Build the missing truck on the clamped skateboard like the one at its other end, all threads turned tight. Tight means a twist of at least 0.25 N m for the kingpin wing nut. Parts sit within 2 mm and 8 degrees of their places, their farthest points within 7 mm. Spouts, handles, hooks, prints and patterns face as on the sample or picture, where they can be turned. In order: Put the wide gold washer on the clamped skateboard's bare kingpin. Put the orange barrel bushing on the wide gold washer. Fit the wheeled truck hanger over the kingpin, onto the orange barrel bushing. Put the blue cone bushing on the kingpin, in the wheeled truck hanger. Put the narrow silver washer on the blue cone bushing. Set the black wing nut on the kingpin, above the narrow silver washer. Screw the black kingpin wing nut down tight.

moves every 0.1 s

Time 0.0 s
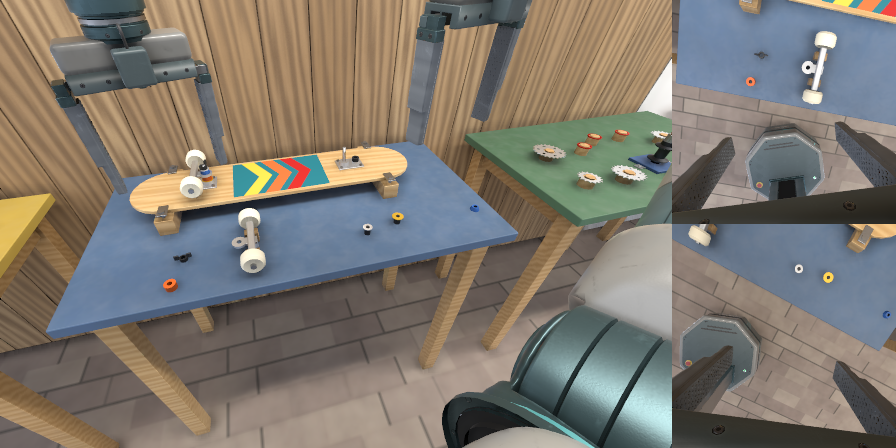C541 R540548354500600500583500556128e616514335 L441562347500600500583500556128e393508278

R500499498 L500499498
B504498500
B515493500
B528488500
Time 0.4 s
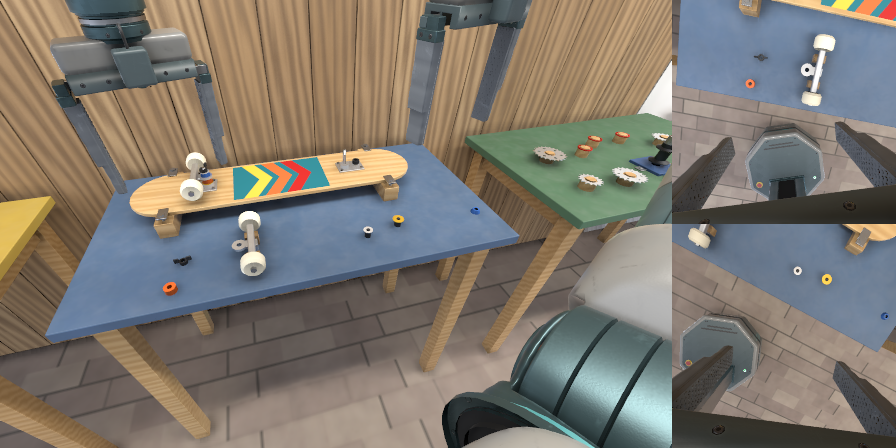C541 R540547355500600500583500556128e616514336 L441561348500600501583500556128e393509278

B538484501
B540483501
B534486501
B521491500
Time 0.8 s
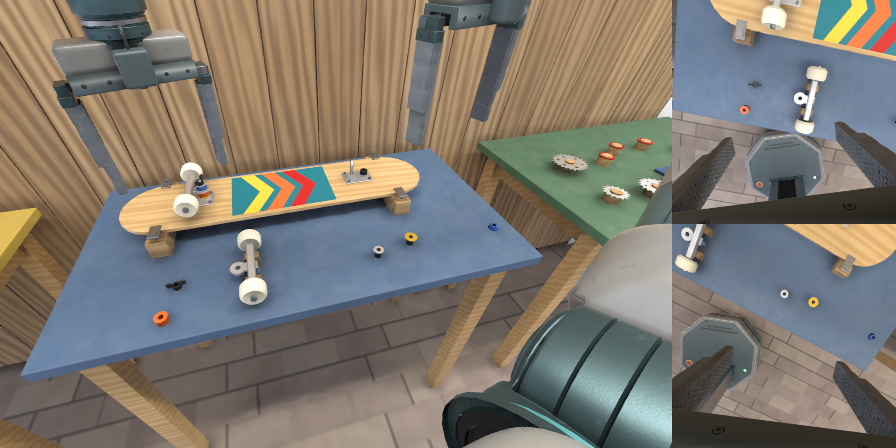C542 R541549354500600499583501556128e616514333 L441563347500600499583500556128e394508276

hold
R501495491
hold
hold
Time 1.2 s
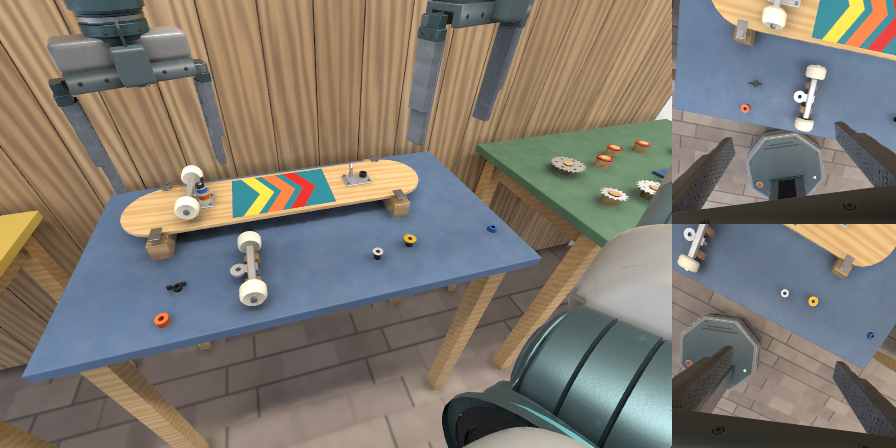C541 R540547354500600500583500556128e616514336 L441561347500600500583500556128e393508279

hold
hold
hold
hold
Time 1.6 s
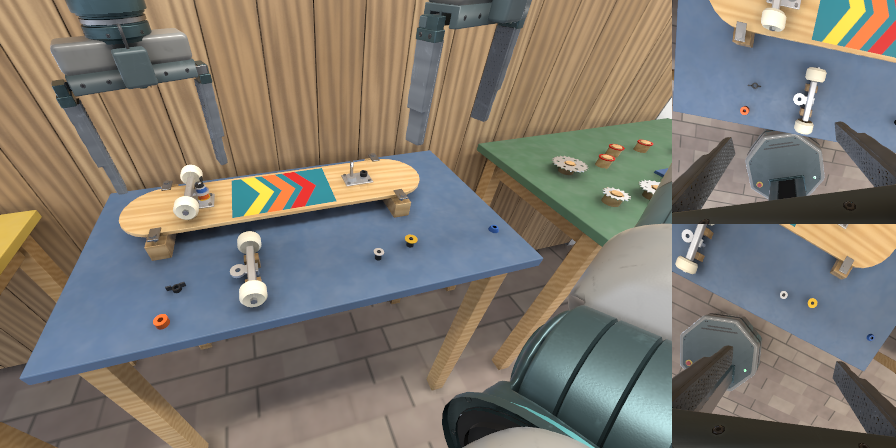C541 R540548354500600499583500556128e616514335 L441562347500600500583500556128e393508277

hold
hold
hold
hold
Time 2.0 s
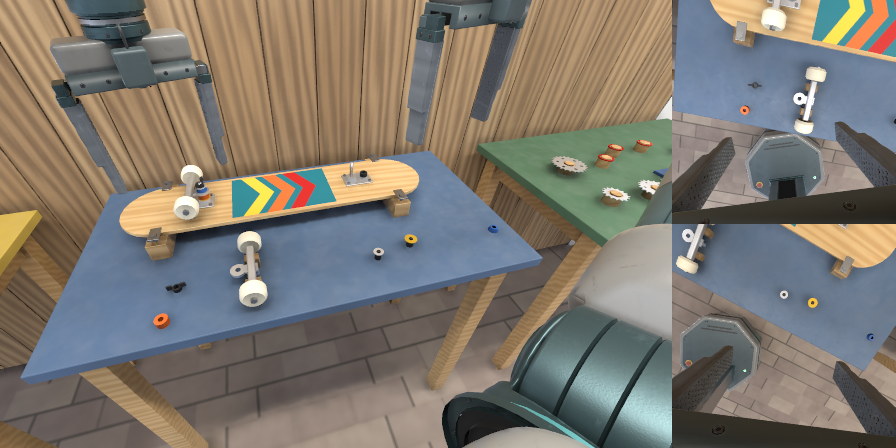C541 R540548354500600500583500556128e616514335 L441562347500600500583500556128e393508278

R500499499500504500460e498503504 L494499490500498500500
R500499499500509500460e497507507 L487499480500495500500
R500499502500516500460e496510509 L477498469500492500500
R500499505500520500460 L470499460500490500500
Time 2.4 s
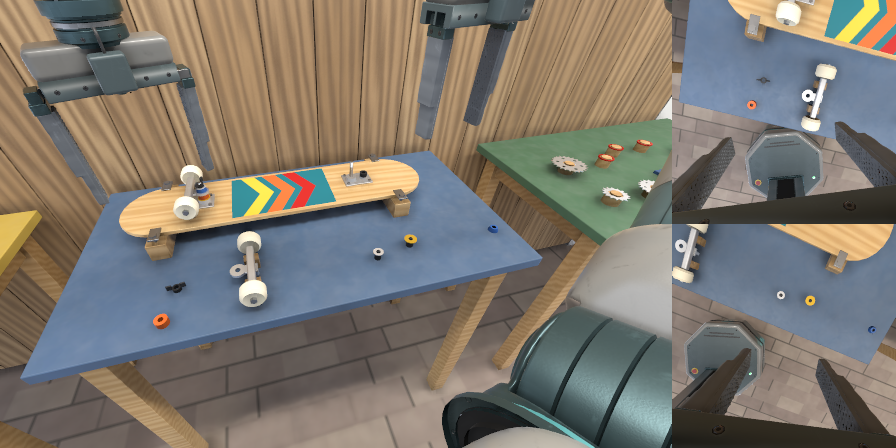C541 R540548355500600500589500546069e615516337 L436562341500600500579500561128e388507274

R501498509500523500465 L464499453500488500500
R502498511500524500500 L462499448500487500500
R503499512501524500500 L461499446500486500500e459498452
R503499513501524500500 L460499445500486499500e461498449
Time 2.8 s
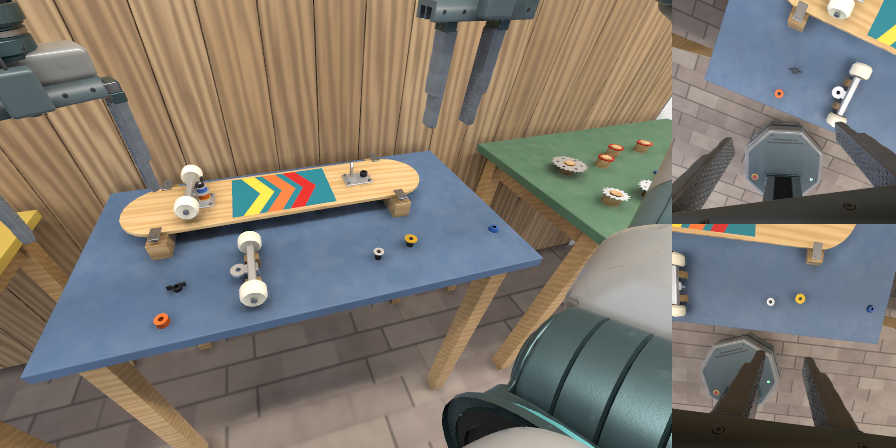C541 R541548360500600500598501519048e615517338 L423562324500600501568500573128e374507259

R503499513501524500500 L460499445499485499500e464499447
R502499513500524500500 L460499445499485500500
R501499513500524499500 L460499446499486500500
R502499513500524499500 L460499446499486500500
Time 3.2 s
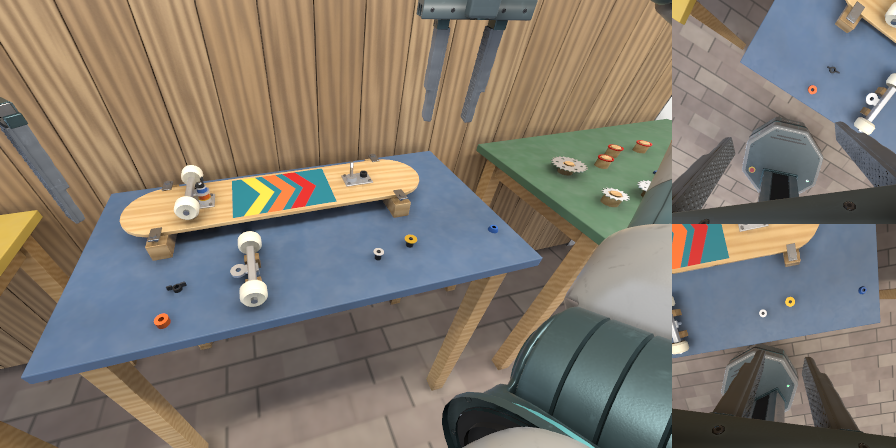C541 R542548365500600499599500489048e615516338 L409562306500600501555499584128e361507239

R502500513501524500500e496503505 L459500446499486500500e474508442
R502503513501524500500e497507506 L460500445499486500500e477509440
R502515513501525500500 L460499445499486500500e480511439
R503528513500525500500 L460499445499486500500e482515440
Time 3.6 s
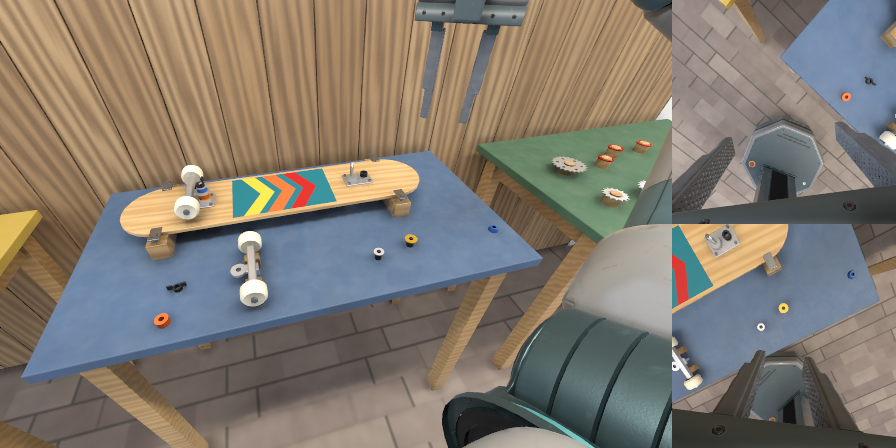C541 R543551370500600500592500461048e614518340 L395562287500600500540500592128e352510218

R502543513500524500500 L460499446499485500500e485516440
R502553513500524500500 L461500447499486500500e488518441
R502560514501524500500 L463500449500486500500e491520444
R503562514501524500500 L465500452500488500500e494520449
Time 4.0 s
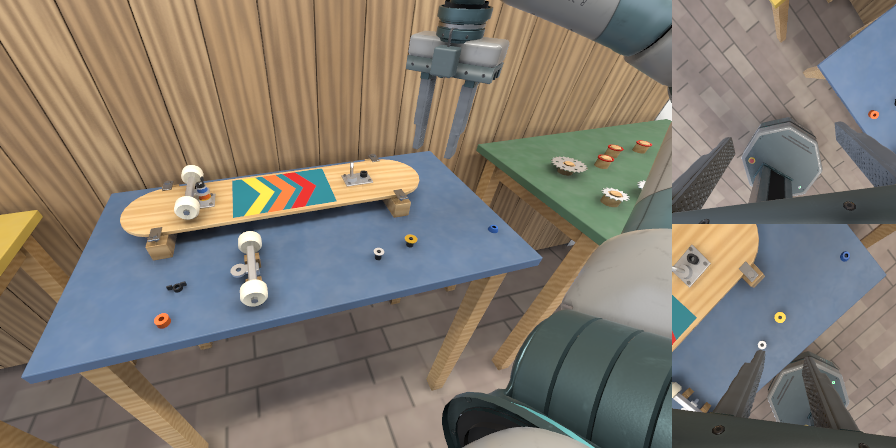C541 R544567374500600500579500439048e617526341 L383562272501600500525499597128e348516197

R503562514501524500500e507532505 L471500460499489500500e497517459
R503562513500524500500 L477499469499492501500
R503562512500524500500 L487499482499495501500
R502562512500524501500 L494499491
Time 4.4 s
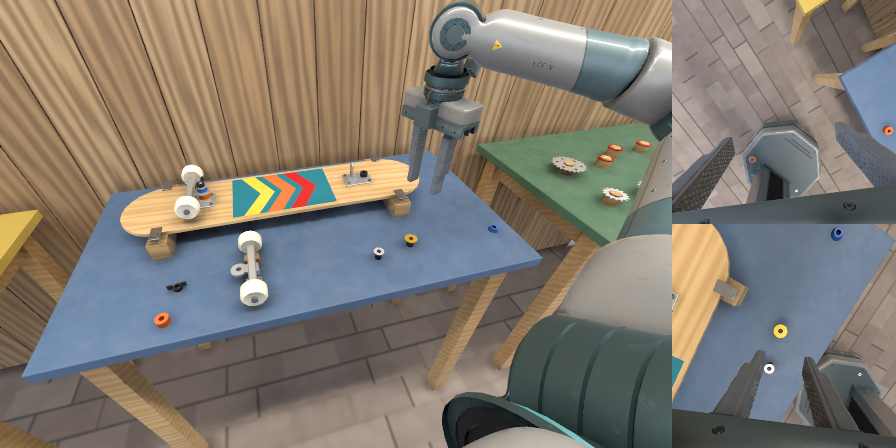C541 R545591380500600499555499416048e619537342 L374562260500600500514500599128e347521184

R502562509501524501500
R502561506501523500500e502525503
R501558503501520500500
R501552501501515500500
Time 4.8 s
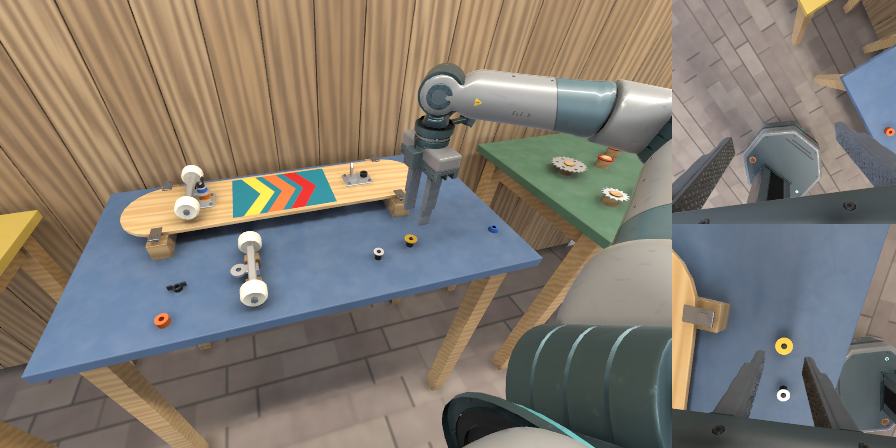C541 R545610382501600500533499406048e620545343 L373562260500600500514500599128e347522184

R500539500501509501500
R500526499
R500514499
R500506499500501500500
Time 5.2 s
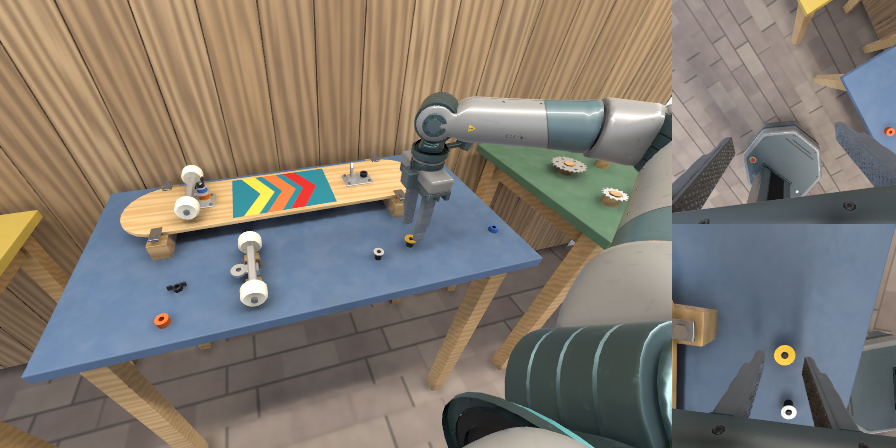C541 R545622383500600500526500403048e620548343 L373562260500600500514500599128e347522184

hold
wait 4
R500498498
L500498498
R501498498
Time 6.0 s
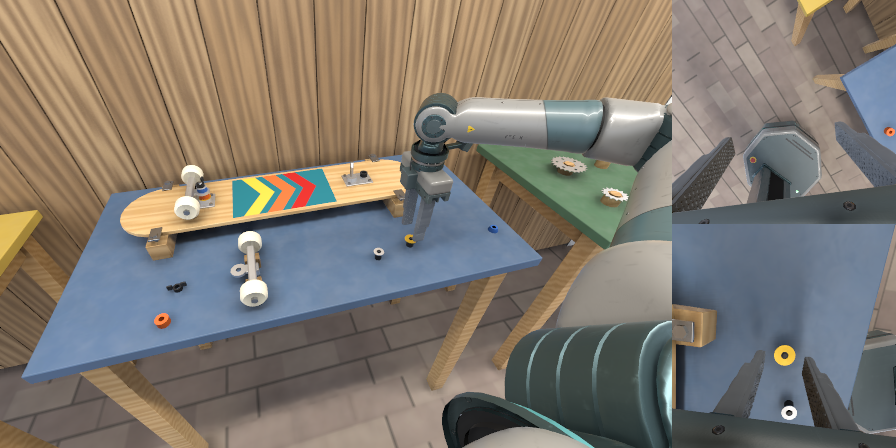C541 R545622382500600500525500403048e620548343 L373562260500600500514500599128e347522184

hold
hold
hold
R500507499
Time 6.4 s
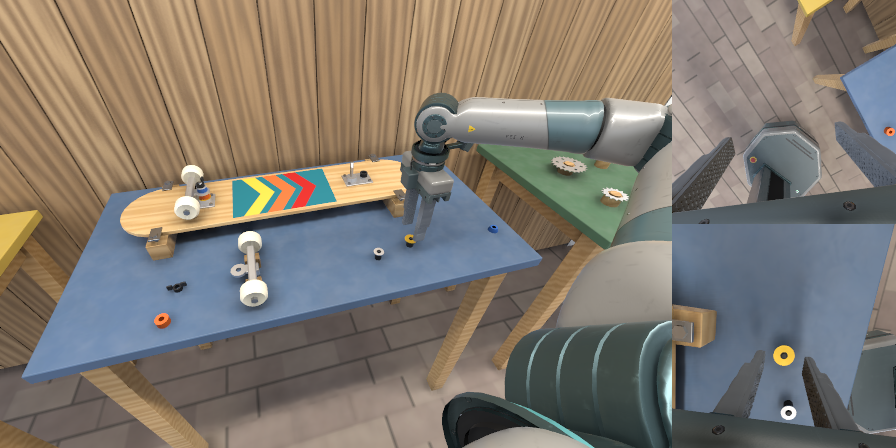C541 R545622382500600500525500403048e620548343 L373562260500600500514500599128e347521184

R501514499500499500500
R501518499
R501516499 L501500499
R500510499
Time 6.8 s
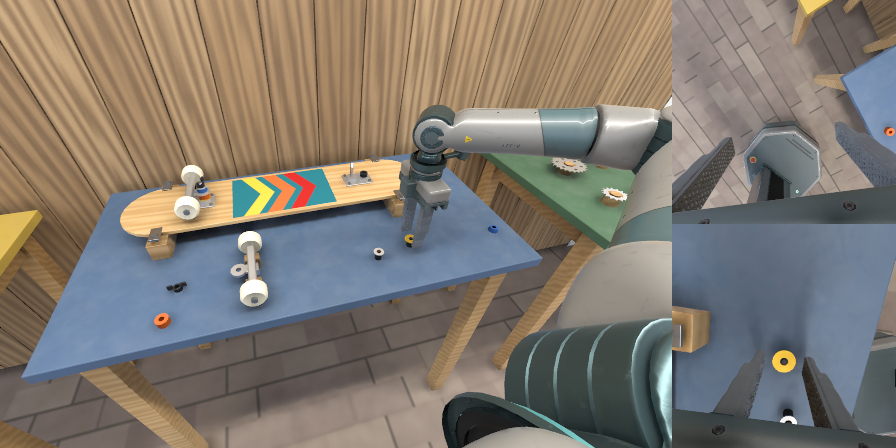C541 R545628382500600500526500403048e620549343 L373562260500600500514500599128e347521184

hold
hold
hold
R501499499500500500478
hold
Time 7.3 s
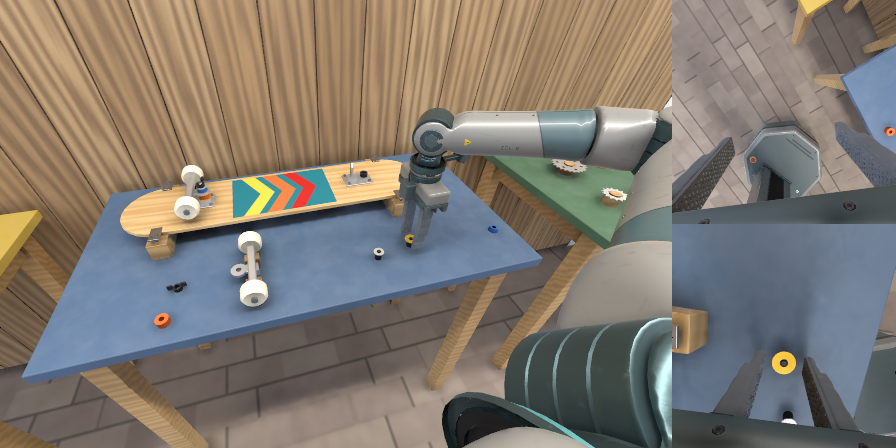C541 R546629382500600500526500403034e620550343 L374562260500600500514500599128e347522184

hold
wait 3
R500496499
R499490501
R495477506
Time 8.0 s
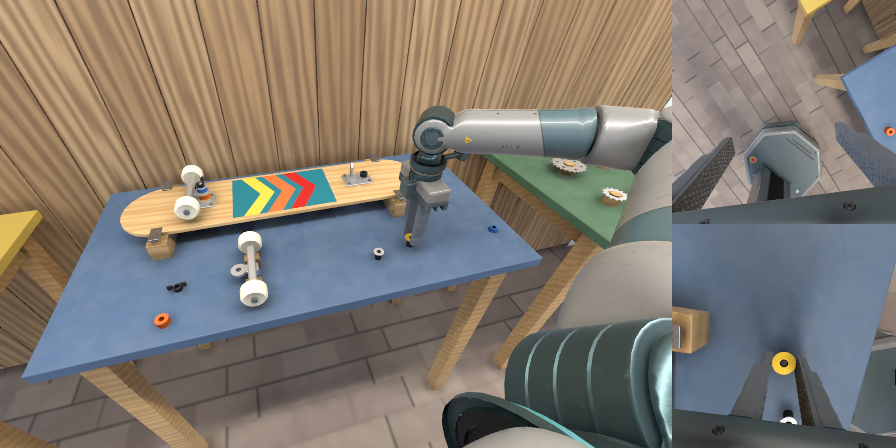C541 R545627383500600500526500403029e620549343 L374562260500600500514500599128e347522184

R490464514
R483454524
R477451533
R471453541
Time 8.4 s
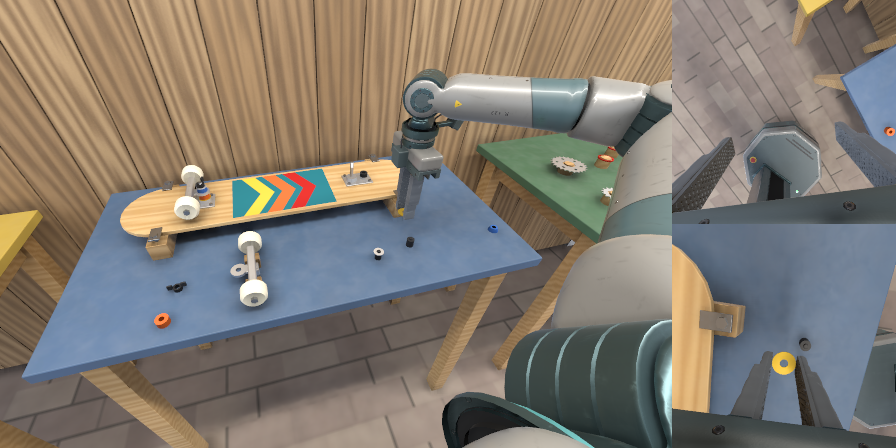C541 R539612392500600499526499403029e614544348 L374562260500600500514500599128e347522184

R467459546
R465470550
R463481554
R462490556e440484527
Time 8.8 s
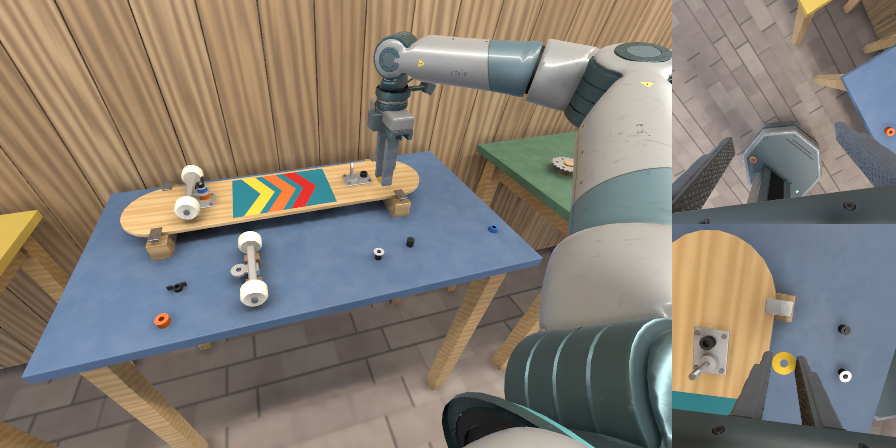C541 R527603410500600499526499403029e598535358 L374562260500600500514500599128e347521184

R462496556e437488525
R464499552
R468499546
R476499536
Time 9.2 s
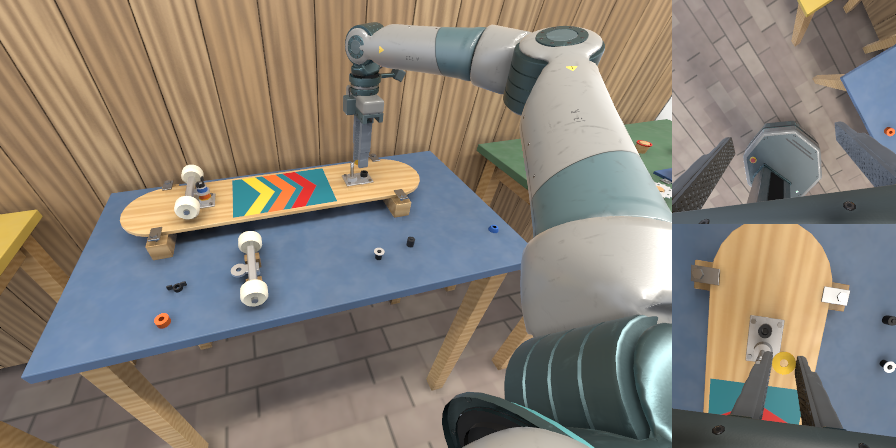C541 R515602427500600499526499403029e577532366 L374562259500600500514500599128e347521183

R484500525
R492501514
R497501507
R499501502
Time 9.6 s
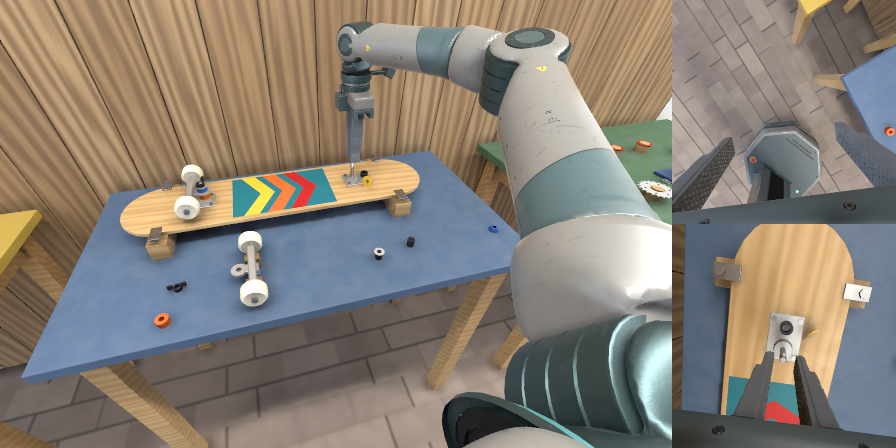C541 R512602433500600499526499403026e568533368 L374562259500600500514500599128e347521183

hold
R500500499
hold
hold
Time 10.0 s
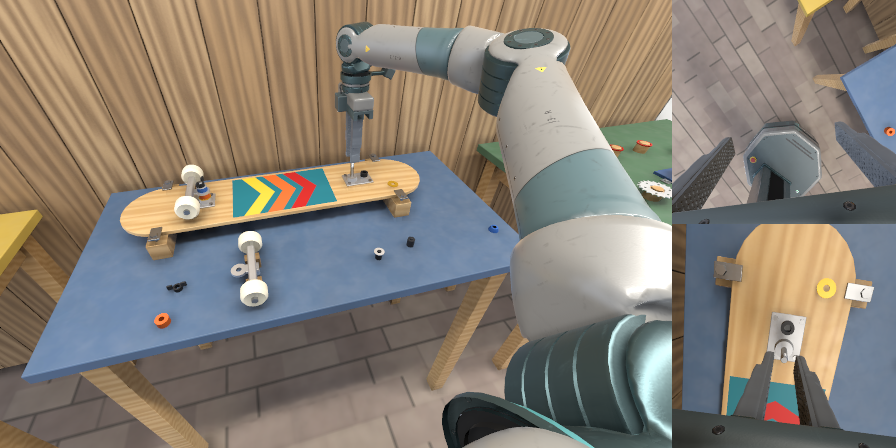C541 R512603433500600500526500403026e568533368 L374562259500600500514500599128e347521183

hold
hold
R500499499500500500518
hold
hold
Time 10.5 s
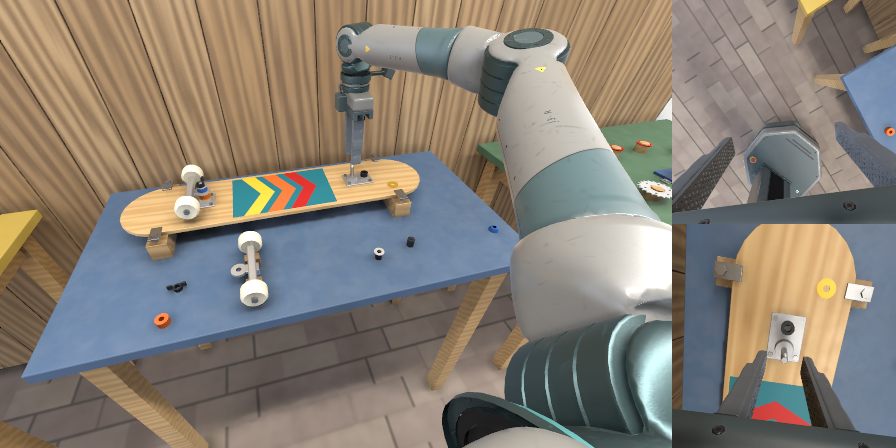C541 R512603433500600500526500403044e568533368 L374562259500600500514500599128e347521183

hold
R501498499500501500500
R502498498500503500500
R504498498500507500500
R509499497500514500500
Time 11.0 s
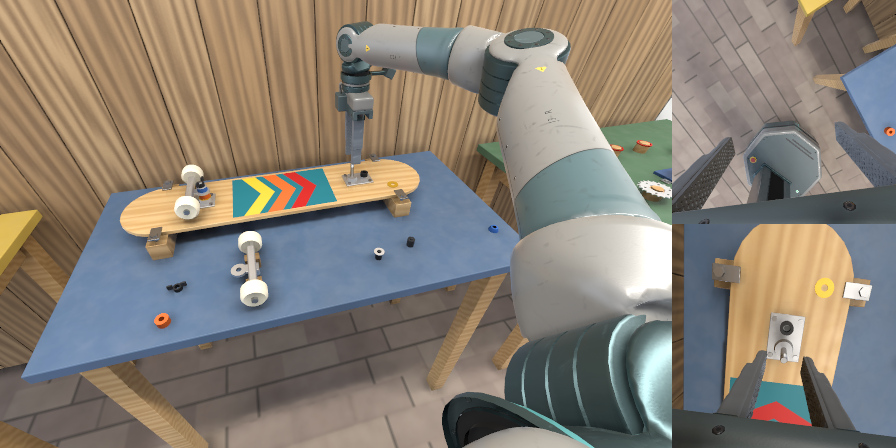C541 R512602433500600500522499403044e568533368 L374562259500600500514500599128e347521183

R515499496500520500500
R522499494500523500500
R528499493500524500500
R531499492501524500500
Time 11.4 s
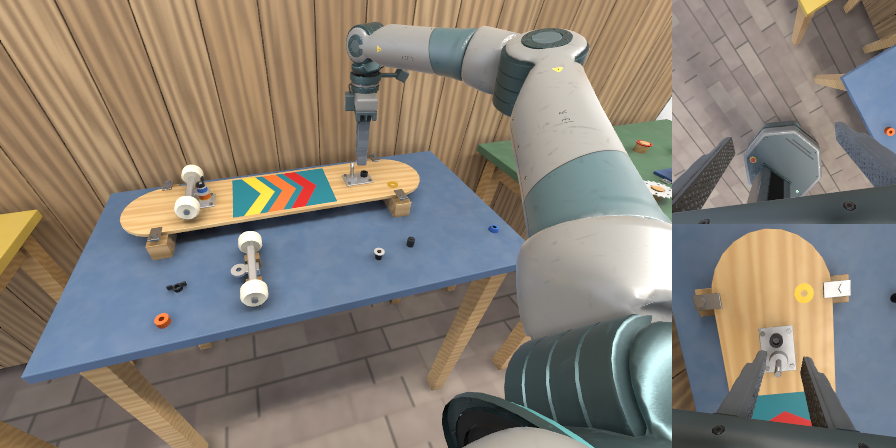C541 R519602431500600500497500400044e574533367 L374562259500600500514500599128e347521183

R532499492500524500500
R532499492500524500500
R531498492500524500500
R531499492500524500500
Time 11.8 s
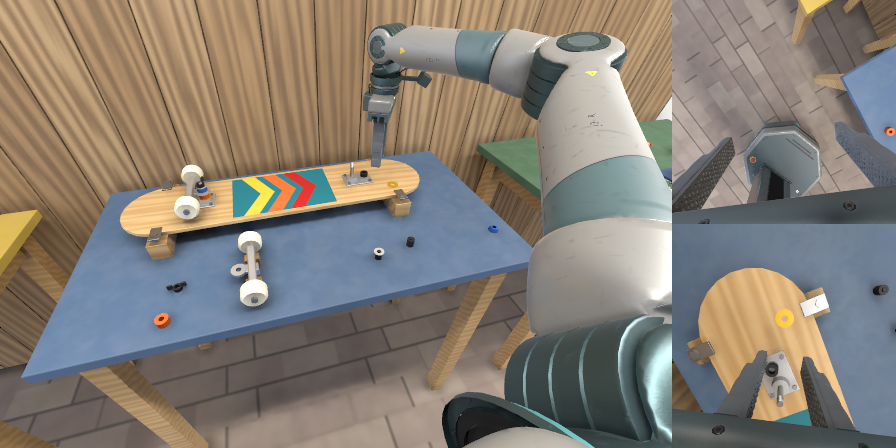C541 R528602429500600500472500404044e584534363 L374562259500600500514500599128e347521183

R529500493500524500500e521500491
R525503494500524500500
R519508495500524500500
R512515496500522500500
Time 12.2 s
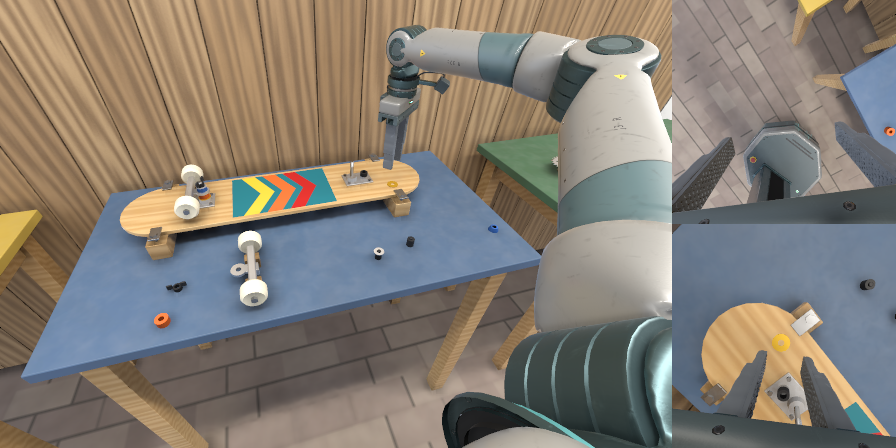C541 R538603427500600500446500416044e592534360 L374562259500600500514500599128e347521184

R507521497500519500500
R503522498500512500500
R501518499500506500500
R500511499
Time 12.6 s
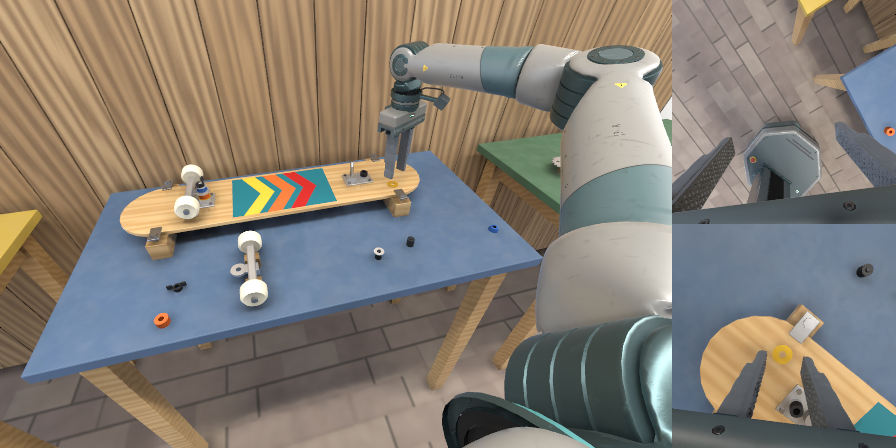C541 R540610426500600500430500429044e593537360 L374562259500600500514500599128e347521184

R500505499
hold
hold
R500506500
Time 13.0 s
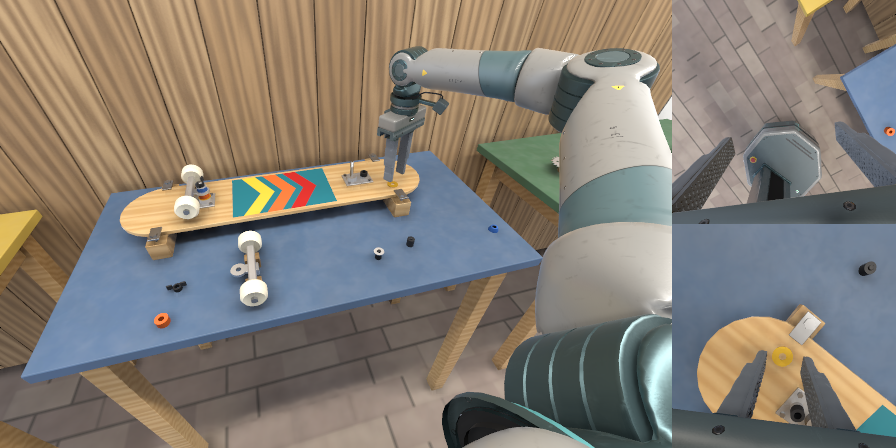C541 R540612427500600500429500430044e593538360 L374562259500600500514500599128e347521184

R500513502501501499500
R500516502
R500514501
R500508500500500500500
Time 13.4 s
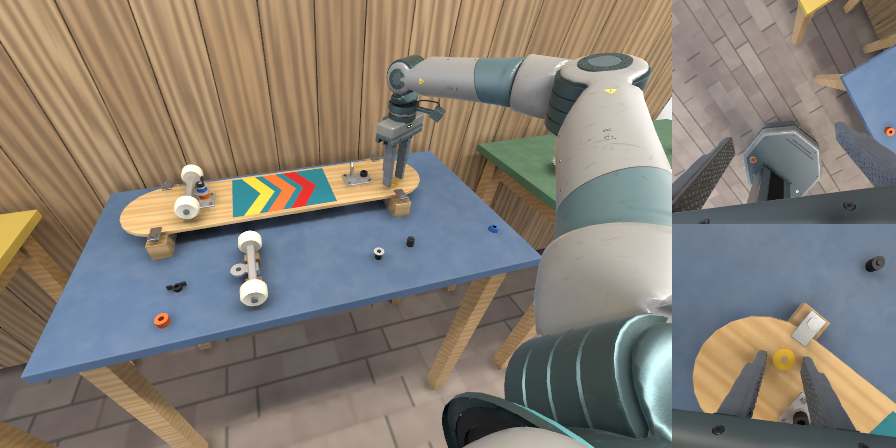C541 R540617427501600500428501430044e593539361 L374562259500600500514500599128e347521183

hold
R500500499
hold
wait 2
R501500499
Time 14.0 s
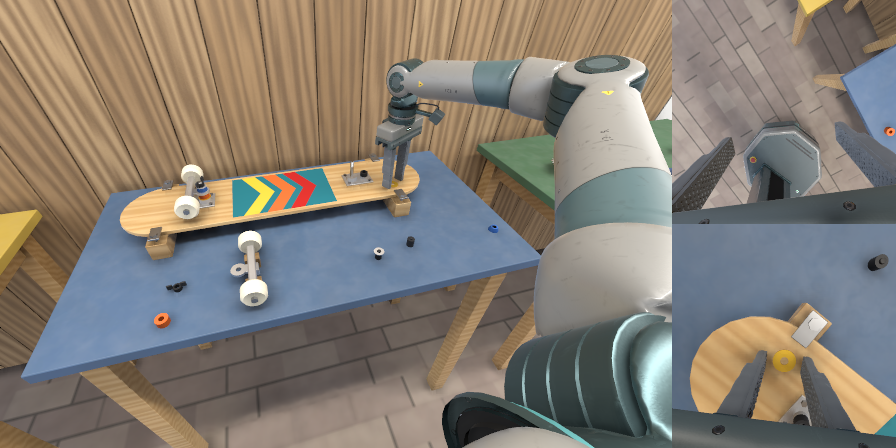C541 R540618427501600500429501430044e592540361 L374562259500600500514500599128e347521183

R501501499
hold
R500501499
R500501499
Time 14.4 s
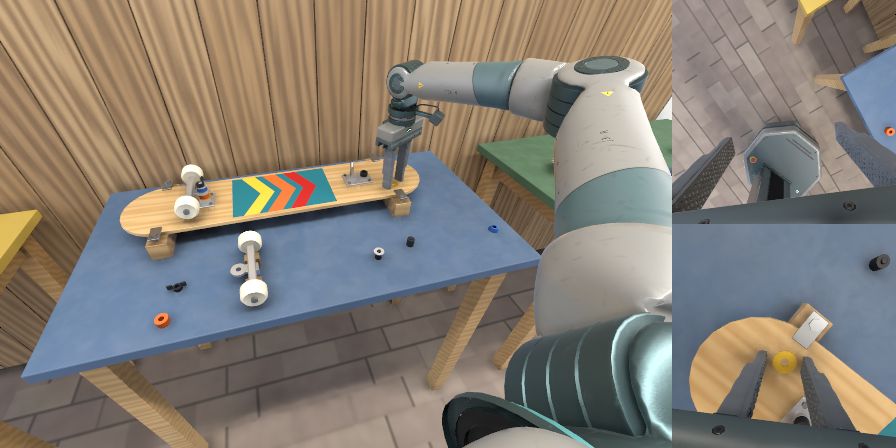C541 R540619427501600500429501430044e593540361 L374562259500600500514500599128e347521183

hold
hold
R500499499
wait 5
R500499499500500500482
hold
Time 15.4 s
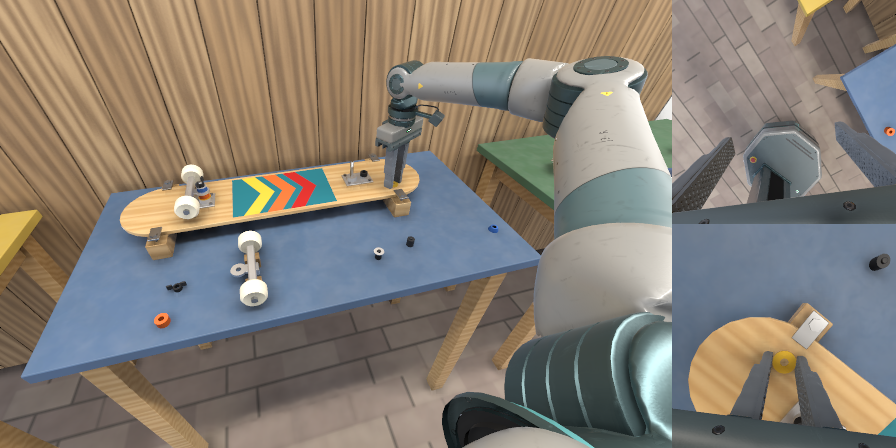C541 R540619428500600500429500430027e592540361 L374562259500600500514500599128e347521184

hold
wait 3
R500496498500499500500
R499491499500497500500
R496481500500490500500
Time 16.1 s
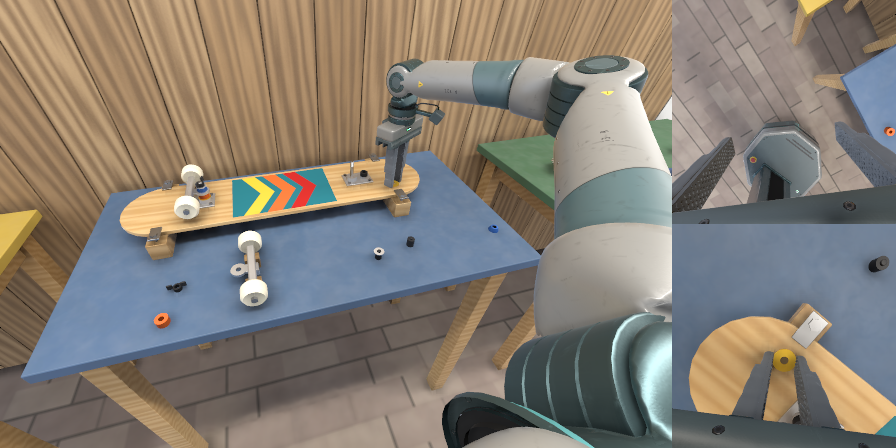C541 R540619427501600500429500429028e592540361 L374562259500600500514500599128e347521183

R491471501500484500500
R483463501500479500500
R476461502500477500500
R471467504500476500500
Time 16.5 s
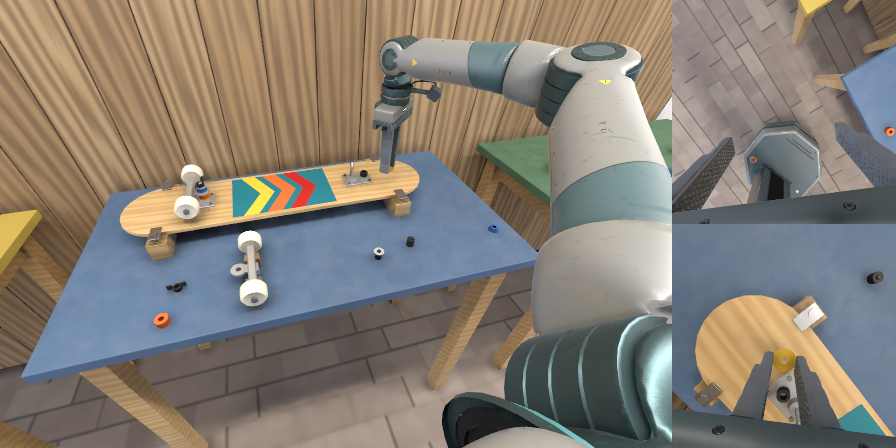C541 R535608428500600500447500415028e589536362 L374562259500600500514500599128e347521184

R469477504500475500500
R468488505500476500500
R469494504500476500500
R469497505500476500500
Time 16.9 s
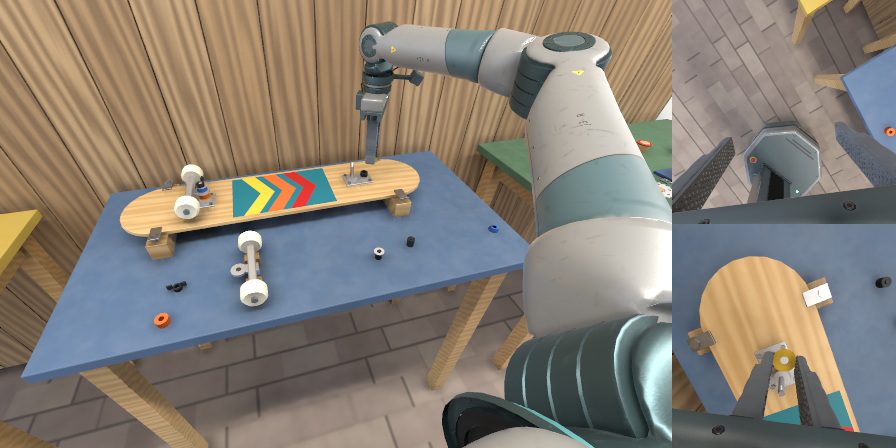C541 R523602430500600500477500403028e579534365 L374562259500600500514500599128e347521183

R470498504501476501500
R472499504501476501500e472499508
R477499503501476500500e476500506
R484499502500476500500e480499504
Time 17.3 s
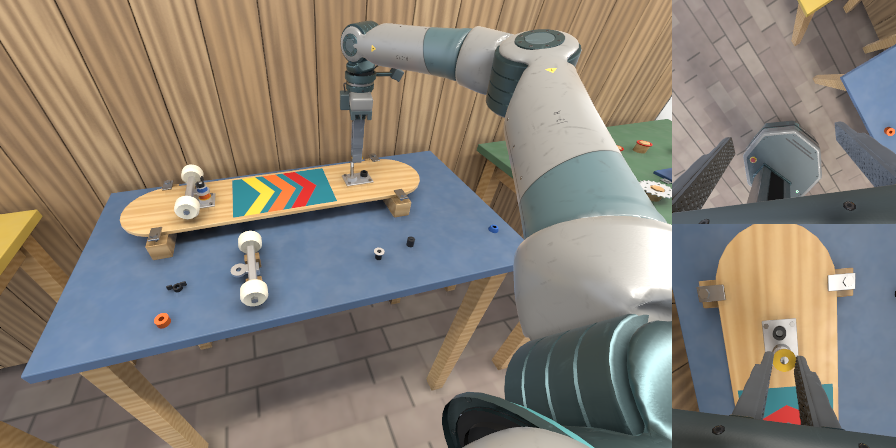C541 R514602432500600500502500400028e571533368 L374562259500600500514500599128e347521183

R490500501500478500500
R496501500500484500500
R498501499500490500500
hold
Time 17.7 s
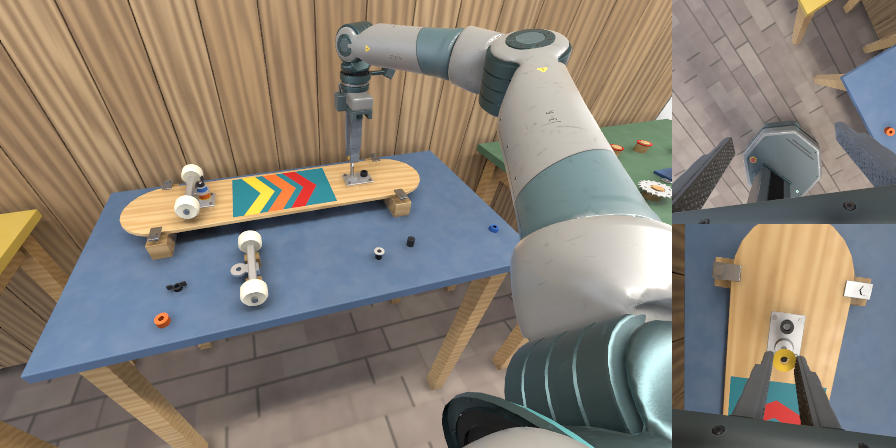C541 R512602433500600500524500403028e568533368 L374562259500600500514500599128e347521183

R500500499
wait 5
R501500499
R500501499
R500502499
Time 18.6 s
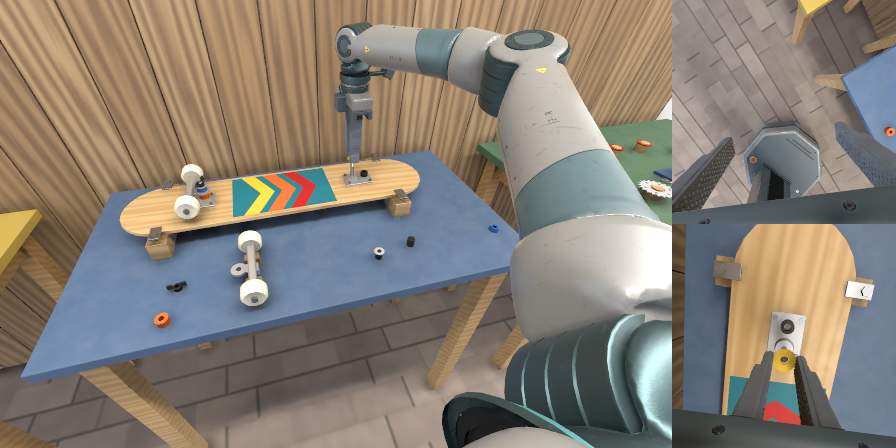C541 R512603433500600500525500403028e568534368 L374562259500600500514500599128e347521183

R500502499
R500503499
R501504499
R501505499
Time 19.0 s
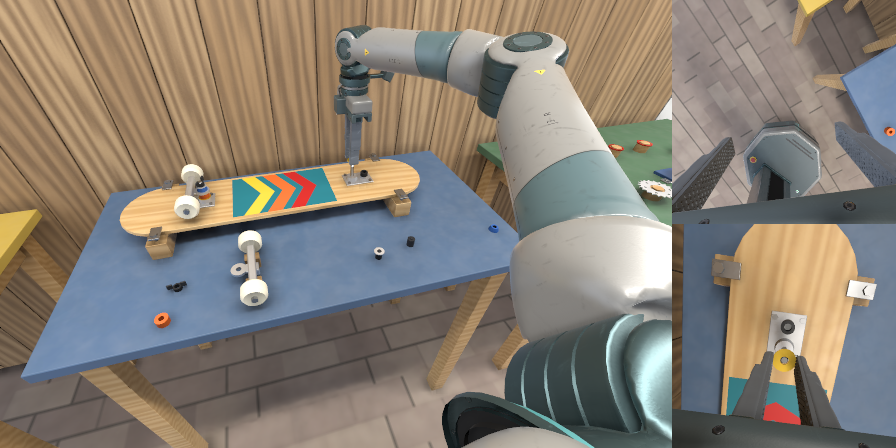C541 R511604433500600500525500403028e568534368 L374562259500600500514500599128e347521183

R501505499
R500506499
R500506499
R500505499
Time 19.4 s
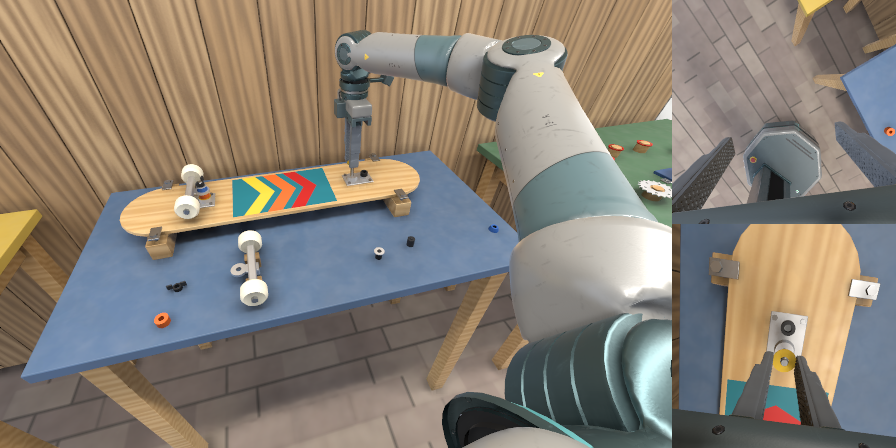C541 R511606433500600500525500403028e568535369 L374562259500600500514500599128e347521183

R501505499
R501505499
R501506499
R500506499
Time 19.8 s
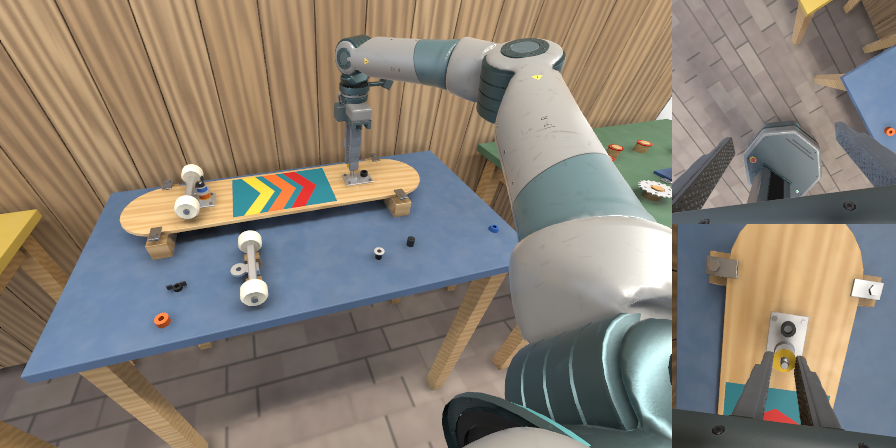C541 R511609433500600500525500403028e568536369 L374562259500600500514500599128e347521183

R500506499
R500506499
R501505499
R501505499
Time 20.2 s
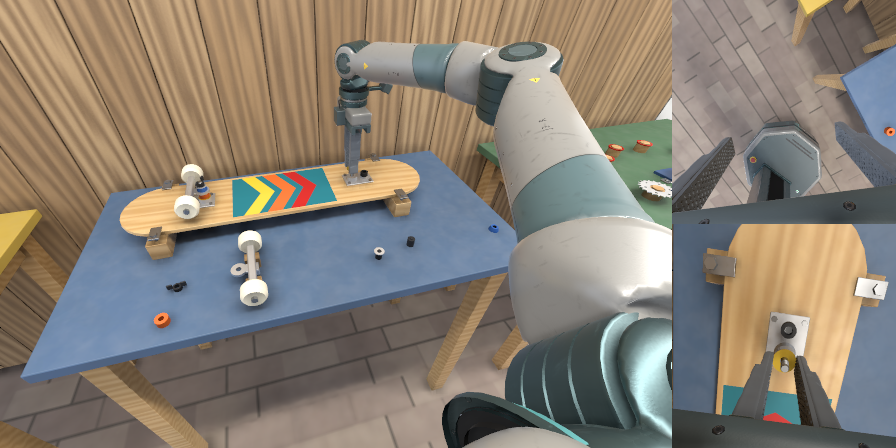C541 R511611433500600500525500403028e568537369 L374562259500600500514500599128e347521183

R501505499
R500505499
R501505499
R501506499
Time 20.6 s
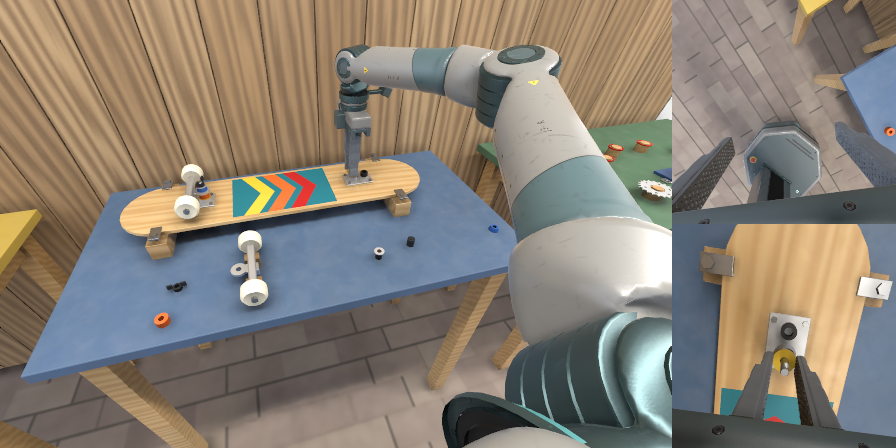C541 R511613433500600500525500403028e568538369 L374562259500600500514500599128e347521183

R501506499
R500505499
R500505499
R500504499
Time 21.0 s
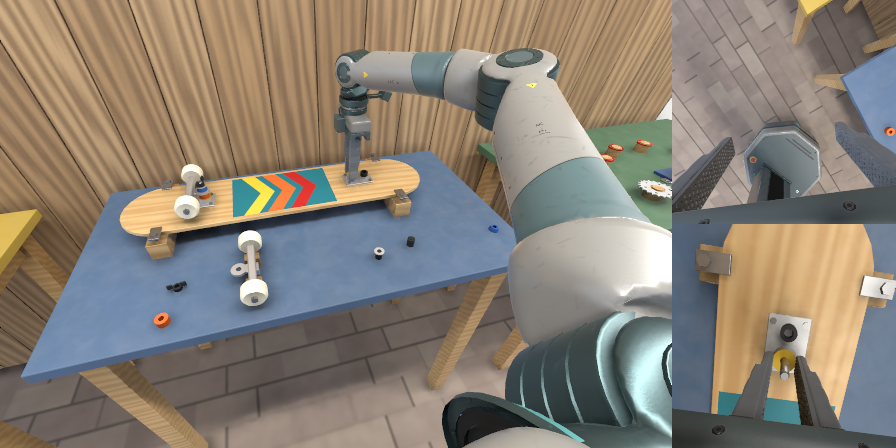C541 R511615433500600500525500403028e568539369 L374562259500600500514500599128e347521183

hold
hold
R501500499500500500517
hold
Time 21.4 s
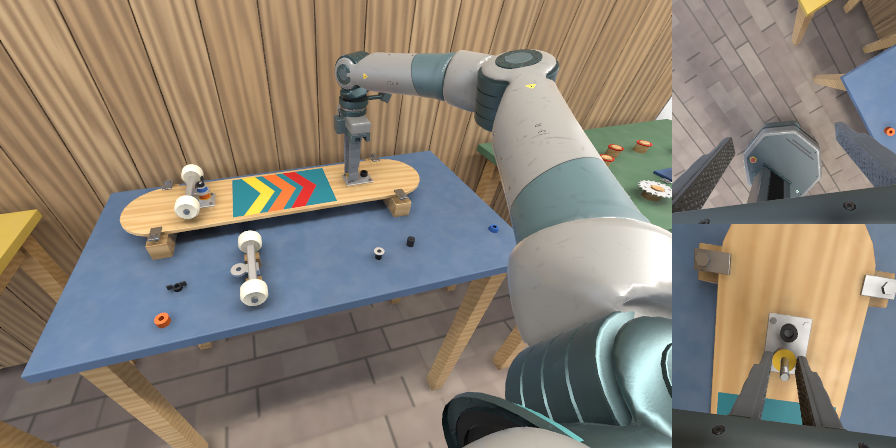C541 R511616433500600500525500403044e568540369 L374562259500600500514500599128e347521184

hold
hold
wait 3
R500497499
R500493499
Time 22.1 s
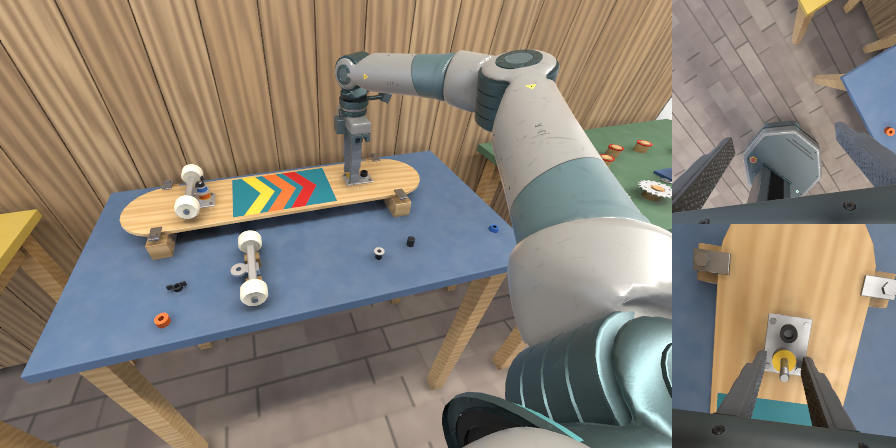C541 R511616433500600500525500403045e568540369 L374562259500600500514500599128e347521183

R500483499
R500474499
R498468496
R494469490
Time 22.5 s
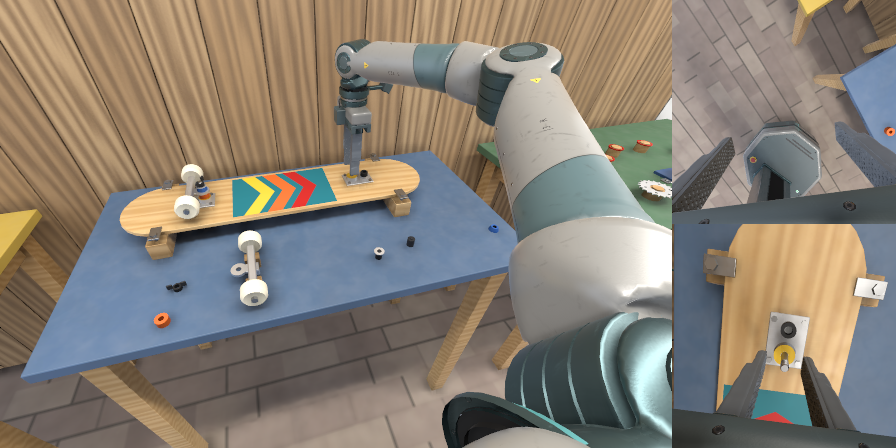C541 R511610433500600500525500403045e568537369 L374562259500600500514500599128e347521183

R483475480
R473483469e496485497
R464491458
R458496451
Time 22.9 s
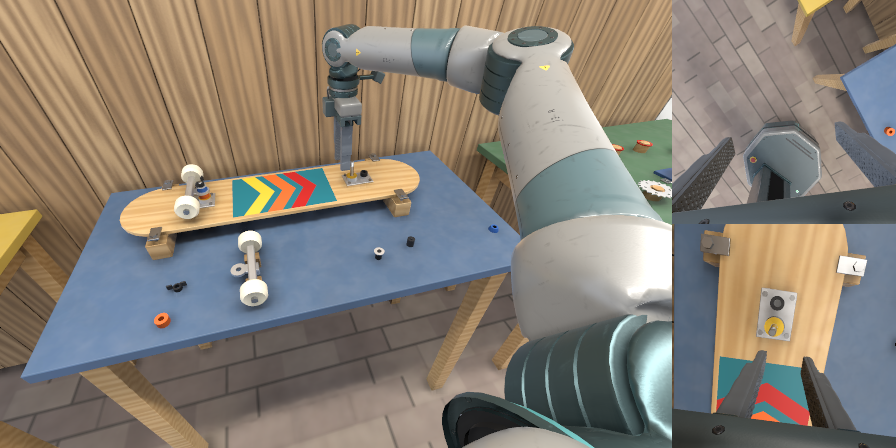C541 R505603426500600500525500403045e568532368 L374562259500600500514500599128e347521183

R455498448
R454499447
R454499447
R453499446e474491501
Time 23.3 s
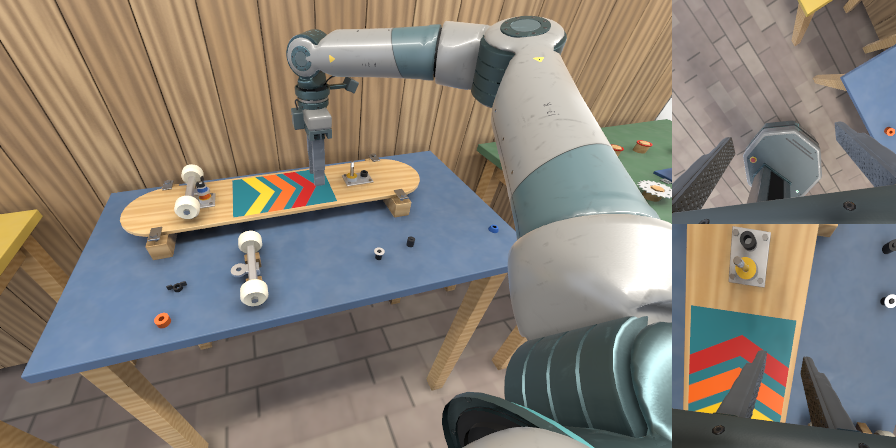C541 R487602406501600501525501403045e563529368 L374562259500600500514500599128e347521183

R453499446e470490501
R454499446e467490500
R454499447e464491500
R454499447e461492499
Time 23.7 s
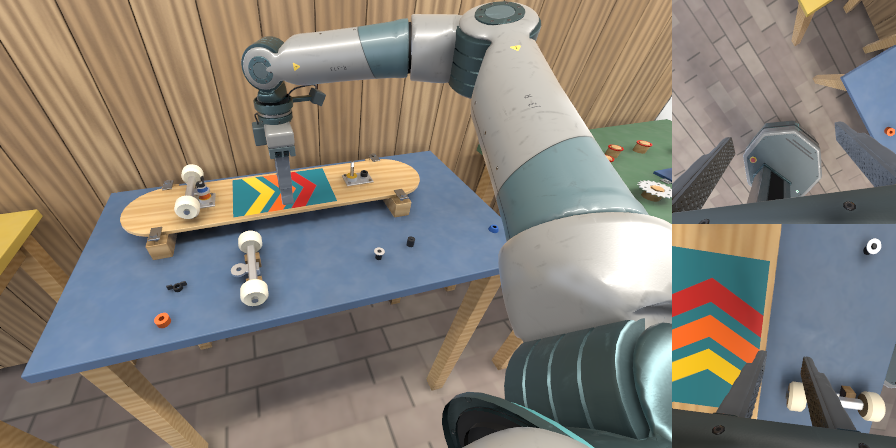C541 R471602388500600501525501403045e553525368 L374562259500600500514500599128e347521184

R454499447e458492498
R454500446e456493496
R454500447e453493494
R454499447e451493492
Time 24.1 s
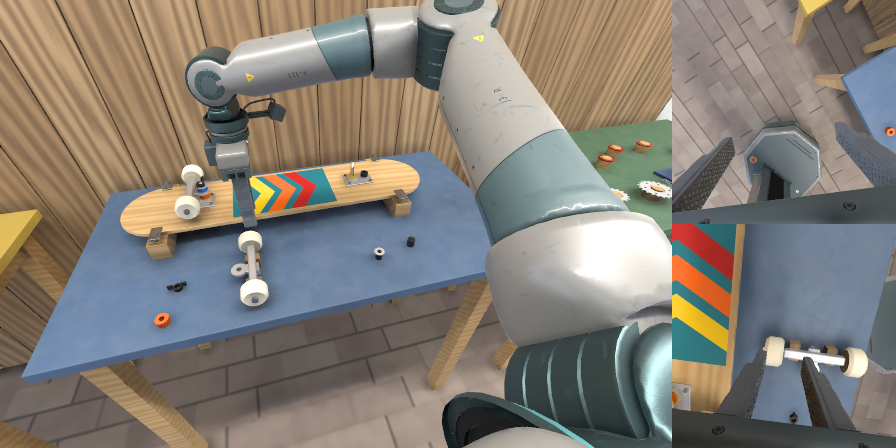C541 R454602370501600501525500403045e538522367 L374562259500600500514500599128e347521184

R454499447e449494490
R454500447e448495488
R455506447
R456512449
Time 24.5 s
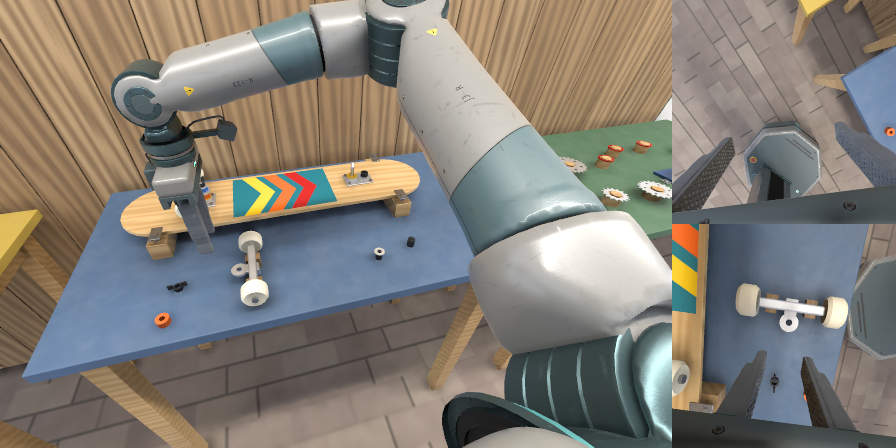C541 R438603352501600500525500403045e520520363 L374562259500600500514500599128e347521184

R459524452
R463535457
R468544463
R474546469e461526489
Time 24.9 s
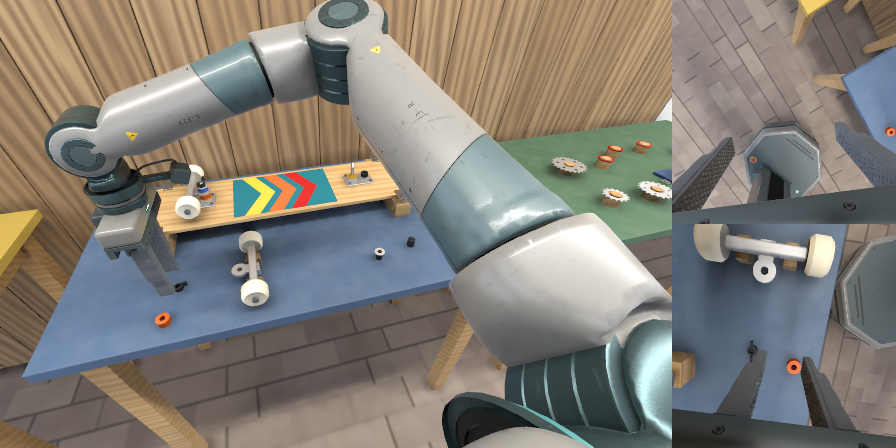C541 R425612338501600500525500403045e503525359 L374562259500600500514500599128e347521184

R482538478e471521491
R490528486
R496516494
hold
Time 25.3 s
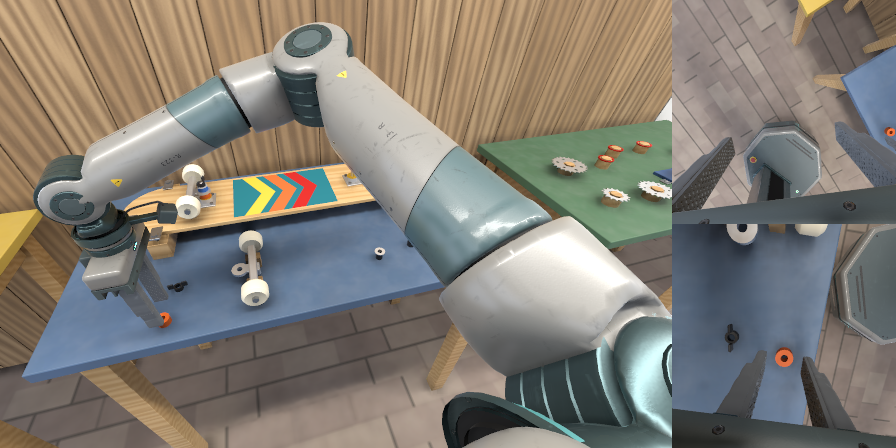C541 R419625331501600500525500403045e495531356 L374562259500600500514500599128e348521184

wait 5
R502499500
hold
hold
hold
R501507500
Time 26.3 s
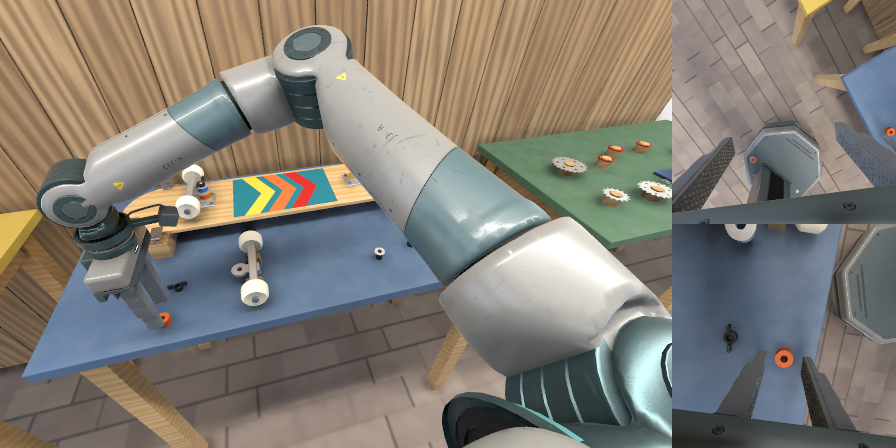C541 R419626331500600500525500403045e495531356 L374562259500600500514500599128e348521184

R501514500
R501519499
R501516500
R501510500
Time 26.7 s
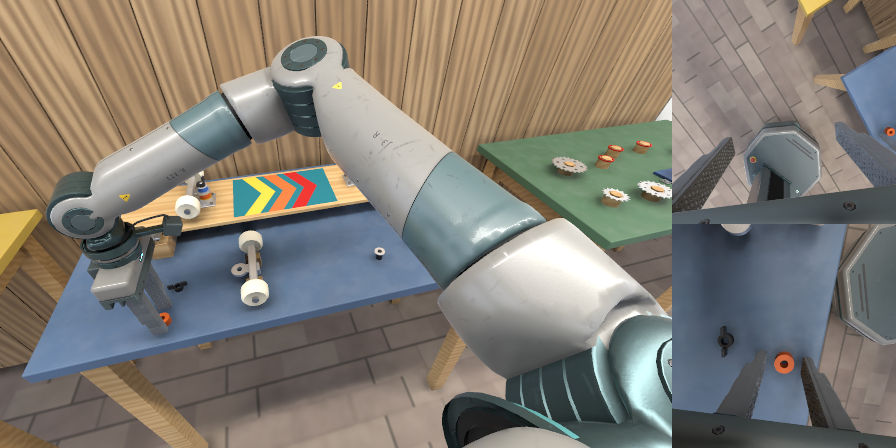C541 R419631331500600500525500403045e494535357 L374562259500600500514500599128e348521184

hold
hold
R501499499
hold
R501499499500499501473
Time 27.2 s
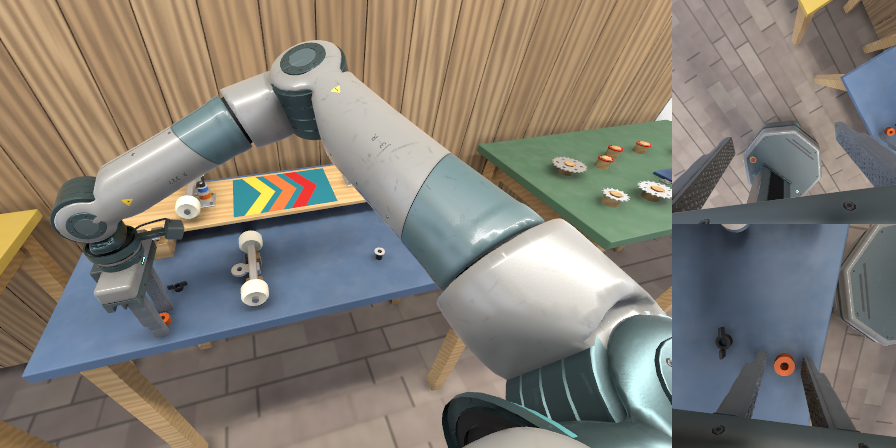C541 R418632331500600500525500403045e494535357 L374562259500600500514500599128e348521184

hold
hold
hold
hold
R501499500500501500493
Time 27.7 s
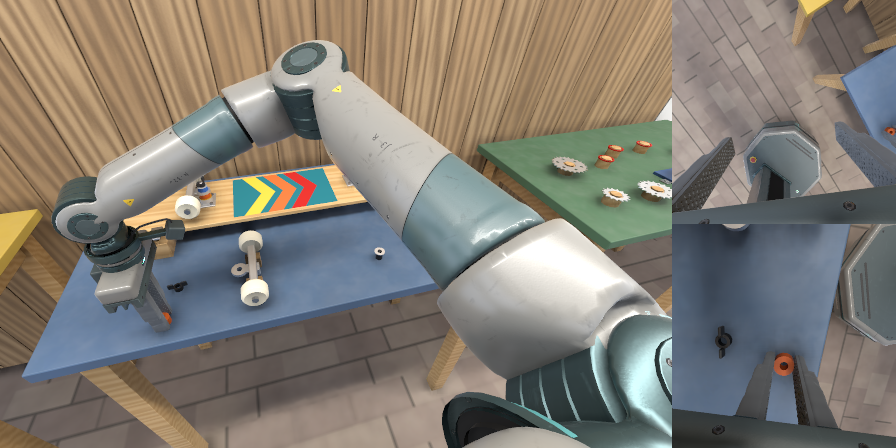C541 R418632330499600500526500403024e494535357 L374562259500600500514500599128e348521184

R501499500500501500504
hold
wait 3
R502496500
R503490501
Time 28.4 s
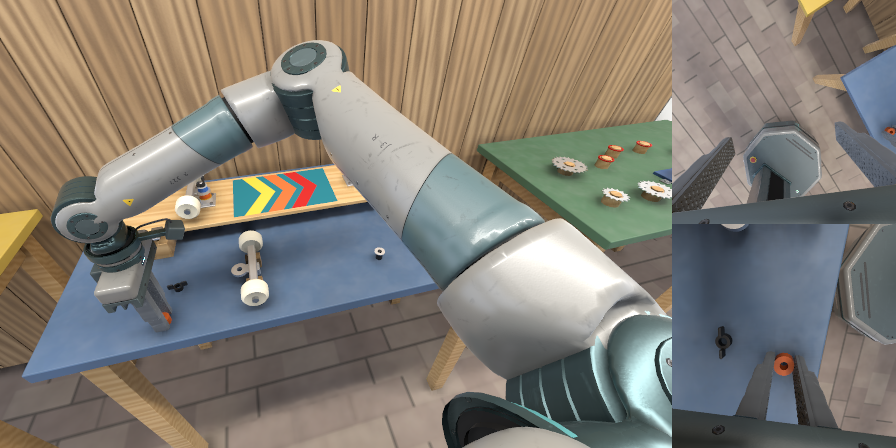C541 R418632331500600500525500403024e494535357 L374562259500600500514500599128e348521184

R507477506
R513464513
R521454522
R529450529
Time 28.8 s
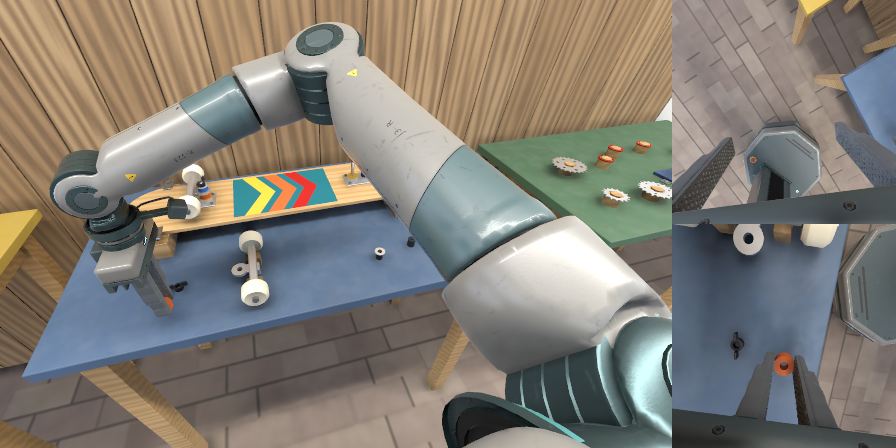C541 R422622335499600500525500403024e500529359 L374562259500600500514500599128e348521184

R534450535e542475511
R538454539e545477510
R541461543e547482510
R543469546
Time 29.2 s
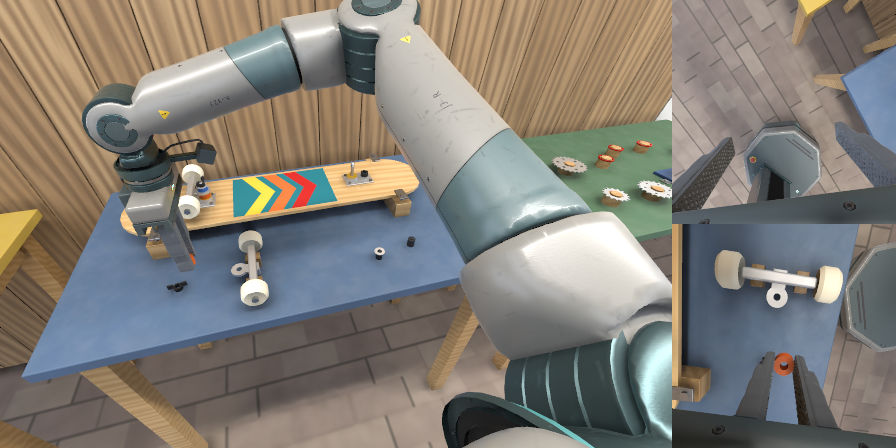C541 R432608346499600500525500403024e517521362 L374562259500600500514500599128e347521184

R546480549
R548490551
R549496552
R549498552e545508508
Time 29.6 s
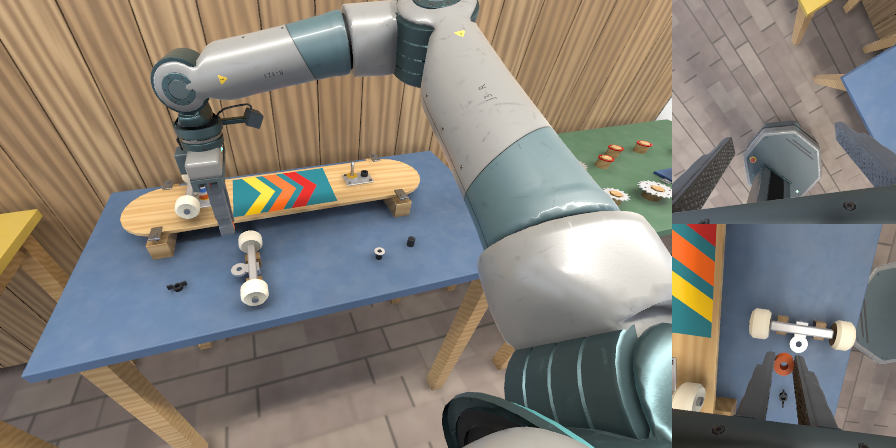C541 R450601365499600500525500403024e535521366 L374562259500600500514500599128e347521184

R548499552e543508506
R548499552e540508504
R549500552e538509503
R549500551
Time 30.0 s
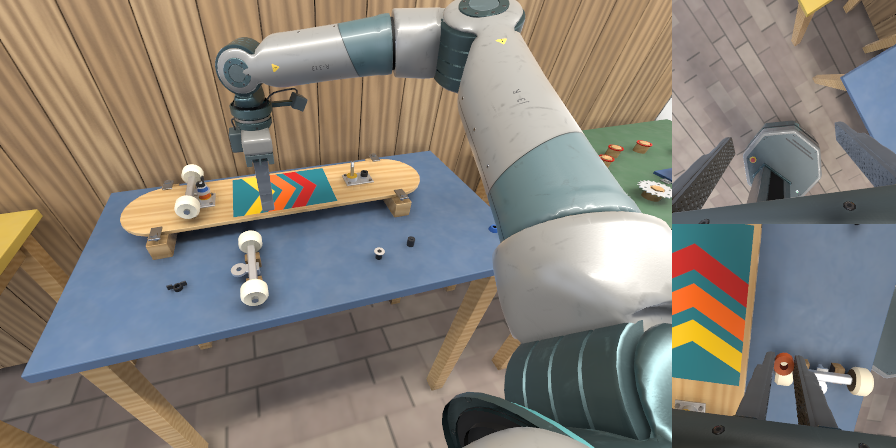C541 R464601381499600500525500403024e550524368 L374562259500600500514500599128e347521184

R549499551
R548499551
R548499552
R548499552
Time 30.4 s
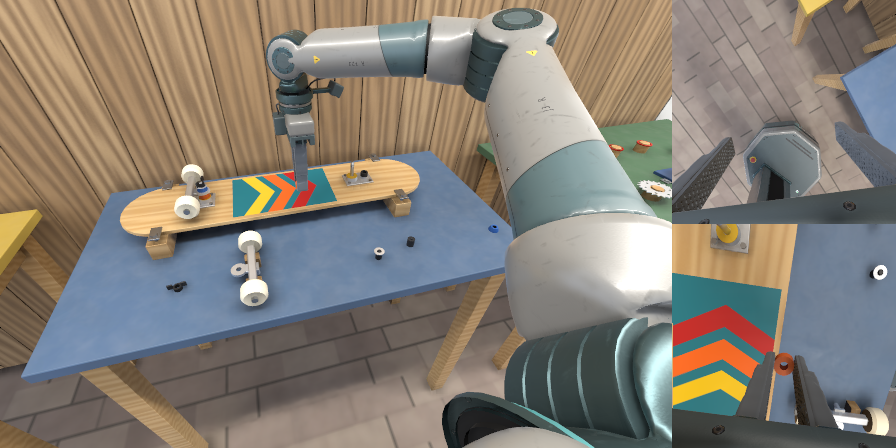C541 R481601398499600499525500403024e562528368 L374562259500600500514500599128e347521183

R548499551501500499500e517507499
R548499551
R547499550
R545499548
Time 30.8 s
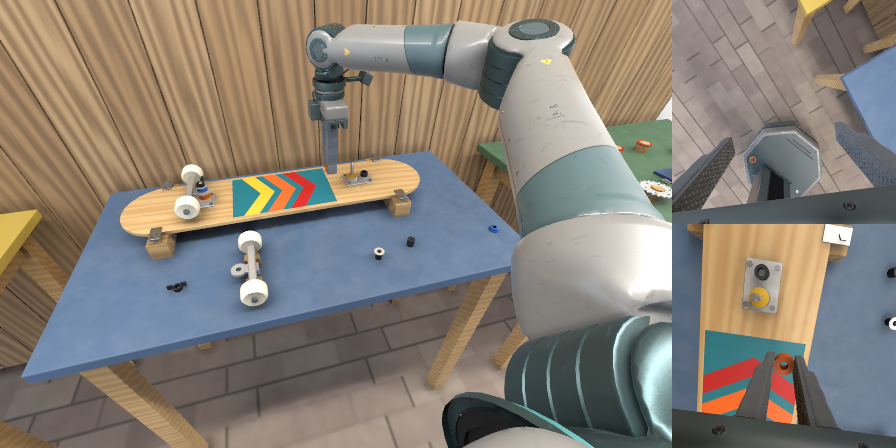C541 R497601416500600500525500403024e568531368 L374562259500600500514500599128e347521183

R539500541
R532499534
R522499523
R513499514
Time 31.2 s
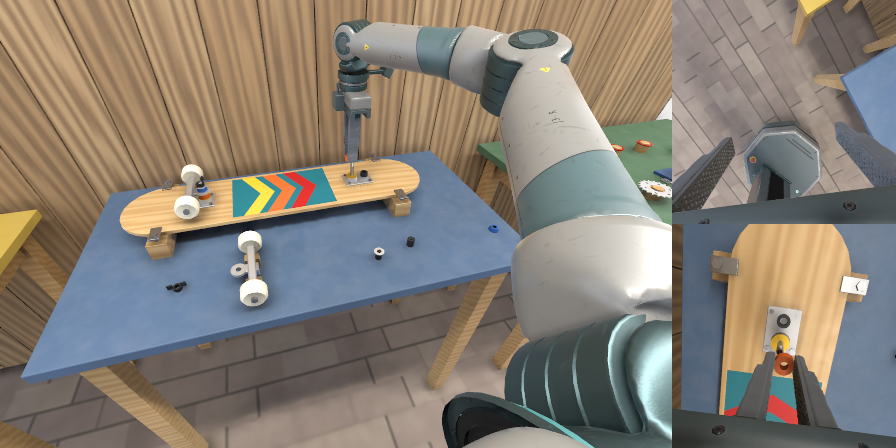C541 R511601431500600500525500403024e569533368 L374562259500600500514500599128e347521183

R506500506
hold
R501500499
R500500499
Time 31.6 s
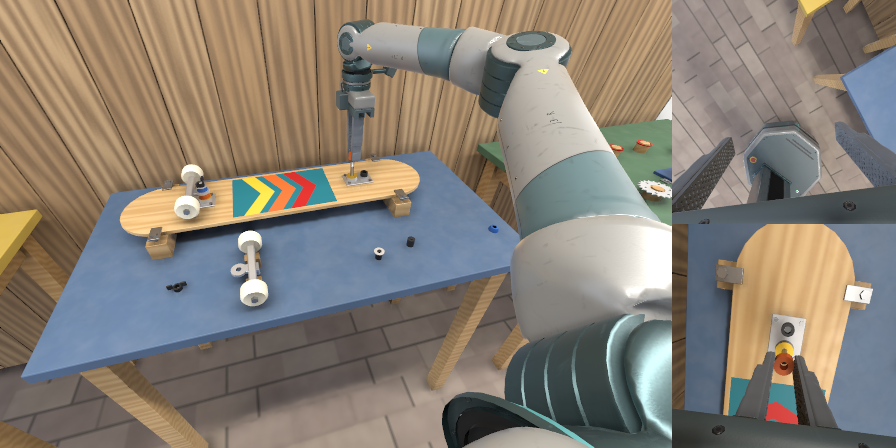C541 R513602433500600500525500403024e568534368 L374562259500600500514500599128e347521183

hold
R500500499
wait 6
R500499498
hold
hold
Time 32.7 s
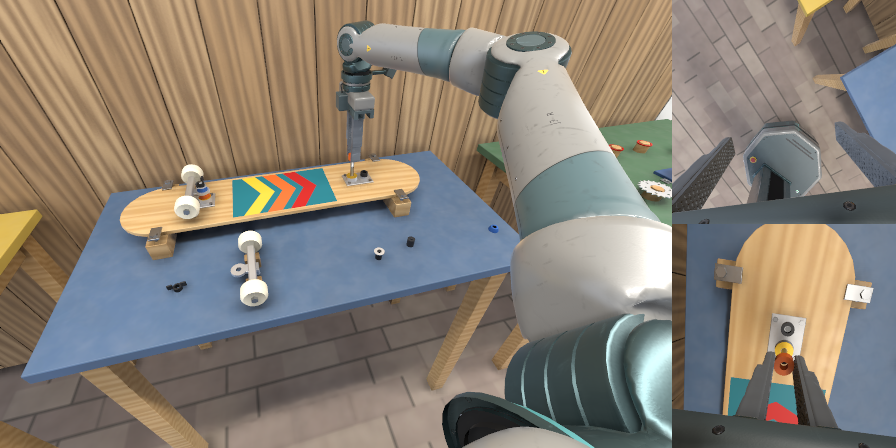C541 R512602433500600500525500403024e569534368 L374562259500600500514500599128e347521183

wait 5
R500500498
R499501498
hold
R500502499
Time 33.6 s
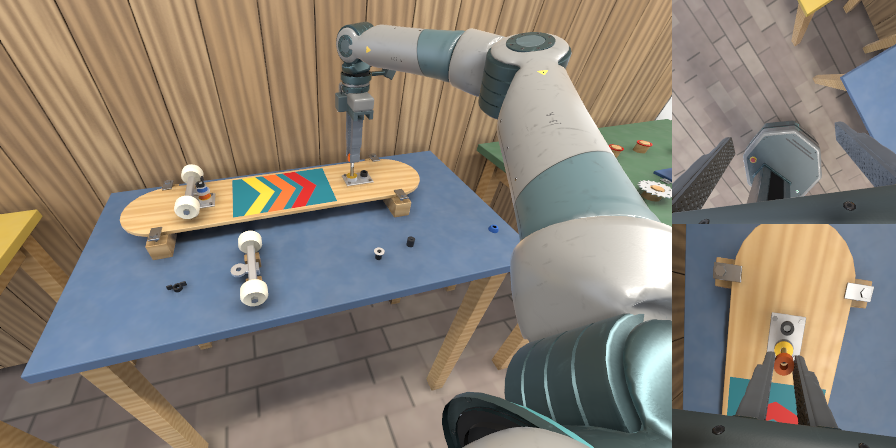C541 R512603433500600500525500403024e568534368 L374562259500600500514500599128e347521183

R500504499
R501505499
R501506499
R501506499
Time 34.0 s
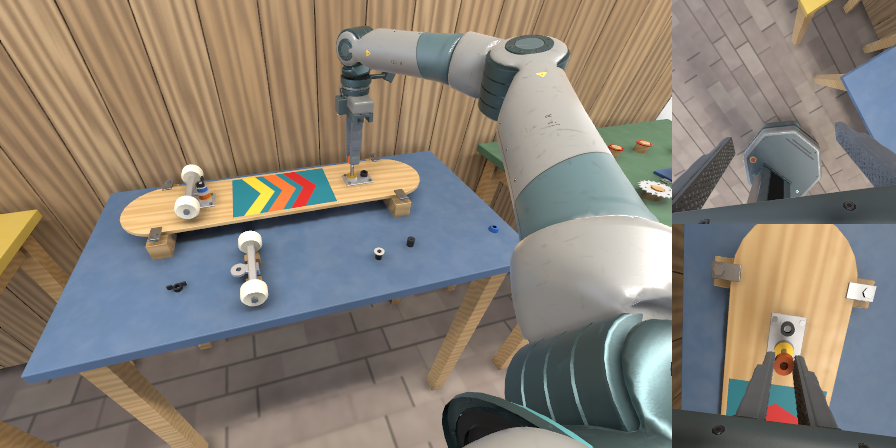C541 R512604433500600500525500403024e569535368 L374562259500600500514500599128e347521183

R501507499
R501507499
R500508499
R500508499
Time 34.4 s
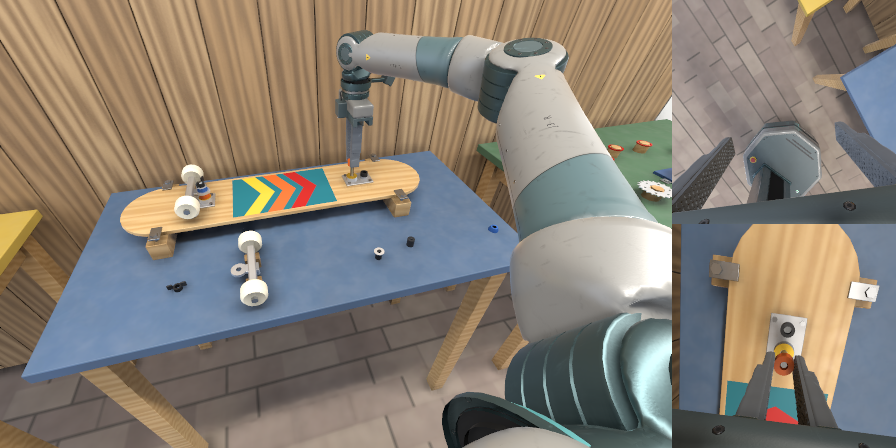C541 R512606433500600500525500403024e569536369 L374562259500600500514500599128e347521184

R501508499
R501508499
R501508499
R501508499e496500501
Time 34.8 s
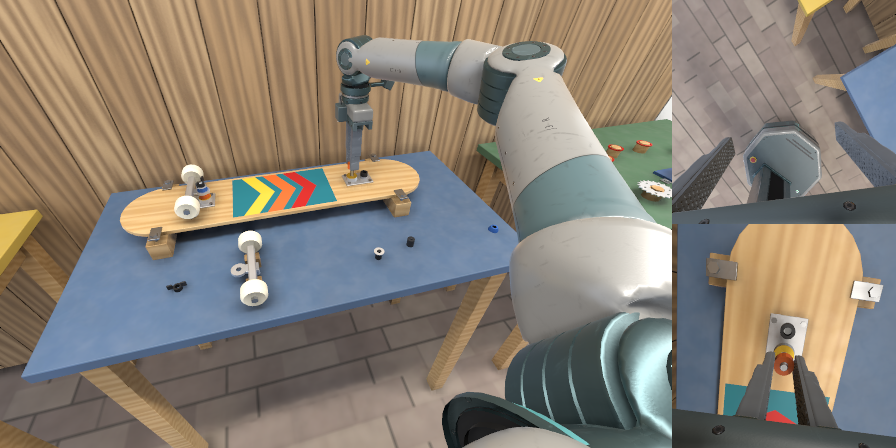C541 R512608433500600500525500403024e569537369 L374562259500600500514500599128e347521184

R500508499e496501501
R500508499
R500509499
R501509499
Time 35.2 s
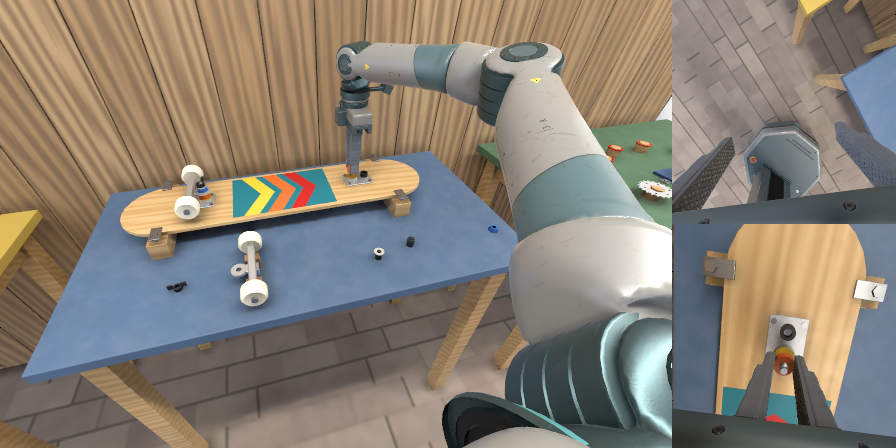C541 R512611433500600500525500403024e568537369 L374562259500600500514500599128e347521184

R501508499
R501508499
R500508499
R500508499
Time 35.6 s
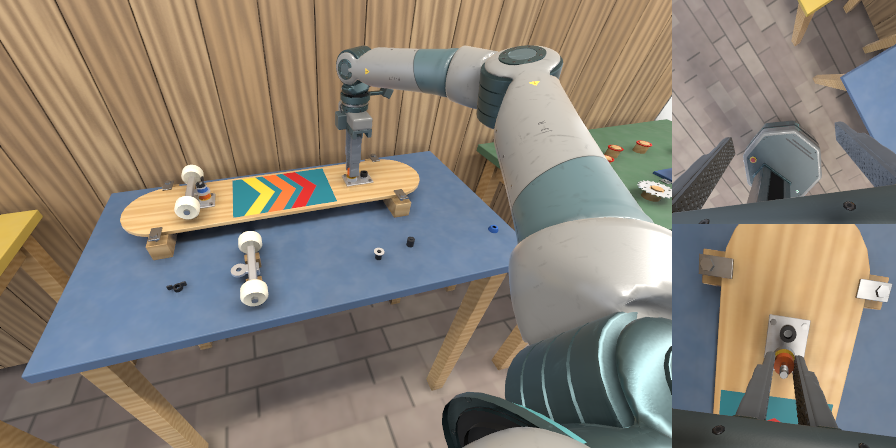C541 R512614433500600500525500403024e569538369 L374562259500600500514500599128e347521184

R500508499
hold
R501502499
R501499499
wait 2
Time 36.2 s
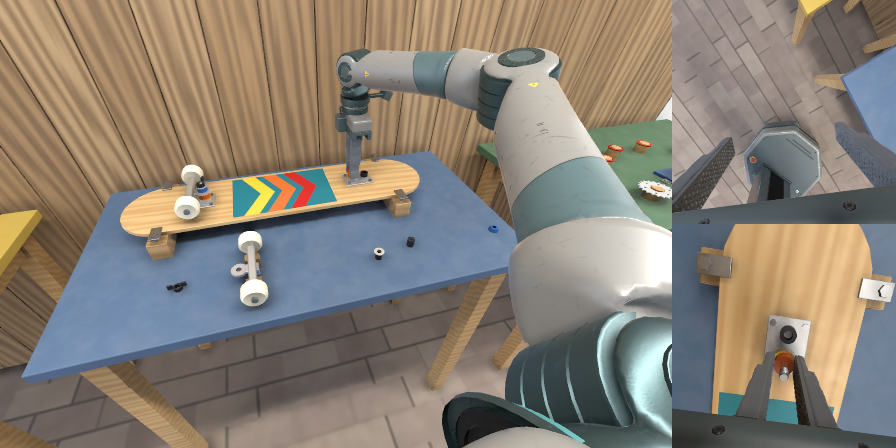C541 R512615433500600500525500403024e569539369 L374562259500600500514500599128e347521183

hold
R500499499500500500516
hold
hold
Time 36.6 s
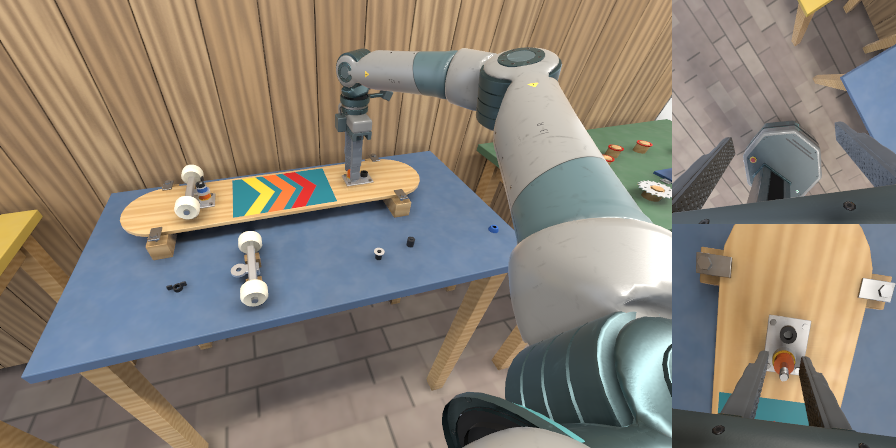C541 R512615433500600500525500403040e569539369 L374562259500600500514500599128e347521183

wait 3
R501496499
R501493499
R501484499
R500477498500498500500
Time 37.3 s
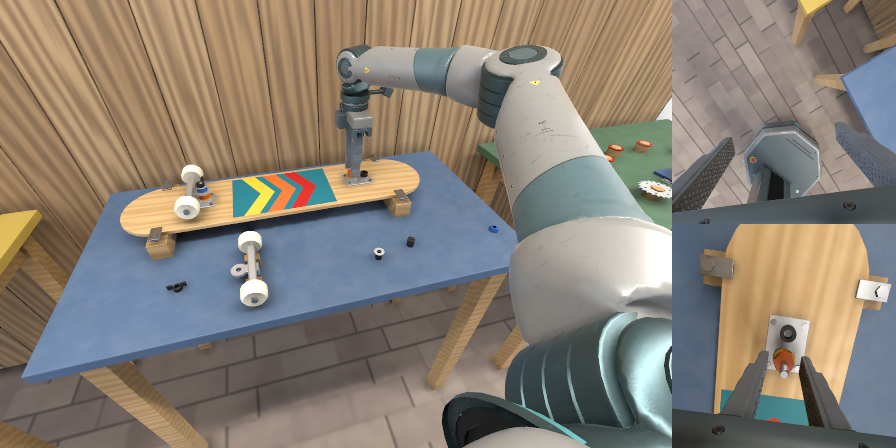C541 R512612433500600500525500403040e569538369 L374562259500600500514500599128e347521183

R497472495500493500500
R493472489500487500500
R485478479500481500500
R477486469500478500500
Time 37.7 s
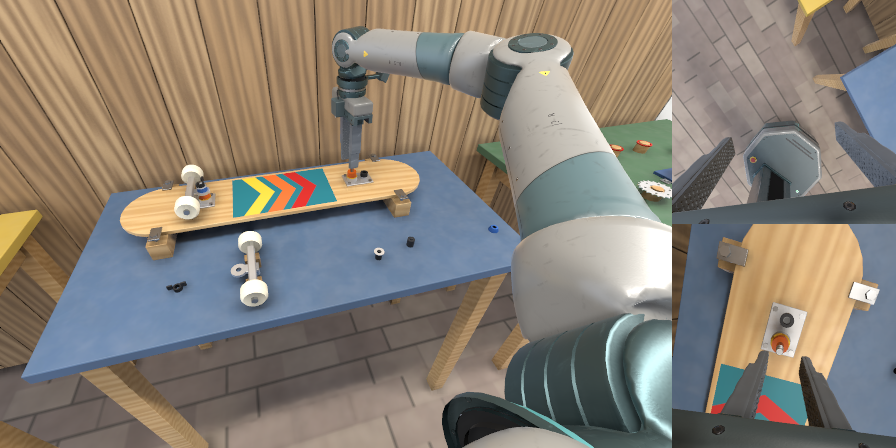C541 R510604430500600500537500407040e569535368 L374562259500600500514500599128e347521183

R470493461500476500500e498491498
R466497456500476500500
R464499453500476500500
R462499452499476500500
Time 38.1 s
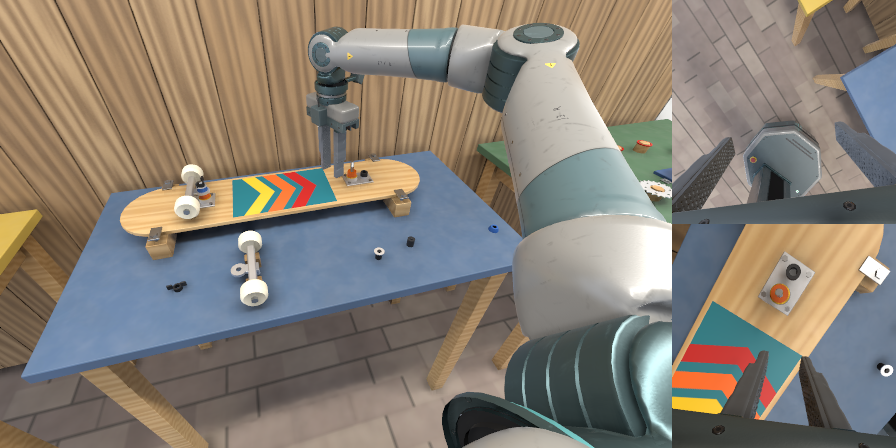C541 R497602414500600501565501424040e569531368 L374562259500600500514500599128e347521184

R463499452499476500500
R463499452499476500500
R463499452499476500500
R463499452499476501500e478494502
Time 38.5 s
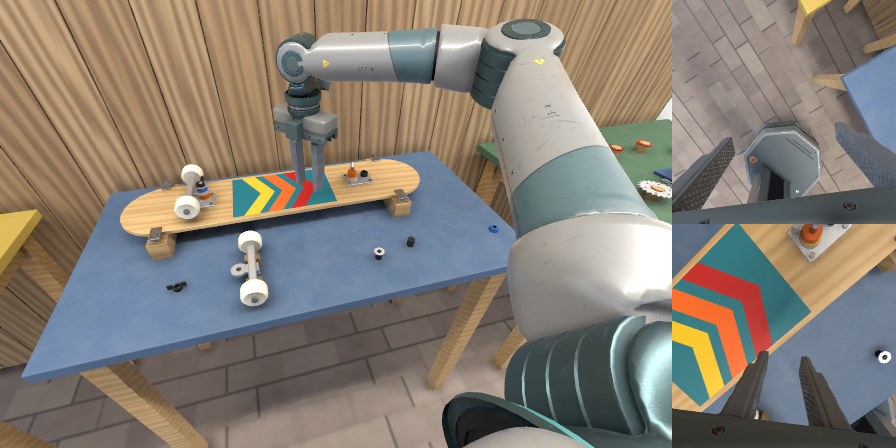C541 R483602398500600501584500446040e564530368 L374562259500600500514500599128e347521184

R463499452499476501500
R464499452500475501500
R464499452500475500500
R464499452500476500500
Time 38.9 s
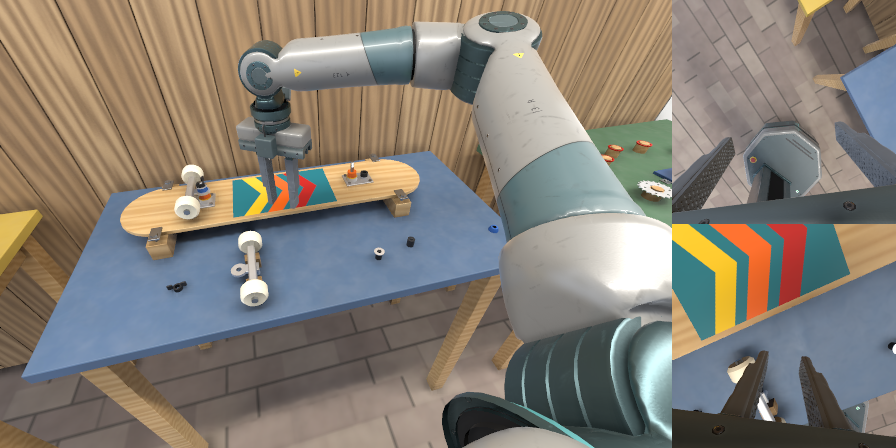C541 R470602382500600501596500473040e556528369 L374562259500600500514500599128e347521184

R464499454499476500500e465496500
R466500456499476500500e465496499
R471504461499476500500
R477510469500476500500
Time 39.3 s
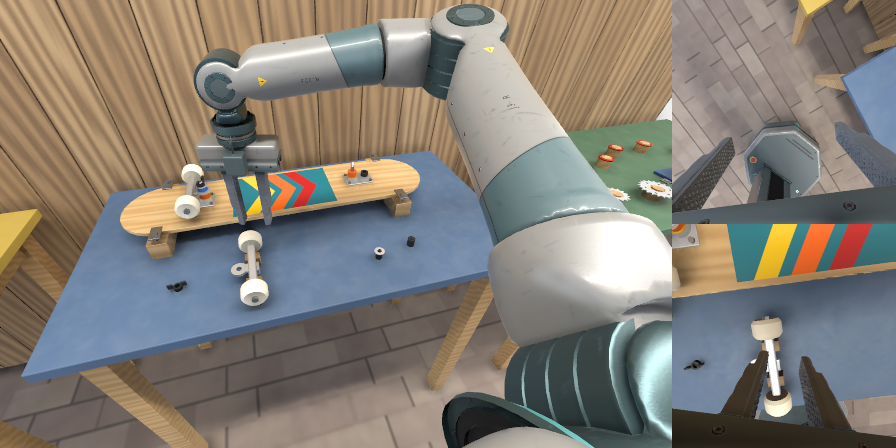C541 R459603367500600500600500502040e545526369 L374562259500600500514500599128e347521184

R485519479500478501500
R491527487500480501500
R496528494499486501500
R499525497499492500500
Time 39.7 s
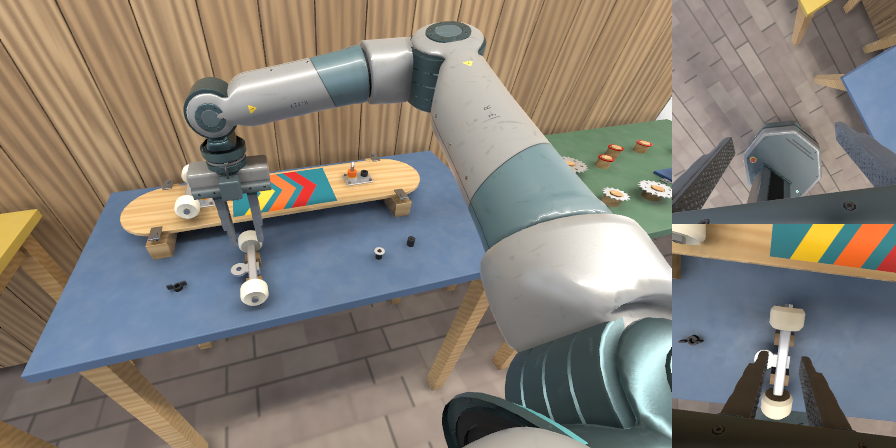C541 R455612363500600500597500524040e540531370 L374562259500600500514500599128e347521184

R501516499500497500500
R502509499
hold
R501500500
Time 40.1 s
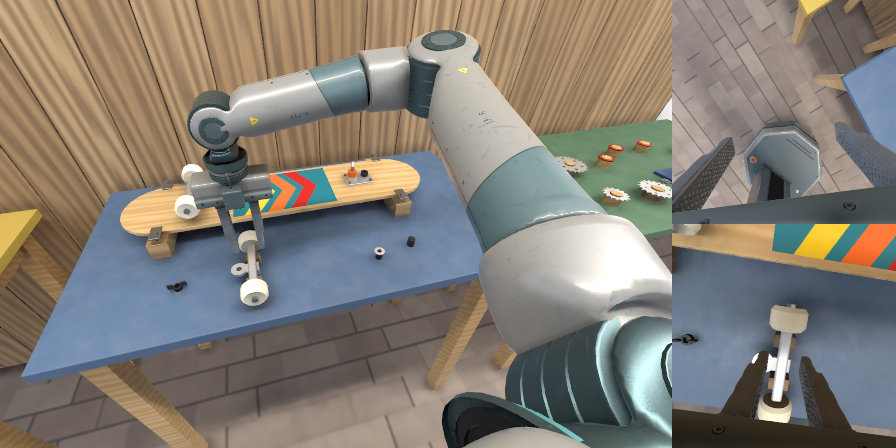C541 R455615363500600500597500525040e539534370 L374562259500600500514500599128e347521184

hold
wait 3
R502499500
hold
hold
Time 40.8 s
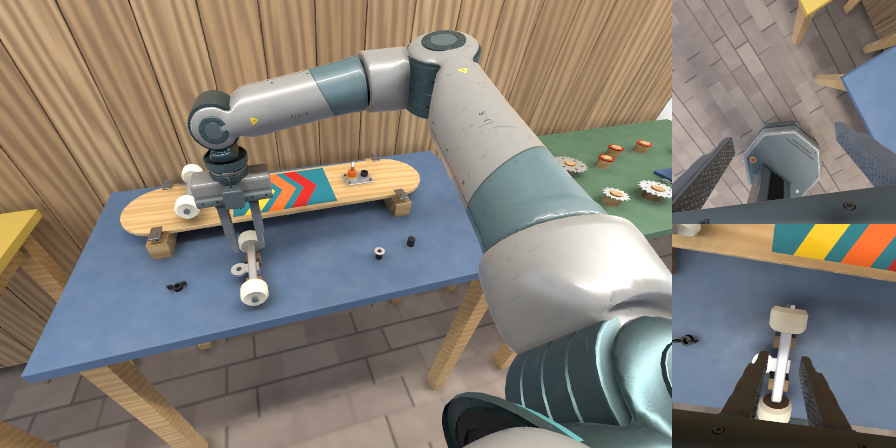C541 R455615363500600500597500525040e539534370 L374562259500600500514500599128e347521184

hold
R501510500
R500520499e497510502
R501526499e495512502
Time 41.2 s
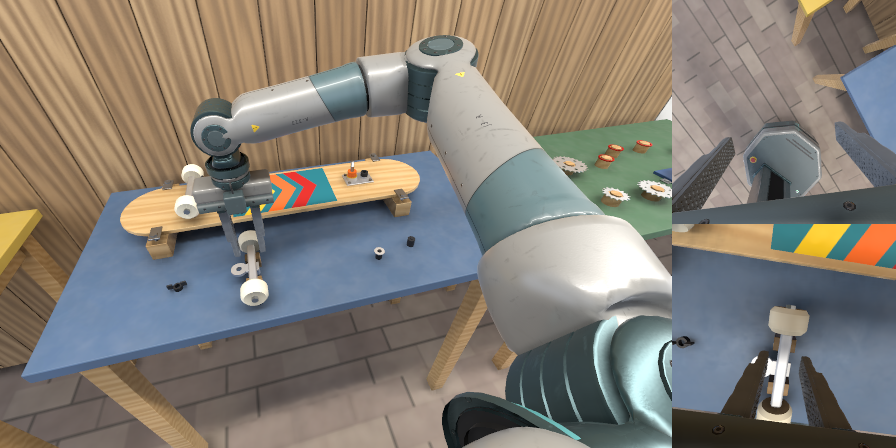C541 R455619363500600500597500525040e539536371 L374562259500600500514500599128e347521184

R501523499
R501514500
hold
hold
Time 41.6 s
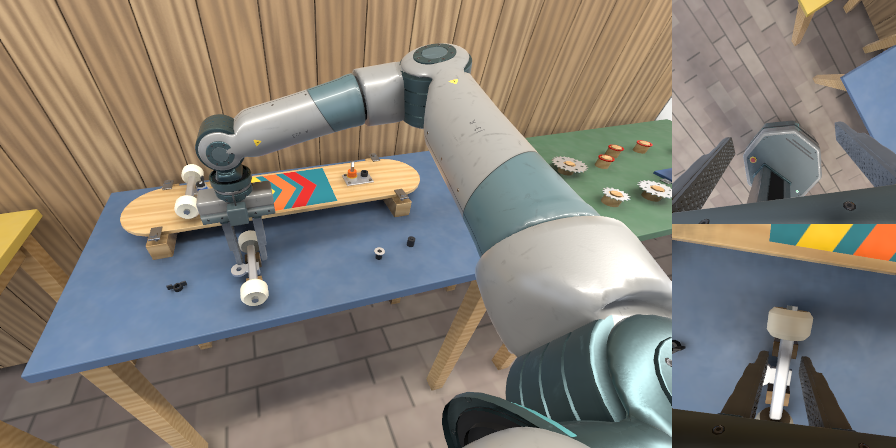C541 R455624363500600500597500525040e538538371 L374562259500600500514500599128e347521184

hold
R501500499499500500460
hold
hold
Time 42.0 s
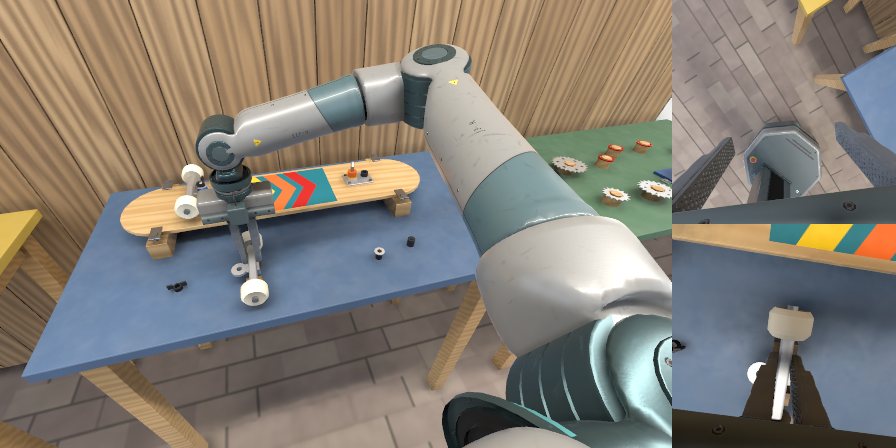C541 R455624363500600500597500525017e538538371 L374562259500600500514500599128e347521184

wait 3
R501496500
R502490500500500500500
R504477502
R507462506
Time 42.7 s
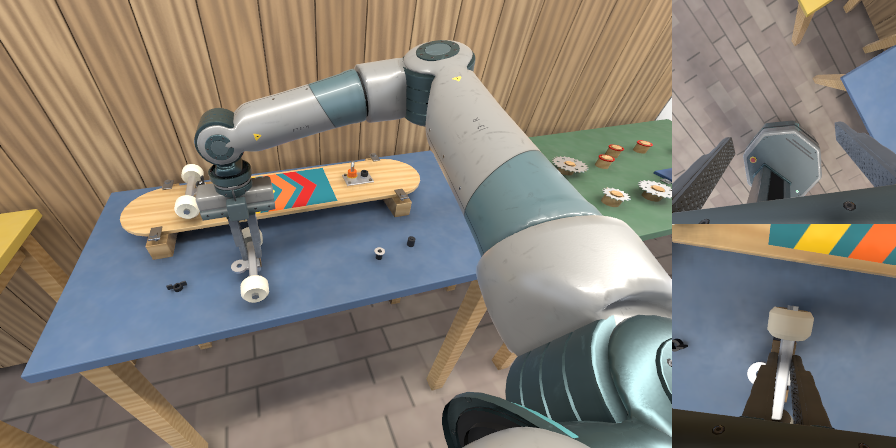C541 R456620363500600500597500525017e539537371 L374562259500600500514500599128e347521183

R513450515
R521444525
R529447534e529479496
R534454541e532484496
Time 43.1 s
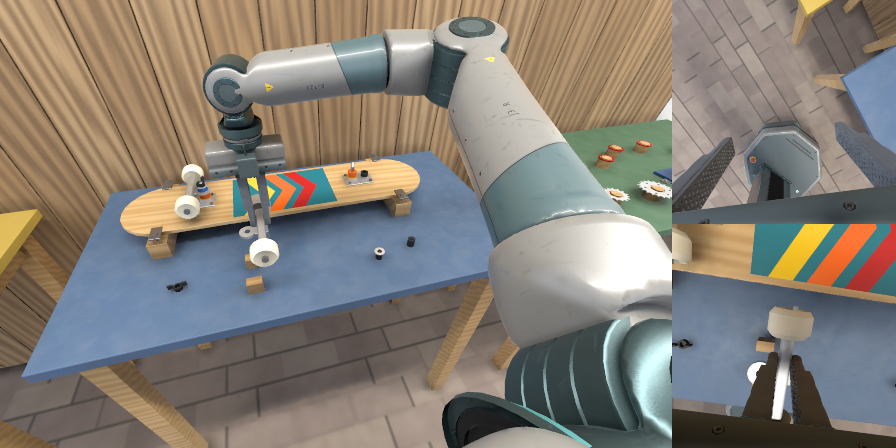C541 R461605370500600500597500525017e547530370 L374562259500600500514500599128e347521184

R539465547e533492497
R541476550e532497497
R544486553
R544493554
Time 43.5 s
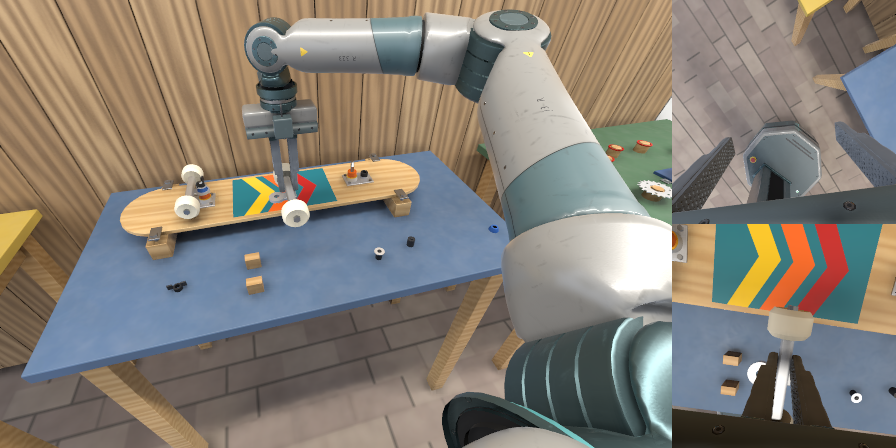C541 R477595390500600500597500525017e558528368 L374562259500600500514500599128e347521183

R545497554
R545499554
R545499554e516507499
R544499554e511506499
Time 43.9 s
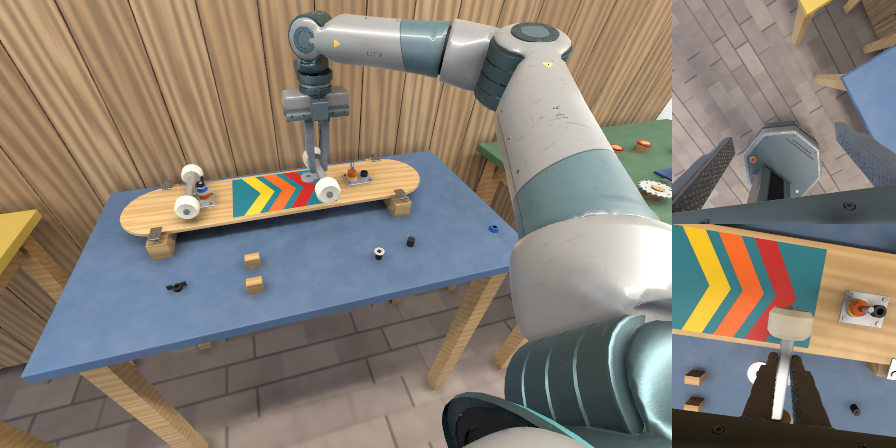C541 R492595409500600499597501525017e567531368 L374562259500600500514500599128e347521183

R545498555e506505500
R544498554e501506501
R543499553e496506502
R540501550e491508503
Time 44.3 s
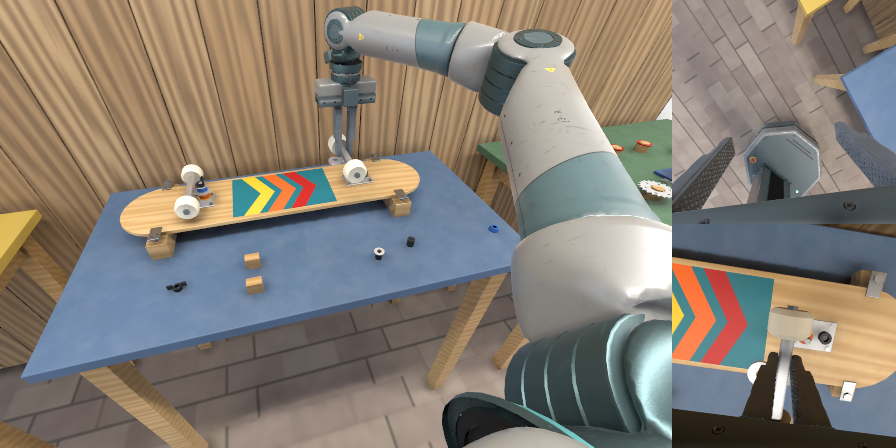C541 R508595427499600499597501525017e569533368 L374562259500600500514500599128e347521183

R535504543e488509504
R528508534e487509504
R518512522e489508503
R510512513
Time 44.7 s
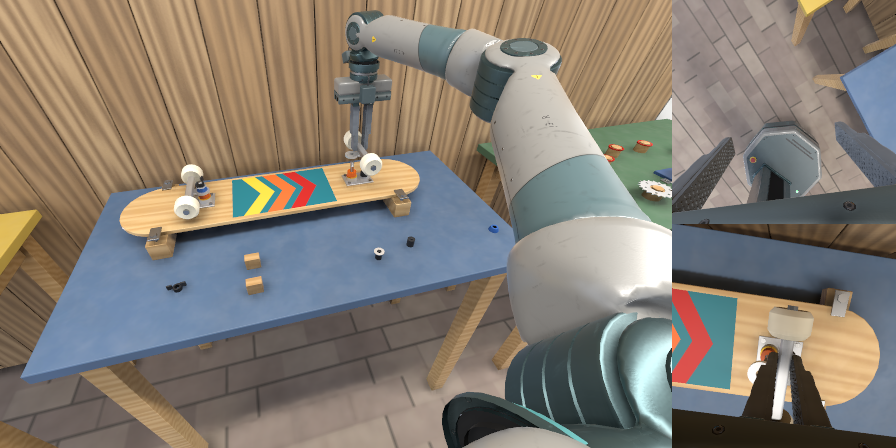C541 R517599439500600500597500525017e566536369 L374562259500600500514500599128e347521183

R504508505
R501504501
R500501499
hold
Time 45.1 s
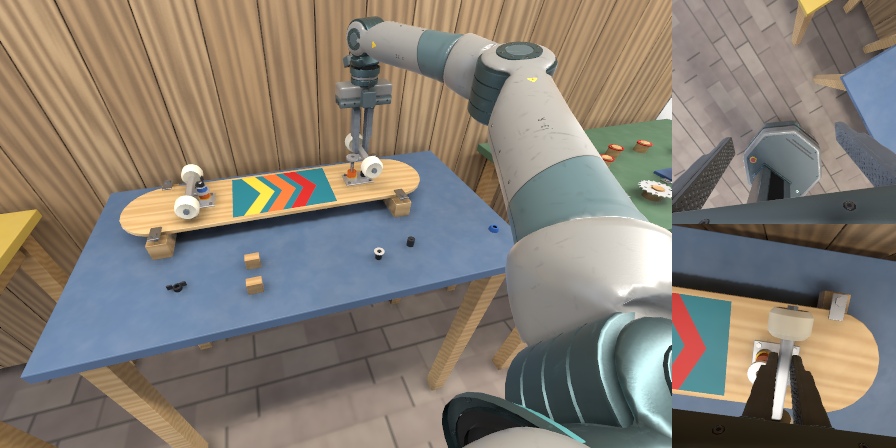C541 R517601440500600500597500525017e566537369 L374562259500600500514500599128e347521183

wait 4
R500497498
hold
hold
R500497498
hold
hold
R501498497
R501499497
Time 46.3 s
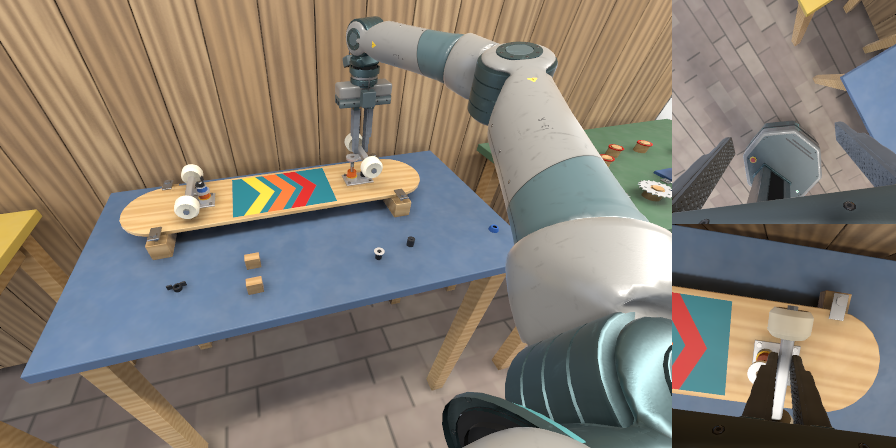C541 R517601440500600500597500525017e566537369 L374562259500600500514500599128e347521183

R501500497
R500500497
R500501497
R500503498
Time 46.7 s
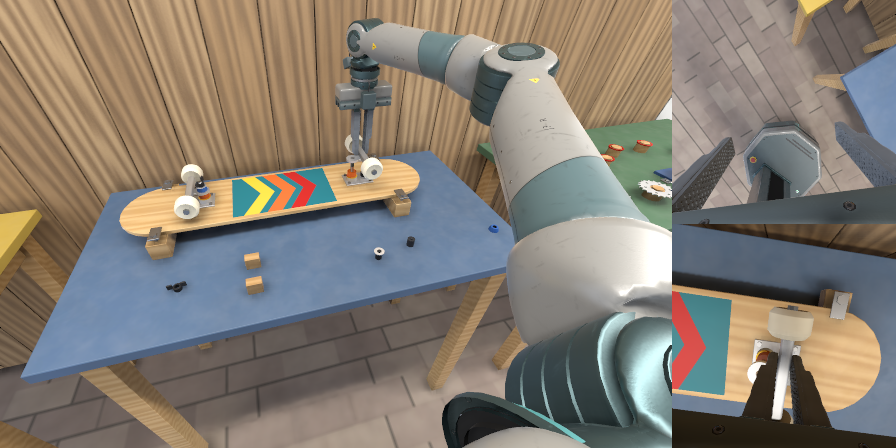C541 R517602439500600500597500525017e567538369 L374562259500600500514500599128e347521183

R500504498
R500505499
R500504499
R500506498
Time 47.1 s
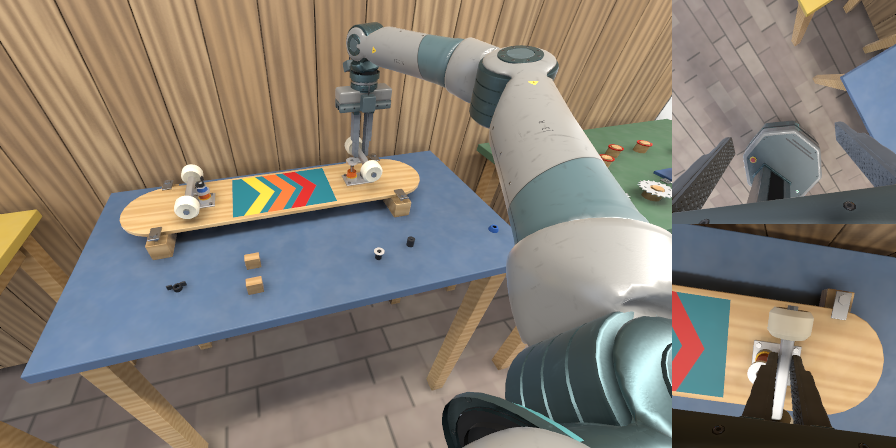C541 R517604439500600500597500525017e567539369 L374562259500600500514500599128e347521183

R500507498
R500508498
R501507498
R501507498
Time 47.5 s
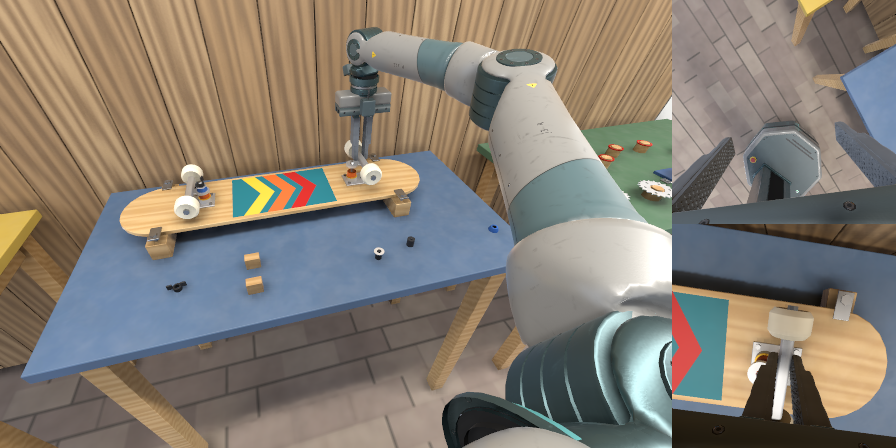C541 R517606439500600500597500525017e567540370 L374562259500600500514500599128e347521183

R501507498
R500507498
R500507498
R500507499
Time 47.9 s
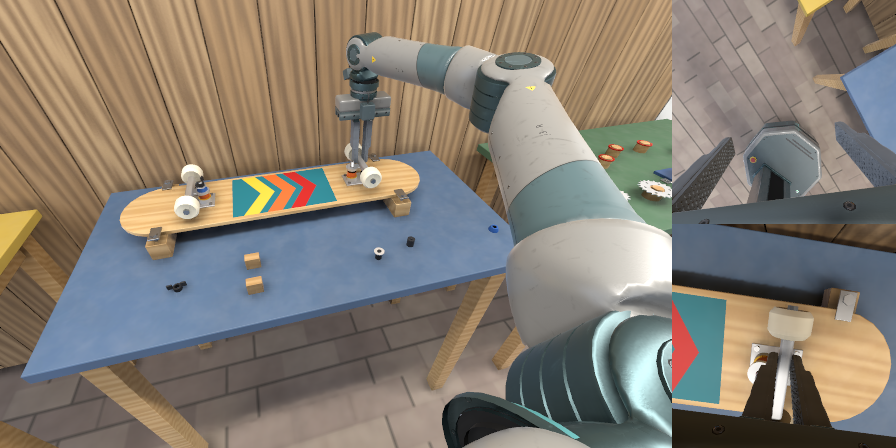C541 R517608439500600500597500525017e567541370 L374562259500600500514500599128e347521183

R500507498
R500507498
hold
R501500498
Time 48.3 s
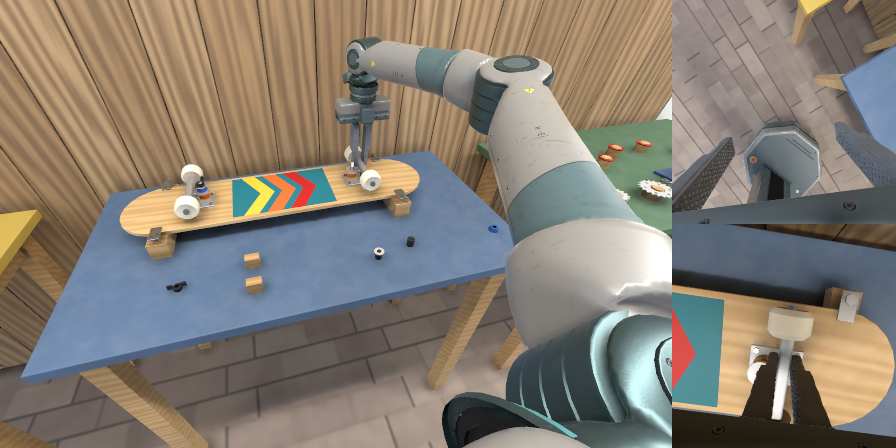C541 R517610440500600500597500525017e567542370 L374562259500600500514500599128e347521183

R501499498
hold
hold
R500498499
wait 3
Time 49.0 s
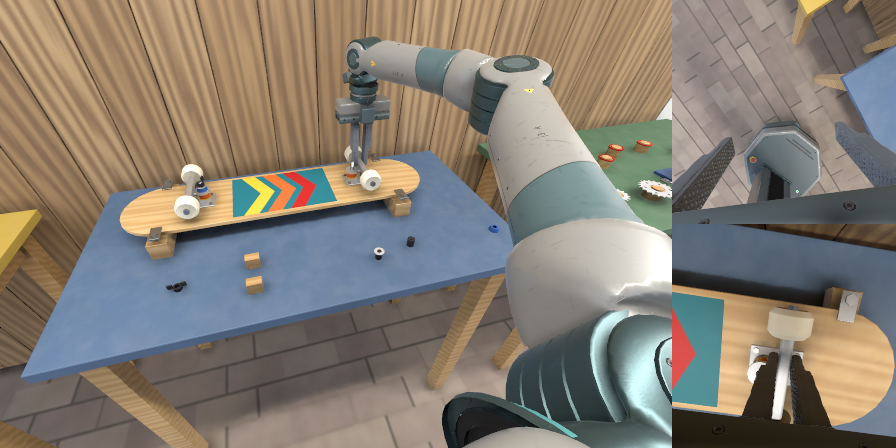C541 R517610439500600500597500525017e567542370 L374562259500600500514500599128e347521183

R501499499500500500525
hold
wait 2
R500499499
hold
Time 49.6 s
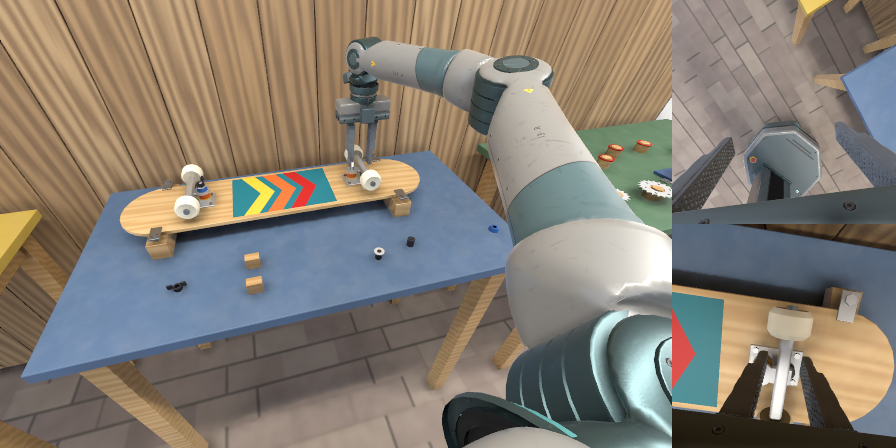C541 R517610440500600500597500525042e567542370 L374562259500600500514500599128e347521183

hold
R501497498
R501494498
R501487498
R501481499
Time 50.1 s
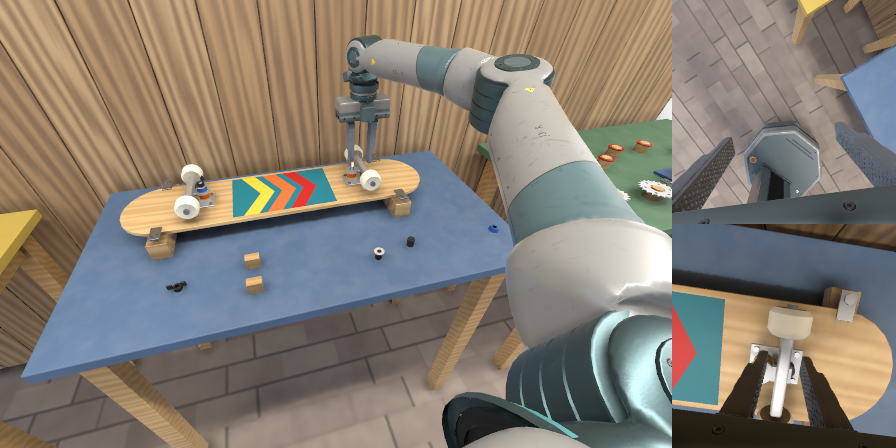C541 R517609439500600500597500525042e567541370 L374562259500600500514500599128e347521183

R502477498500504500500
R506478496500508500500
R516483491500515500500
R528490485500520500500
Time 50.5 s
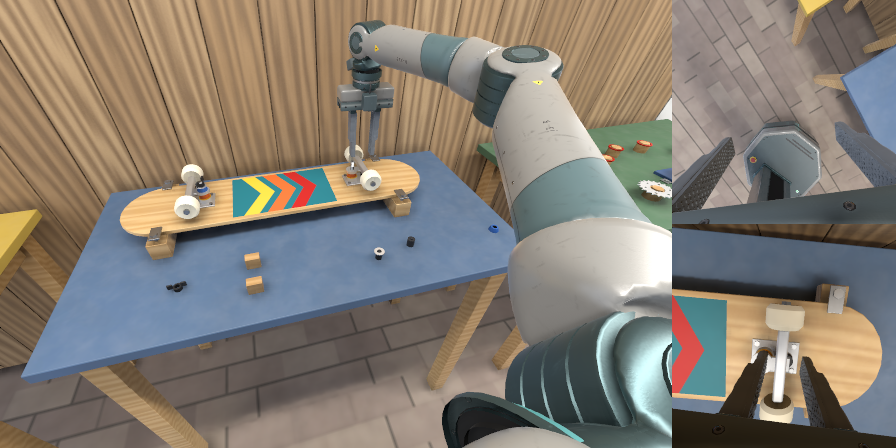C541 R519602438500600500599500517042e569538369 L374562259500600500514500599128e347521183

R541495479500523500500
R549498474500524500500
R554498472500524500500
R556499471500524500500
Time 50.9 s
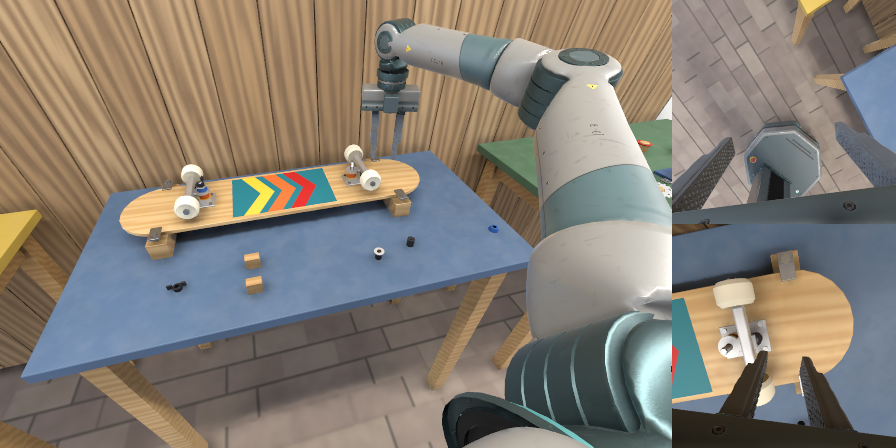C541 R534601431500600501599500489042e587539363 L374562259500600500514500599128e347521183

R556499470499524500500e553507475
R556500470499524500500e551509473
R556499470499524500500e548509471
R556499470499524500500
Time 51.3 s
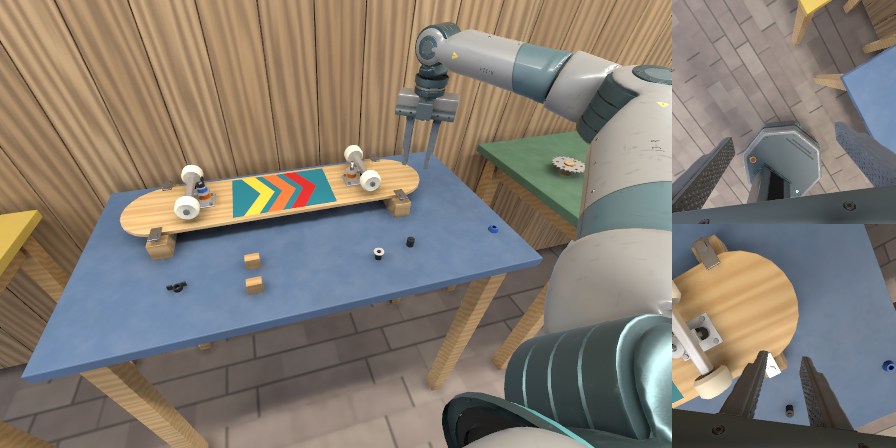C541 R554601421500600500592500461042e606542353 L374562259500600500514500599128e347521184

R557499470499524500500
R556499471500524500500
R556499470500524500500
R556499471500524500500
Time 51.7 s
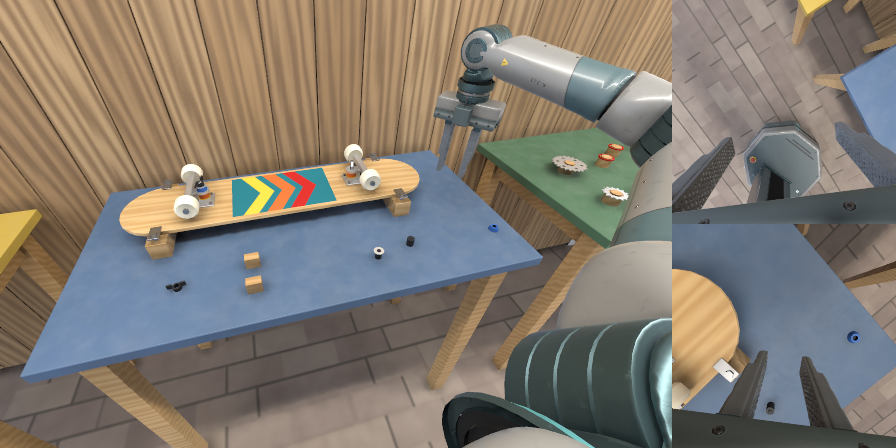C541 R573601411500600501577501436042e622548342 L374561260500600500514500599128e347521184

R556500470499524500500
R555502471499524500500
R549510473499525500500
R543521477500524499500
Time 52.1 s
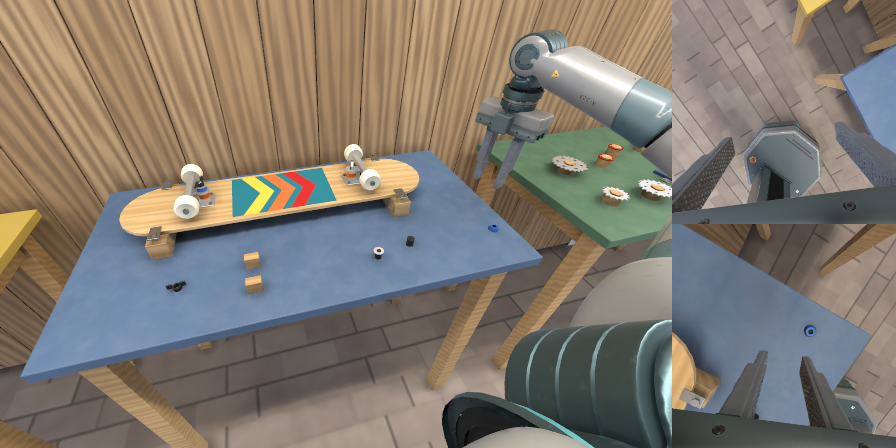C541 R592602401499600500555501416042e633557329 L374561260500600500514500599128e347521184

R532536483499524499500
R522547488500522499500
R512551493500518500500
R506546496500512500500e505509490
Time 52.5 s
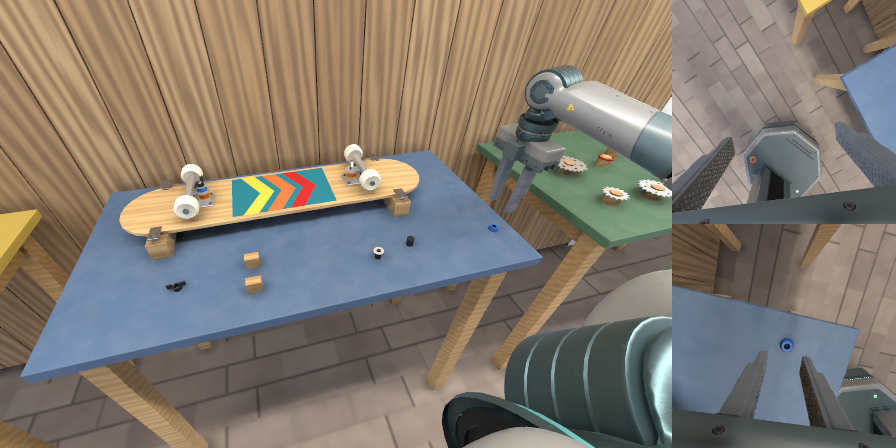C541 R601617396500600500531500405042e638562321 L373561260500600500514500599128e346521184

R502533498
R500520498
R499510499
hold
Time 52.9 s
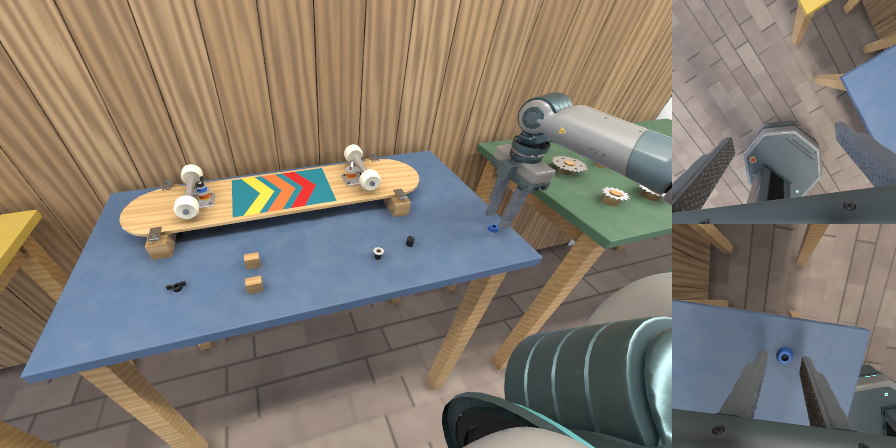C541 R602626396500600500525500403042e639564320 L373561260500600500514500599128e346521184

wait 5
R499498499
hold
hold
R500506498500501500500
R501513498
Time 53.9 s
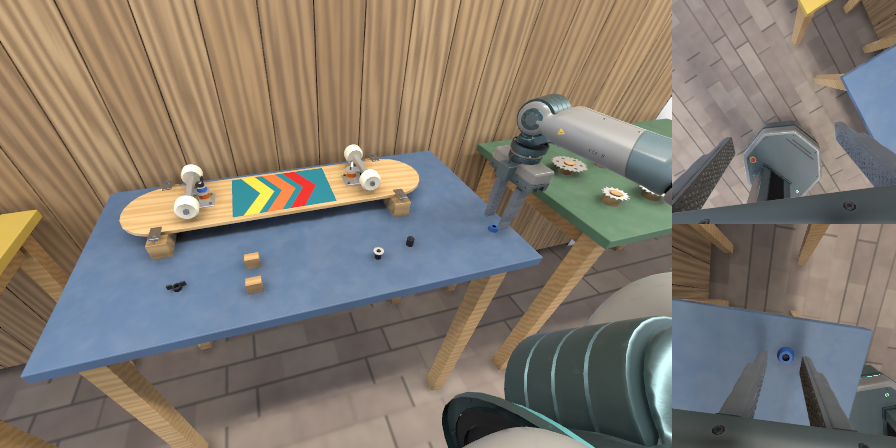C541 R601627396500600500525500403042e639564320 L373561260500600500514500599128e346521184

R501517498
R501515498
R500509498
hold
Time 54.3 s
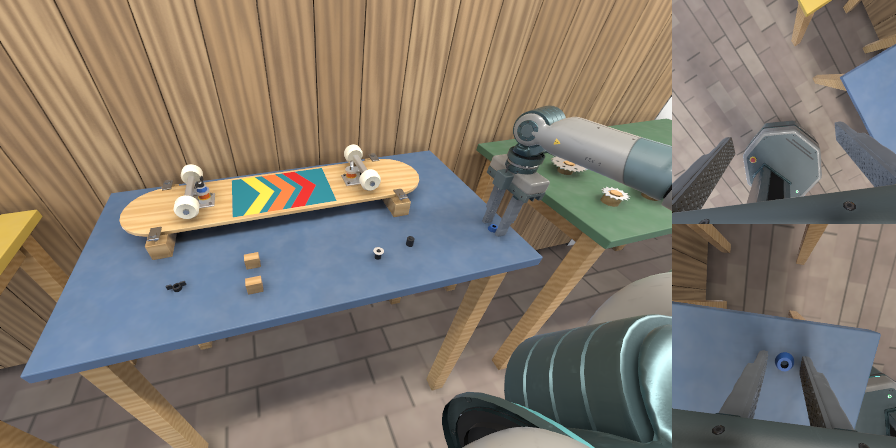C541 R602633396500600500525500403042e639564319 L373561260500600500514500599128e346521184

hold
hold
R500498499500500499477
hold
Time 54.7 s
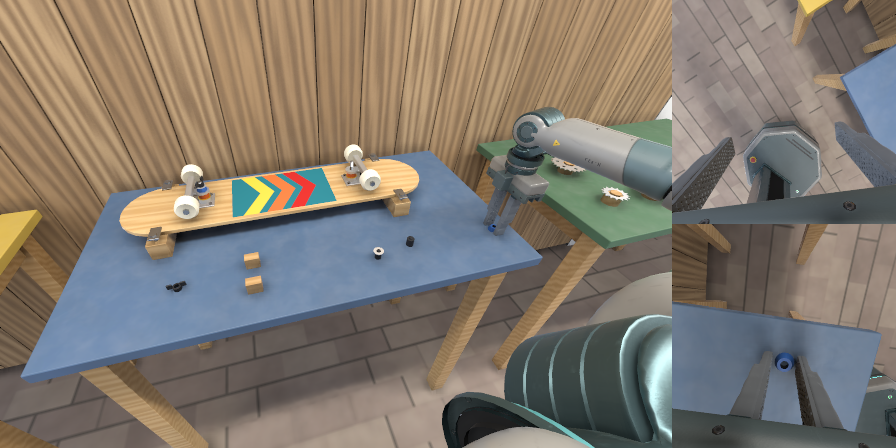C541 R602633396500600500525500403030e639564319 L373561260500600500514500599128e346521184

hold
hold
R500499499
R500499499501500500495
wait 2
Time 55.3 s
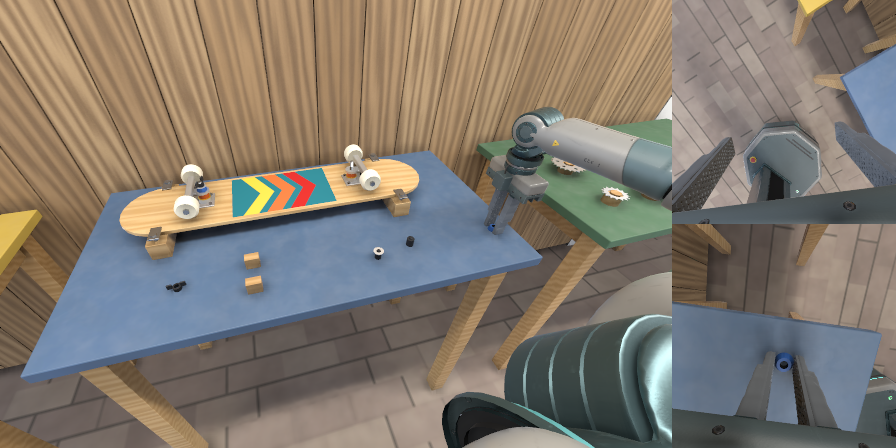C541 R601633396501600500525500403024e639564319 L373561260500600500514500599128e346521184

hold
R500495499
R498490500
R492477502
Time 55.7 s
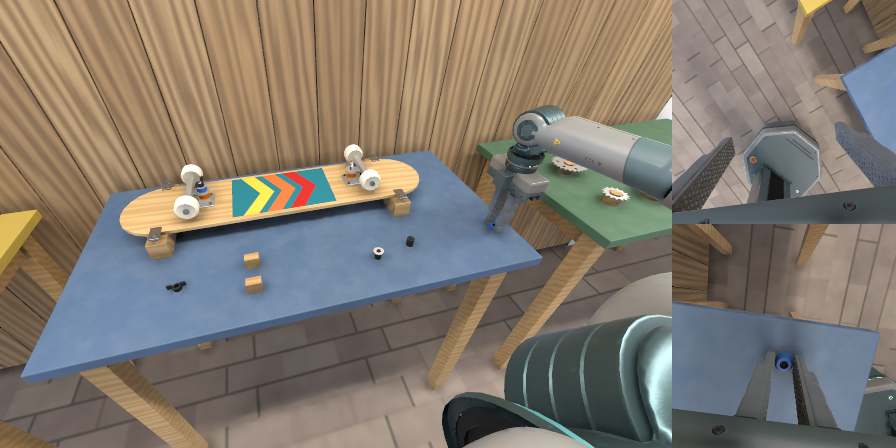C541 R601631396500600500525500403024e639564319 L373561260500600500514500599128e346521184

R483464506
R472454510
R462449514
R455449517
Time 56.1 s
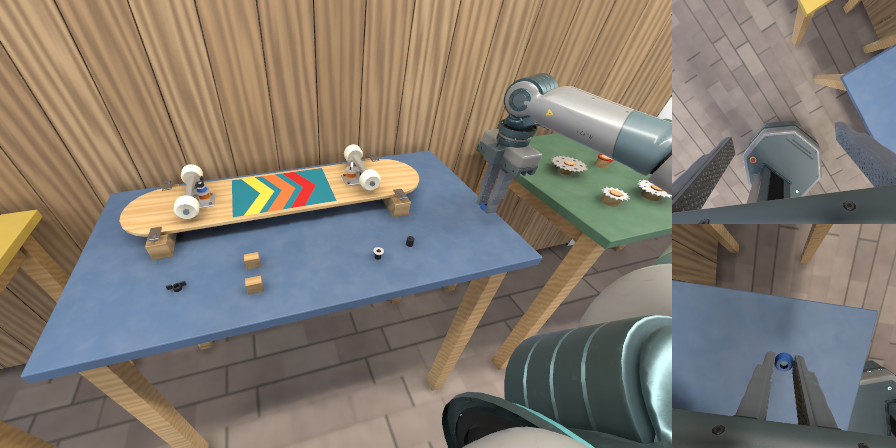C541 R591616400500600501525500403024e635560326 L373561260500600500514500599128e346521184

R451452519
R447458520
R443466521e463469538
R439476523
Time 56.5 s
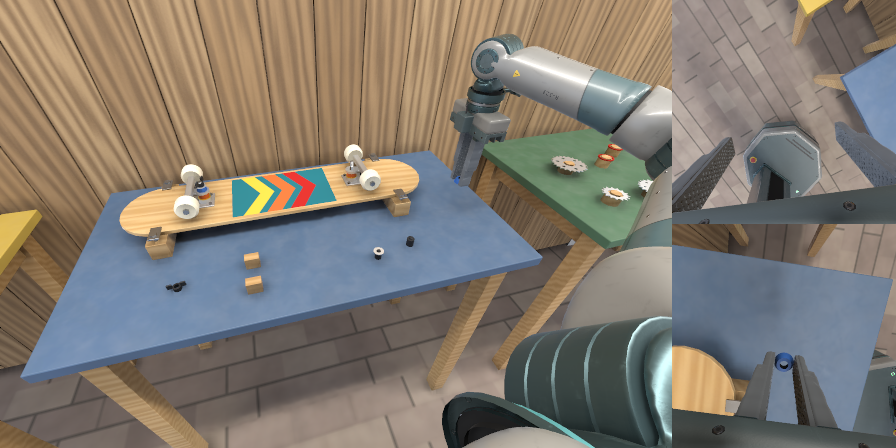C541 R576604407501600500525500403024e624551339 L374561260500600500514500599128e347521184

R437485525500500501500
R435493525
R435498525
R434499525e445481534
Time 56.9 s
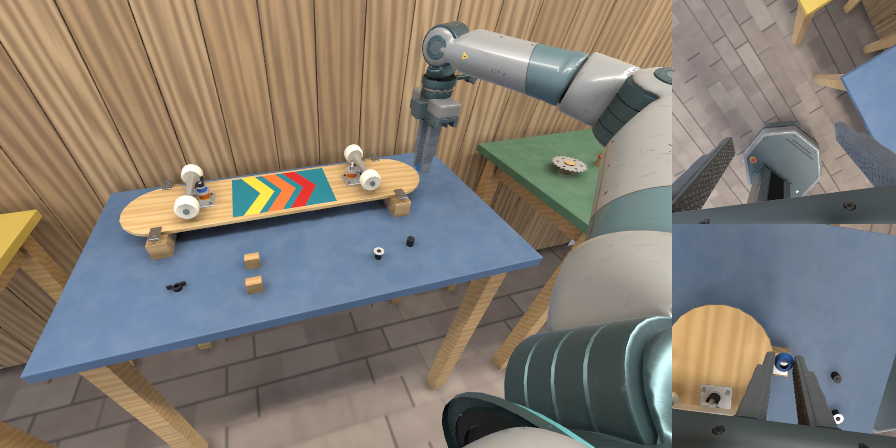C541 R551600417500600499525499403024e608541352 L374561260500600500514500599128e347521184

R434499525e441481532
R435499525e440486529
R436498525e437490527
R439499524e438493523
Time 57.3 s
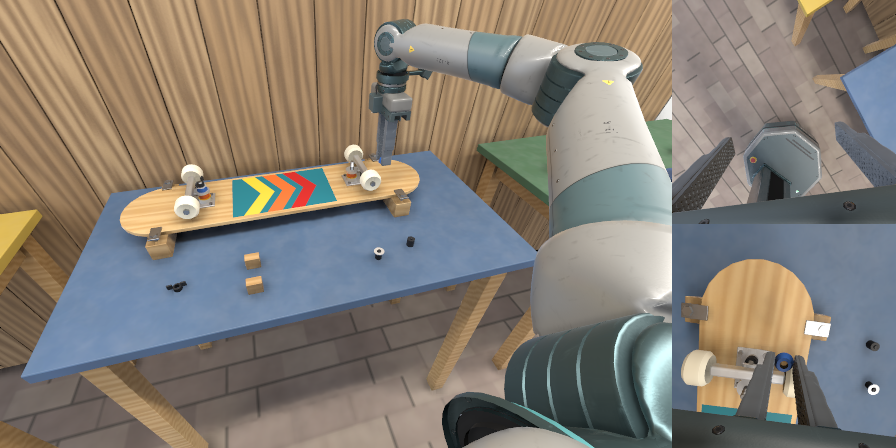C541 R528600426500600499525499403024e588536362 L374562259500600500514500599128e347521184

R444499522
R456499517
R467499512
R481500507
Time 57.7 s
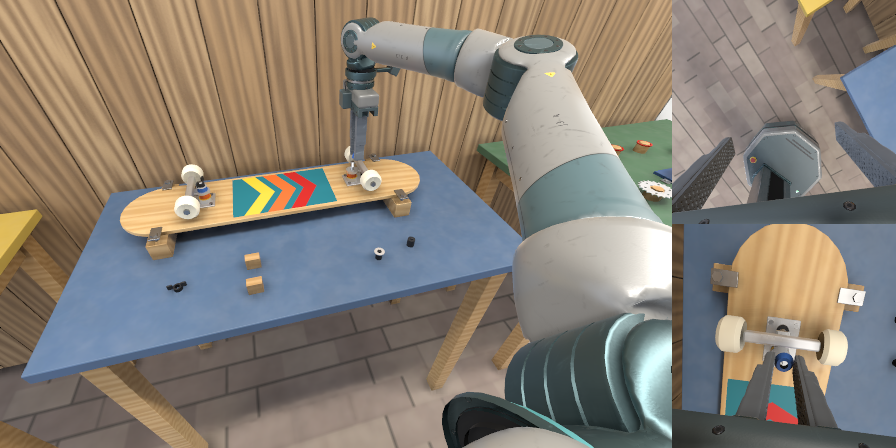C541 R514601432500600499525499403024e571535368 L374562259500600500514500599128e347521183

R491501503
R497503501
R500504499
R500503499
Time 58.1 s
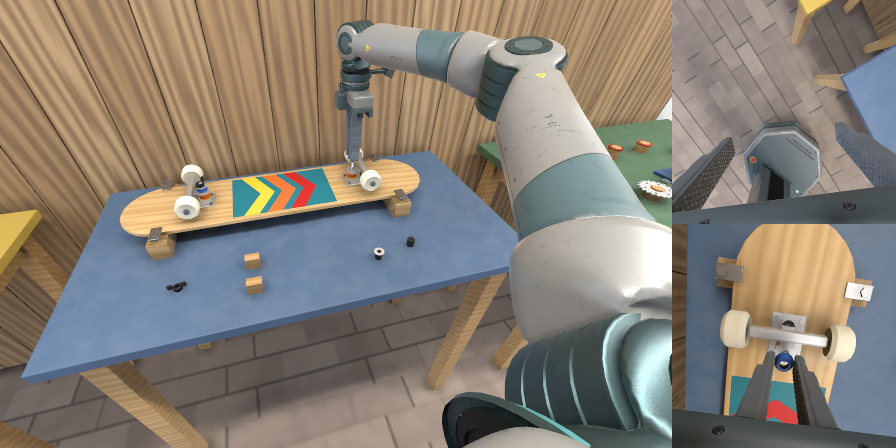C541 R512602433500600500525500403024e568535369 L374562259500600500514500599128e347521183

R501502499
hold
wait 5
R501499498
hold
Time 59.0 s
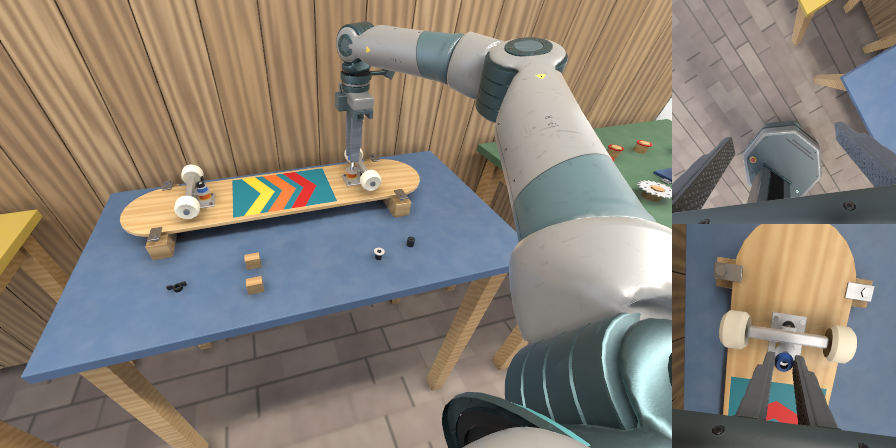C541 R512602433500600500525500403024e568536369 L374562259500600500514500599128e347521183

hold
R501499499
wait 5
R500500499
hold
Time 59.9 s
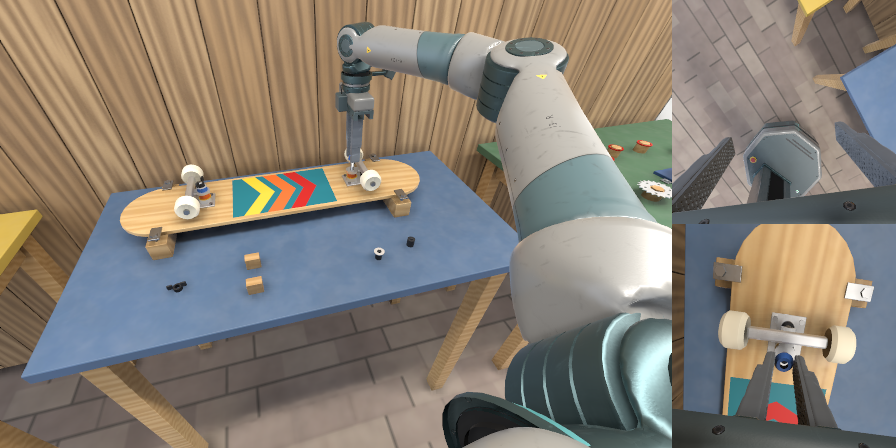C541 R512603433500600500525500403024e568536369 L374562259500600500514500599128e347521183

R499501498
R500502498
R500503498
R501504499
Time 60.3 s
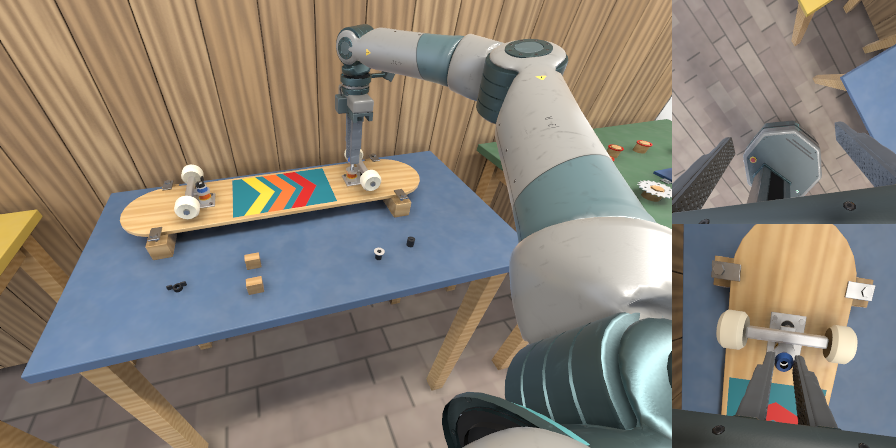C541 R512604433500600500525500403024e569536369 L374562259500600500514500599128e347521183

R500505499
R500505499
R500505499
R501506499
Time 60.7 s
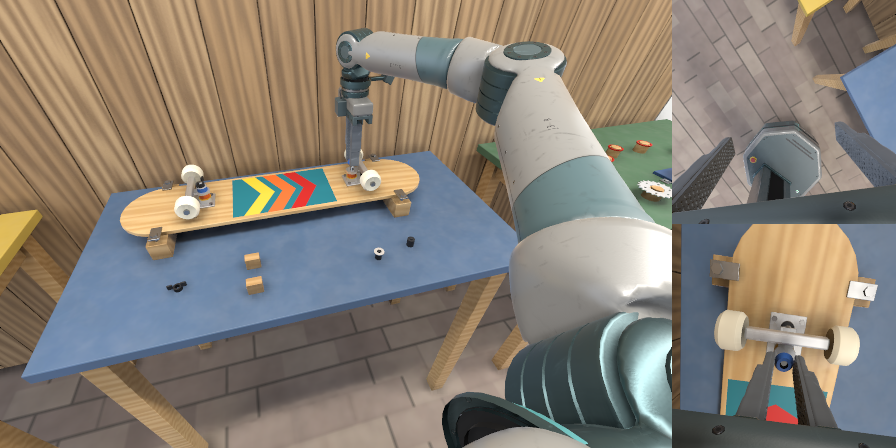C541 R512605433500600500525500403024e569537369 L374562259500600500514500599128e347521184

R501507499
R500508499
R500508499
R500508499
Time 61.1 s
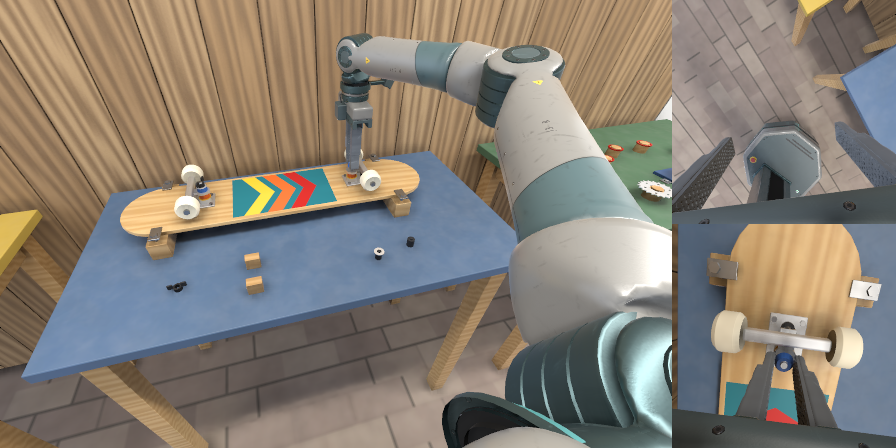C541 R512608433500600500525500403024e569538369 L374562259500600500514500599128e347521184

R500507499
R501507499
R501507499
R500507499
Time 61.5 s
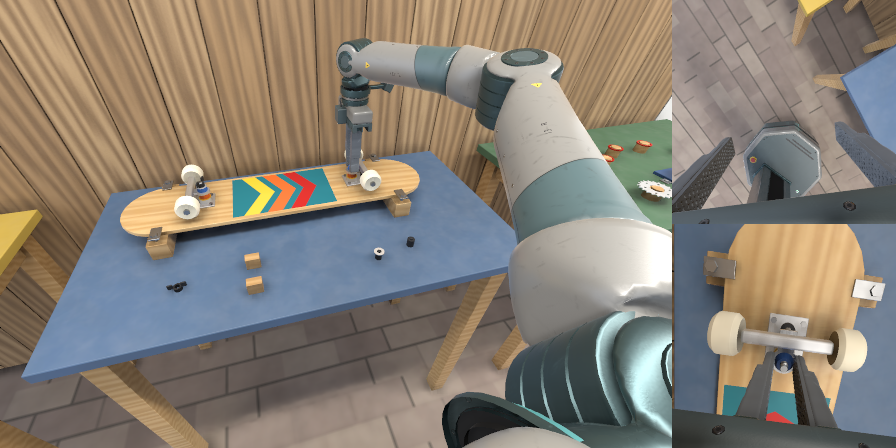C541 R512610433500600500525500403024e569539369 L374562259500600500514500599128e347521184

hold
R500501499
R500500499
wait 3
R500499499500500500518
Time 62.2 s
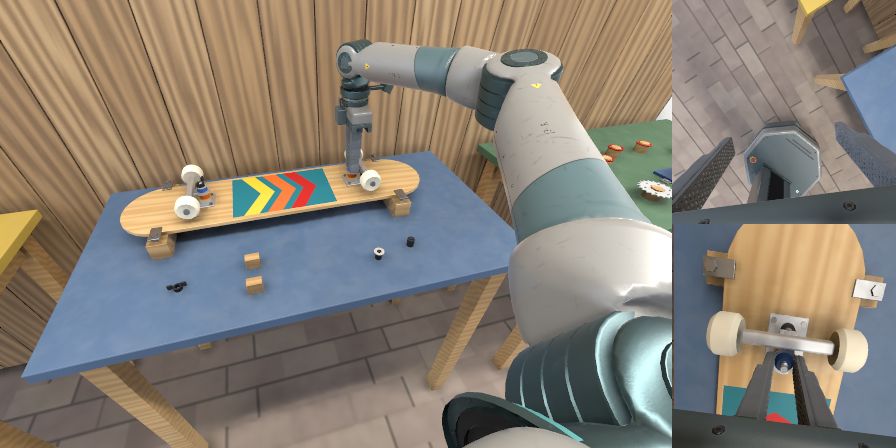C541 R512610433500600500525500403024e569539369 L374562259500600500514500599128e347521184

hold
hold
R501499499
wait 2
R500497499
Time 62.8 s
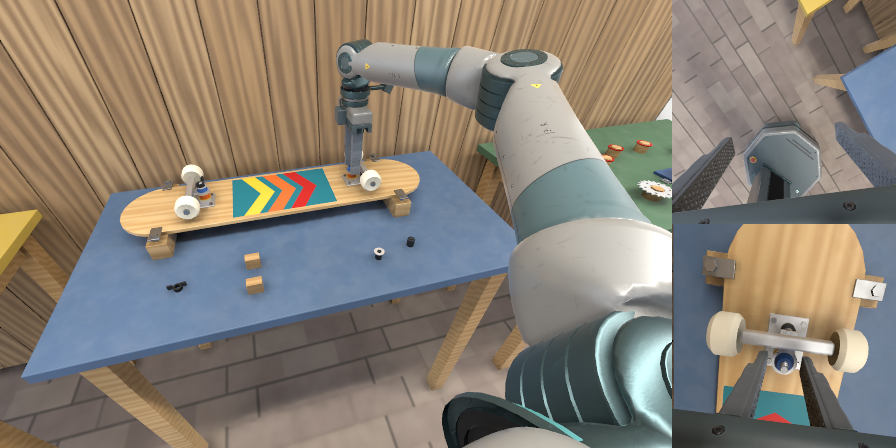C541 R512610433500600500525500403042e569540369 L374562259500600500514500599128e347521183

R500494499
R500487499
R501480498
R501477497
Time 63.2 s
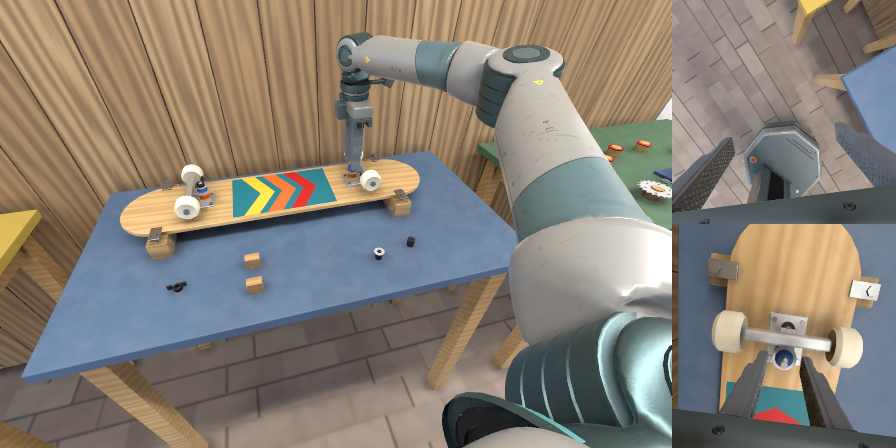C541 R512606433500600500525500403042e569538369 L374562259500600500514500599128e347521183

R502478492
R505484481
R508490468
R512495453e538495488
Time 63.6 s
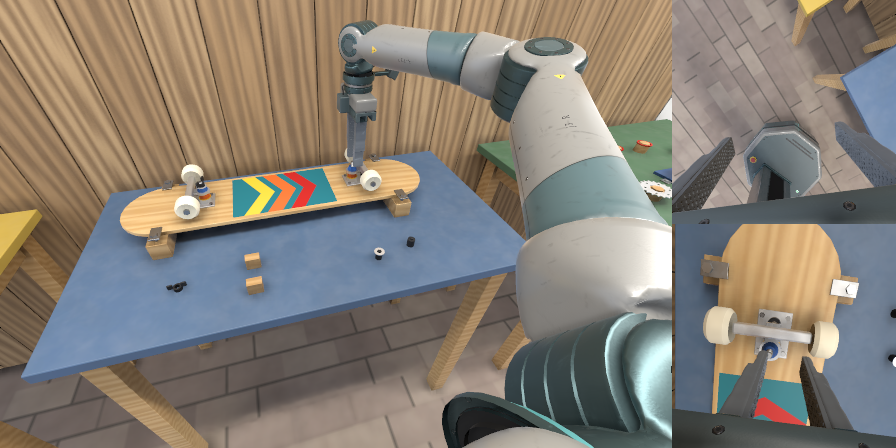C541 R513601426500600500525500403042e574535367 L374562259500600500514500599128e347521183

R514498441e544497485
R516499433e546499483
R516500430
R516504430
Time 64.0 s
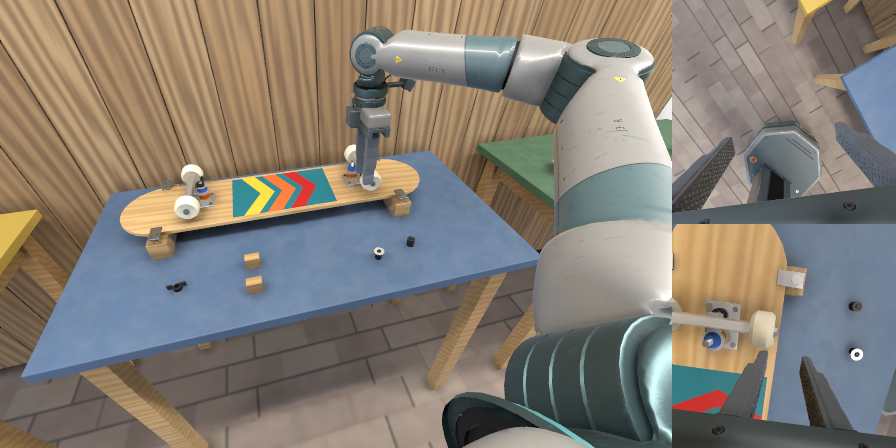C541 R518601404500600501525501403042e590535361 L374562259500600500514500599128e347521184

R516510431
R515522435
R514533440
R512541449e521516490
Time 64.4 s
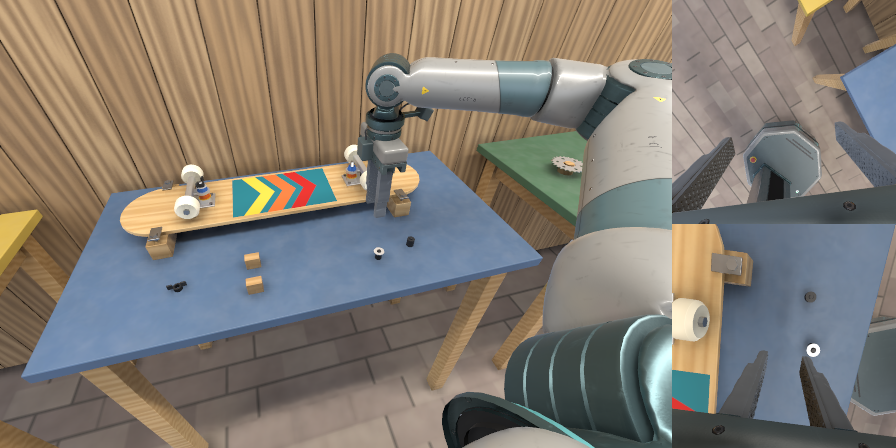C541 R522607385500600501525501403042e603540356 L374562260500600500514500599128e347521184

R510543458
R507536470
R504527481
R502515491
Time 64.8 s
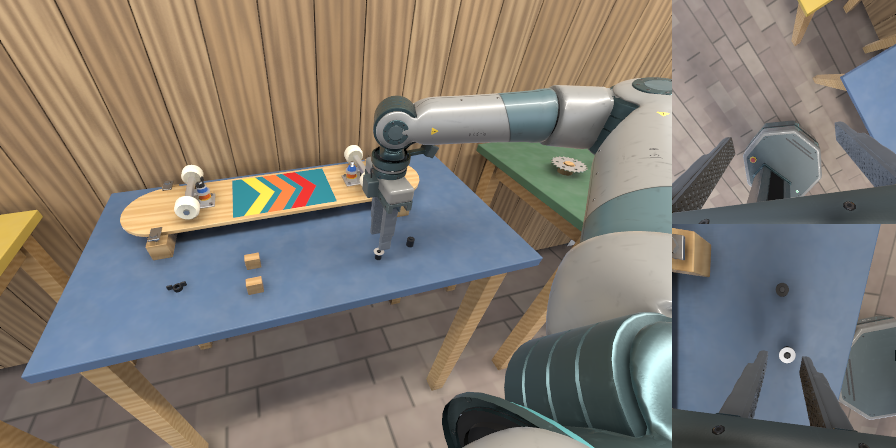C541 R525621373500600500525500403042e607545353 L374562260500600500514500599128e347521184

R501507496
hold
hold
hold
R500507498500499500500
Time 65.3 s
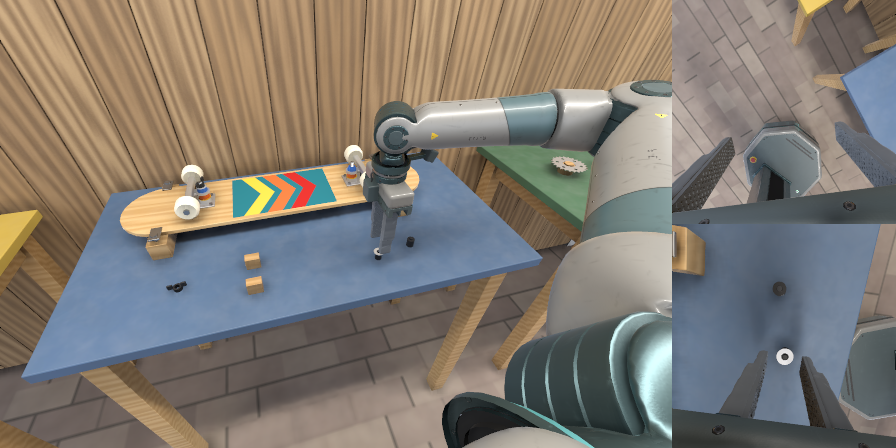C541 R525623372500600500525500403042e608546353 L374562260500600500514500599128e347521184

R500514497
R500518497
R501516498
R500510499
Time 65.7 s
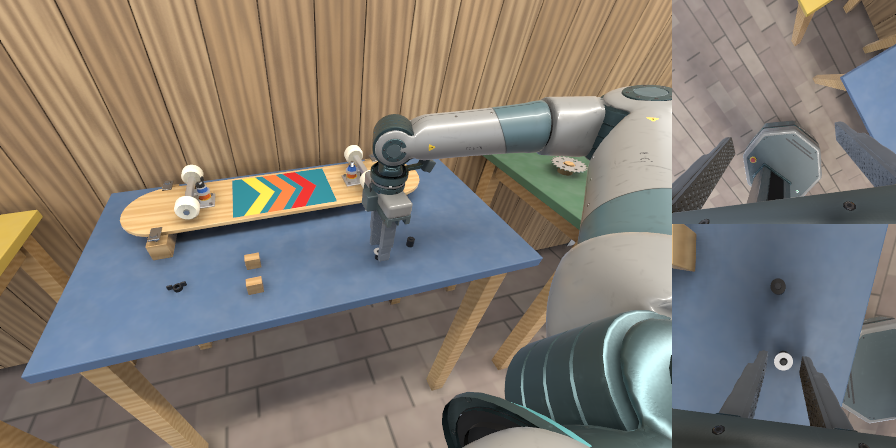C541 R525628372500600500526500403042e607547354 L374562260500600500514500599128e347521184

R500504499501500500500
hold
hold
hold
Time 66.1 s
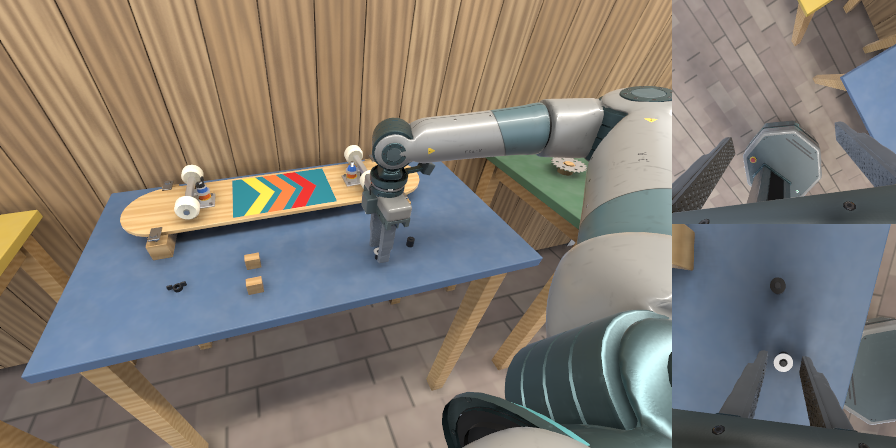C541 R525629372500600500526500403042e607548354 L374562260500600500514500599128e347521184

R501499500500500500479
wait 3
R500499499
R500499499500500500497
hold
hold
R500496499
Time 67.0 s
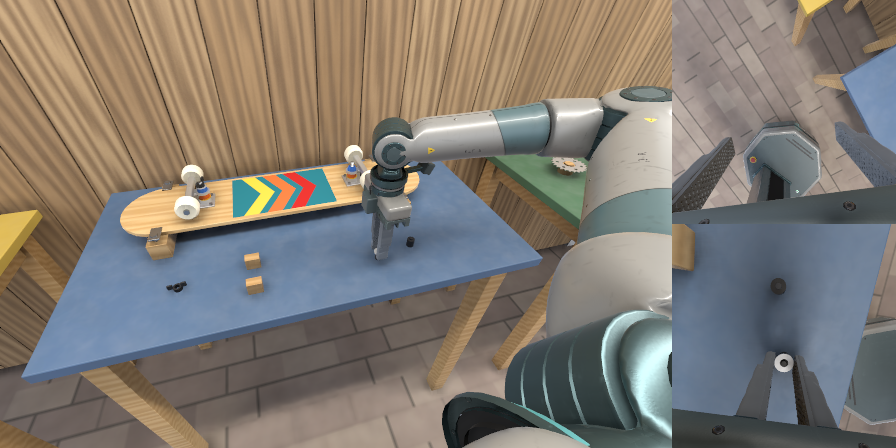C541 R525629372500600500526500403023e607548354 L374562260500600500514500599128e347521184

R500490501
R498477508
R497465516e494486502
R494455528e488481505
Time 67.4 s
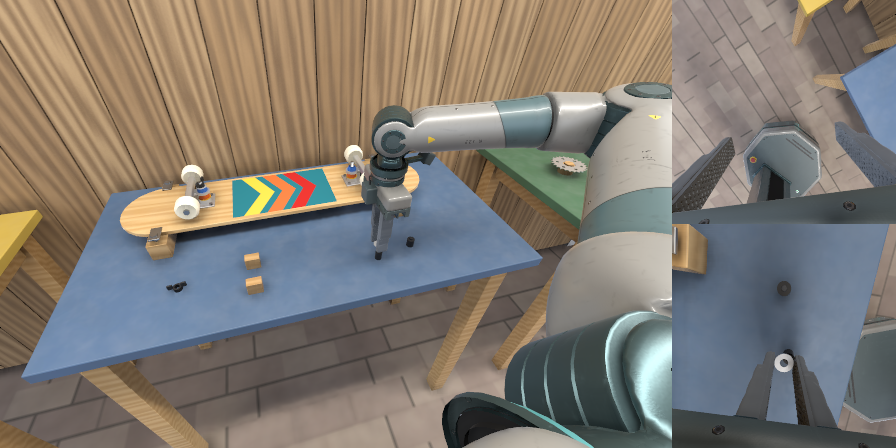C541 R524623374500600500526500403023e606546354 L374562260500600500514500599128e347521184

R491450539e483480508
R489452548e477480511
R488458554e470481514
R487469559e467484515
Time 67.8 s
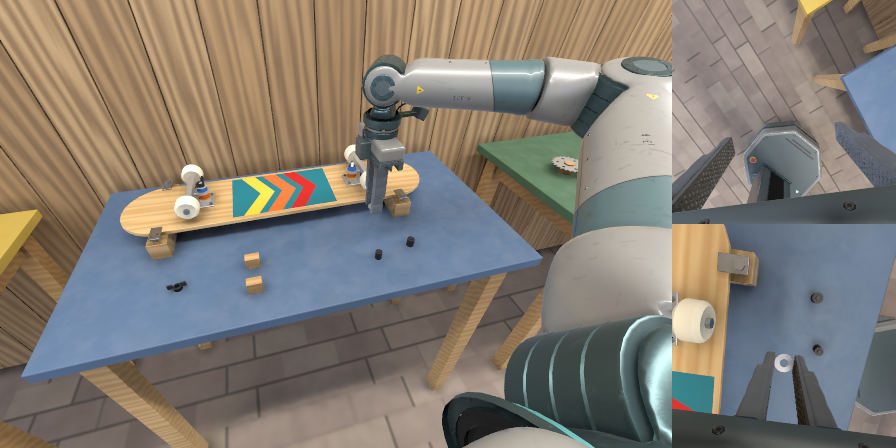C541 R521607390500600500526500403023e600538357 L374562260500600500514500599128e347521184

R486478563e461486517
R486488566e457491518
R486495567e452494519
R486499564
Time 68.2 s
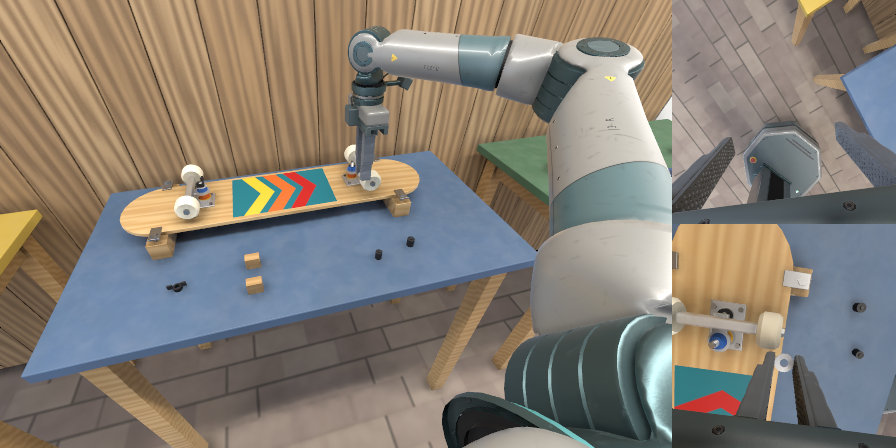C541 R517601409500600499526499403023e586535363 L374562260500600500514500599128e347521184

R487500559
R490500547
R493500535
R496502521
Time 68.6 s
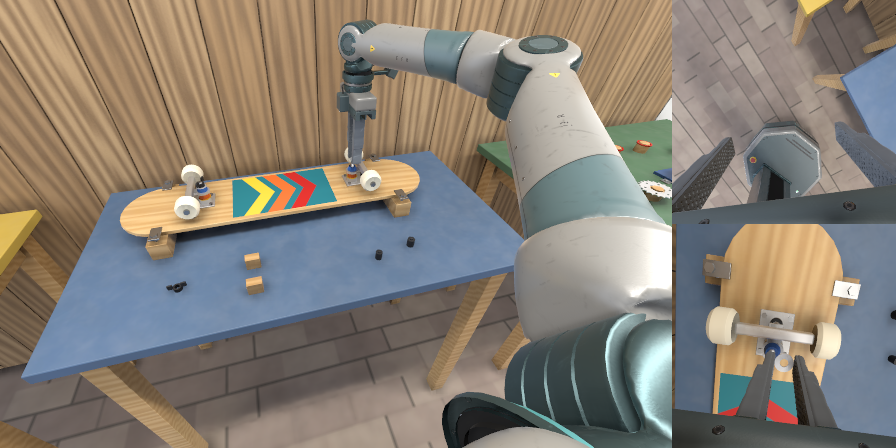C541 R513601430500600499526499403023e571535368 L374562259500600500514500599128e347521183

R498503511
R500504504
R501504501
R501503500
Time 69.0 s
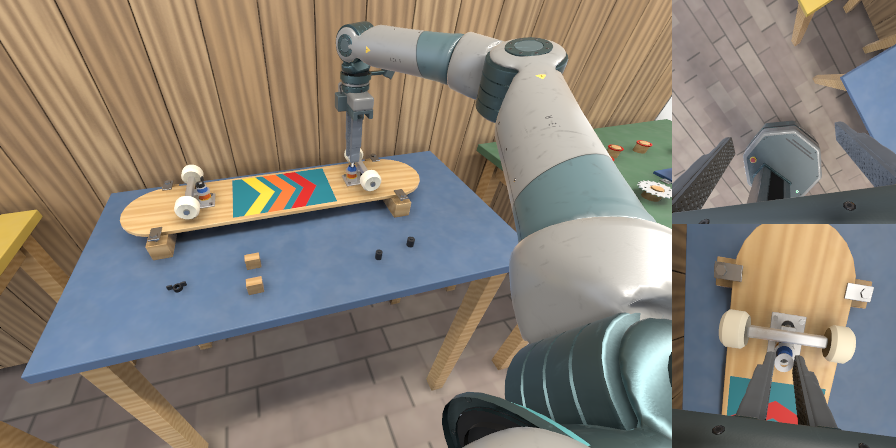C541 R512603433500600500526500403023e568536369 L374562259500600500514500599128e347521183

R500502499
R500501499
hold
hold
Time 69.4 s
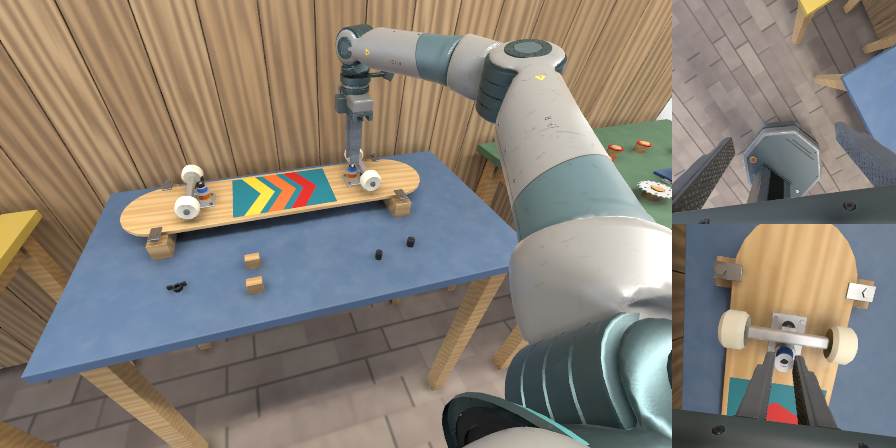C541 R512604433500600500526500403023e568536369 L374562259500600500514500599128e347521183

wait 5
R501500498
R501501498
R501502498
R500503499
R500504499
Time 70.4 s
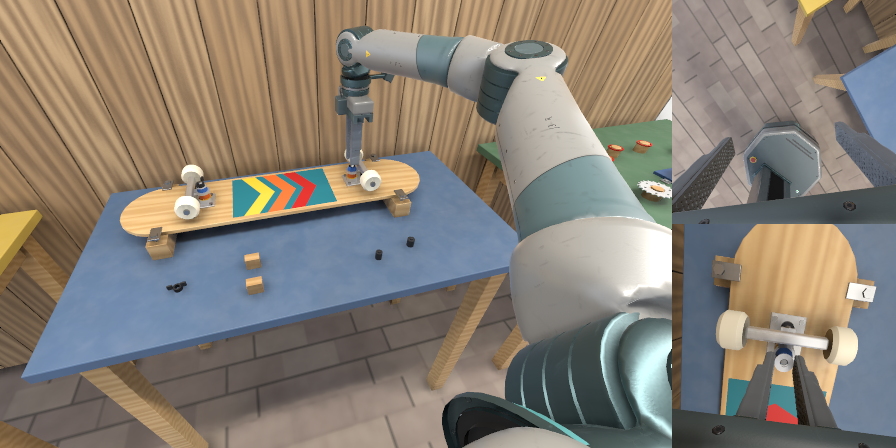C541 R512604433500600500526500403023e569537369 L374562259500600500514500599128e347521183

R500505499
R500505499
R501505499
R501505499
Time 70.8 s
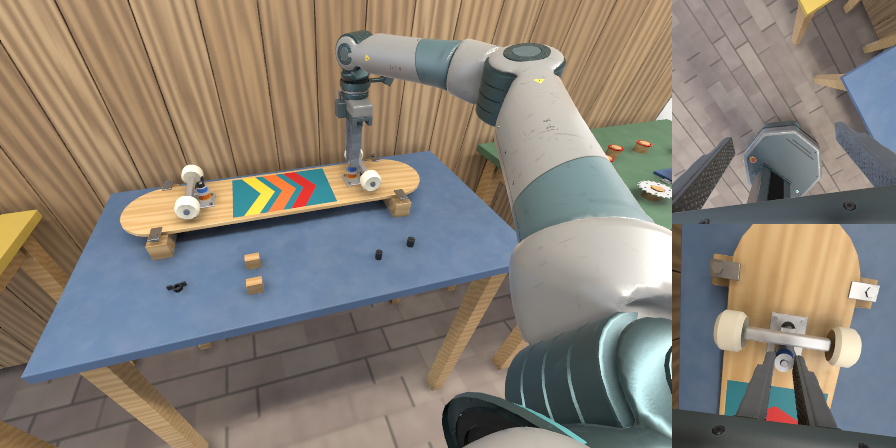C541 R512606433500600500526500403023e569538369 L374562259500600500514500599128e347521183

R501505498
R501505498
R500504499
hold
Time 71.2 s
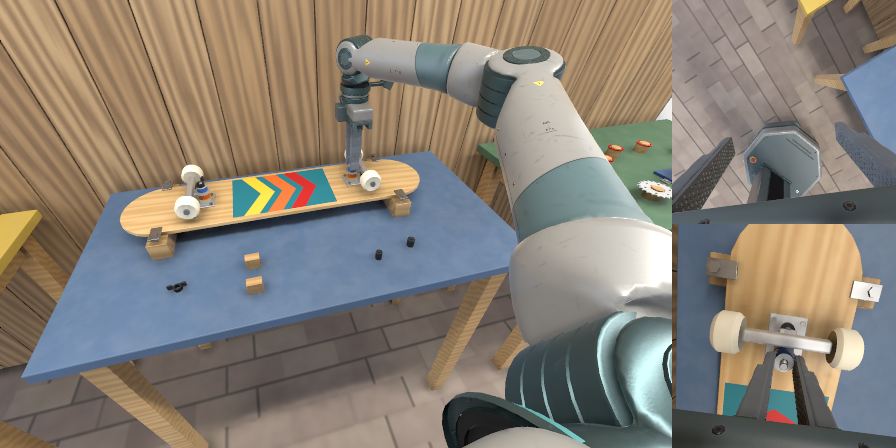C541 R512609433500600500526500403023e569539369 L374562259500600500514500599128e347521183

hold
hold
R501500499500500500533
hold
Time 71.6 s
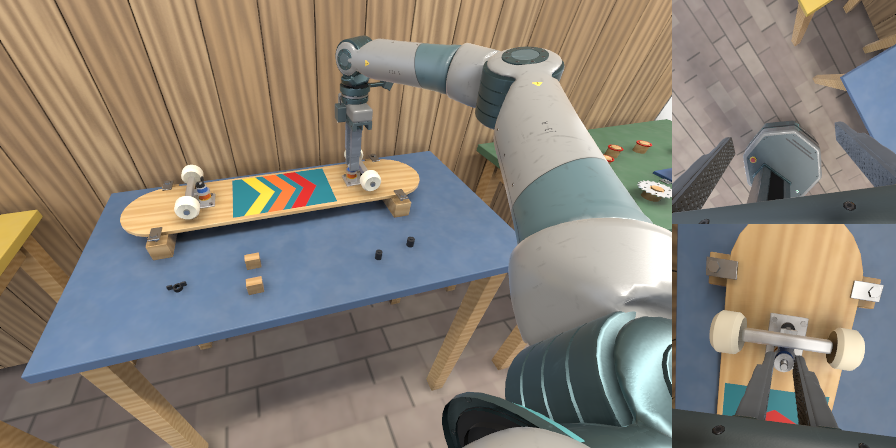C541 R512609433500600500526500403038e569539369 L374562259500600500514500599128e347521183

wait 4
R500499499
hold
R500497499
R500495499
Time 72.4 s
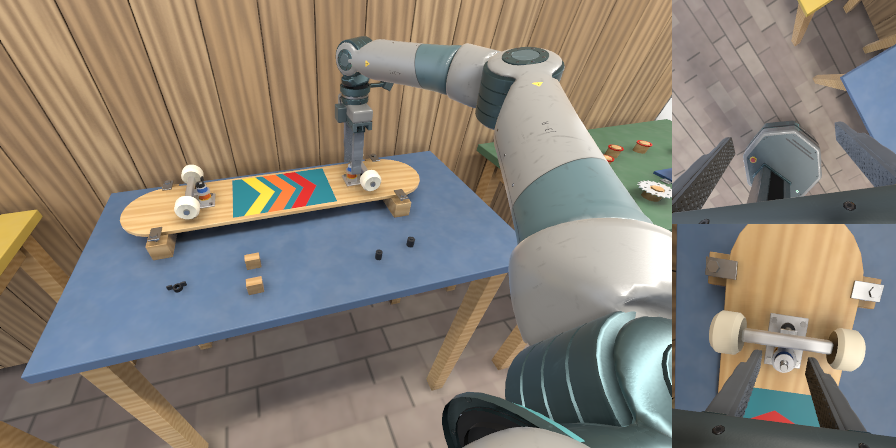C541 R512609433500600500526500403056e569539369 L374562259500600500514500599128e347521183

R498489497500504501500
R495484494500509500500
R486481486500515500500
R476481476500520500500e491485499
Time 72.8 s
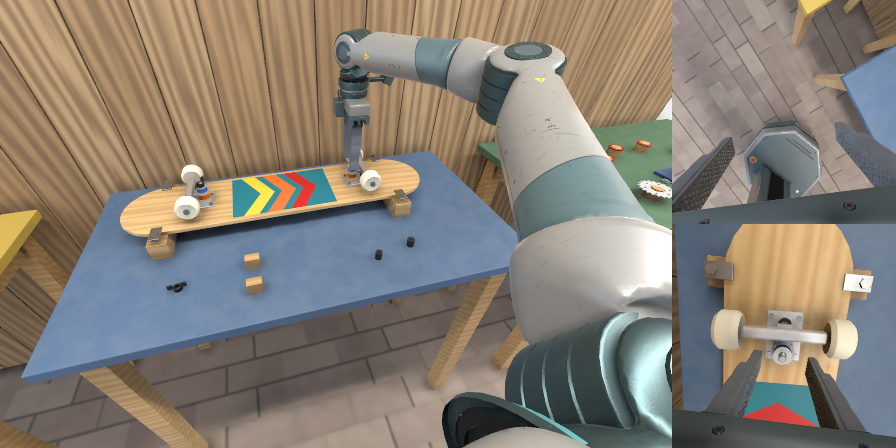C541 R511605432500600500519500402056e569537369 L374562259500600500514500599128e347521183

R464486466500523500500
R455490459500524500500
R450495454500524500500
R448498452500524500500
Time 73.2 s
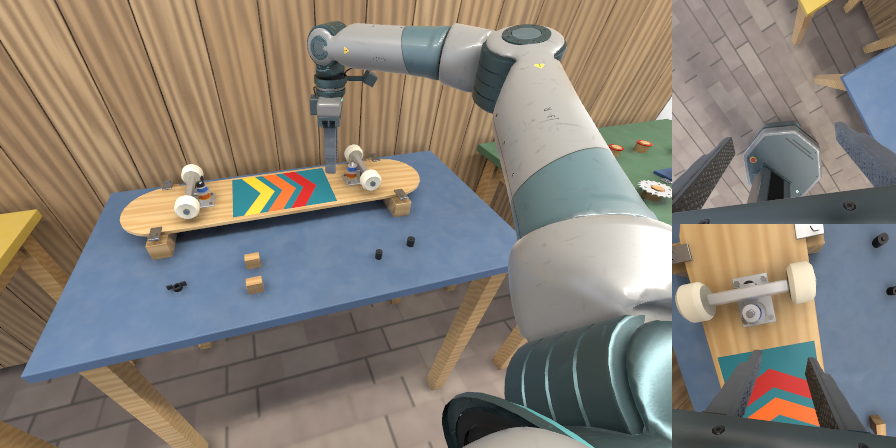C541 R496601419500600501489501401056e565532368 L374562259500600500514500599128e347521184

R448499452500524501500
R448499452500524501500e469489501
R448499452499525501500e465488500
R448499452499525500500
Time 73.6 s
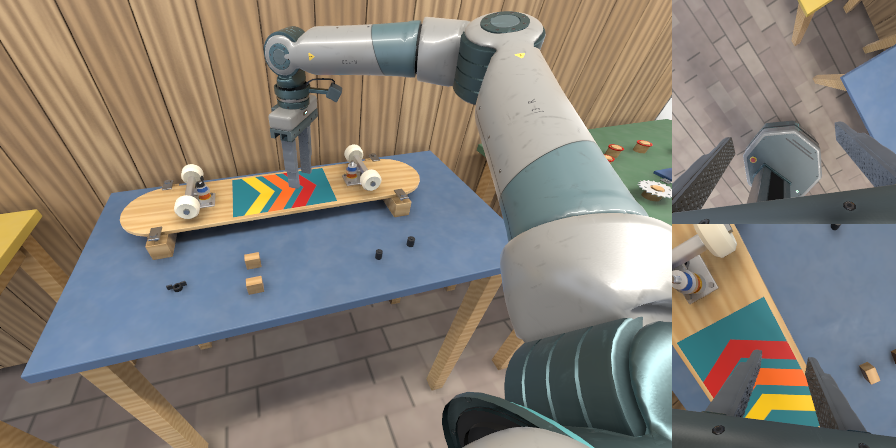C541 R480601405500600501465501407056e556528369 L374562259500600500514500599128e347521183

R448499452499525500500
R448499452500524500500
R449499453500524501500
R449499452500524501500e453489493
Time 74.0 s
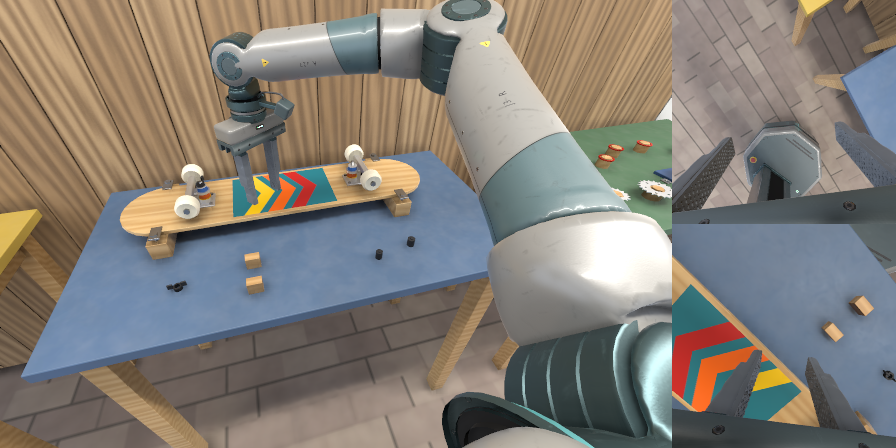C541 R459601386501600500436501423056e542524368 L374562259500600500514500599128e347521184

R449499453500525501500
R448500453500524501500
R449504453500524501500
R450510454500523501500
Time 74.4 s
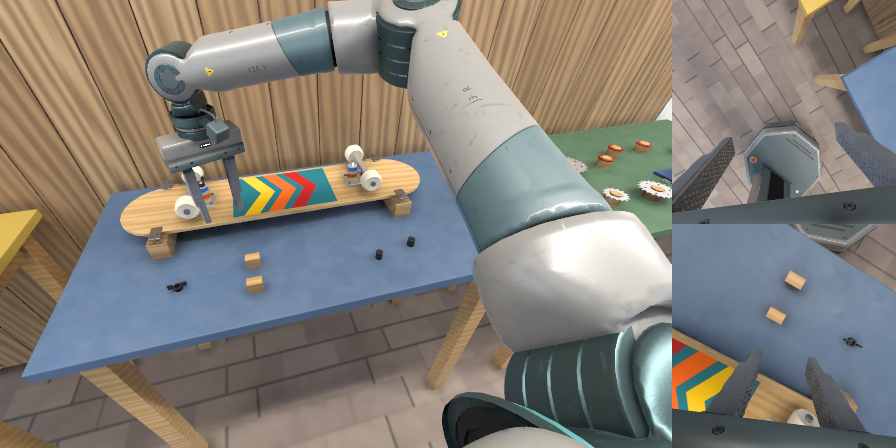C541 R443601372500600500419500442056e525520364 L374562259500600500514500599128e347521184

R453522457500520500500
R457534460499516500500e449514487
R463544465499510501500e454520489
R469548470500505501500
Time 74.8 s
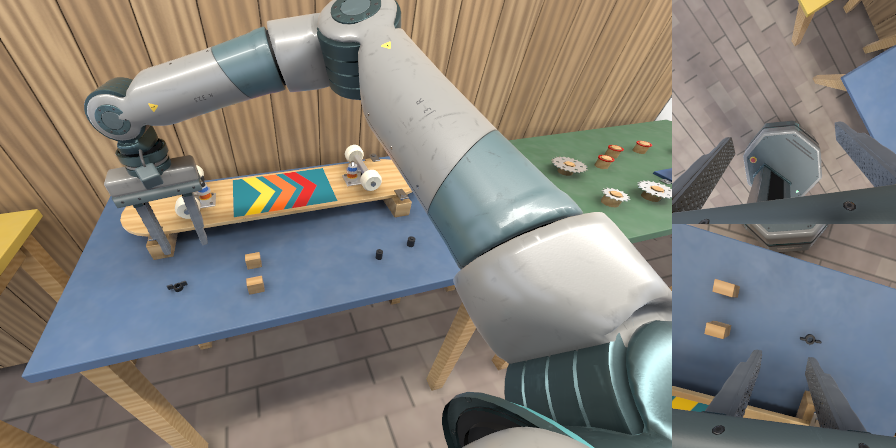C541 R425611356501600500407501463056e507524360 L374562259500600500514500599128e348521184

R477543478
R485534486
R493521492
R498511497
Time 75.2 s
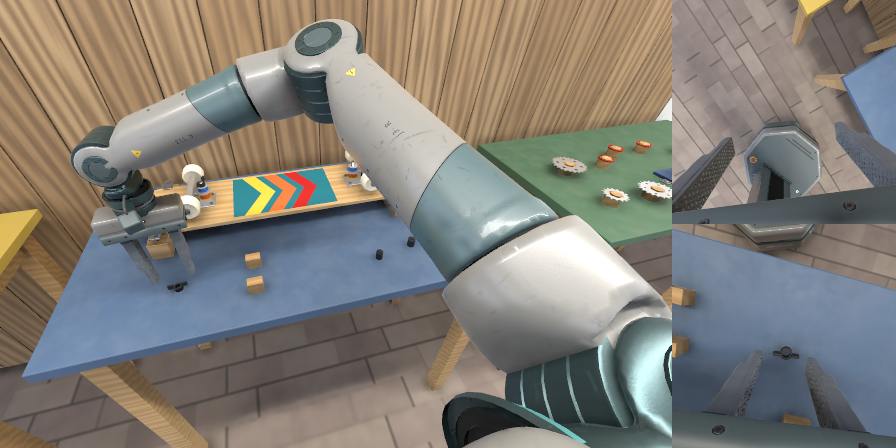C541 R418625350501600500406501465056e499530358 L374562259500600500514500599128e348521184

hold
hold
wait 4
R502499500
hold
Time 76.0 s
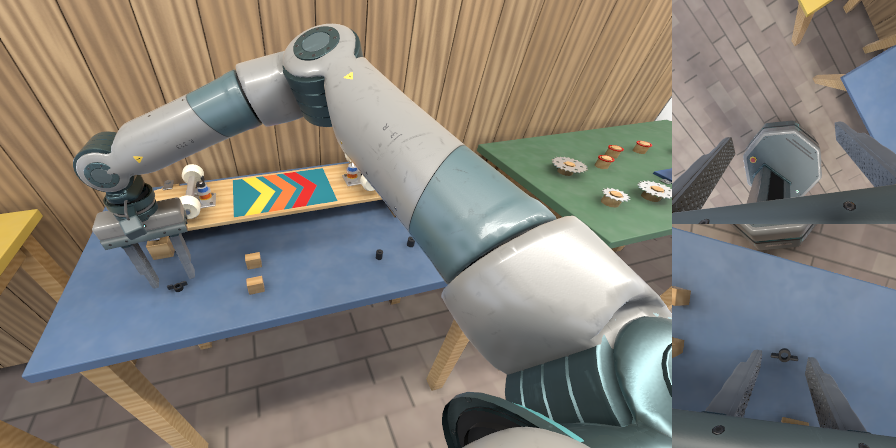C541 R418626350500600500406500465056e498531358 L374562259500600500514500599128e348521184

R502499500
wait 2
R501506500
R501514499
R501518499
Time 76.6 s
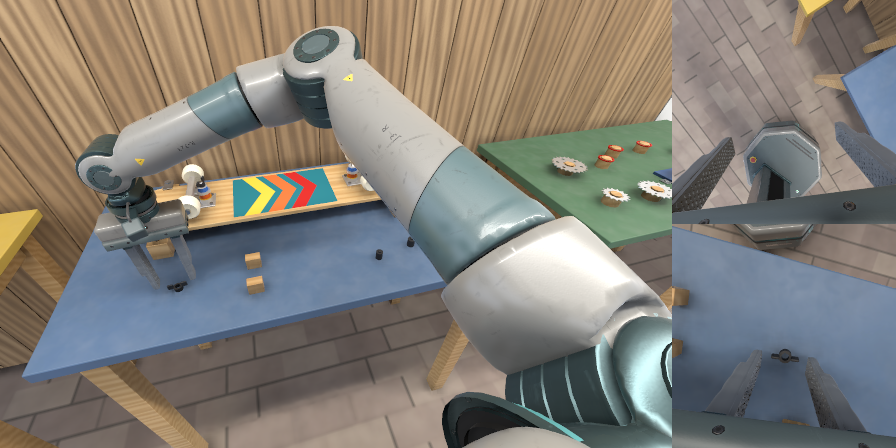C541 R418628350500600500406500465056e498532358 L374562259500600500514500599128e347521184

R501516499
R501510500
hold
hold
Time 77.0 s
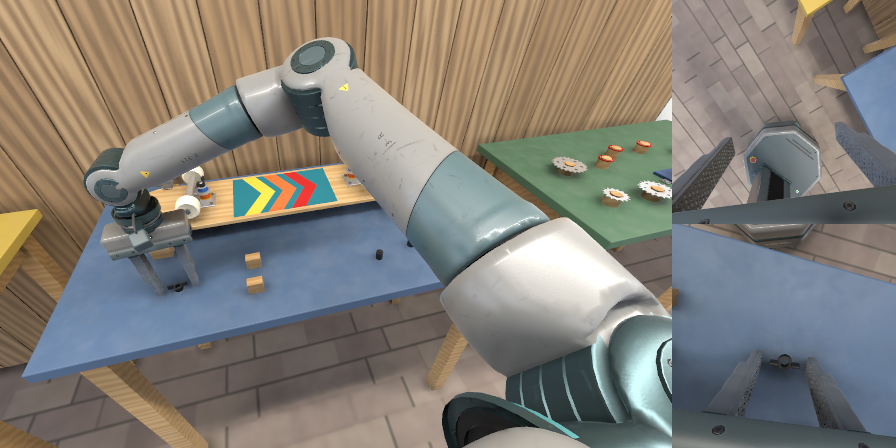C541 R418632350500600500406500465056e497535359 L374562259500600500514500599128e348521184

hold
R501499499500500500475
hold
hold
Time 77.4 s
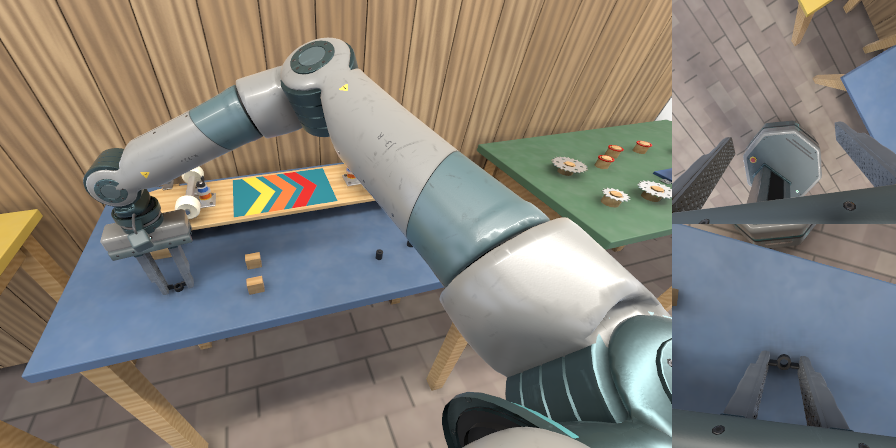C541 R418632350500600500406500465037e497535359 L374562259500600500514500599128e348521184

hold
R502499500
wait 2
R502495500
R502490501500498500500
R507477505500492501500
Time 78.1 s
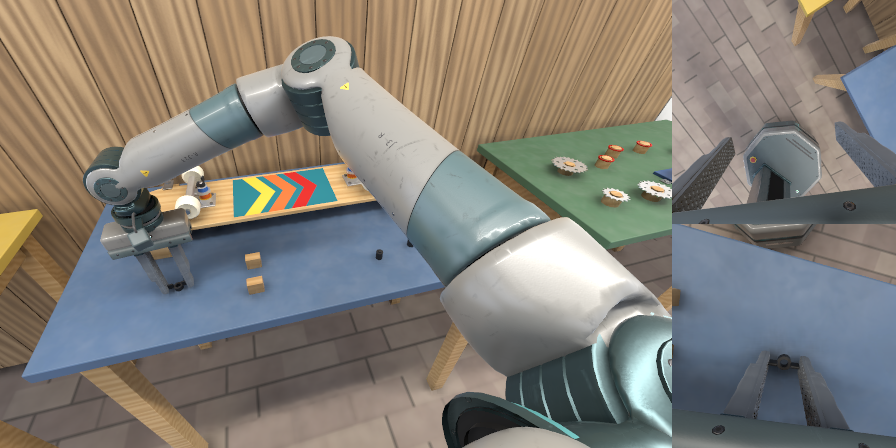C541 R418631350500600500407500464037e498534359 L374562259500600500514500599128e348521184

R514464511500485500500
R524454520499481500500
R532450527499480500500
R538450532499480500500
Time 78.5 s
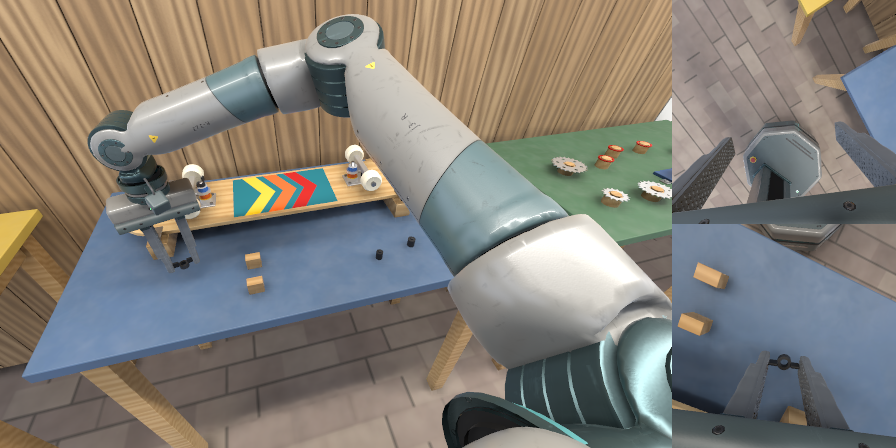C541 R424618356500600500416500447037e507528361 L374562259500600500514500599128e348521184

R541453534500481500500
R544459537500480500500
R547466540500479500500e545490509
R550477543500478499500
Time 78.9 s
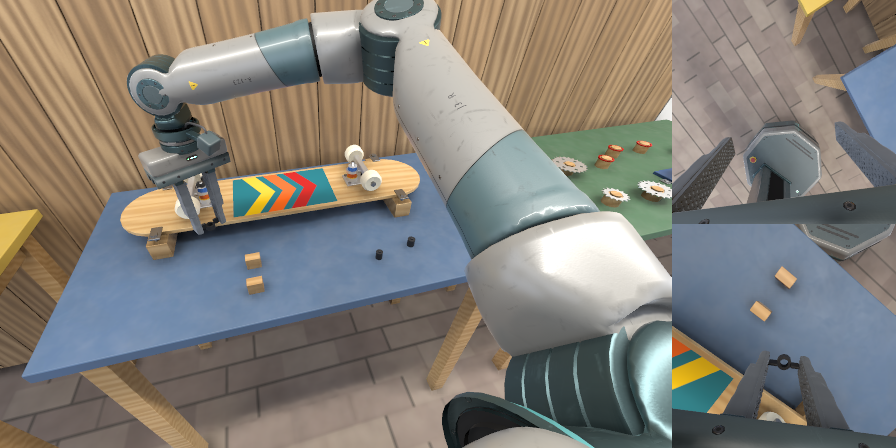C541 R439603369499600500431499428037e524523365 L374562259500600500514500599128e347521184

R553486545500477499500
R554494546500476499500
R554498547500476500500
R554500547501476500500
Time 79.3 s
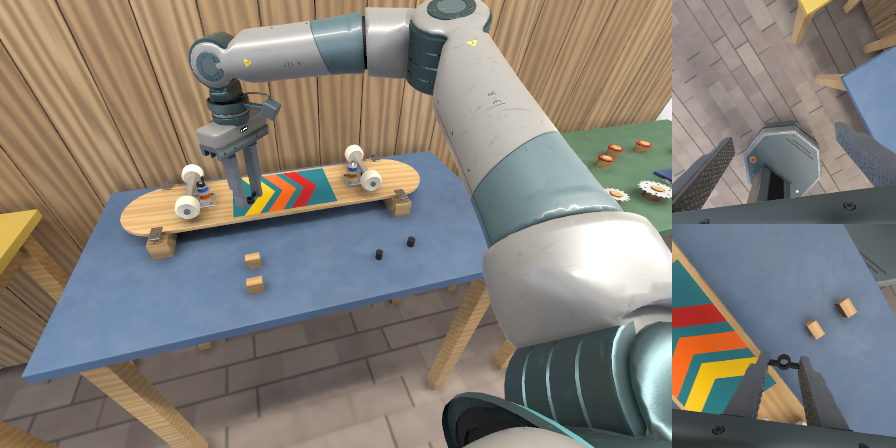C541 R457600384500600499454499411037e540525368 L374562259500600500514500599128e347521183

R554500546501476500500e540511504
R554499546501475500500e536509502
R554499546500476500500
R553499546500481500500
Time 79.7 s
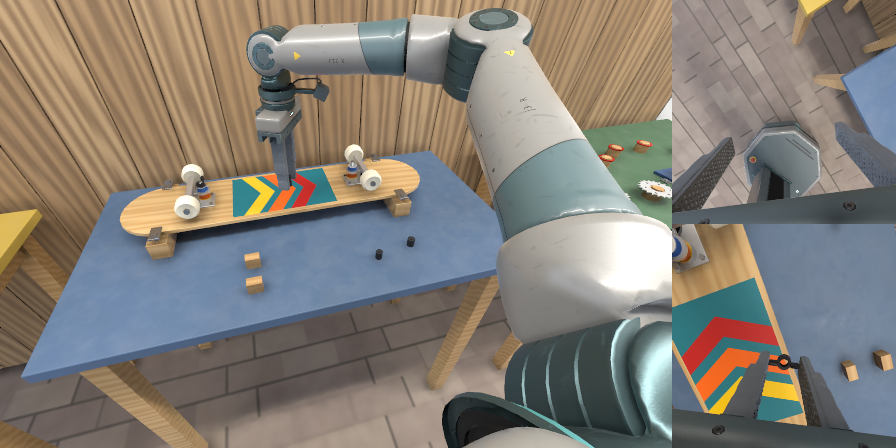C541 R475599401499600500481500402037e555528369 L374562259500600500514500599128e347521183

R554499546500486499500
R554499546501492499500
R553499546
R551499544501499500500e515506499
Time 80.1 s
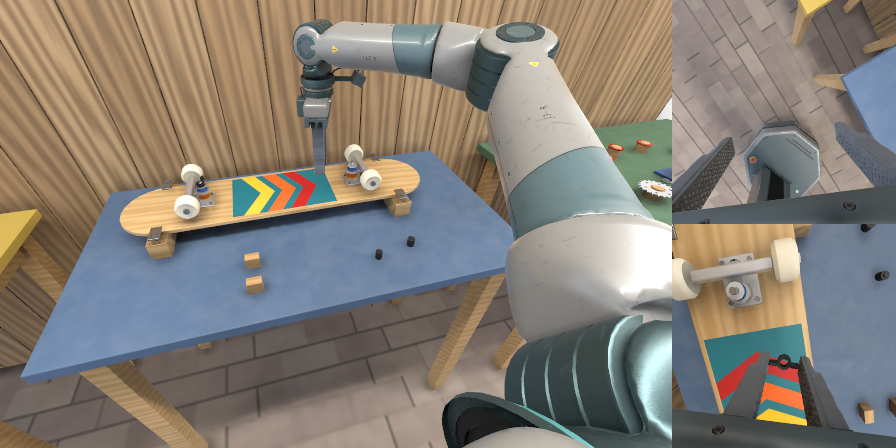C541 R494599417500600499494499400037e564532369 L374561259500600500514500599128e347521183

R549499542e510505500
R542499536
R535500529
R523500519
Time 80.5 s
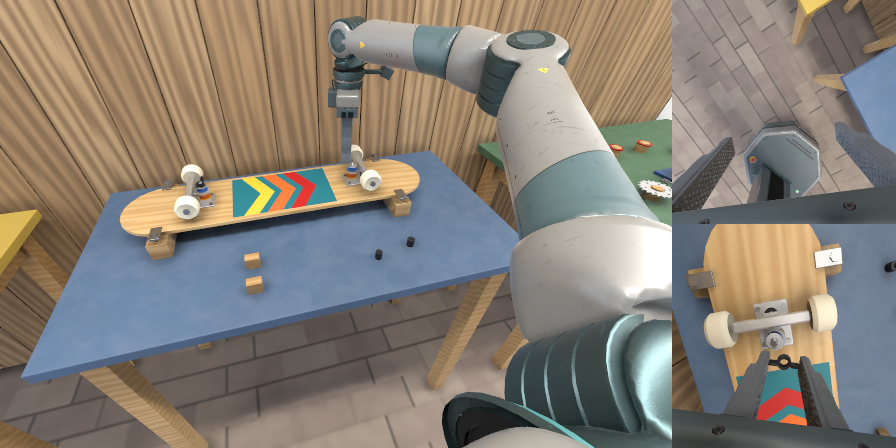C541 R509600430499600499494499400037e568534368 L374562259500600500514500599128e347521183

R514500511
R506502504
R503503501
R501504499
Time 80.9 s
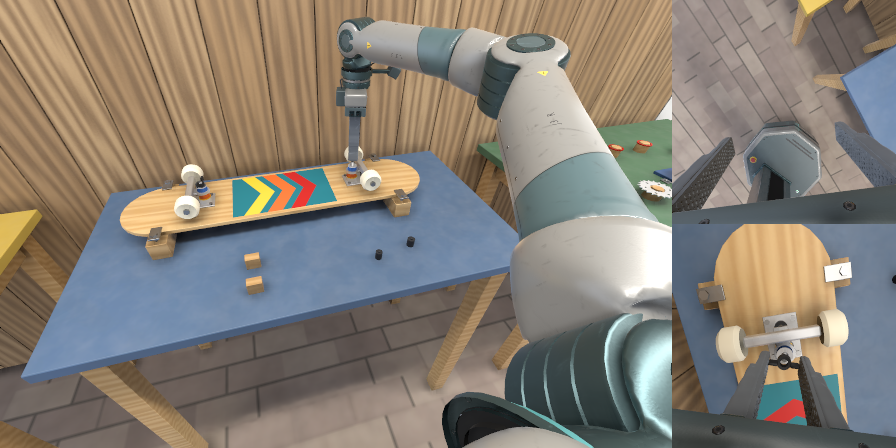C541 R512601433500600500494500400037e568535368 L374562259500600500514500599128e347521183

R500503499
hold
hold
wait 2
R501499499
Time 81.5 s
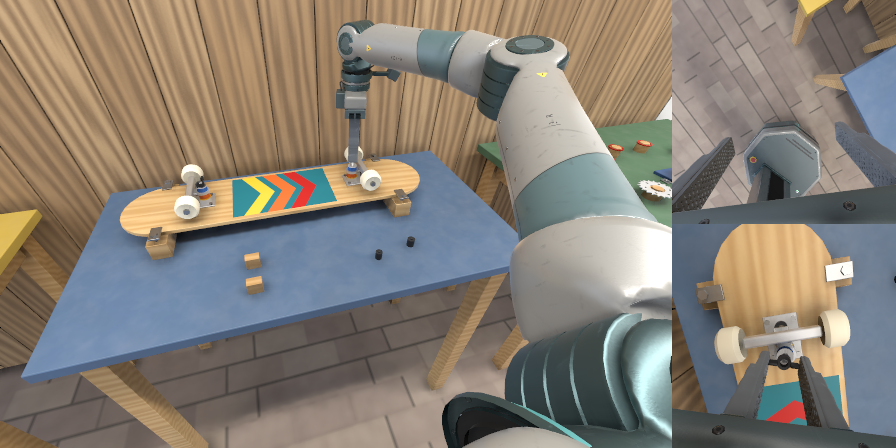C541 R512602433500600500494500400037e568535368 L374562259500600500514500599128e347521183

hold
R500499498
R500499498
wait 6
R500500499
R500501498
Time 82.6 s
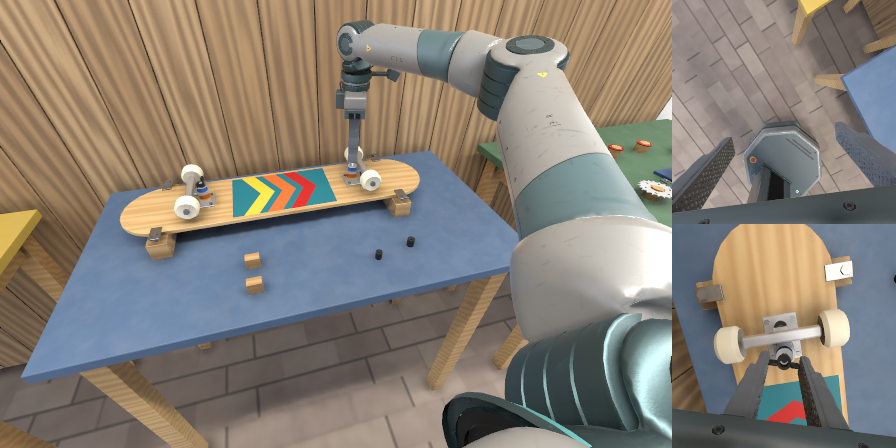C541 R512602433500600500494500400037e568535369 L374562259500600500514500599128e347521183

R500502498
R500503499
R500503499
R500504499
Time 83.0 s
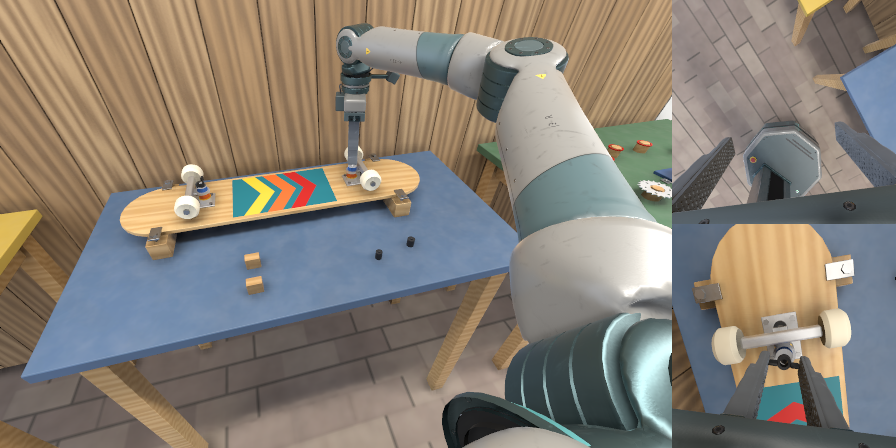C541 R512603433500600500494500400037e568536369 L374562259500600500514500599128e347521183

R500503499
R501504499
R501504499
hold
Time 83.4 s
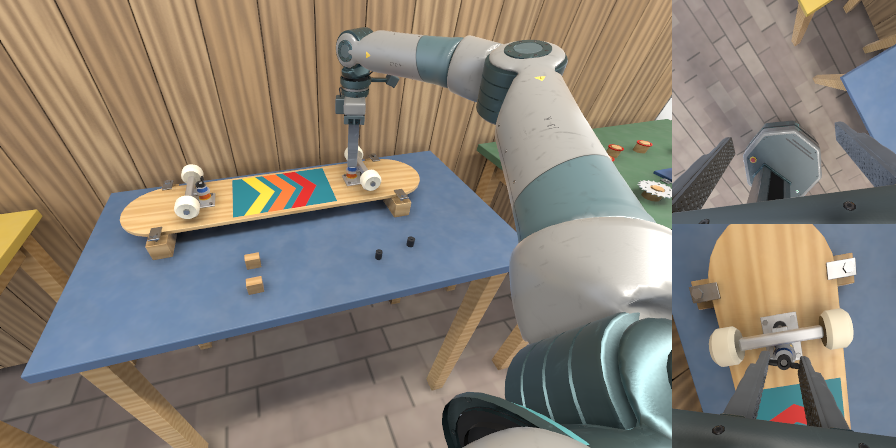C541 R512605433500600500494500400037e569537369 L374562259500600500514500599128e347521183

hold
R501501499500517500500
R501501499500535500500
R501501499500548500500
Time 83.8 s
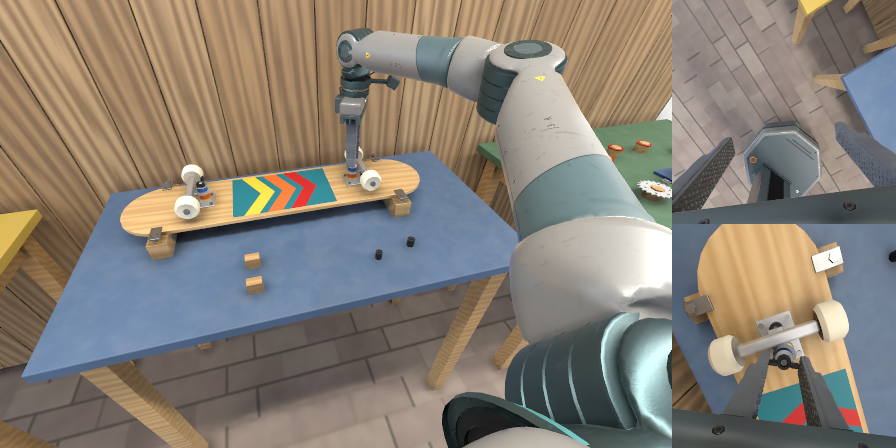C541 R512605433500600500471500404037e569537369 L374562259500600500514500599128e347521184

R501501499500549500500e495497501
R501501499500535500500
R501501499500519500500
hold
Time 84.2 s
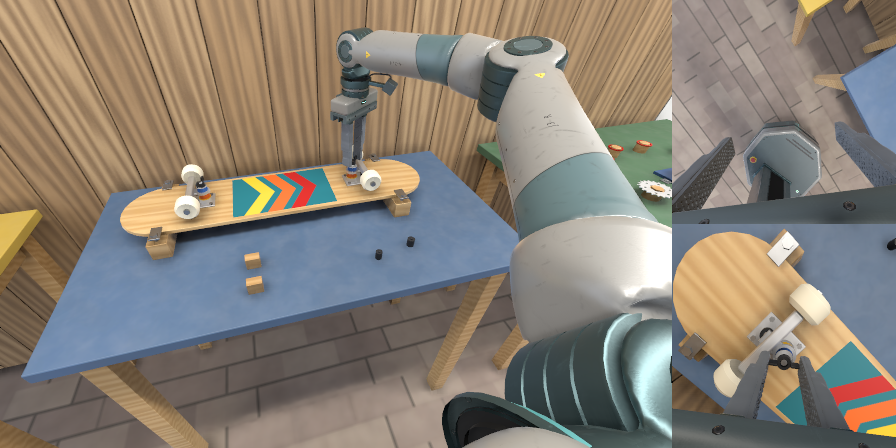C541 R512605433500600500437500422037e568535369 L374562259500600500514500599128e347521184

hold
hold
R501499499
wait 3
R501499499500500500513
hold
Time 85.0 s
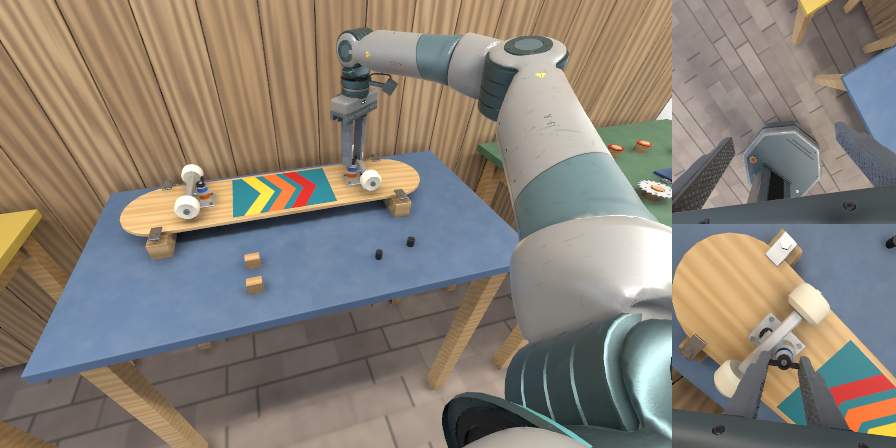C541 R512605433500600500437500423045e569535369 L374562259500600500514500599128e347521183

hold
R500499499
hold
R504498496
R509497492
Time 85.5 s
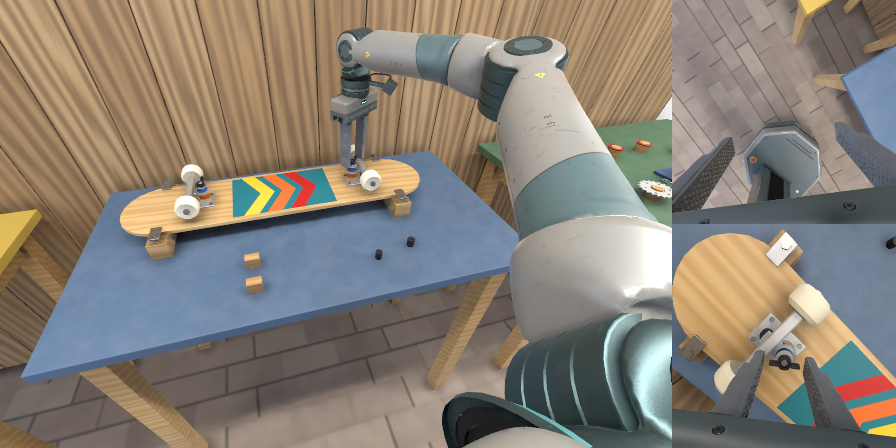C541 R512605433500600500437500423050e569535368 L374562259500600500514500599128e347521183

R514496488
R515495487
R511496490
hold
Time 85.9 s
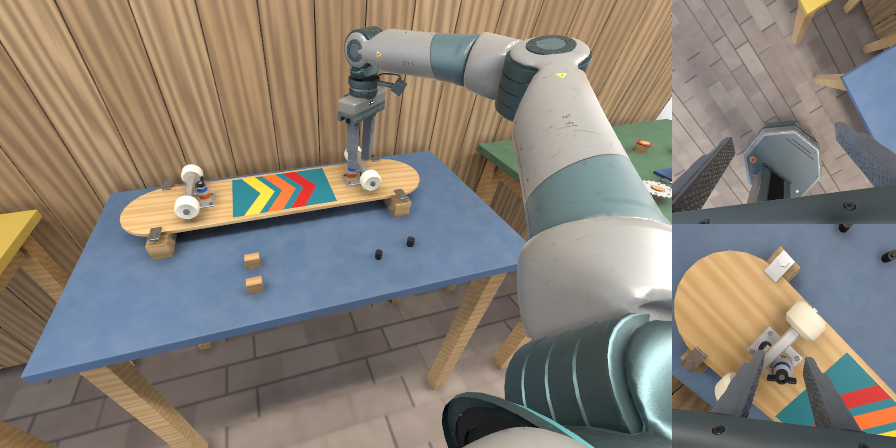C541 R516604429500600500437500423050e575535367 L374562259500600500514500599128e347521183

hold
hold
hold
R501499499500500500460
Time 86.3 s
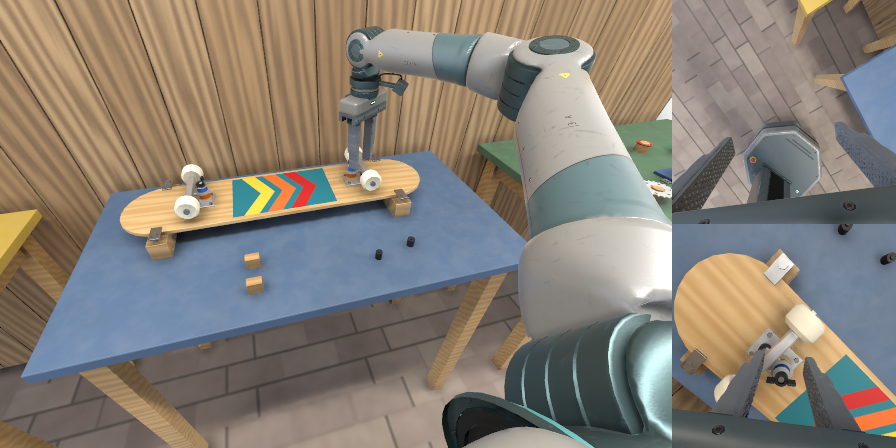C541 R517604429500600500437500423050e576535367 L374562259500600500514500599128e347521183

R501499499500500500460
R501499499500500500465
hold
hold
hold
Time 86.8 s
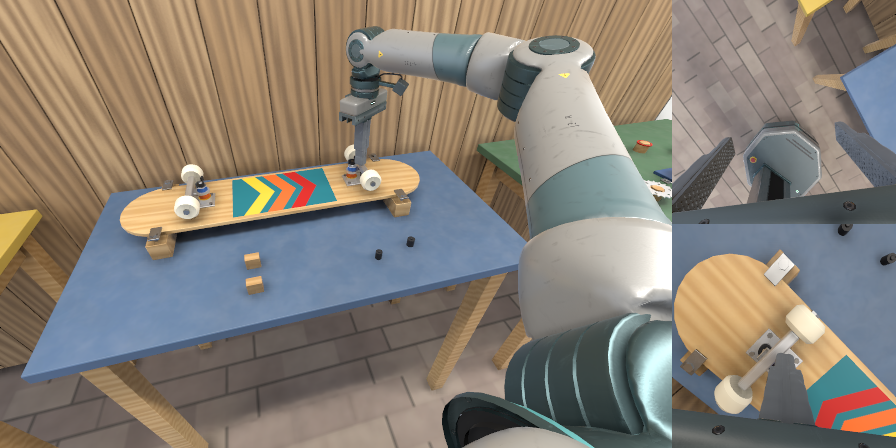C541 R517604429500600500437500423000e576535367 L374562259500600500514500599128e347521183

R495499494
R489499489
R480499490
R473498497
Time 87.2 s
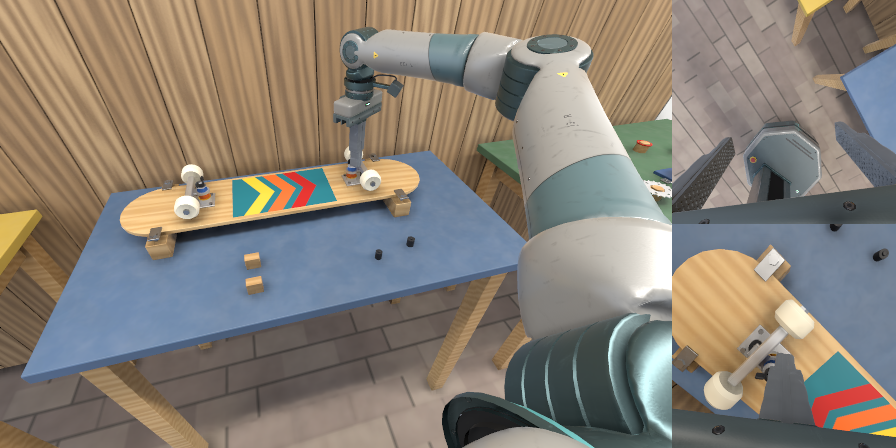C541 R513604427500600500437500423000e575535367 L374562259500600500514500599128e347521184

R472499508
R475500518
R486499526
R498499529
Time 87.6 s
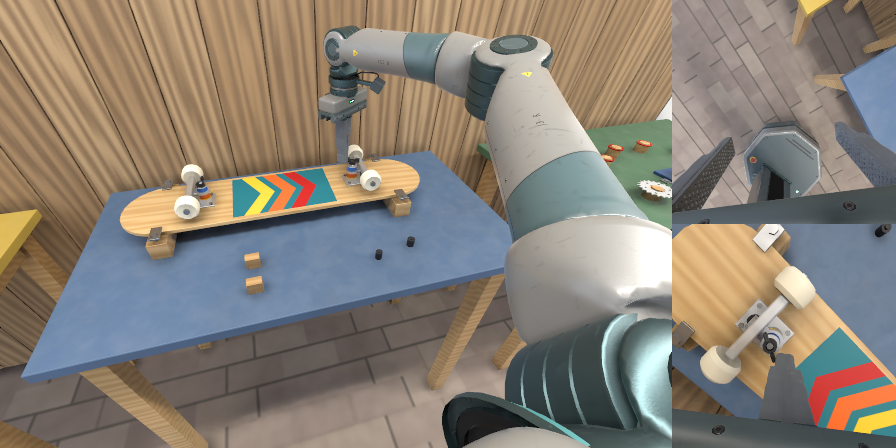C541 R505604433500600499437500423000e564535369 L374562259500600500514500599128e347521184

R513499527
R522499521
R530500510
R532500497
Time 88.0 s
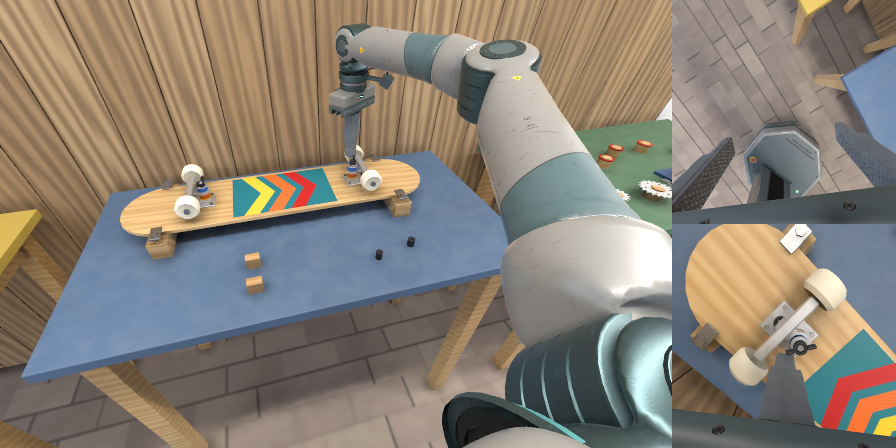C541 R512604439500600500437500423000e561537370 L374562259500600500514500599128e347521183

R529499484
R523499475e536496492
R511499469e529493492
R497499468e519495494
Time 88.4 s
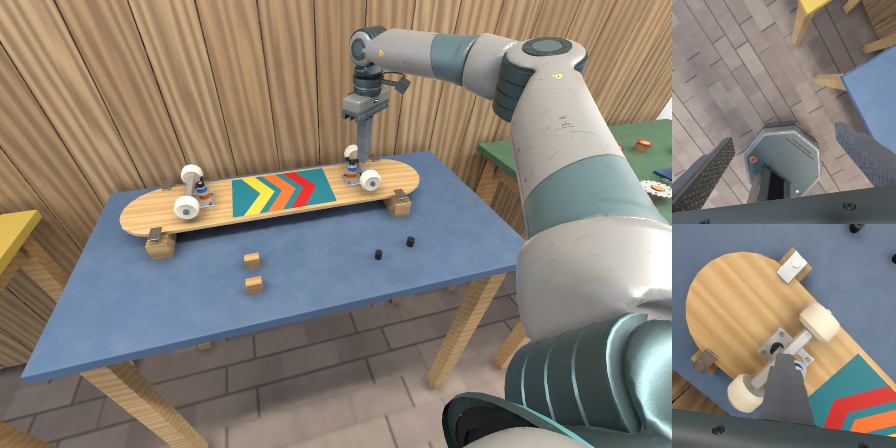C541 R519604432500600501437500423000e574535367 L374562259500600500514500599128e347521183

R483499473
R474499480
R469499493
R469499506
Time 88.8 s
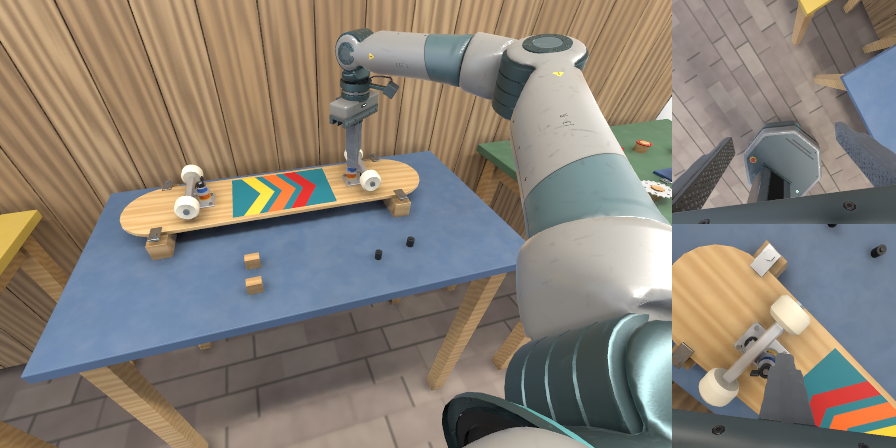C541 R510604427500600500437500423000e573535367 L374562259500600500514500599128e347521184

R475499519
R483499526
R497500529
R510500528
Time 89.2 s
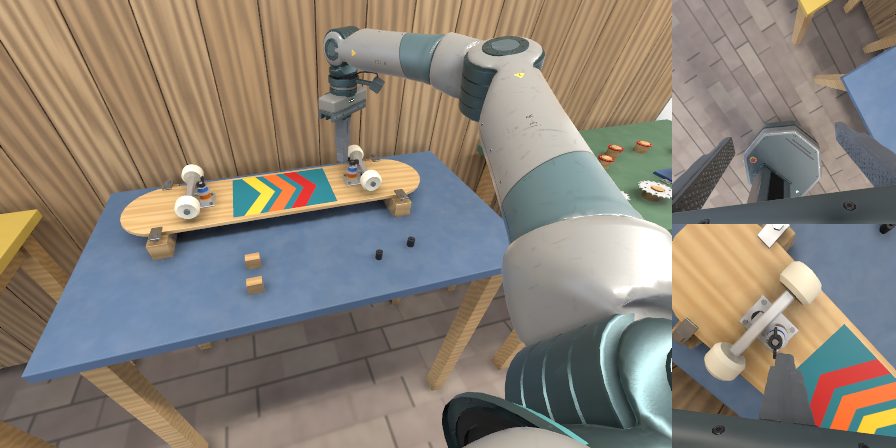C541 R505605434500600499437499422000e562536370 L374562259500600500514500599128e347521183

R523499521
R530499512
R533499498
R530499486
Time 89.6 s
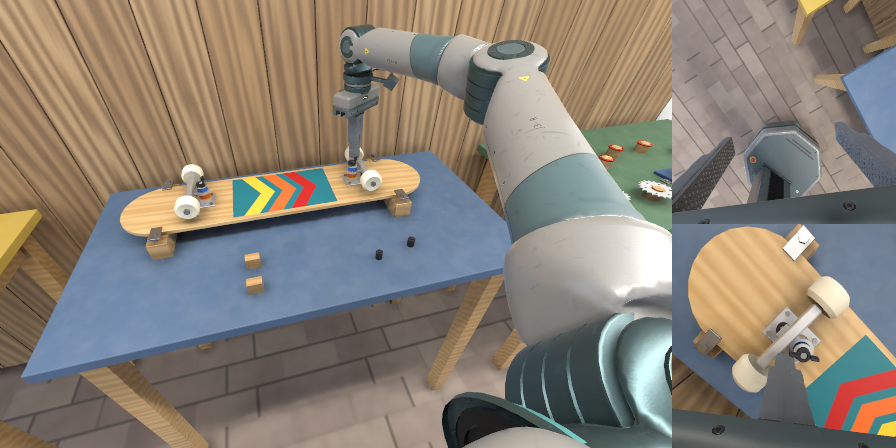C541 R515605438500600500437500422000e564537370 L374562259500600500514500599128e347521183

R522499476
R512499469e530495492
R498499469
R486499471
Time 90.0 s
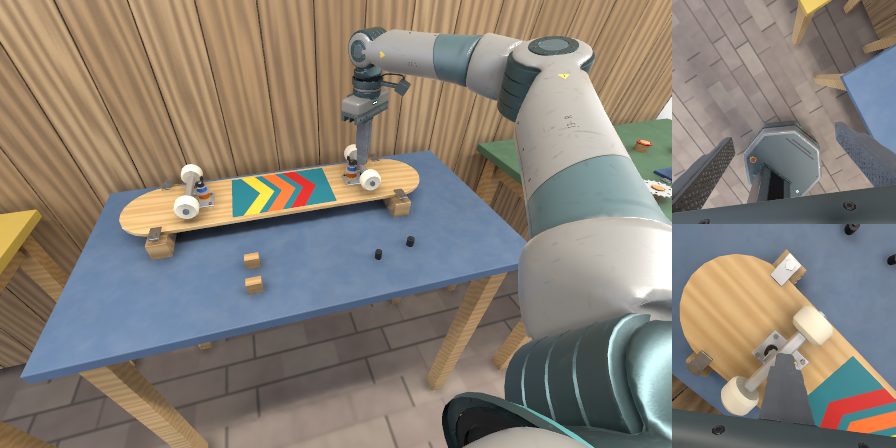C541 R518604429500600501437500423000e575535367 L374561259500600500514500599128e347521183

R475499481
R469499491
R469499505
R473500516
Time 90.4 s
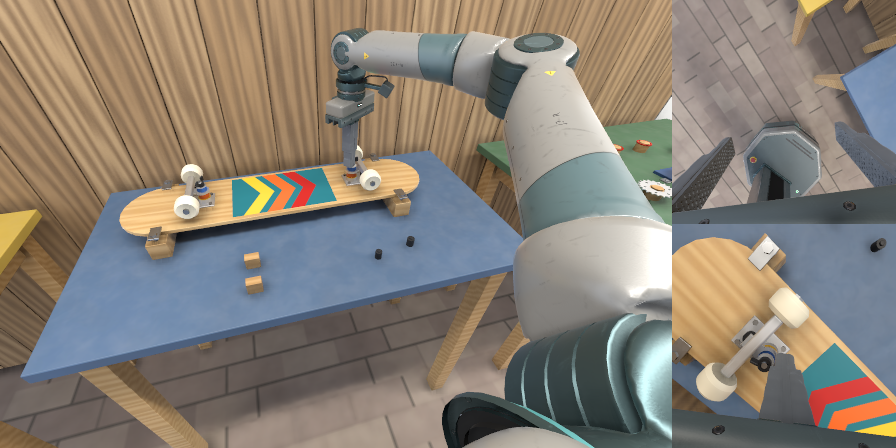C541 R508604428500600500437500423000e571534368 L374561259500600500514500599128e347521184

R483500525
R495499529
R510499528
R521499524
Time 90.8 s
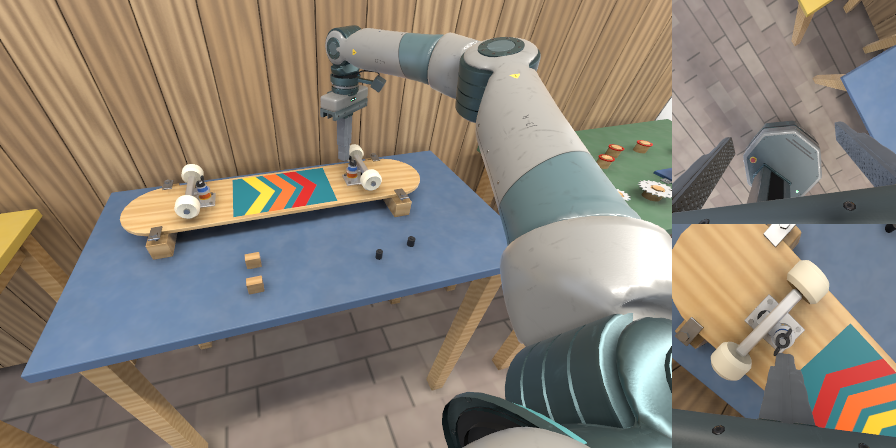C541 R506605436500600499437499423000e560536370 L374562259500600500514500599128e347521184

R528499513
R532500500
R530499487
R525499477
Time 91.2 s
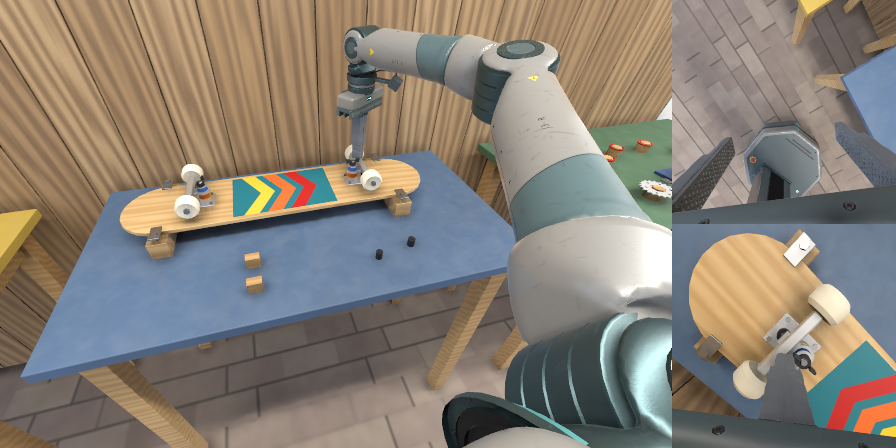C541 R516605438500600500437500423000e567537369 L374561259500600500514500599128e347521183

R513499470e531495492
R500499468
R486499471
R476499478
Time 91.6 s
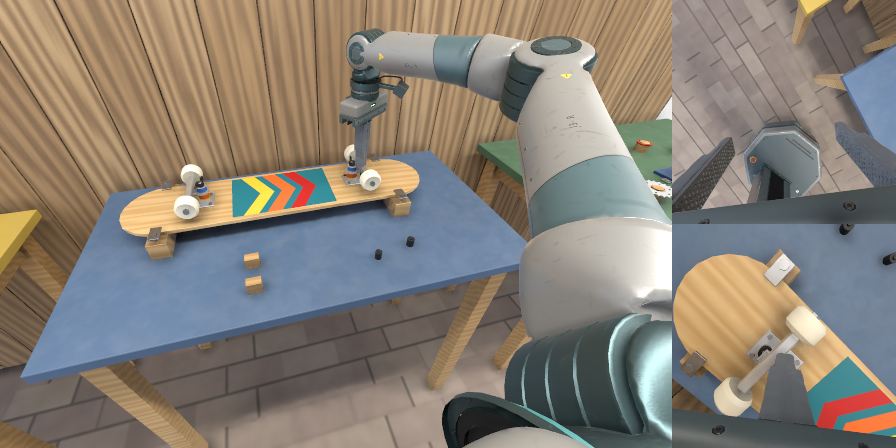C541 R517605429500600501437500423000e576535366 L374561259500600500514500599128e347521183

R470499490
R469499504
R473500517
R480500525
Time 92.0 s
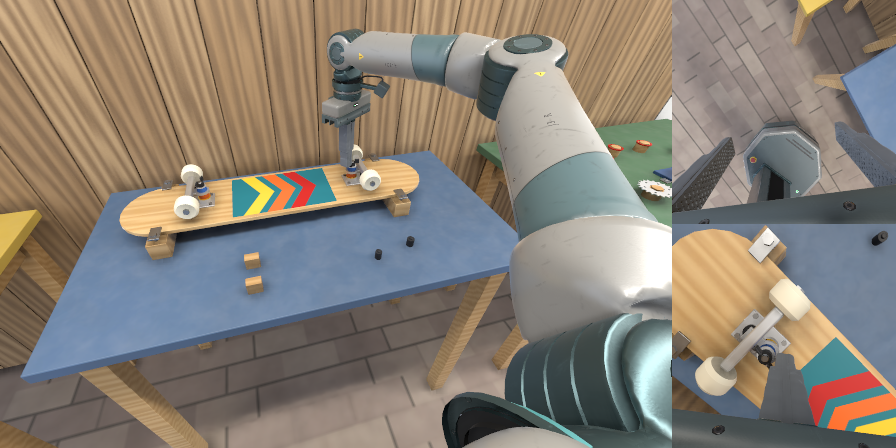C541 R507605429500600500437500423000e568535369 L374562259500600500514500599128e347521184

R493499529
R508499528
R521499522
R528499514
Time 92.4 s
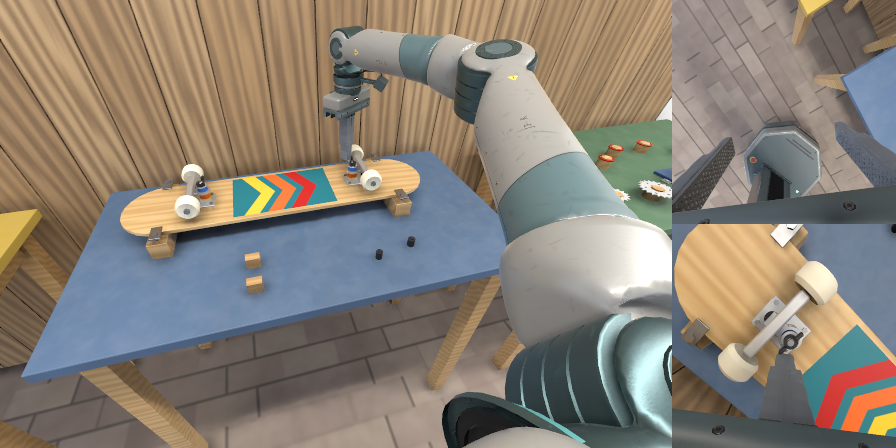C541 R509605439500600499437499423000e560537370 L374562259500600500514500599128e347521183

R528500503
R523498496
R515493494
R508488496
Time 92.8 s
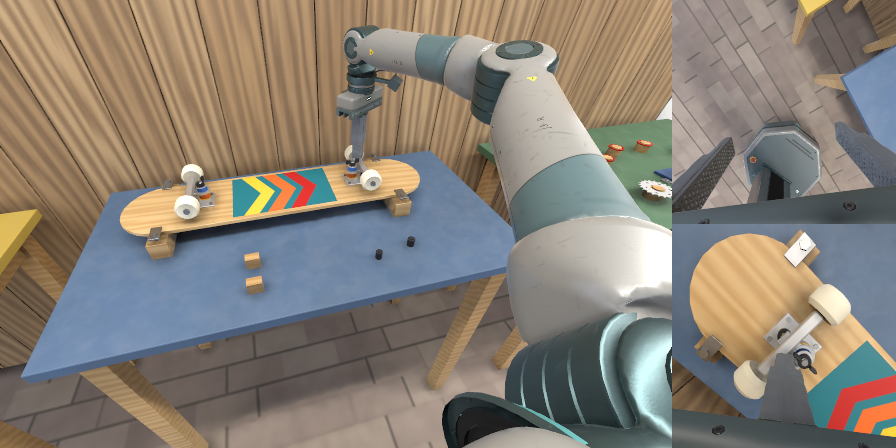C541 R516604438500600500437500423000e566537369 L374561259500600500514500599128e347521183

R503489498
hold
hold
hold
hold
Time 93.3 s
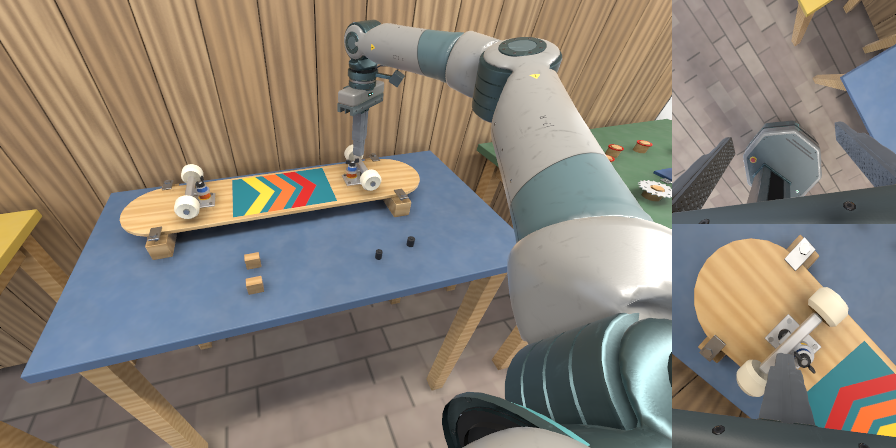C541 R516602438500600500437500423000e567536369 L374562259500600500514500599128e347521183

R498498495500492500536
R495498492500484500500
R493499489500479500500e499497500
R493499489500477500500
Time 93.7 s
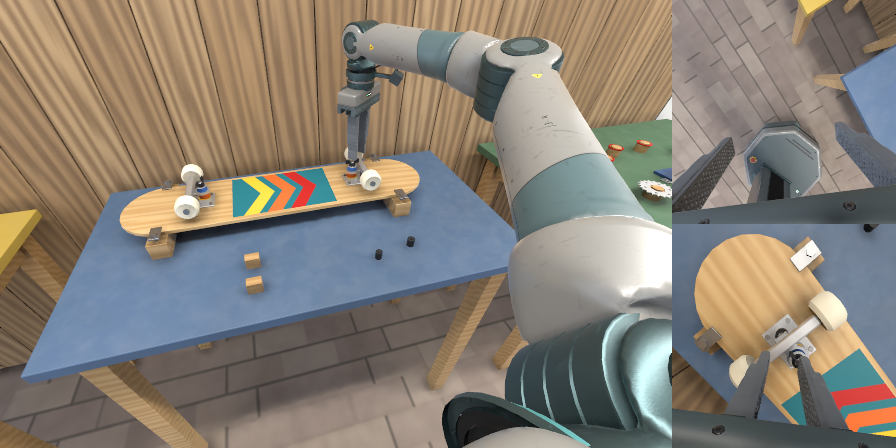C541 R515602436500600500449500414036e567536369 L374562259500600500514500599128e347521183

R493499488500477500500
R493499489500478500500
R495499492500485500500
hold
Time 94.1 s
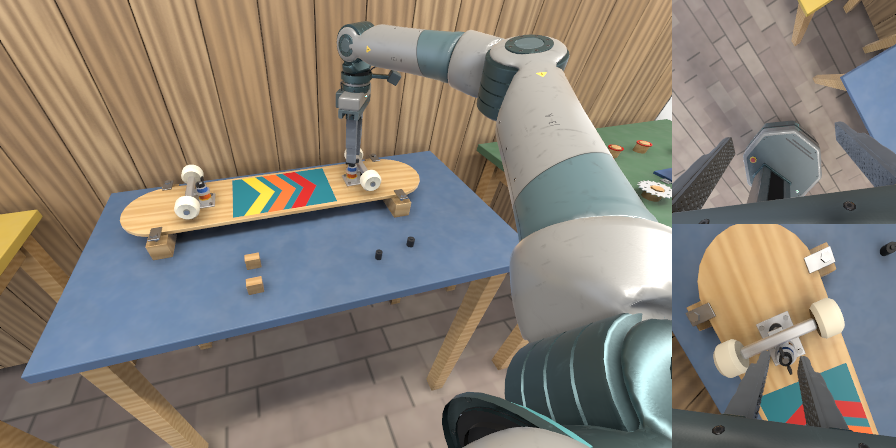C541 R512602433500600500472500404036e568535369 L374562259500600500514500599128e347521183

hold
hold
R501503499500494500500
R501508499500488500500
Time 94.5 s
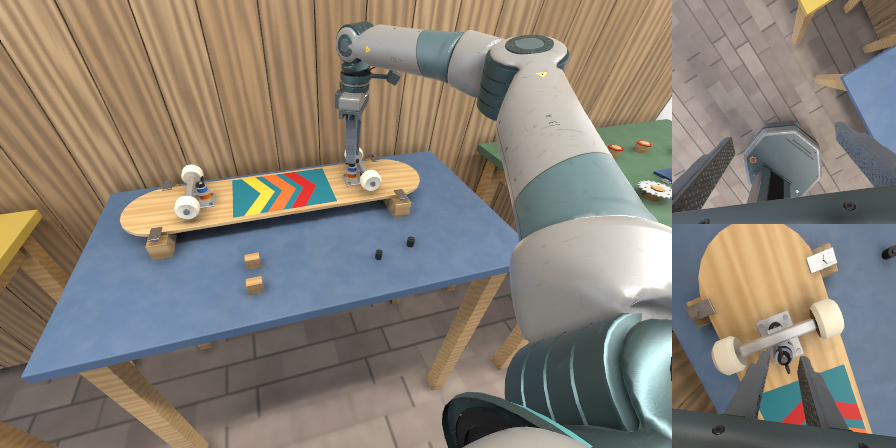C541 R512603433500600500475500403036e568535369 L374562259500600500514500599128e347521183

R501511499500485500500
R500510499500487501500
R500506499500491501500
hold
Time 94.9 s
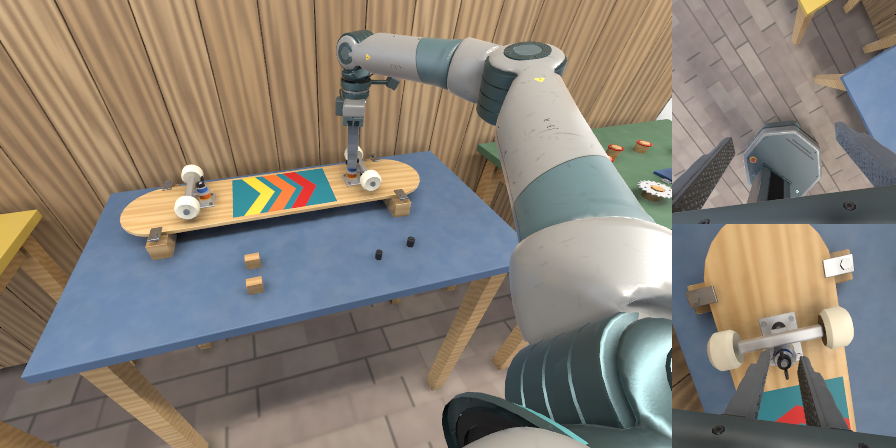C541 R512606433500600500490500401036e569537369 L374562259500600500514500599128e347521183

hold
hold
R501499499500500500464
hold
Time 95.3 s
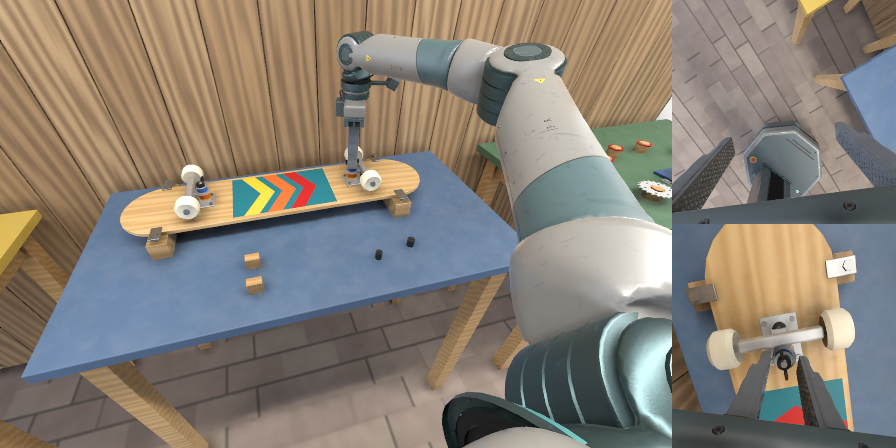C541 R512606433499600500492500400034e569537369 L374562259500600500514500599128e347521183

hold
hold
R501499499500504500500
R501499499500520500500
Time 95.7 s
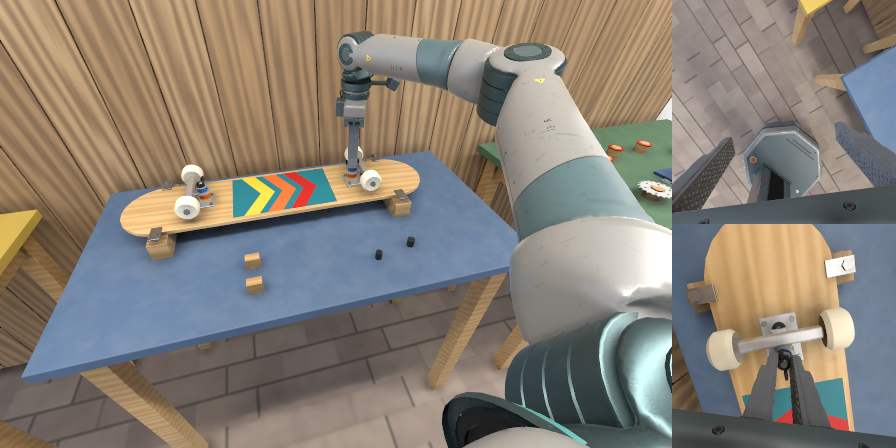C541 R512606433499600500491500400016e569537369 L374562259500600500514500599128e347521183

R500499499500538500500
R500499499500551499500
R500499499500555499500e494496500
R501499499500549500500
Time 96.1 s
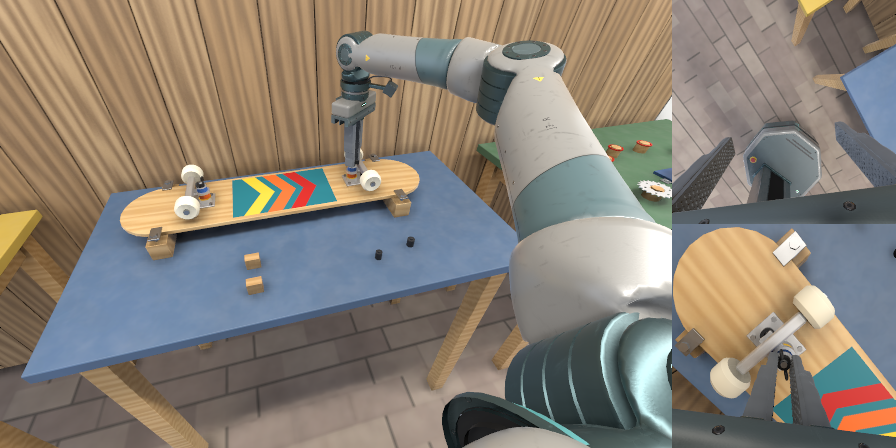C541 R512607433500600500443500418016e568537369 L374562259500600500514500599128e347521183

R501499499500541500500
R501499499500535500500
R501499499500533500500
R501499500500532500500
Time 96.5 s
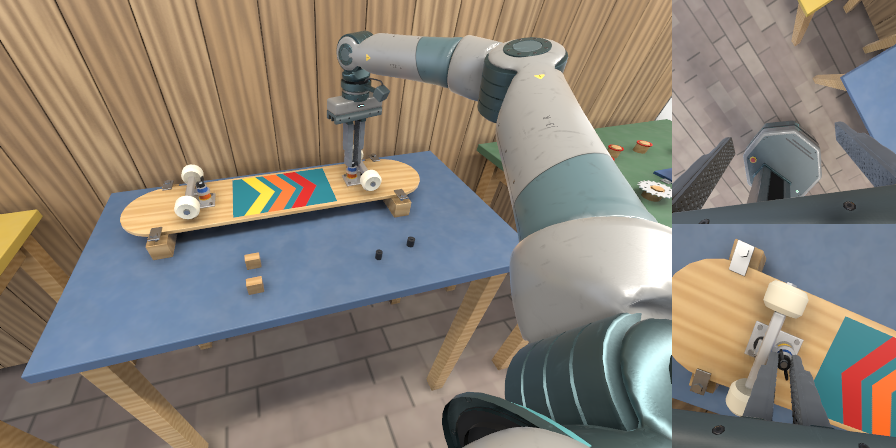C541 R512607433500600500412500452016e569536369 L374562259500600500514500599128e347521183

R501499500500532500500
R501499500500532500500
R501499500500532500500e495496500
R501499500500532500500
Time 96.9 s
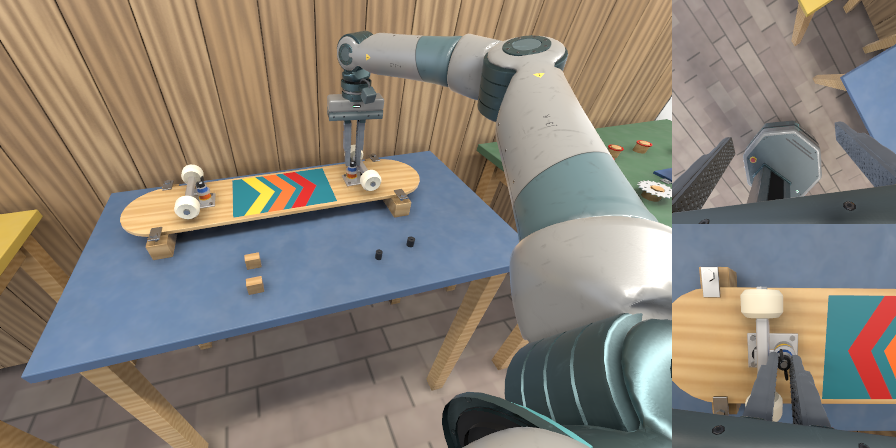C541 R512607433500600499401499488016e568535369 L374562259500600500514500599128e347521183

R501499499500532500500
R501499499500532499500
R501499499500532499500
R501499499500532499500
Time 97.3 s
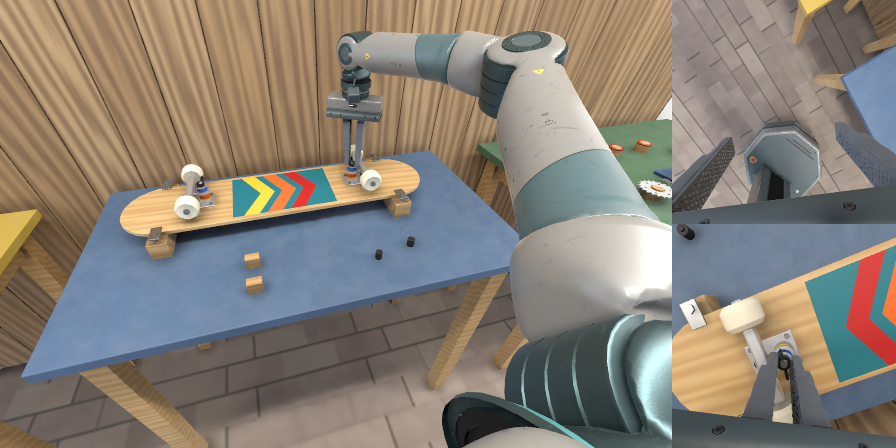C541 R512606433500600499405500531016e568534368 L374562259500600500514500599128e347521183

R501499499500531500500
R501499499500526500500
R501499499500498500500
hold
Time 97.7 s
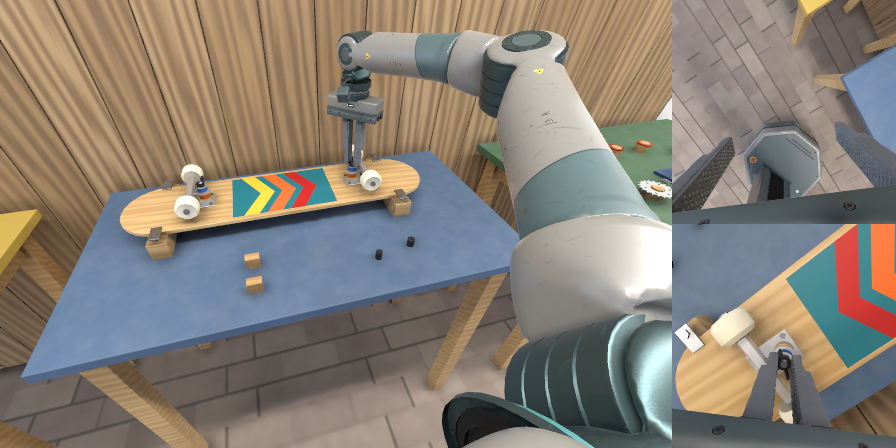C541 R512606433500600499412500547016e568534368 L374562259500600500514500599128e347521183

hold
hold
hold
R500499498500498500540
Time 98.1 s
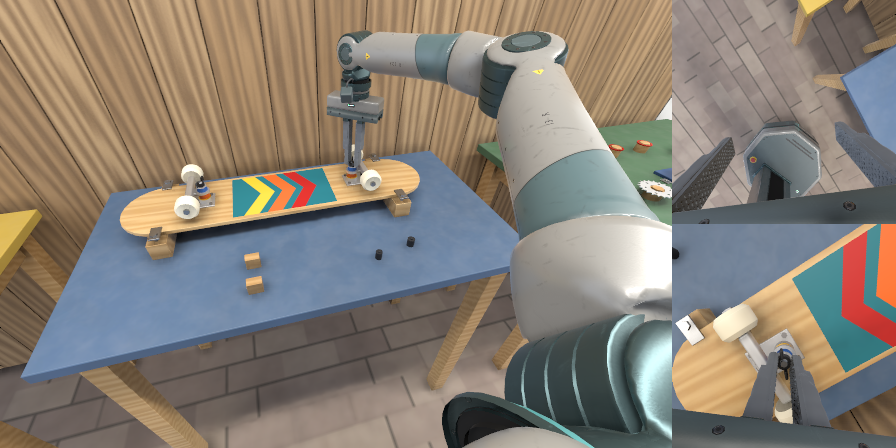C541 R512606433500600499410500543018e568534368 L374562259500600500514500599128e347521183

R500499498500499500540
R500499499500499500527
hold
R500498499
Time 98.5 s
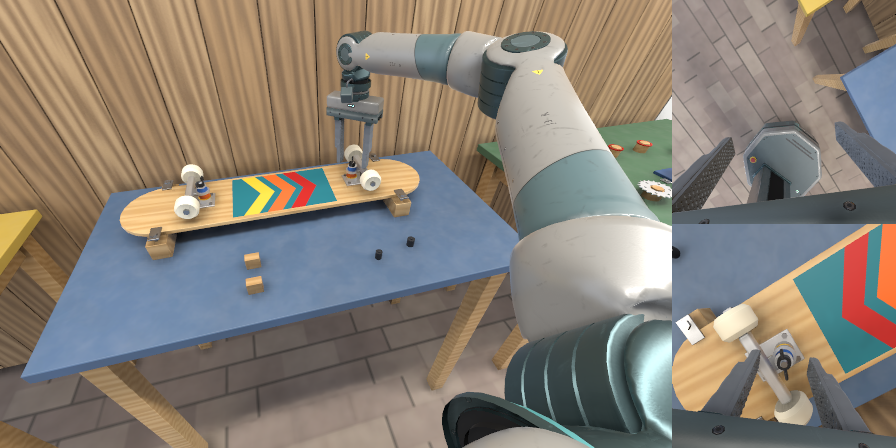C541 R512607433500600499409500542060e568534368 L374562259500600500514500599128e347521183

R501490499
R501478498
R501464495
R500454491
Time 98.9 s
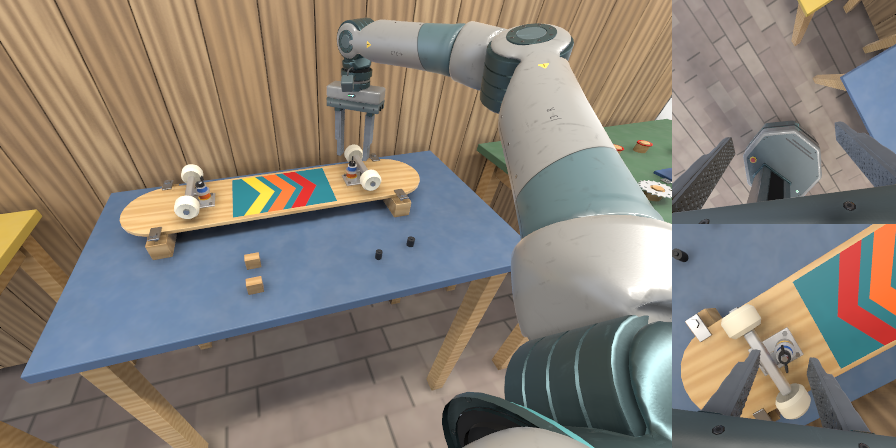C541 R512599432500600499409500542060e568532368 L374562259500600500514500599128e347521183

R500450482
R500452474
R501460470e513479490
R501469471
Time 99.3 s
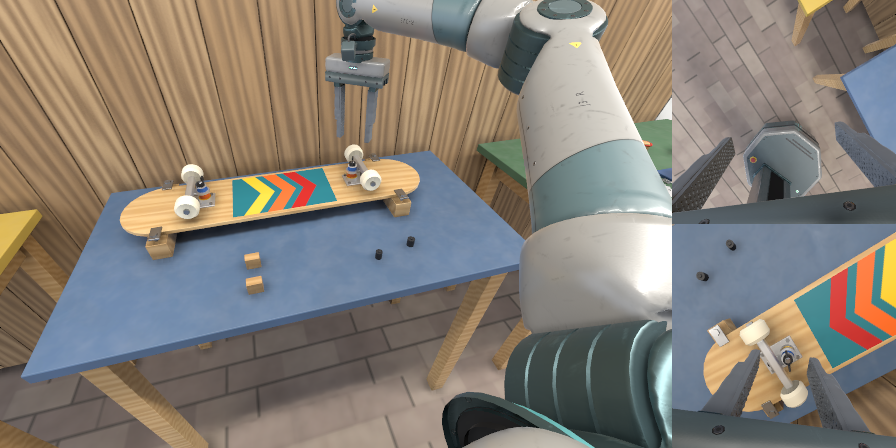C541 R512583424500600500409500541060e572524365 L374562259500600500514500599128e347521184

R501482479
R500491488
hold
hold
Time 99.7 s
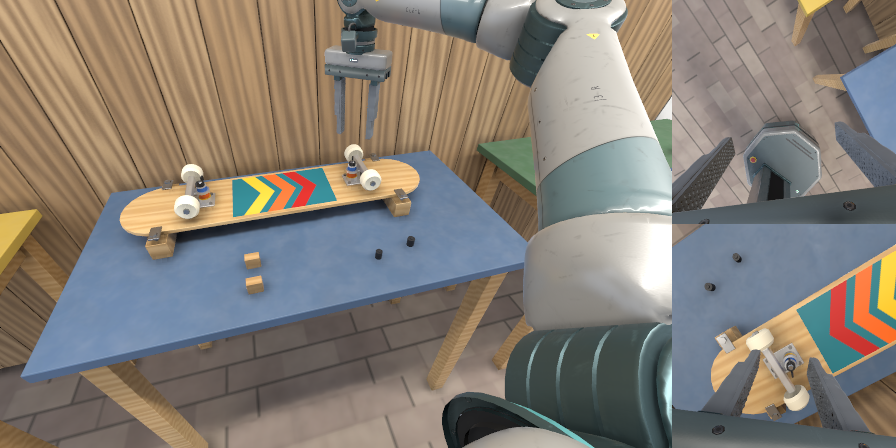C541 R512580420500600499409500542060e575521363 L374561259500600500514500599128e347521184

hold
R501499499
hold
hold
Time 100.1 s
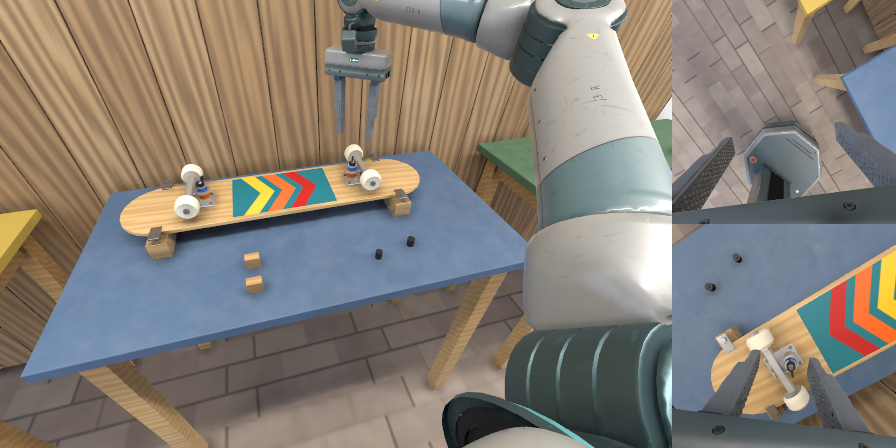C541 R512580420500600499409500542060e574521363 L374561259500600500514500599128e347521184

hold
hold
hold
hold
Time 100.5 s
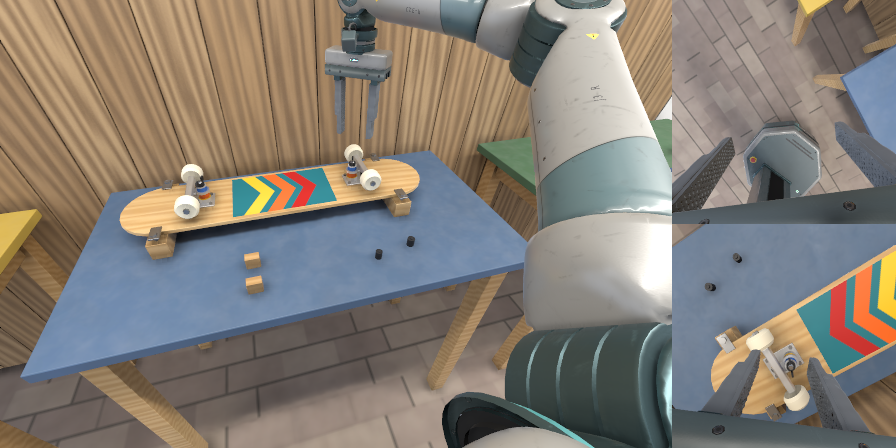C541 R512580420500600499409500542060e574521363 L374561259500600500514500599128e347521183

done
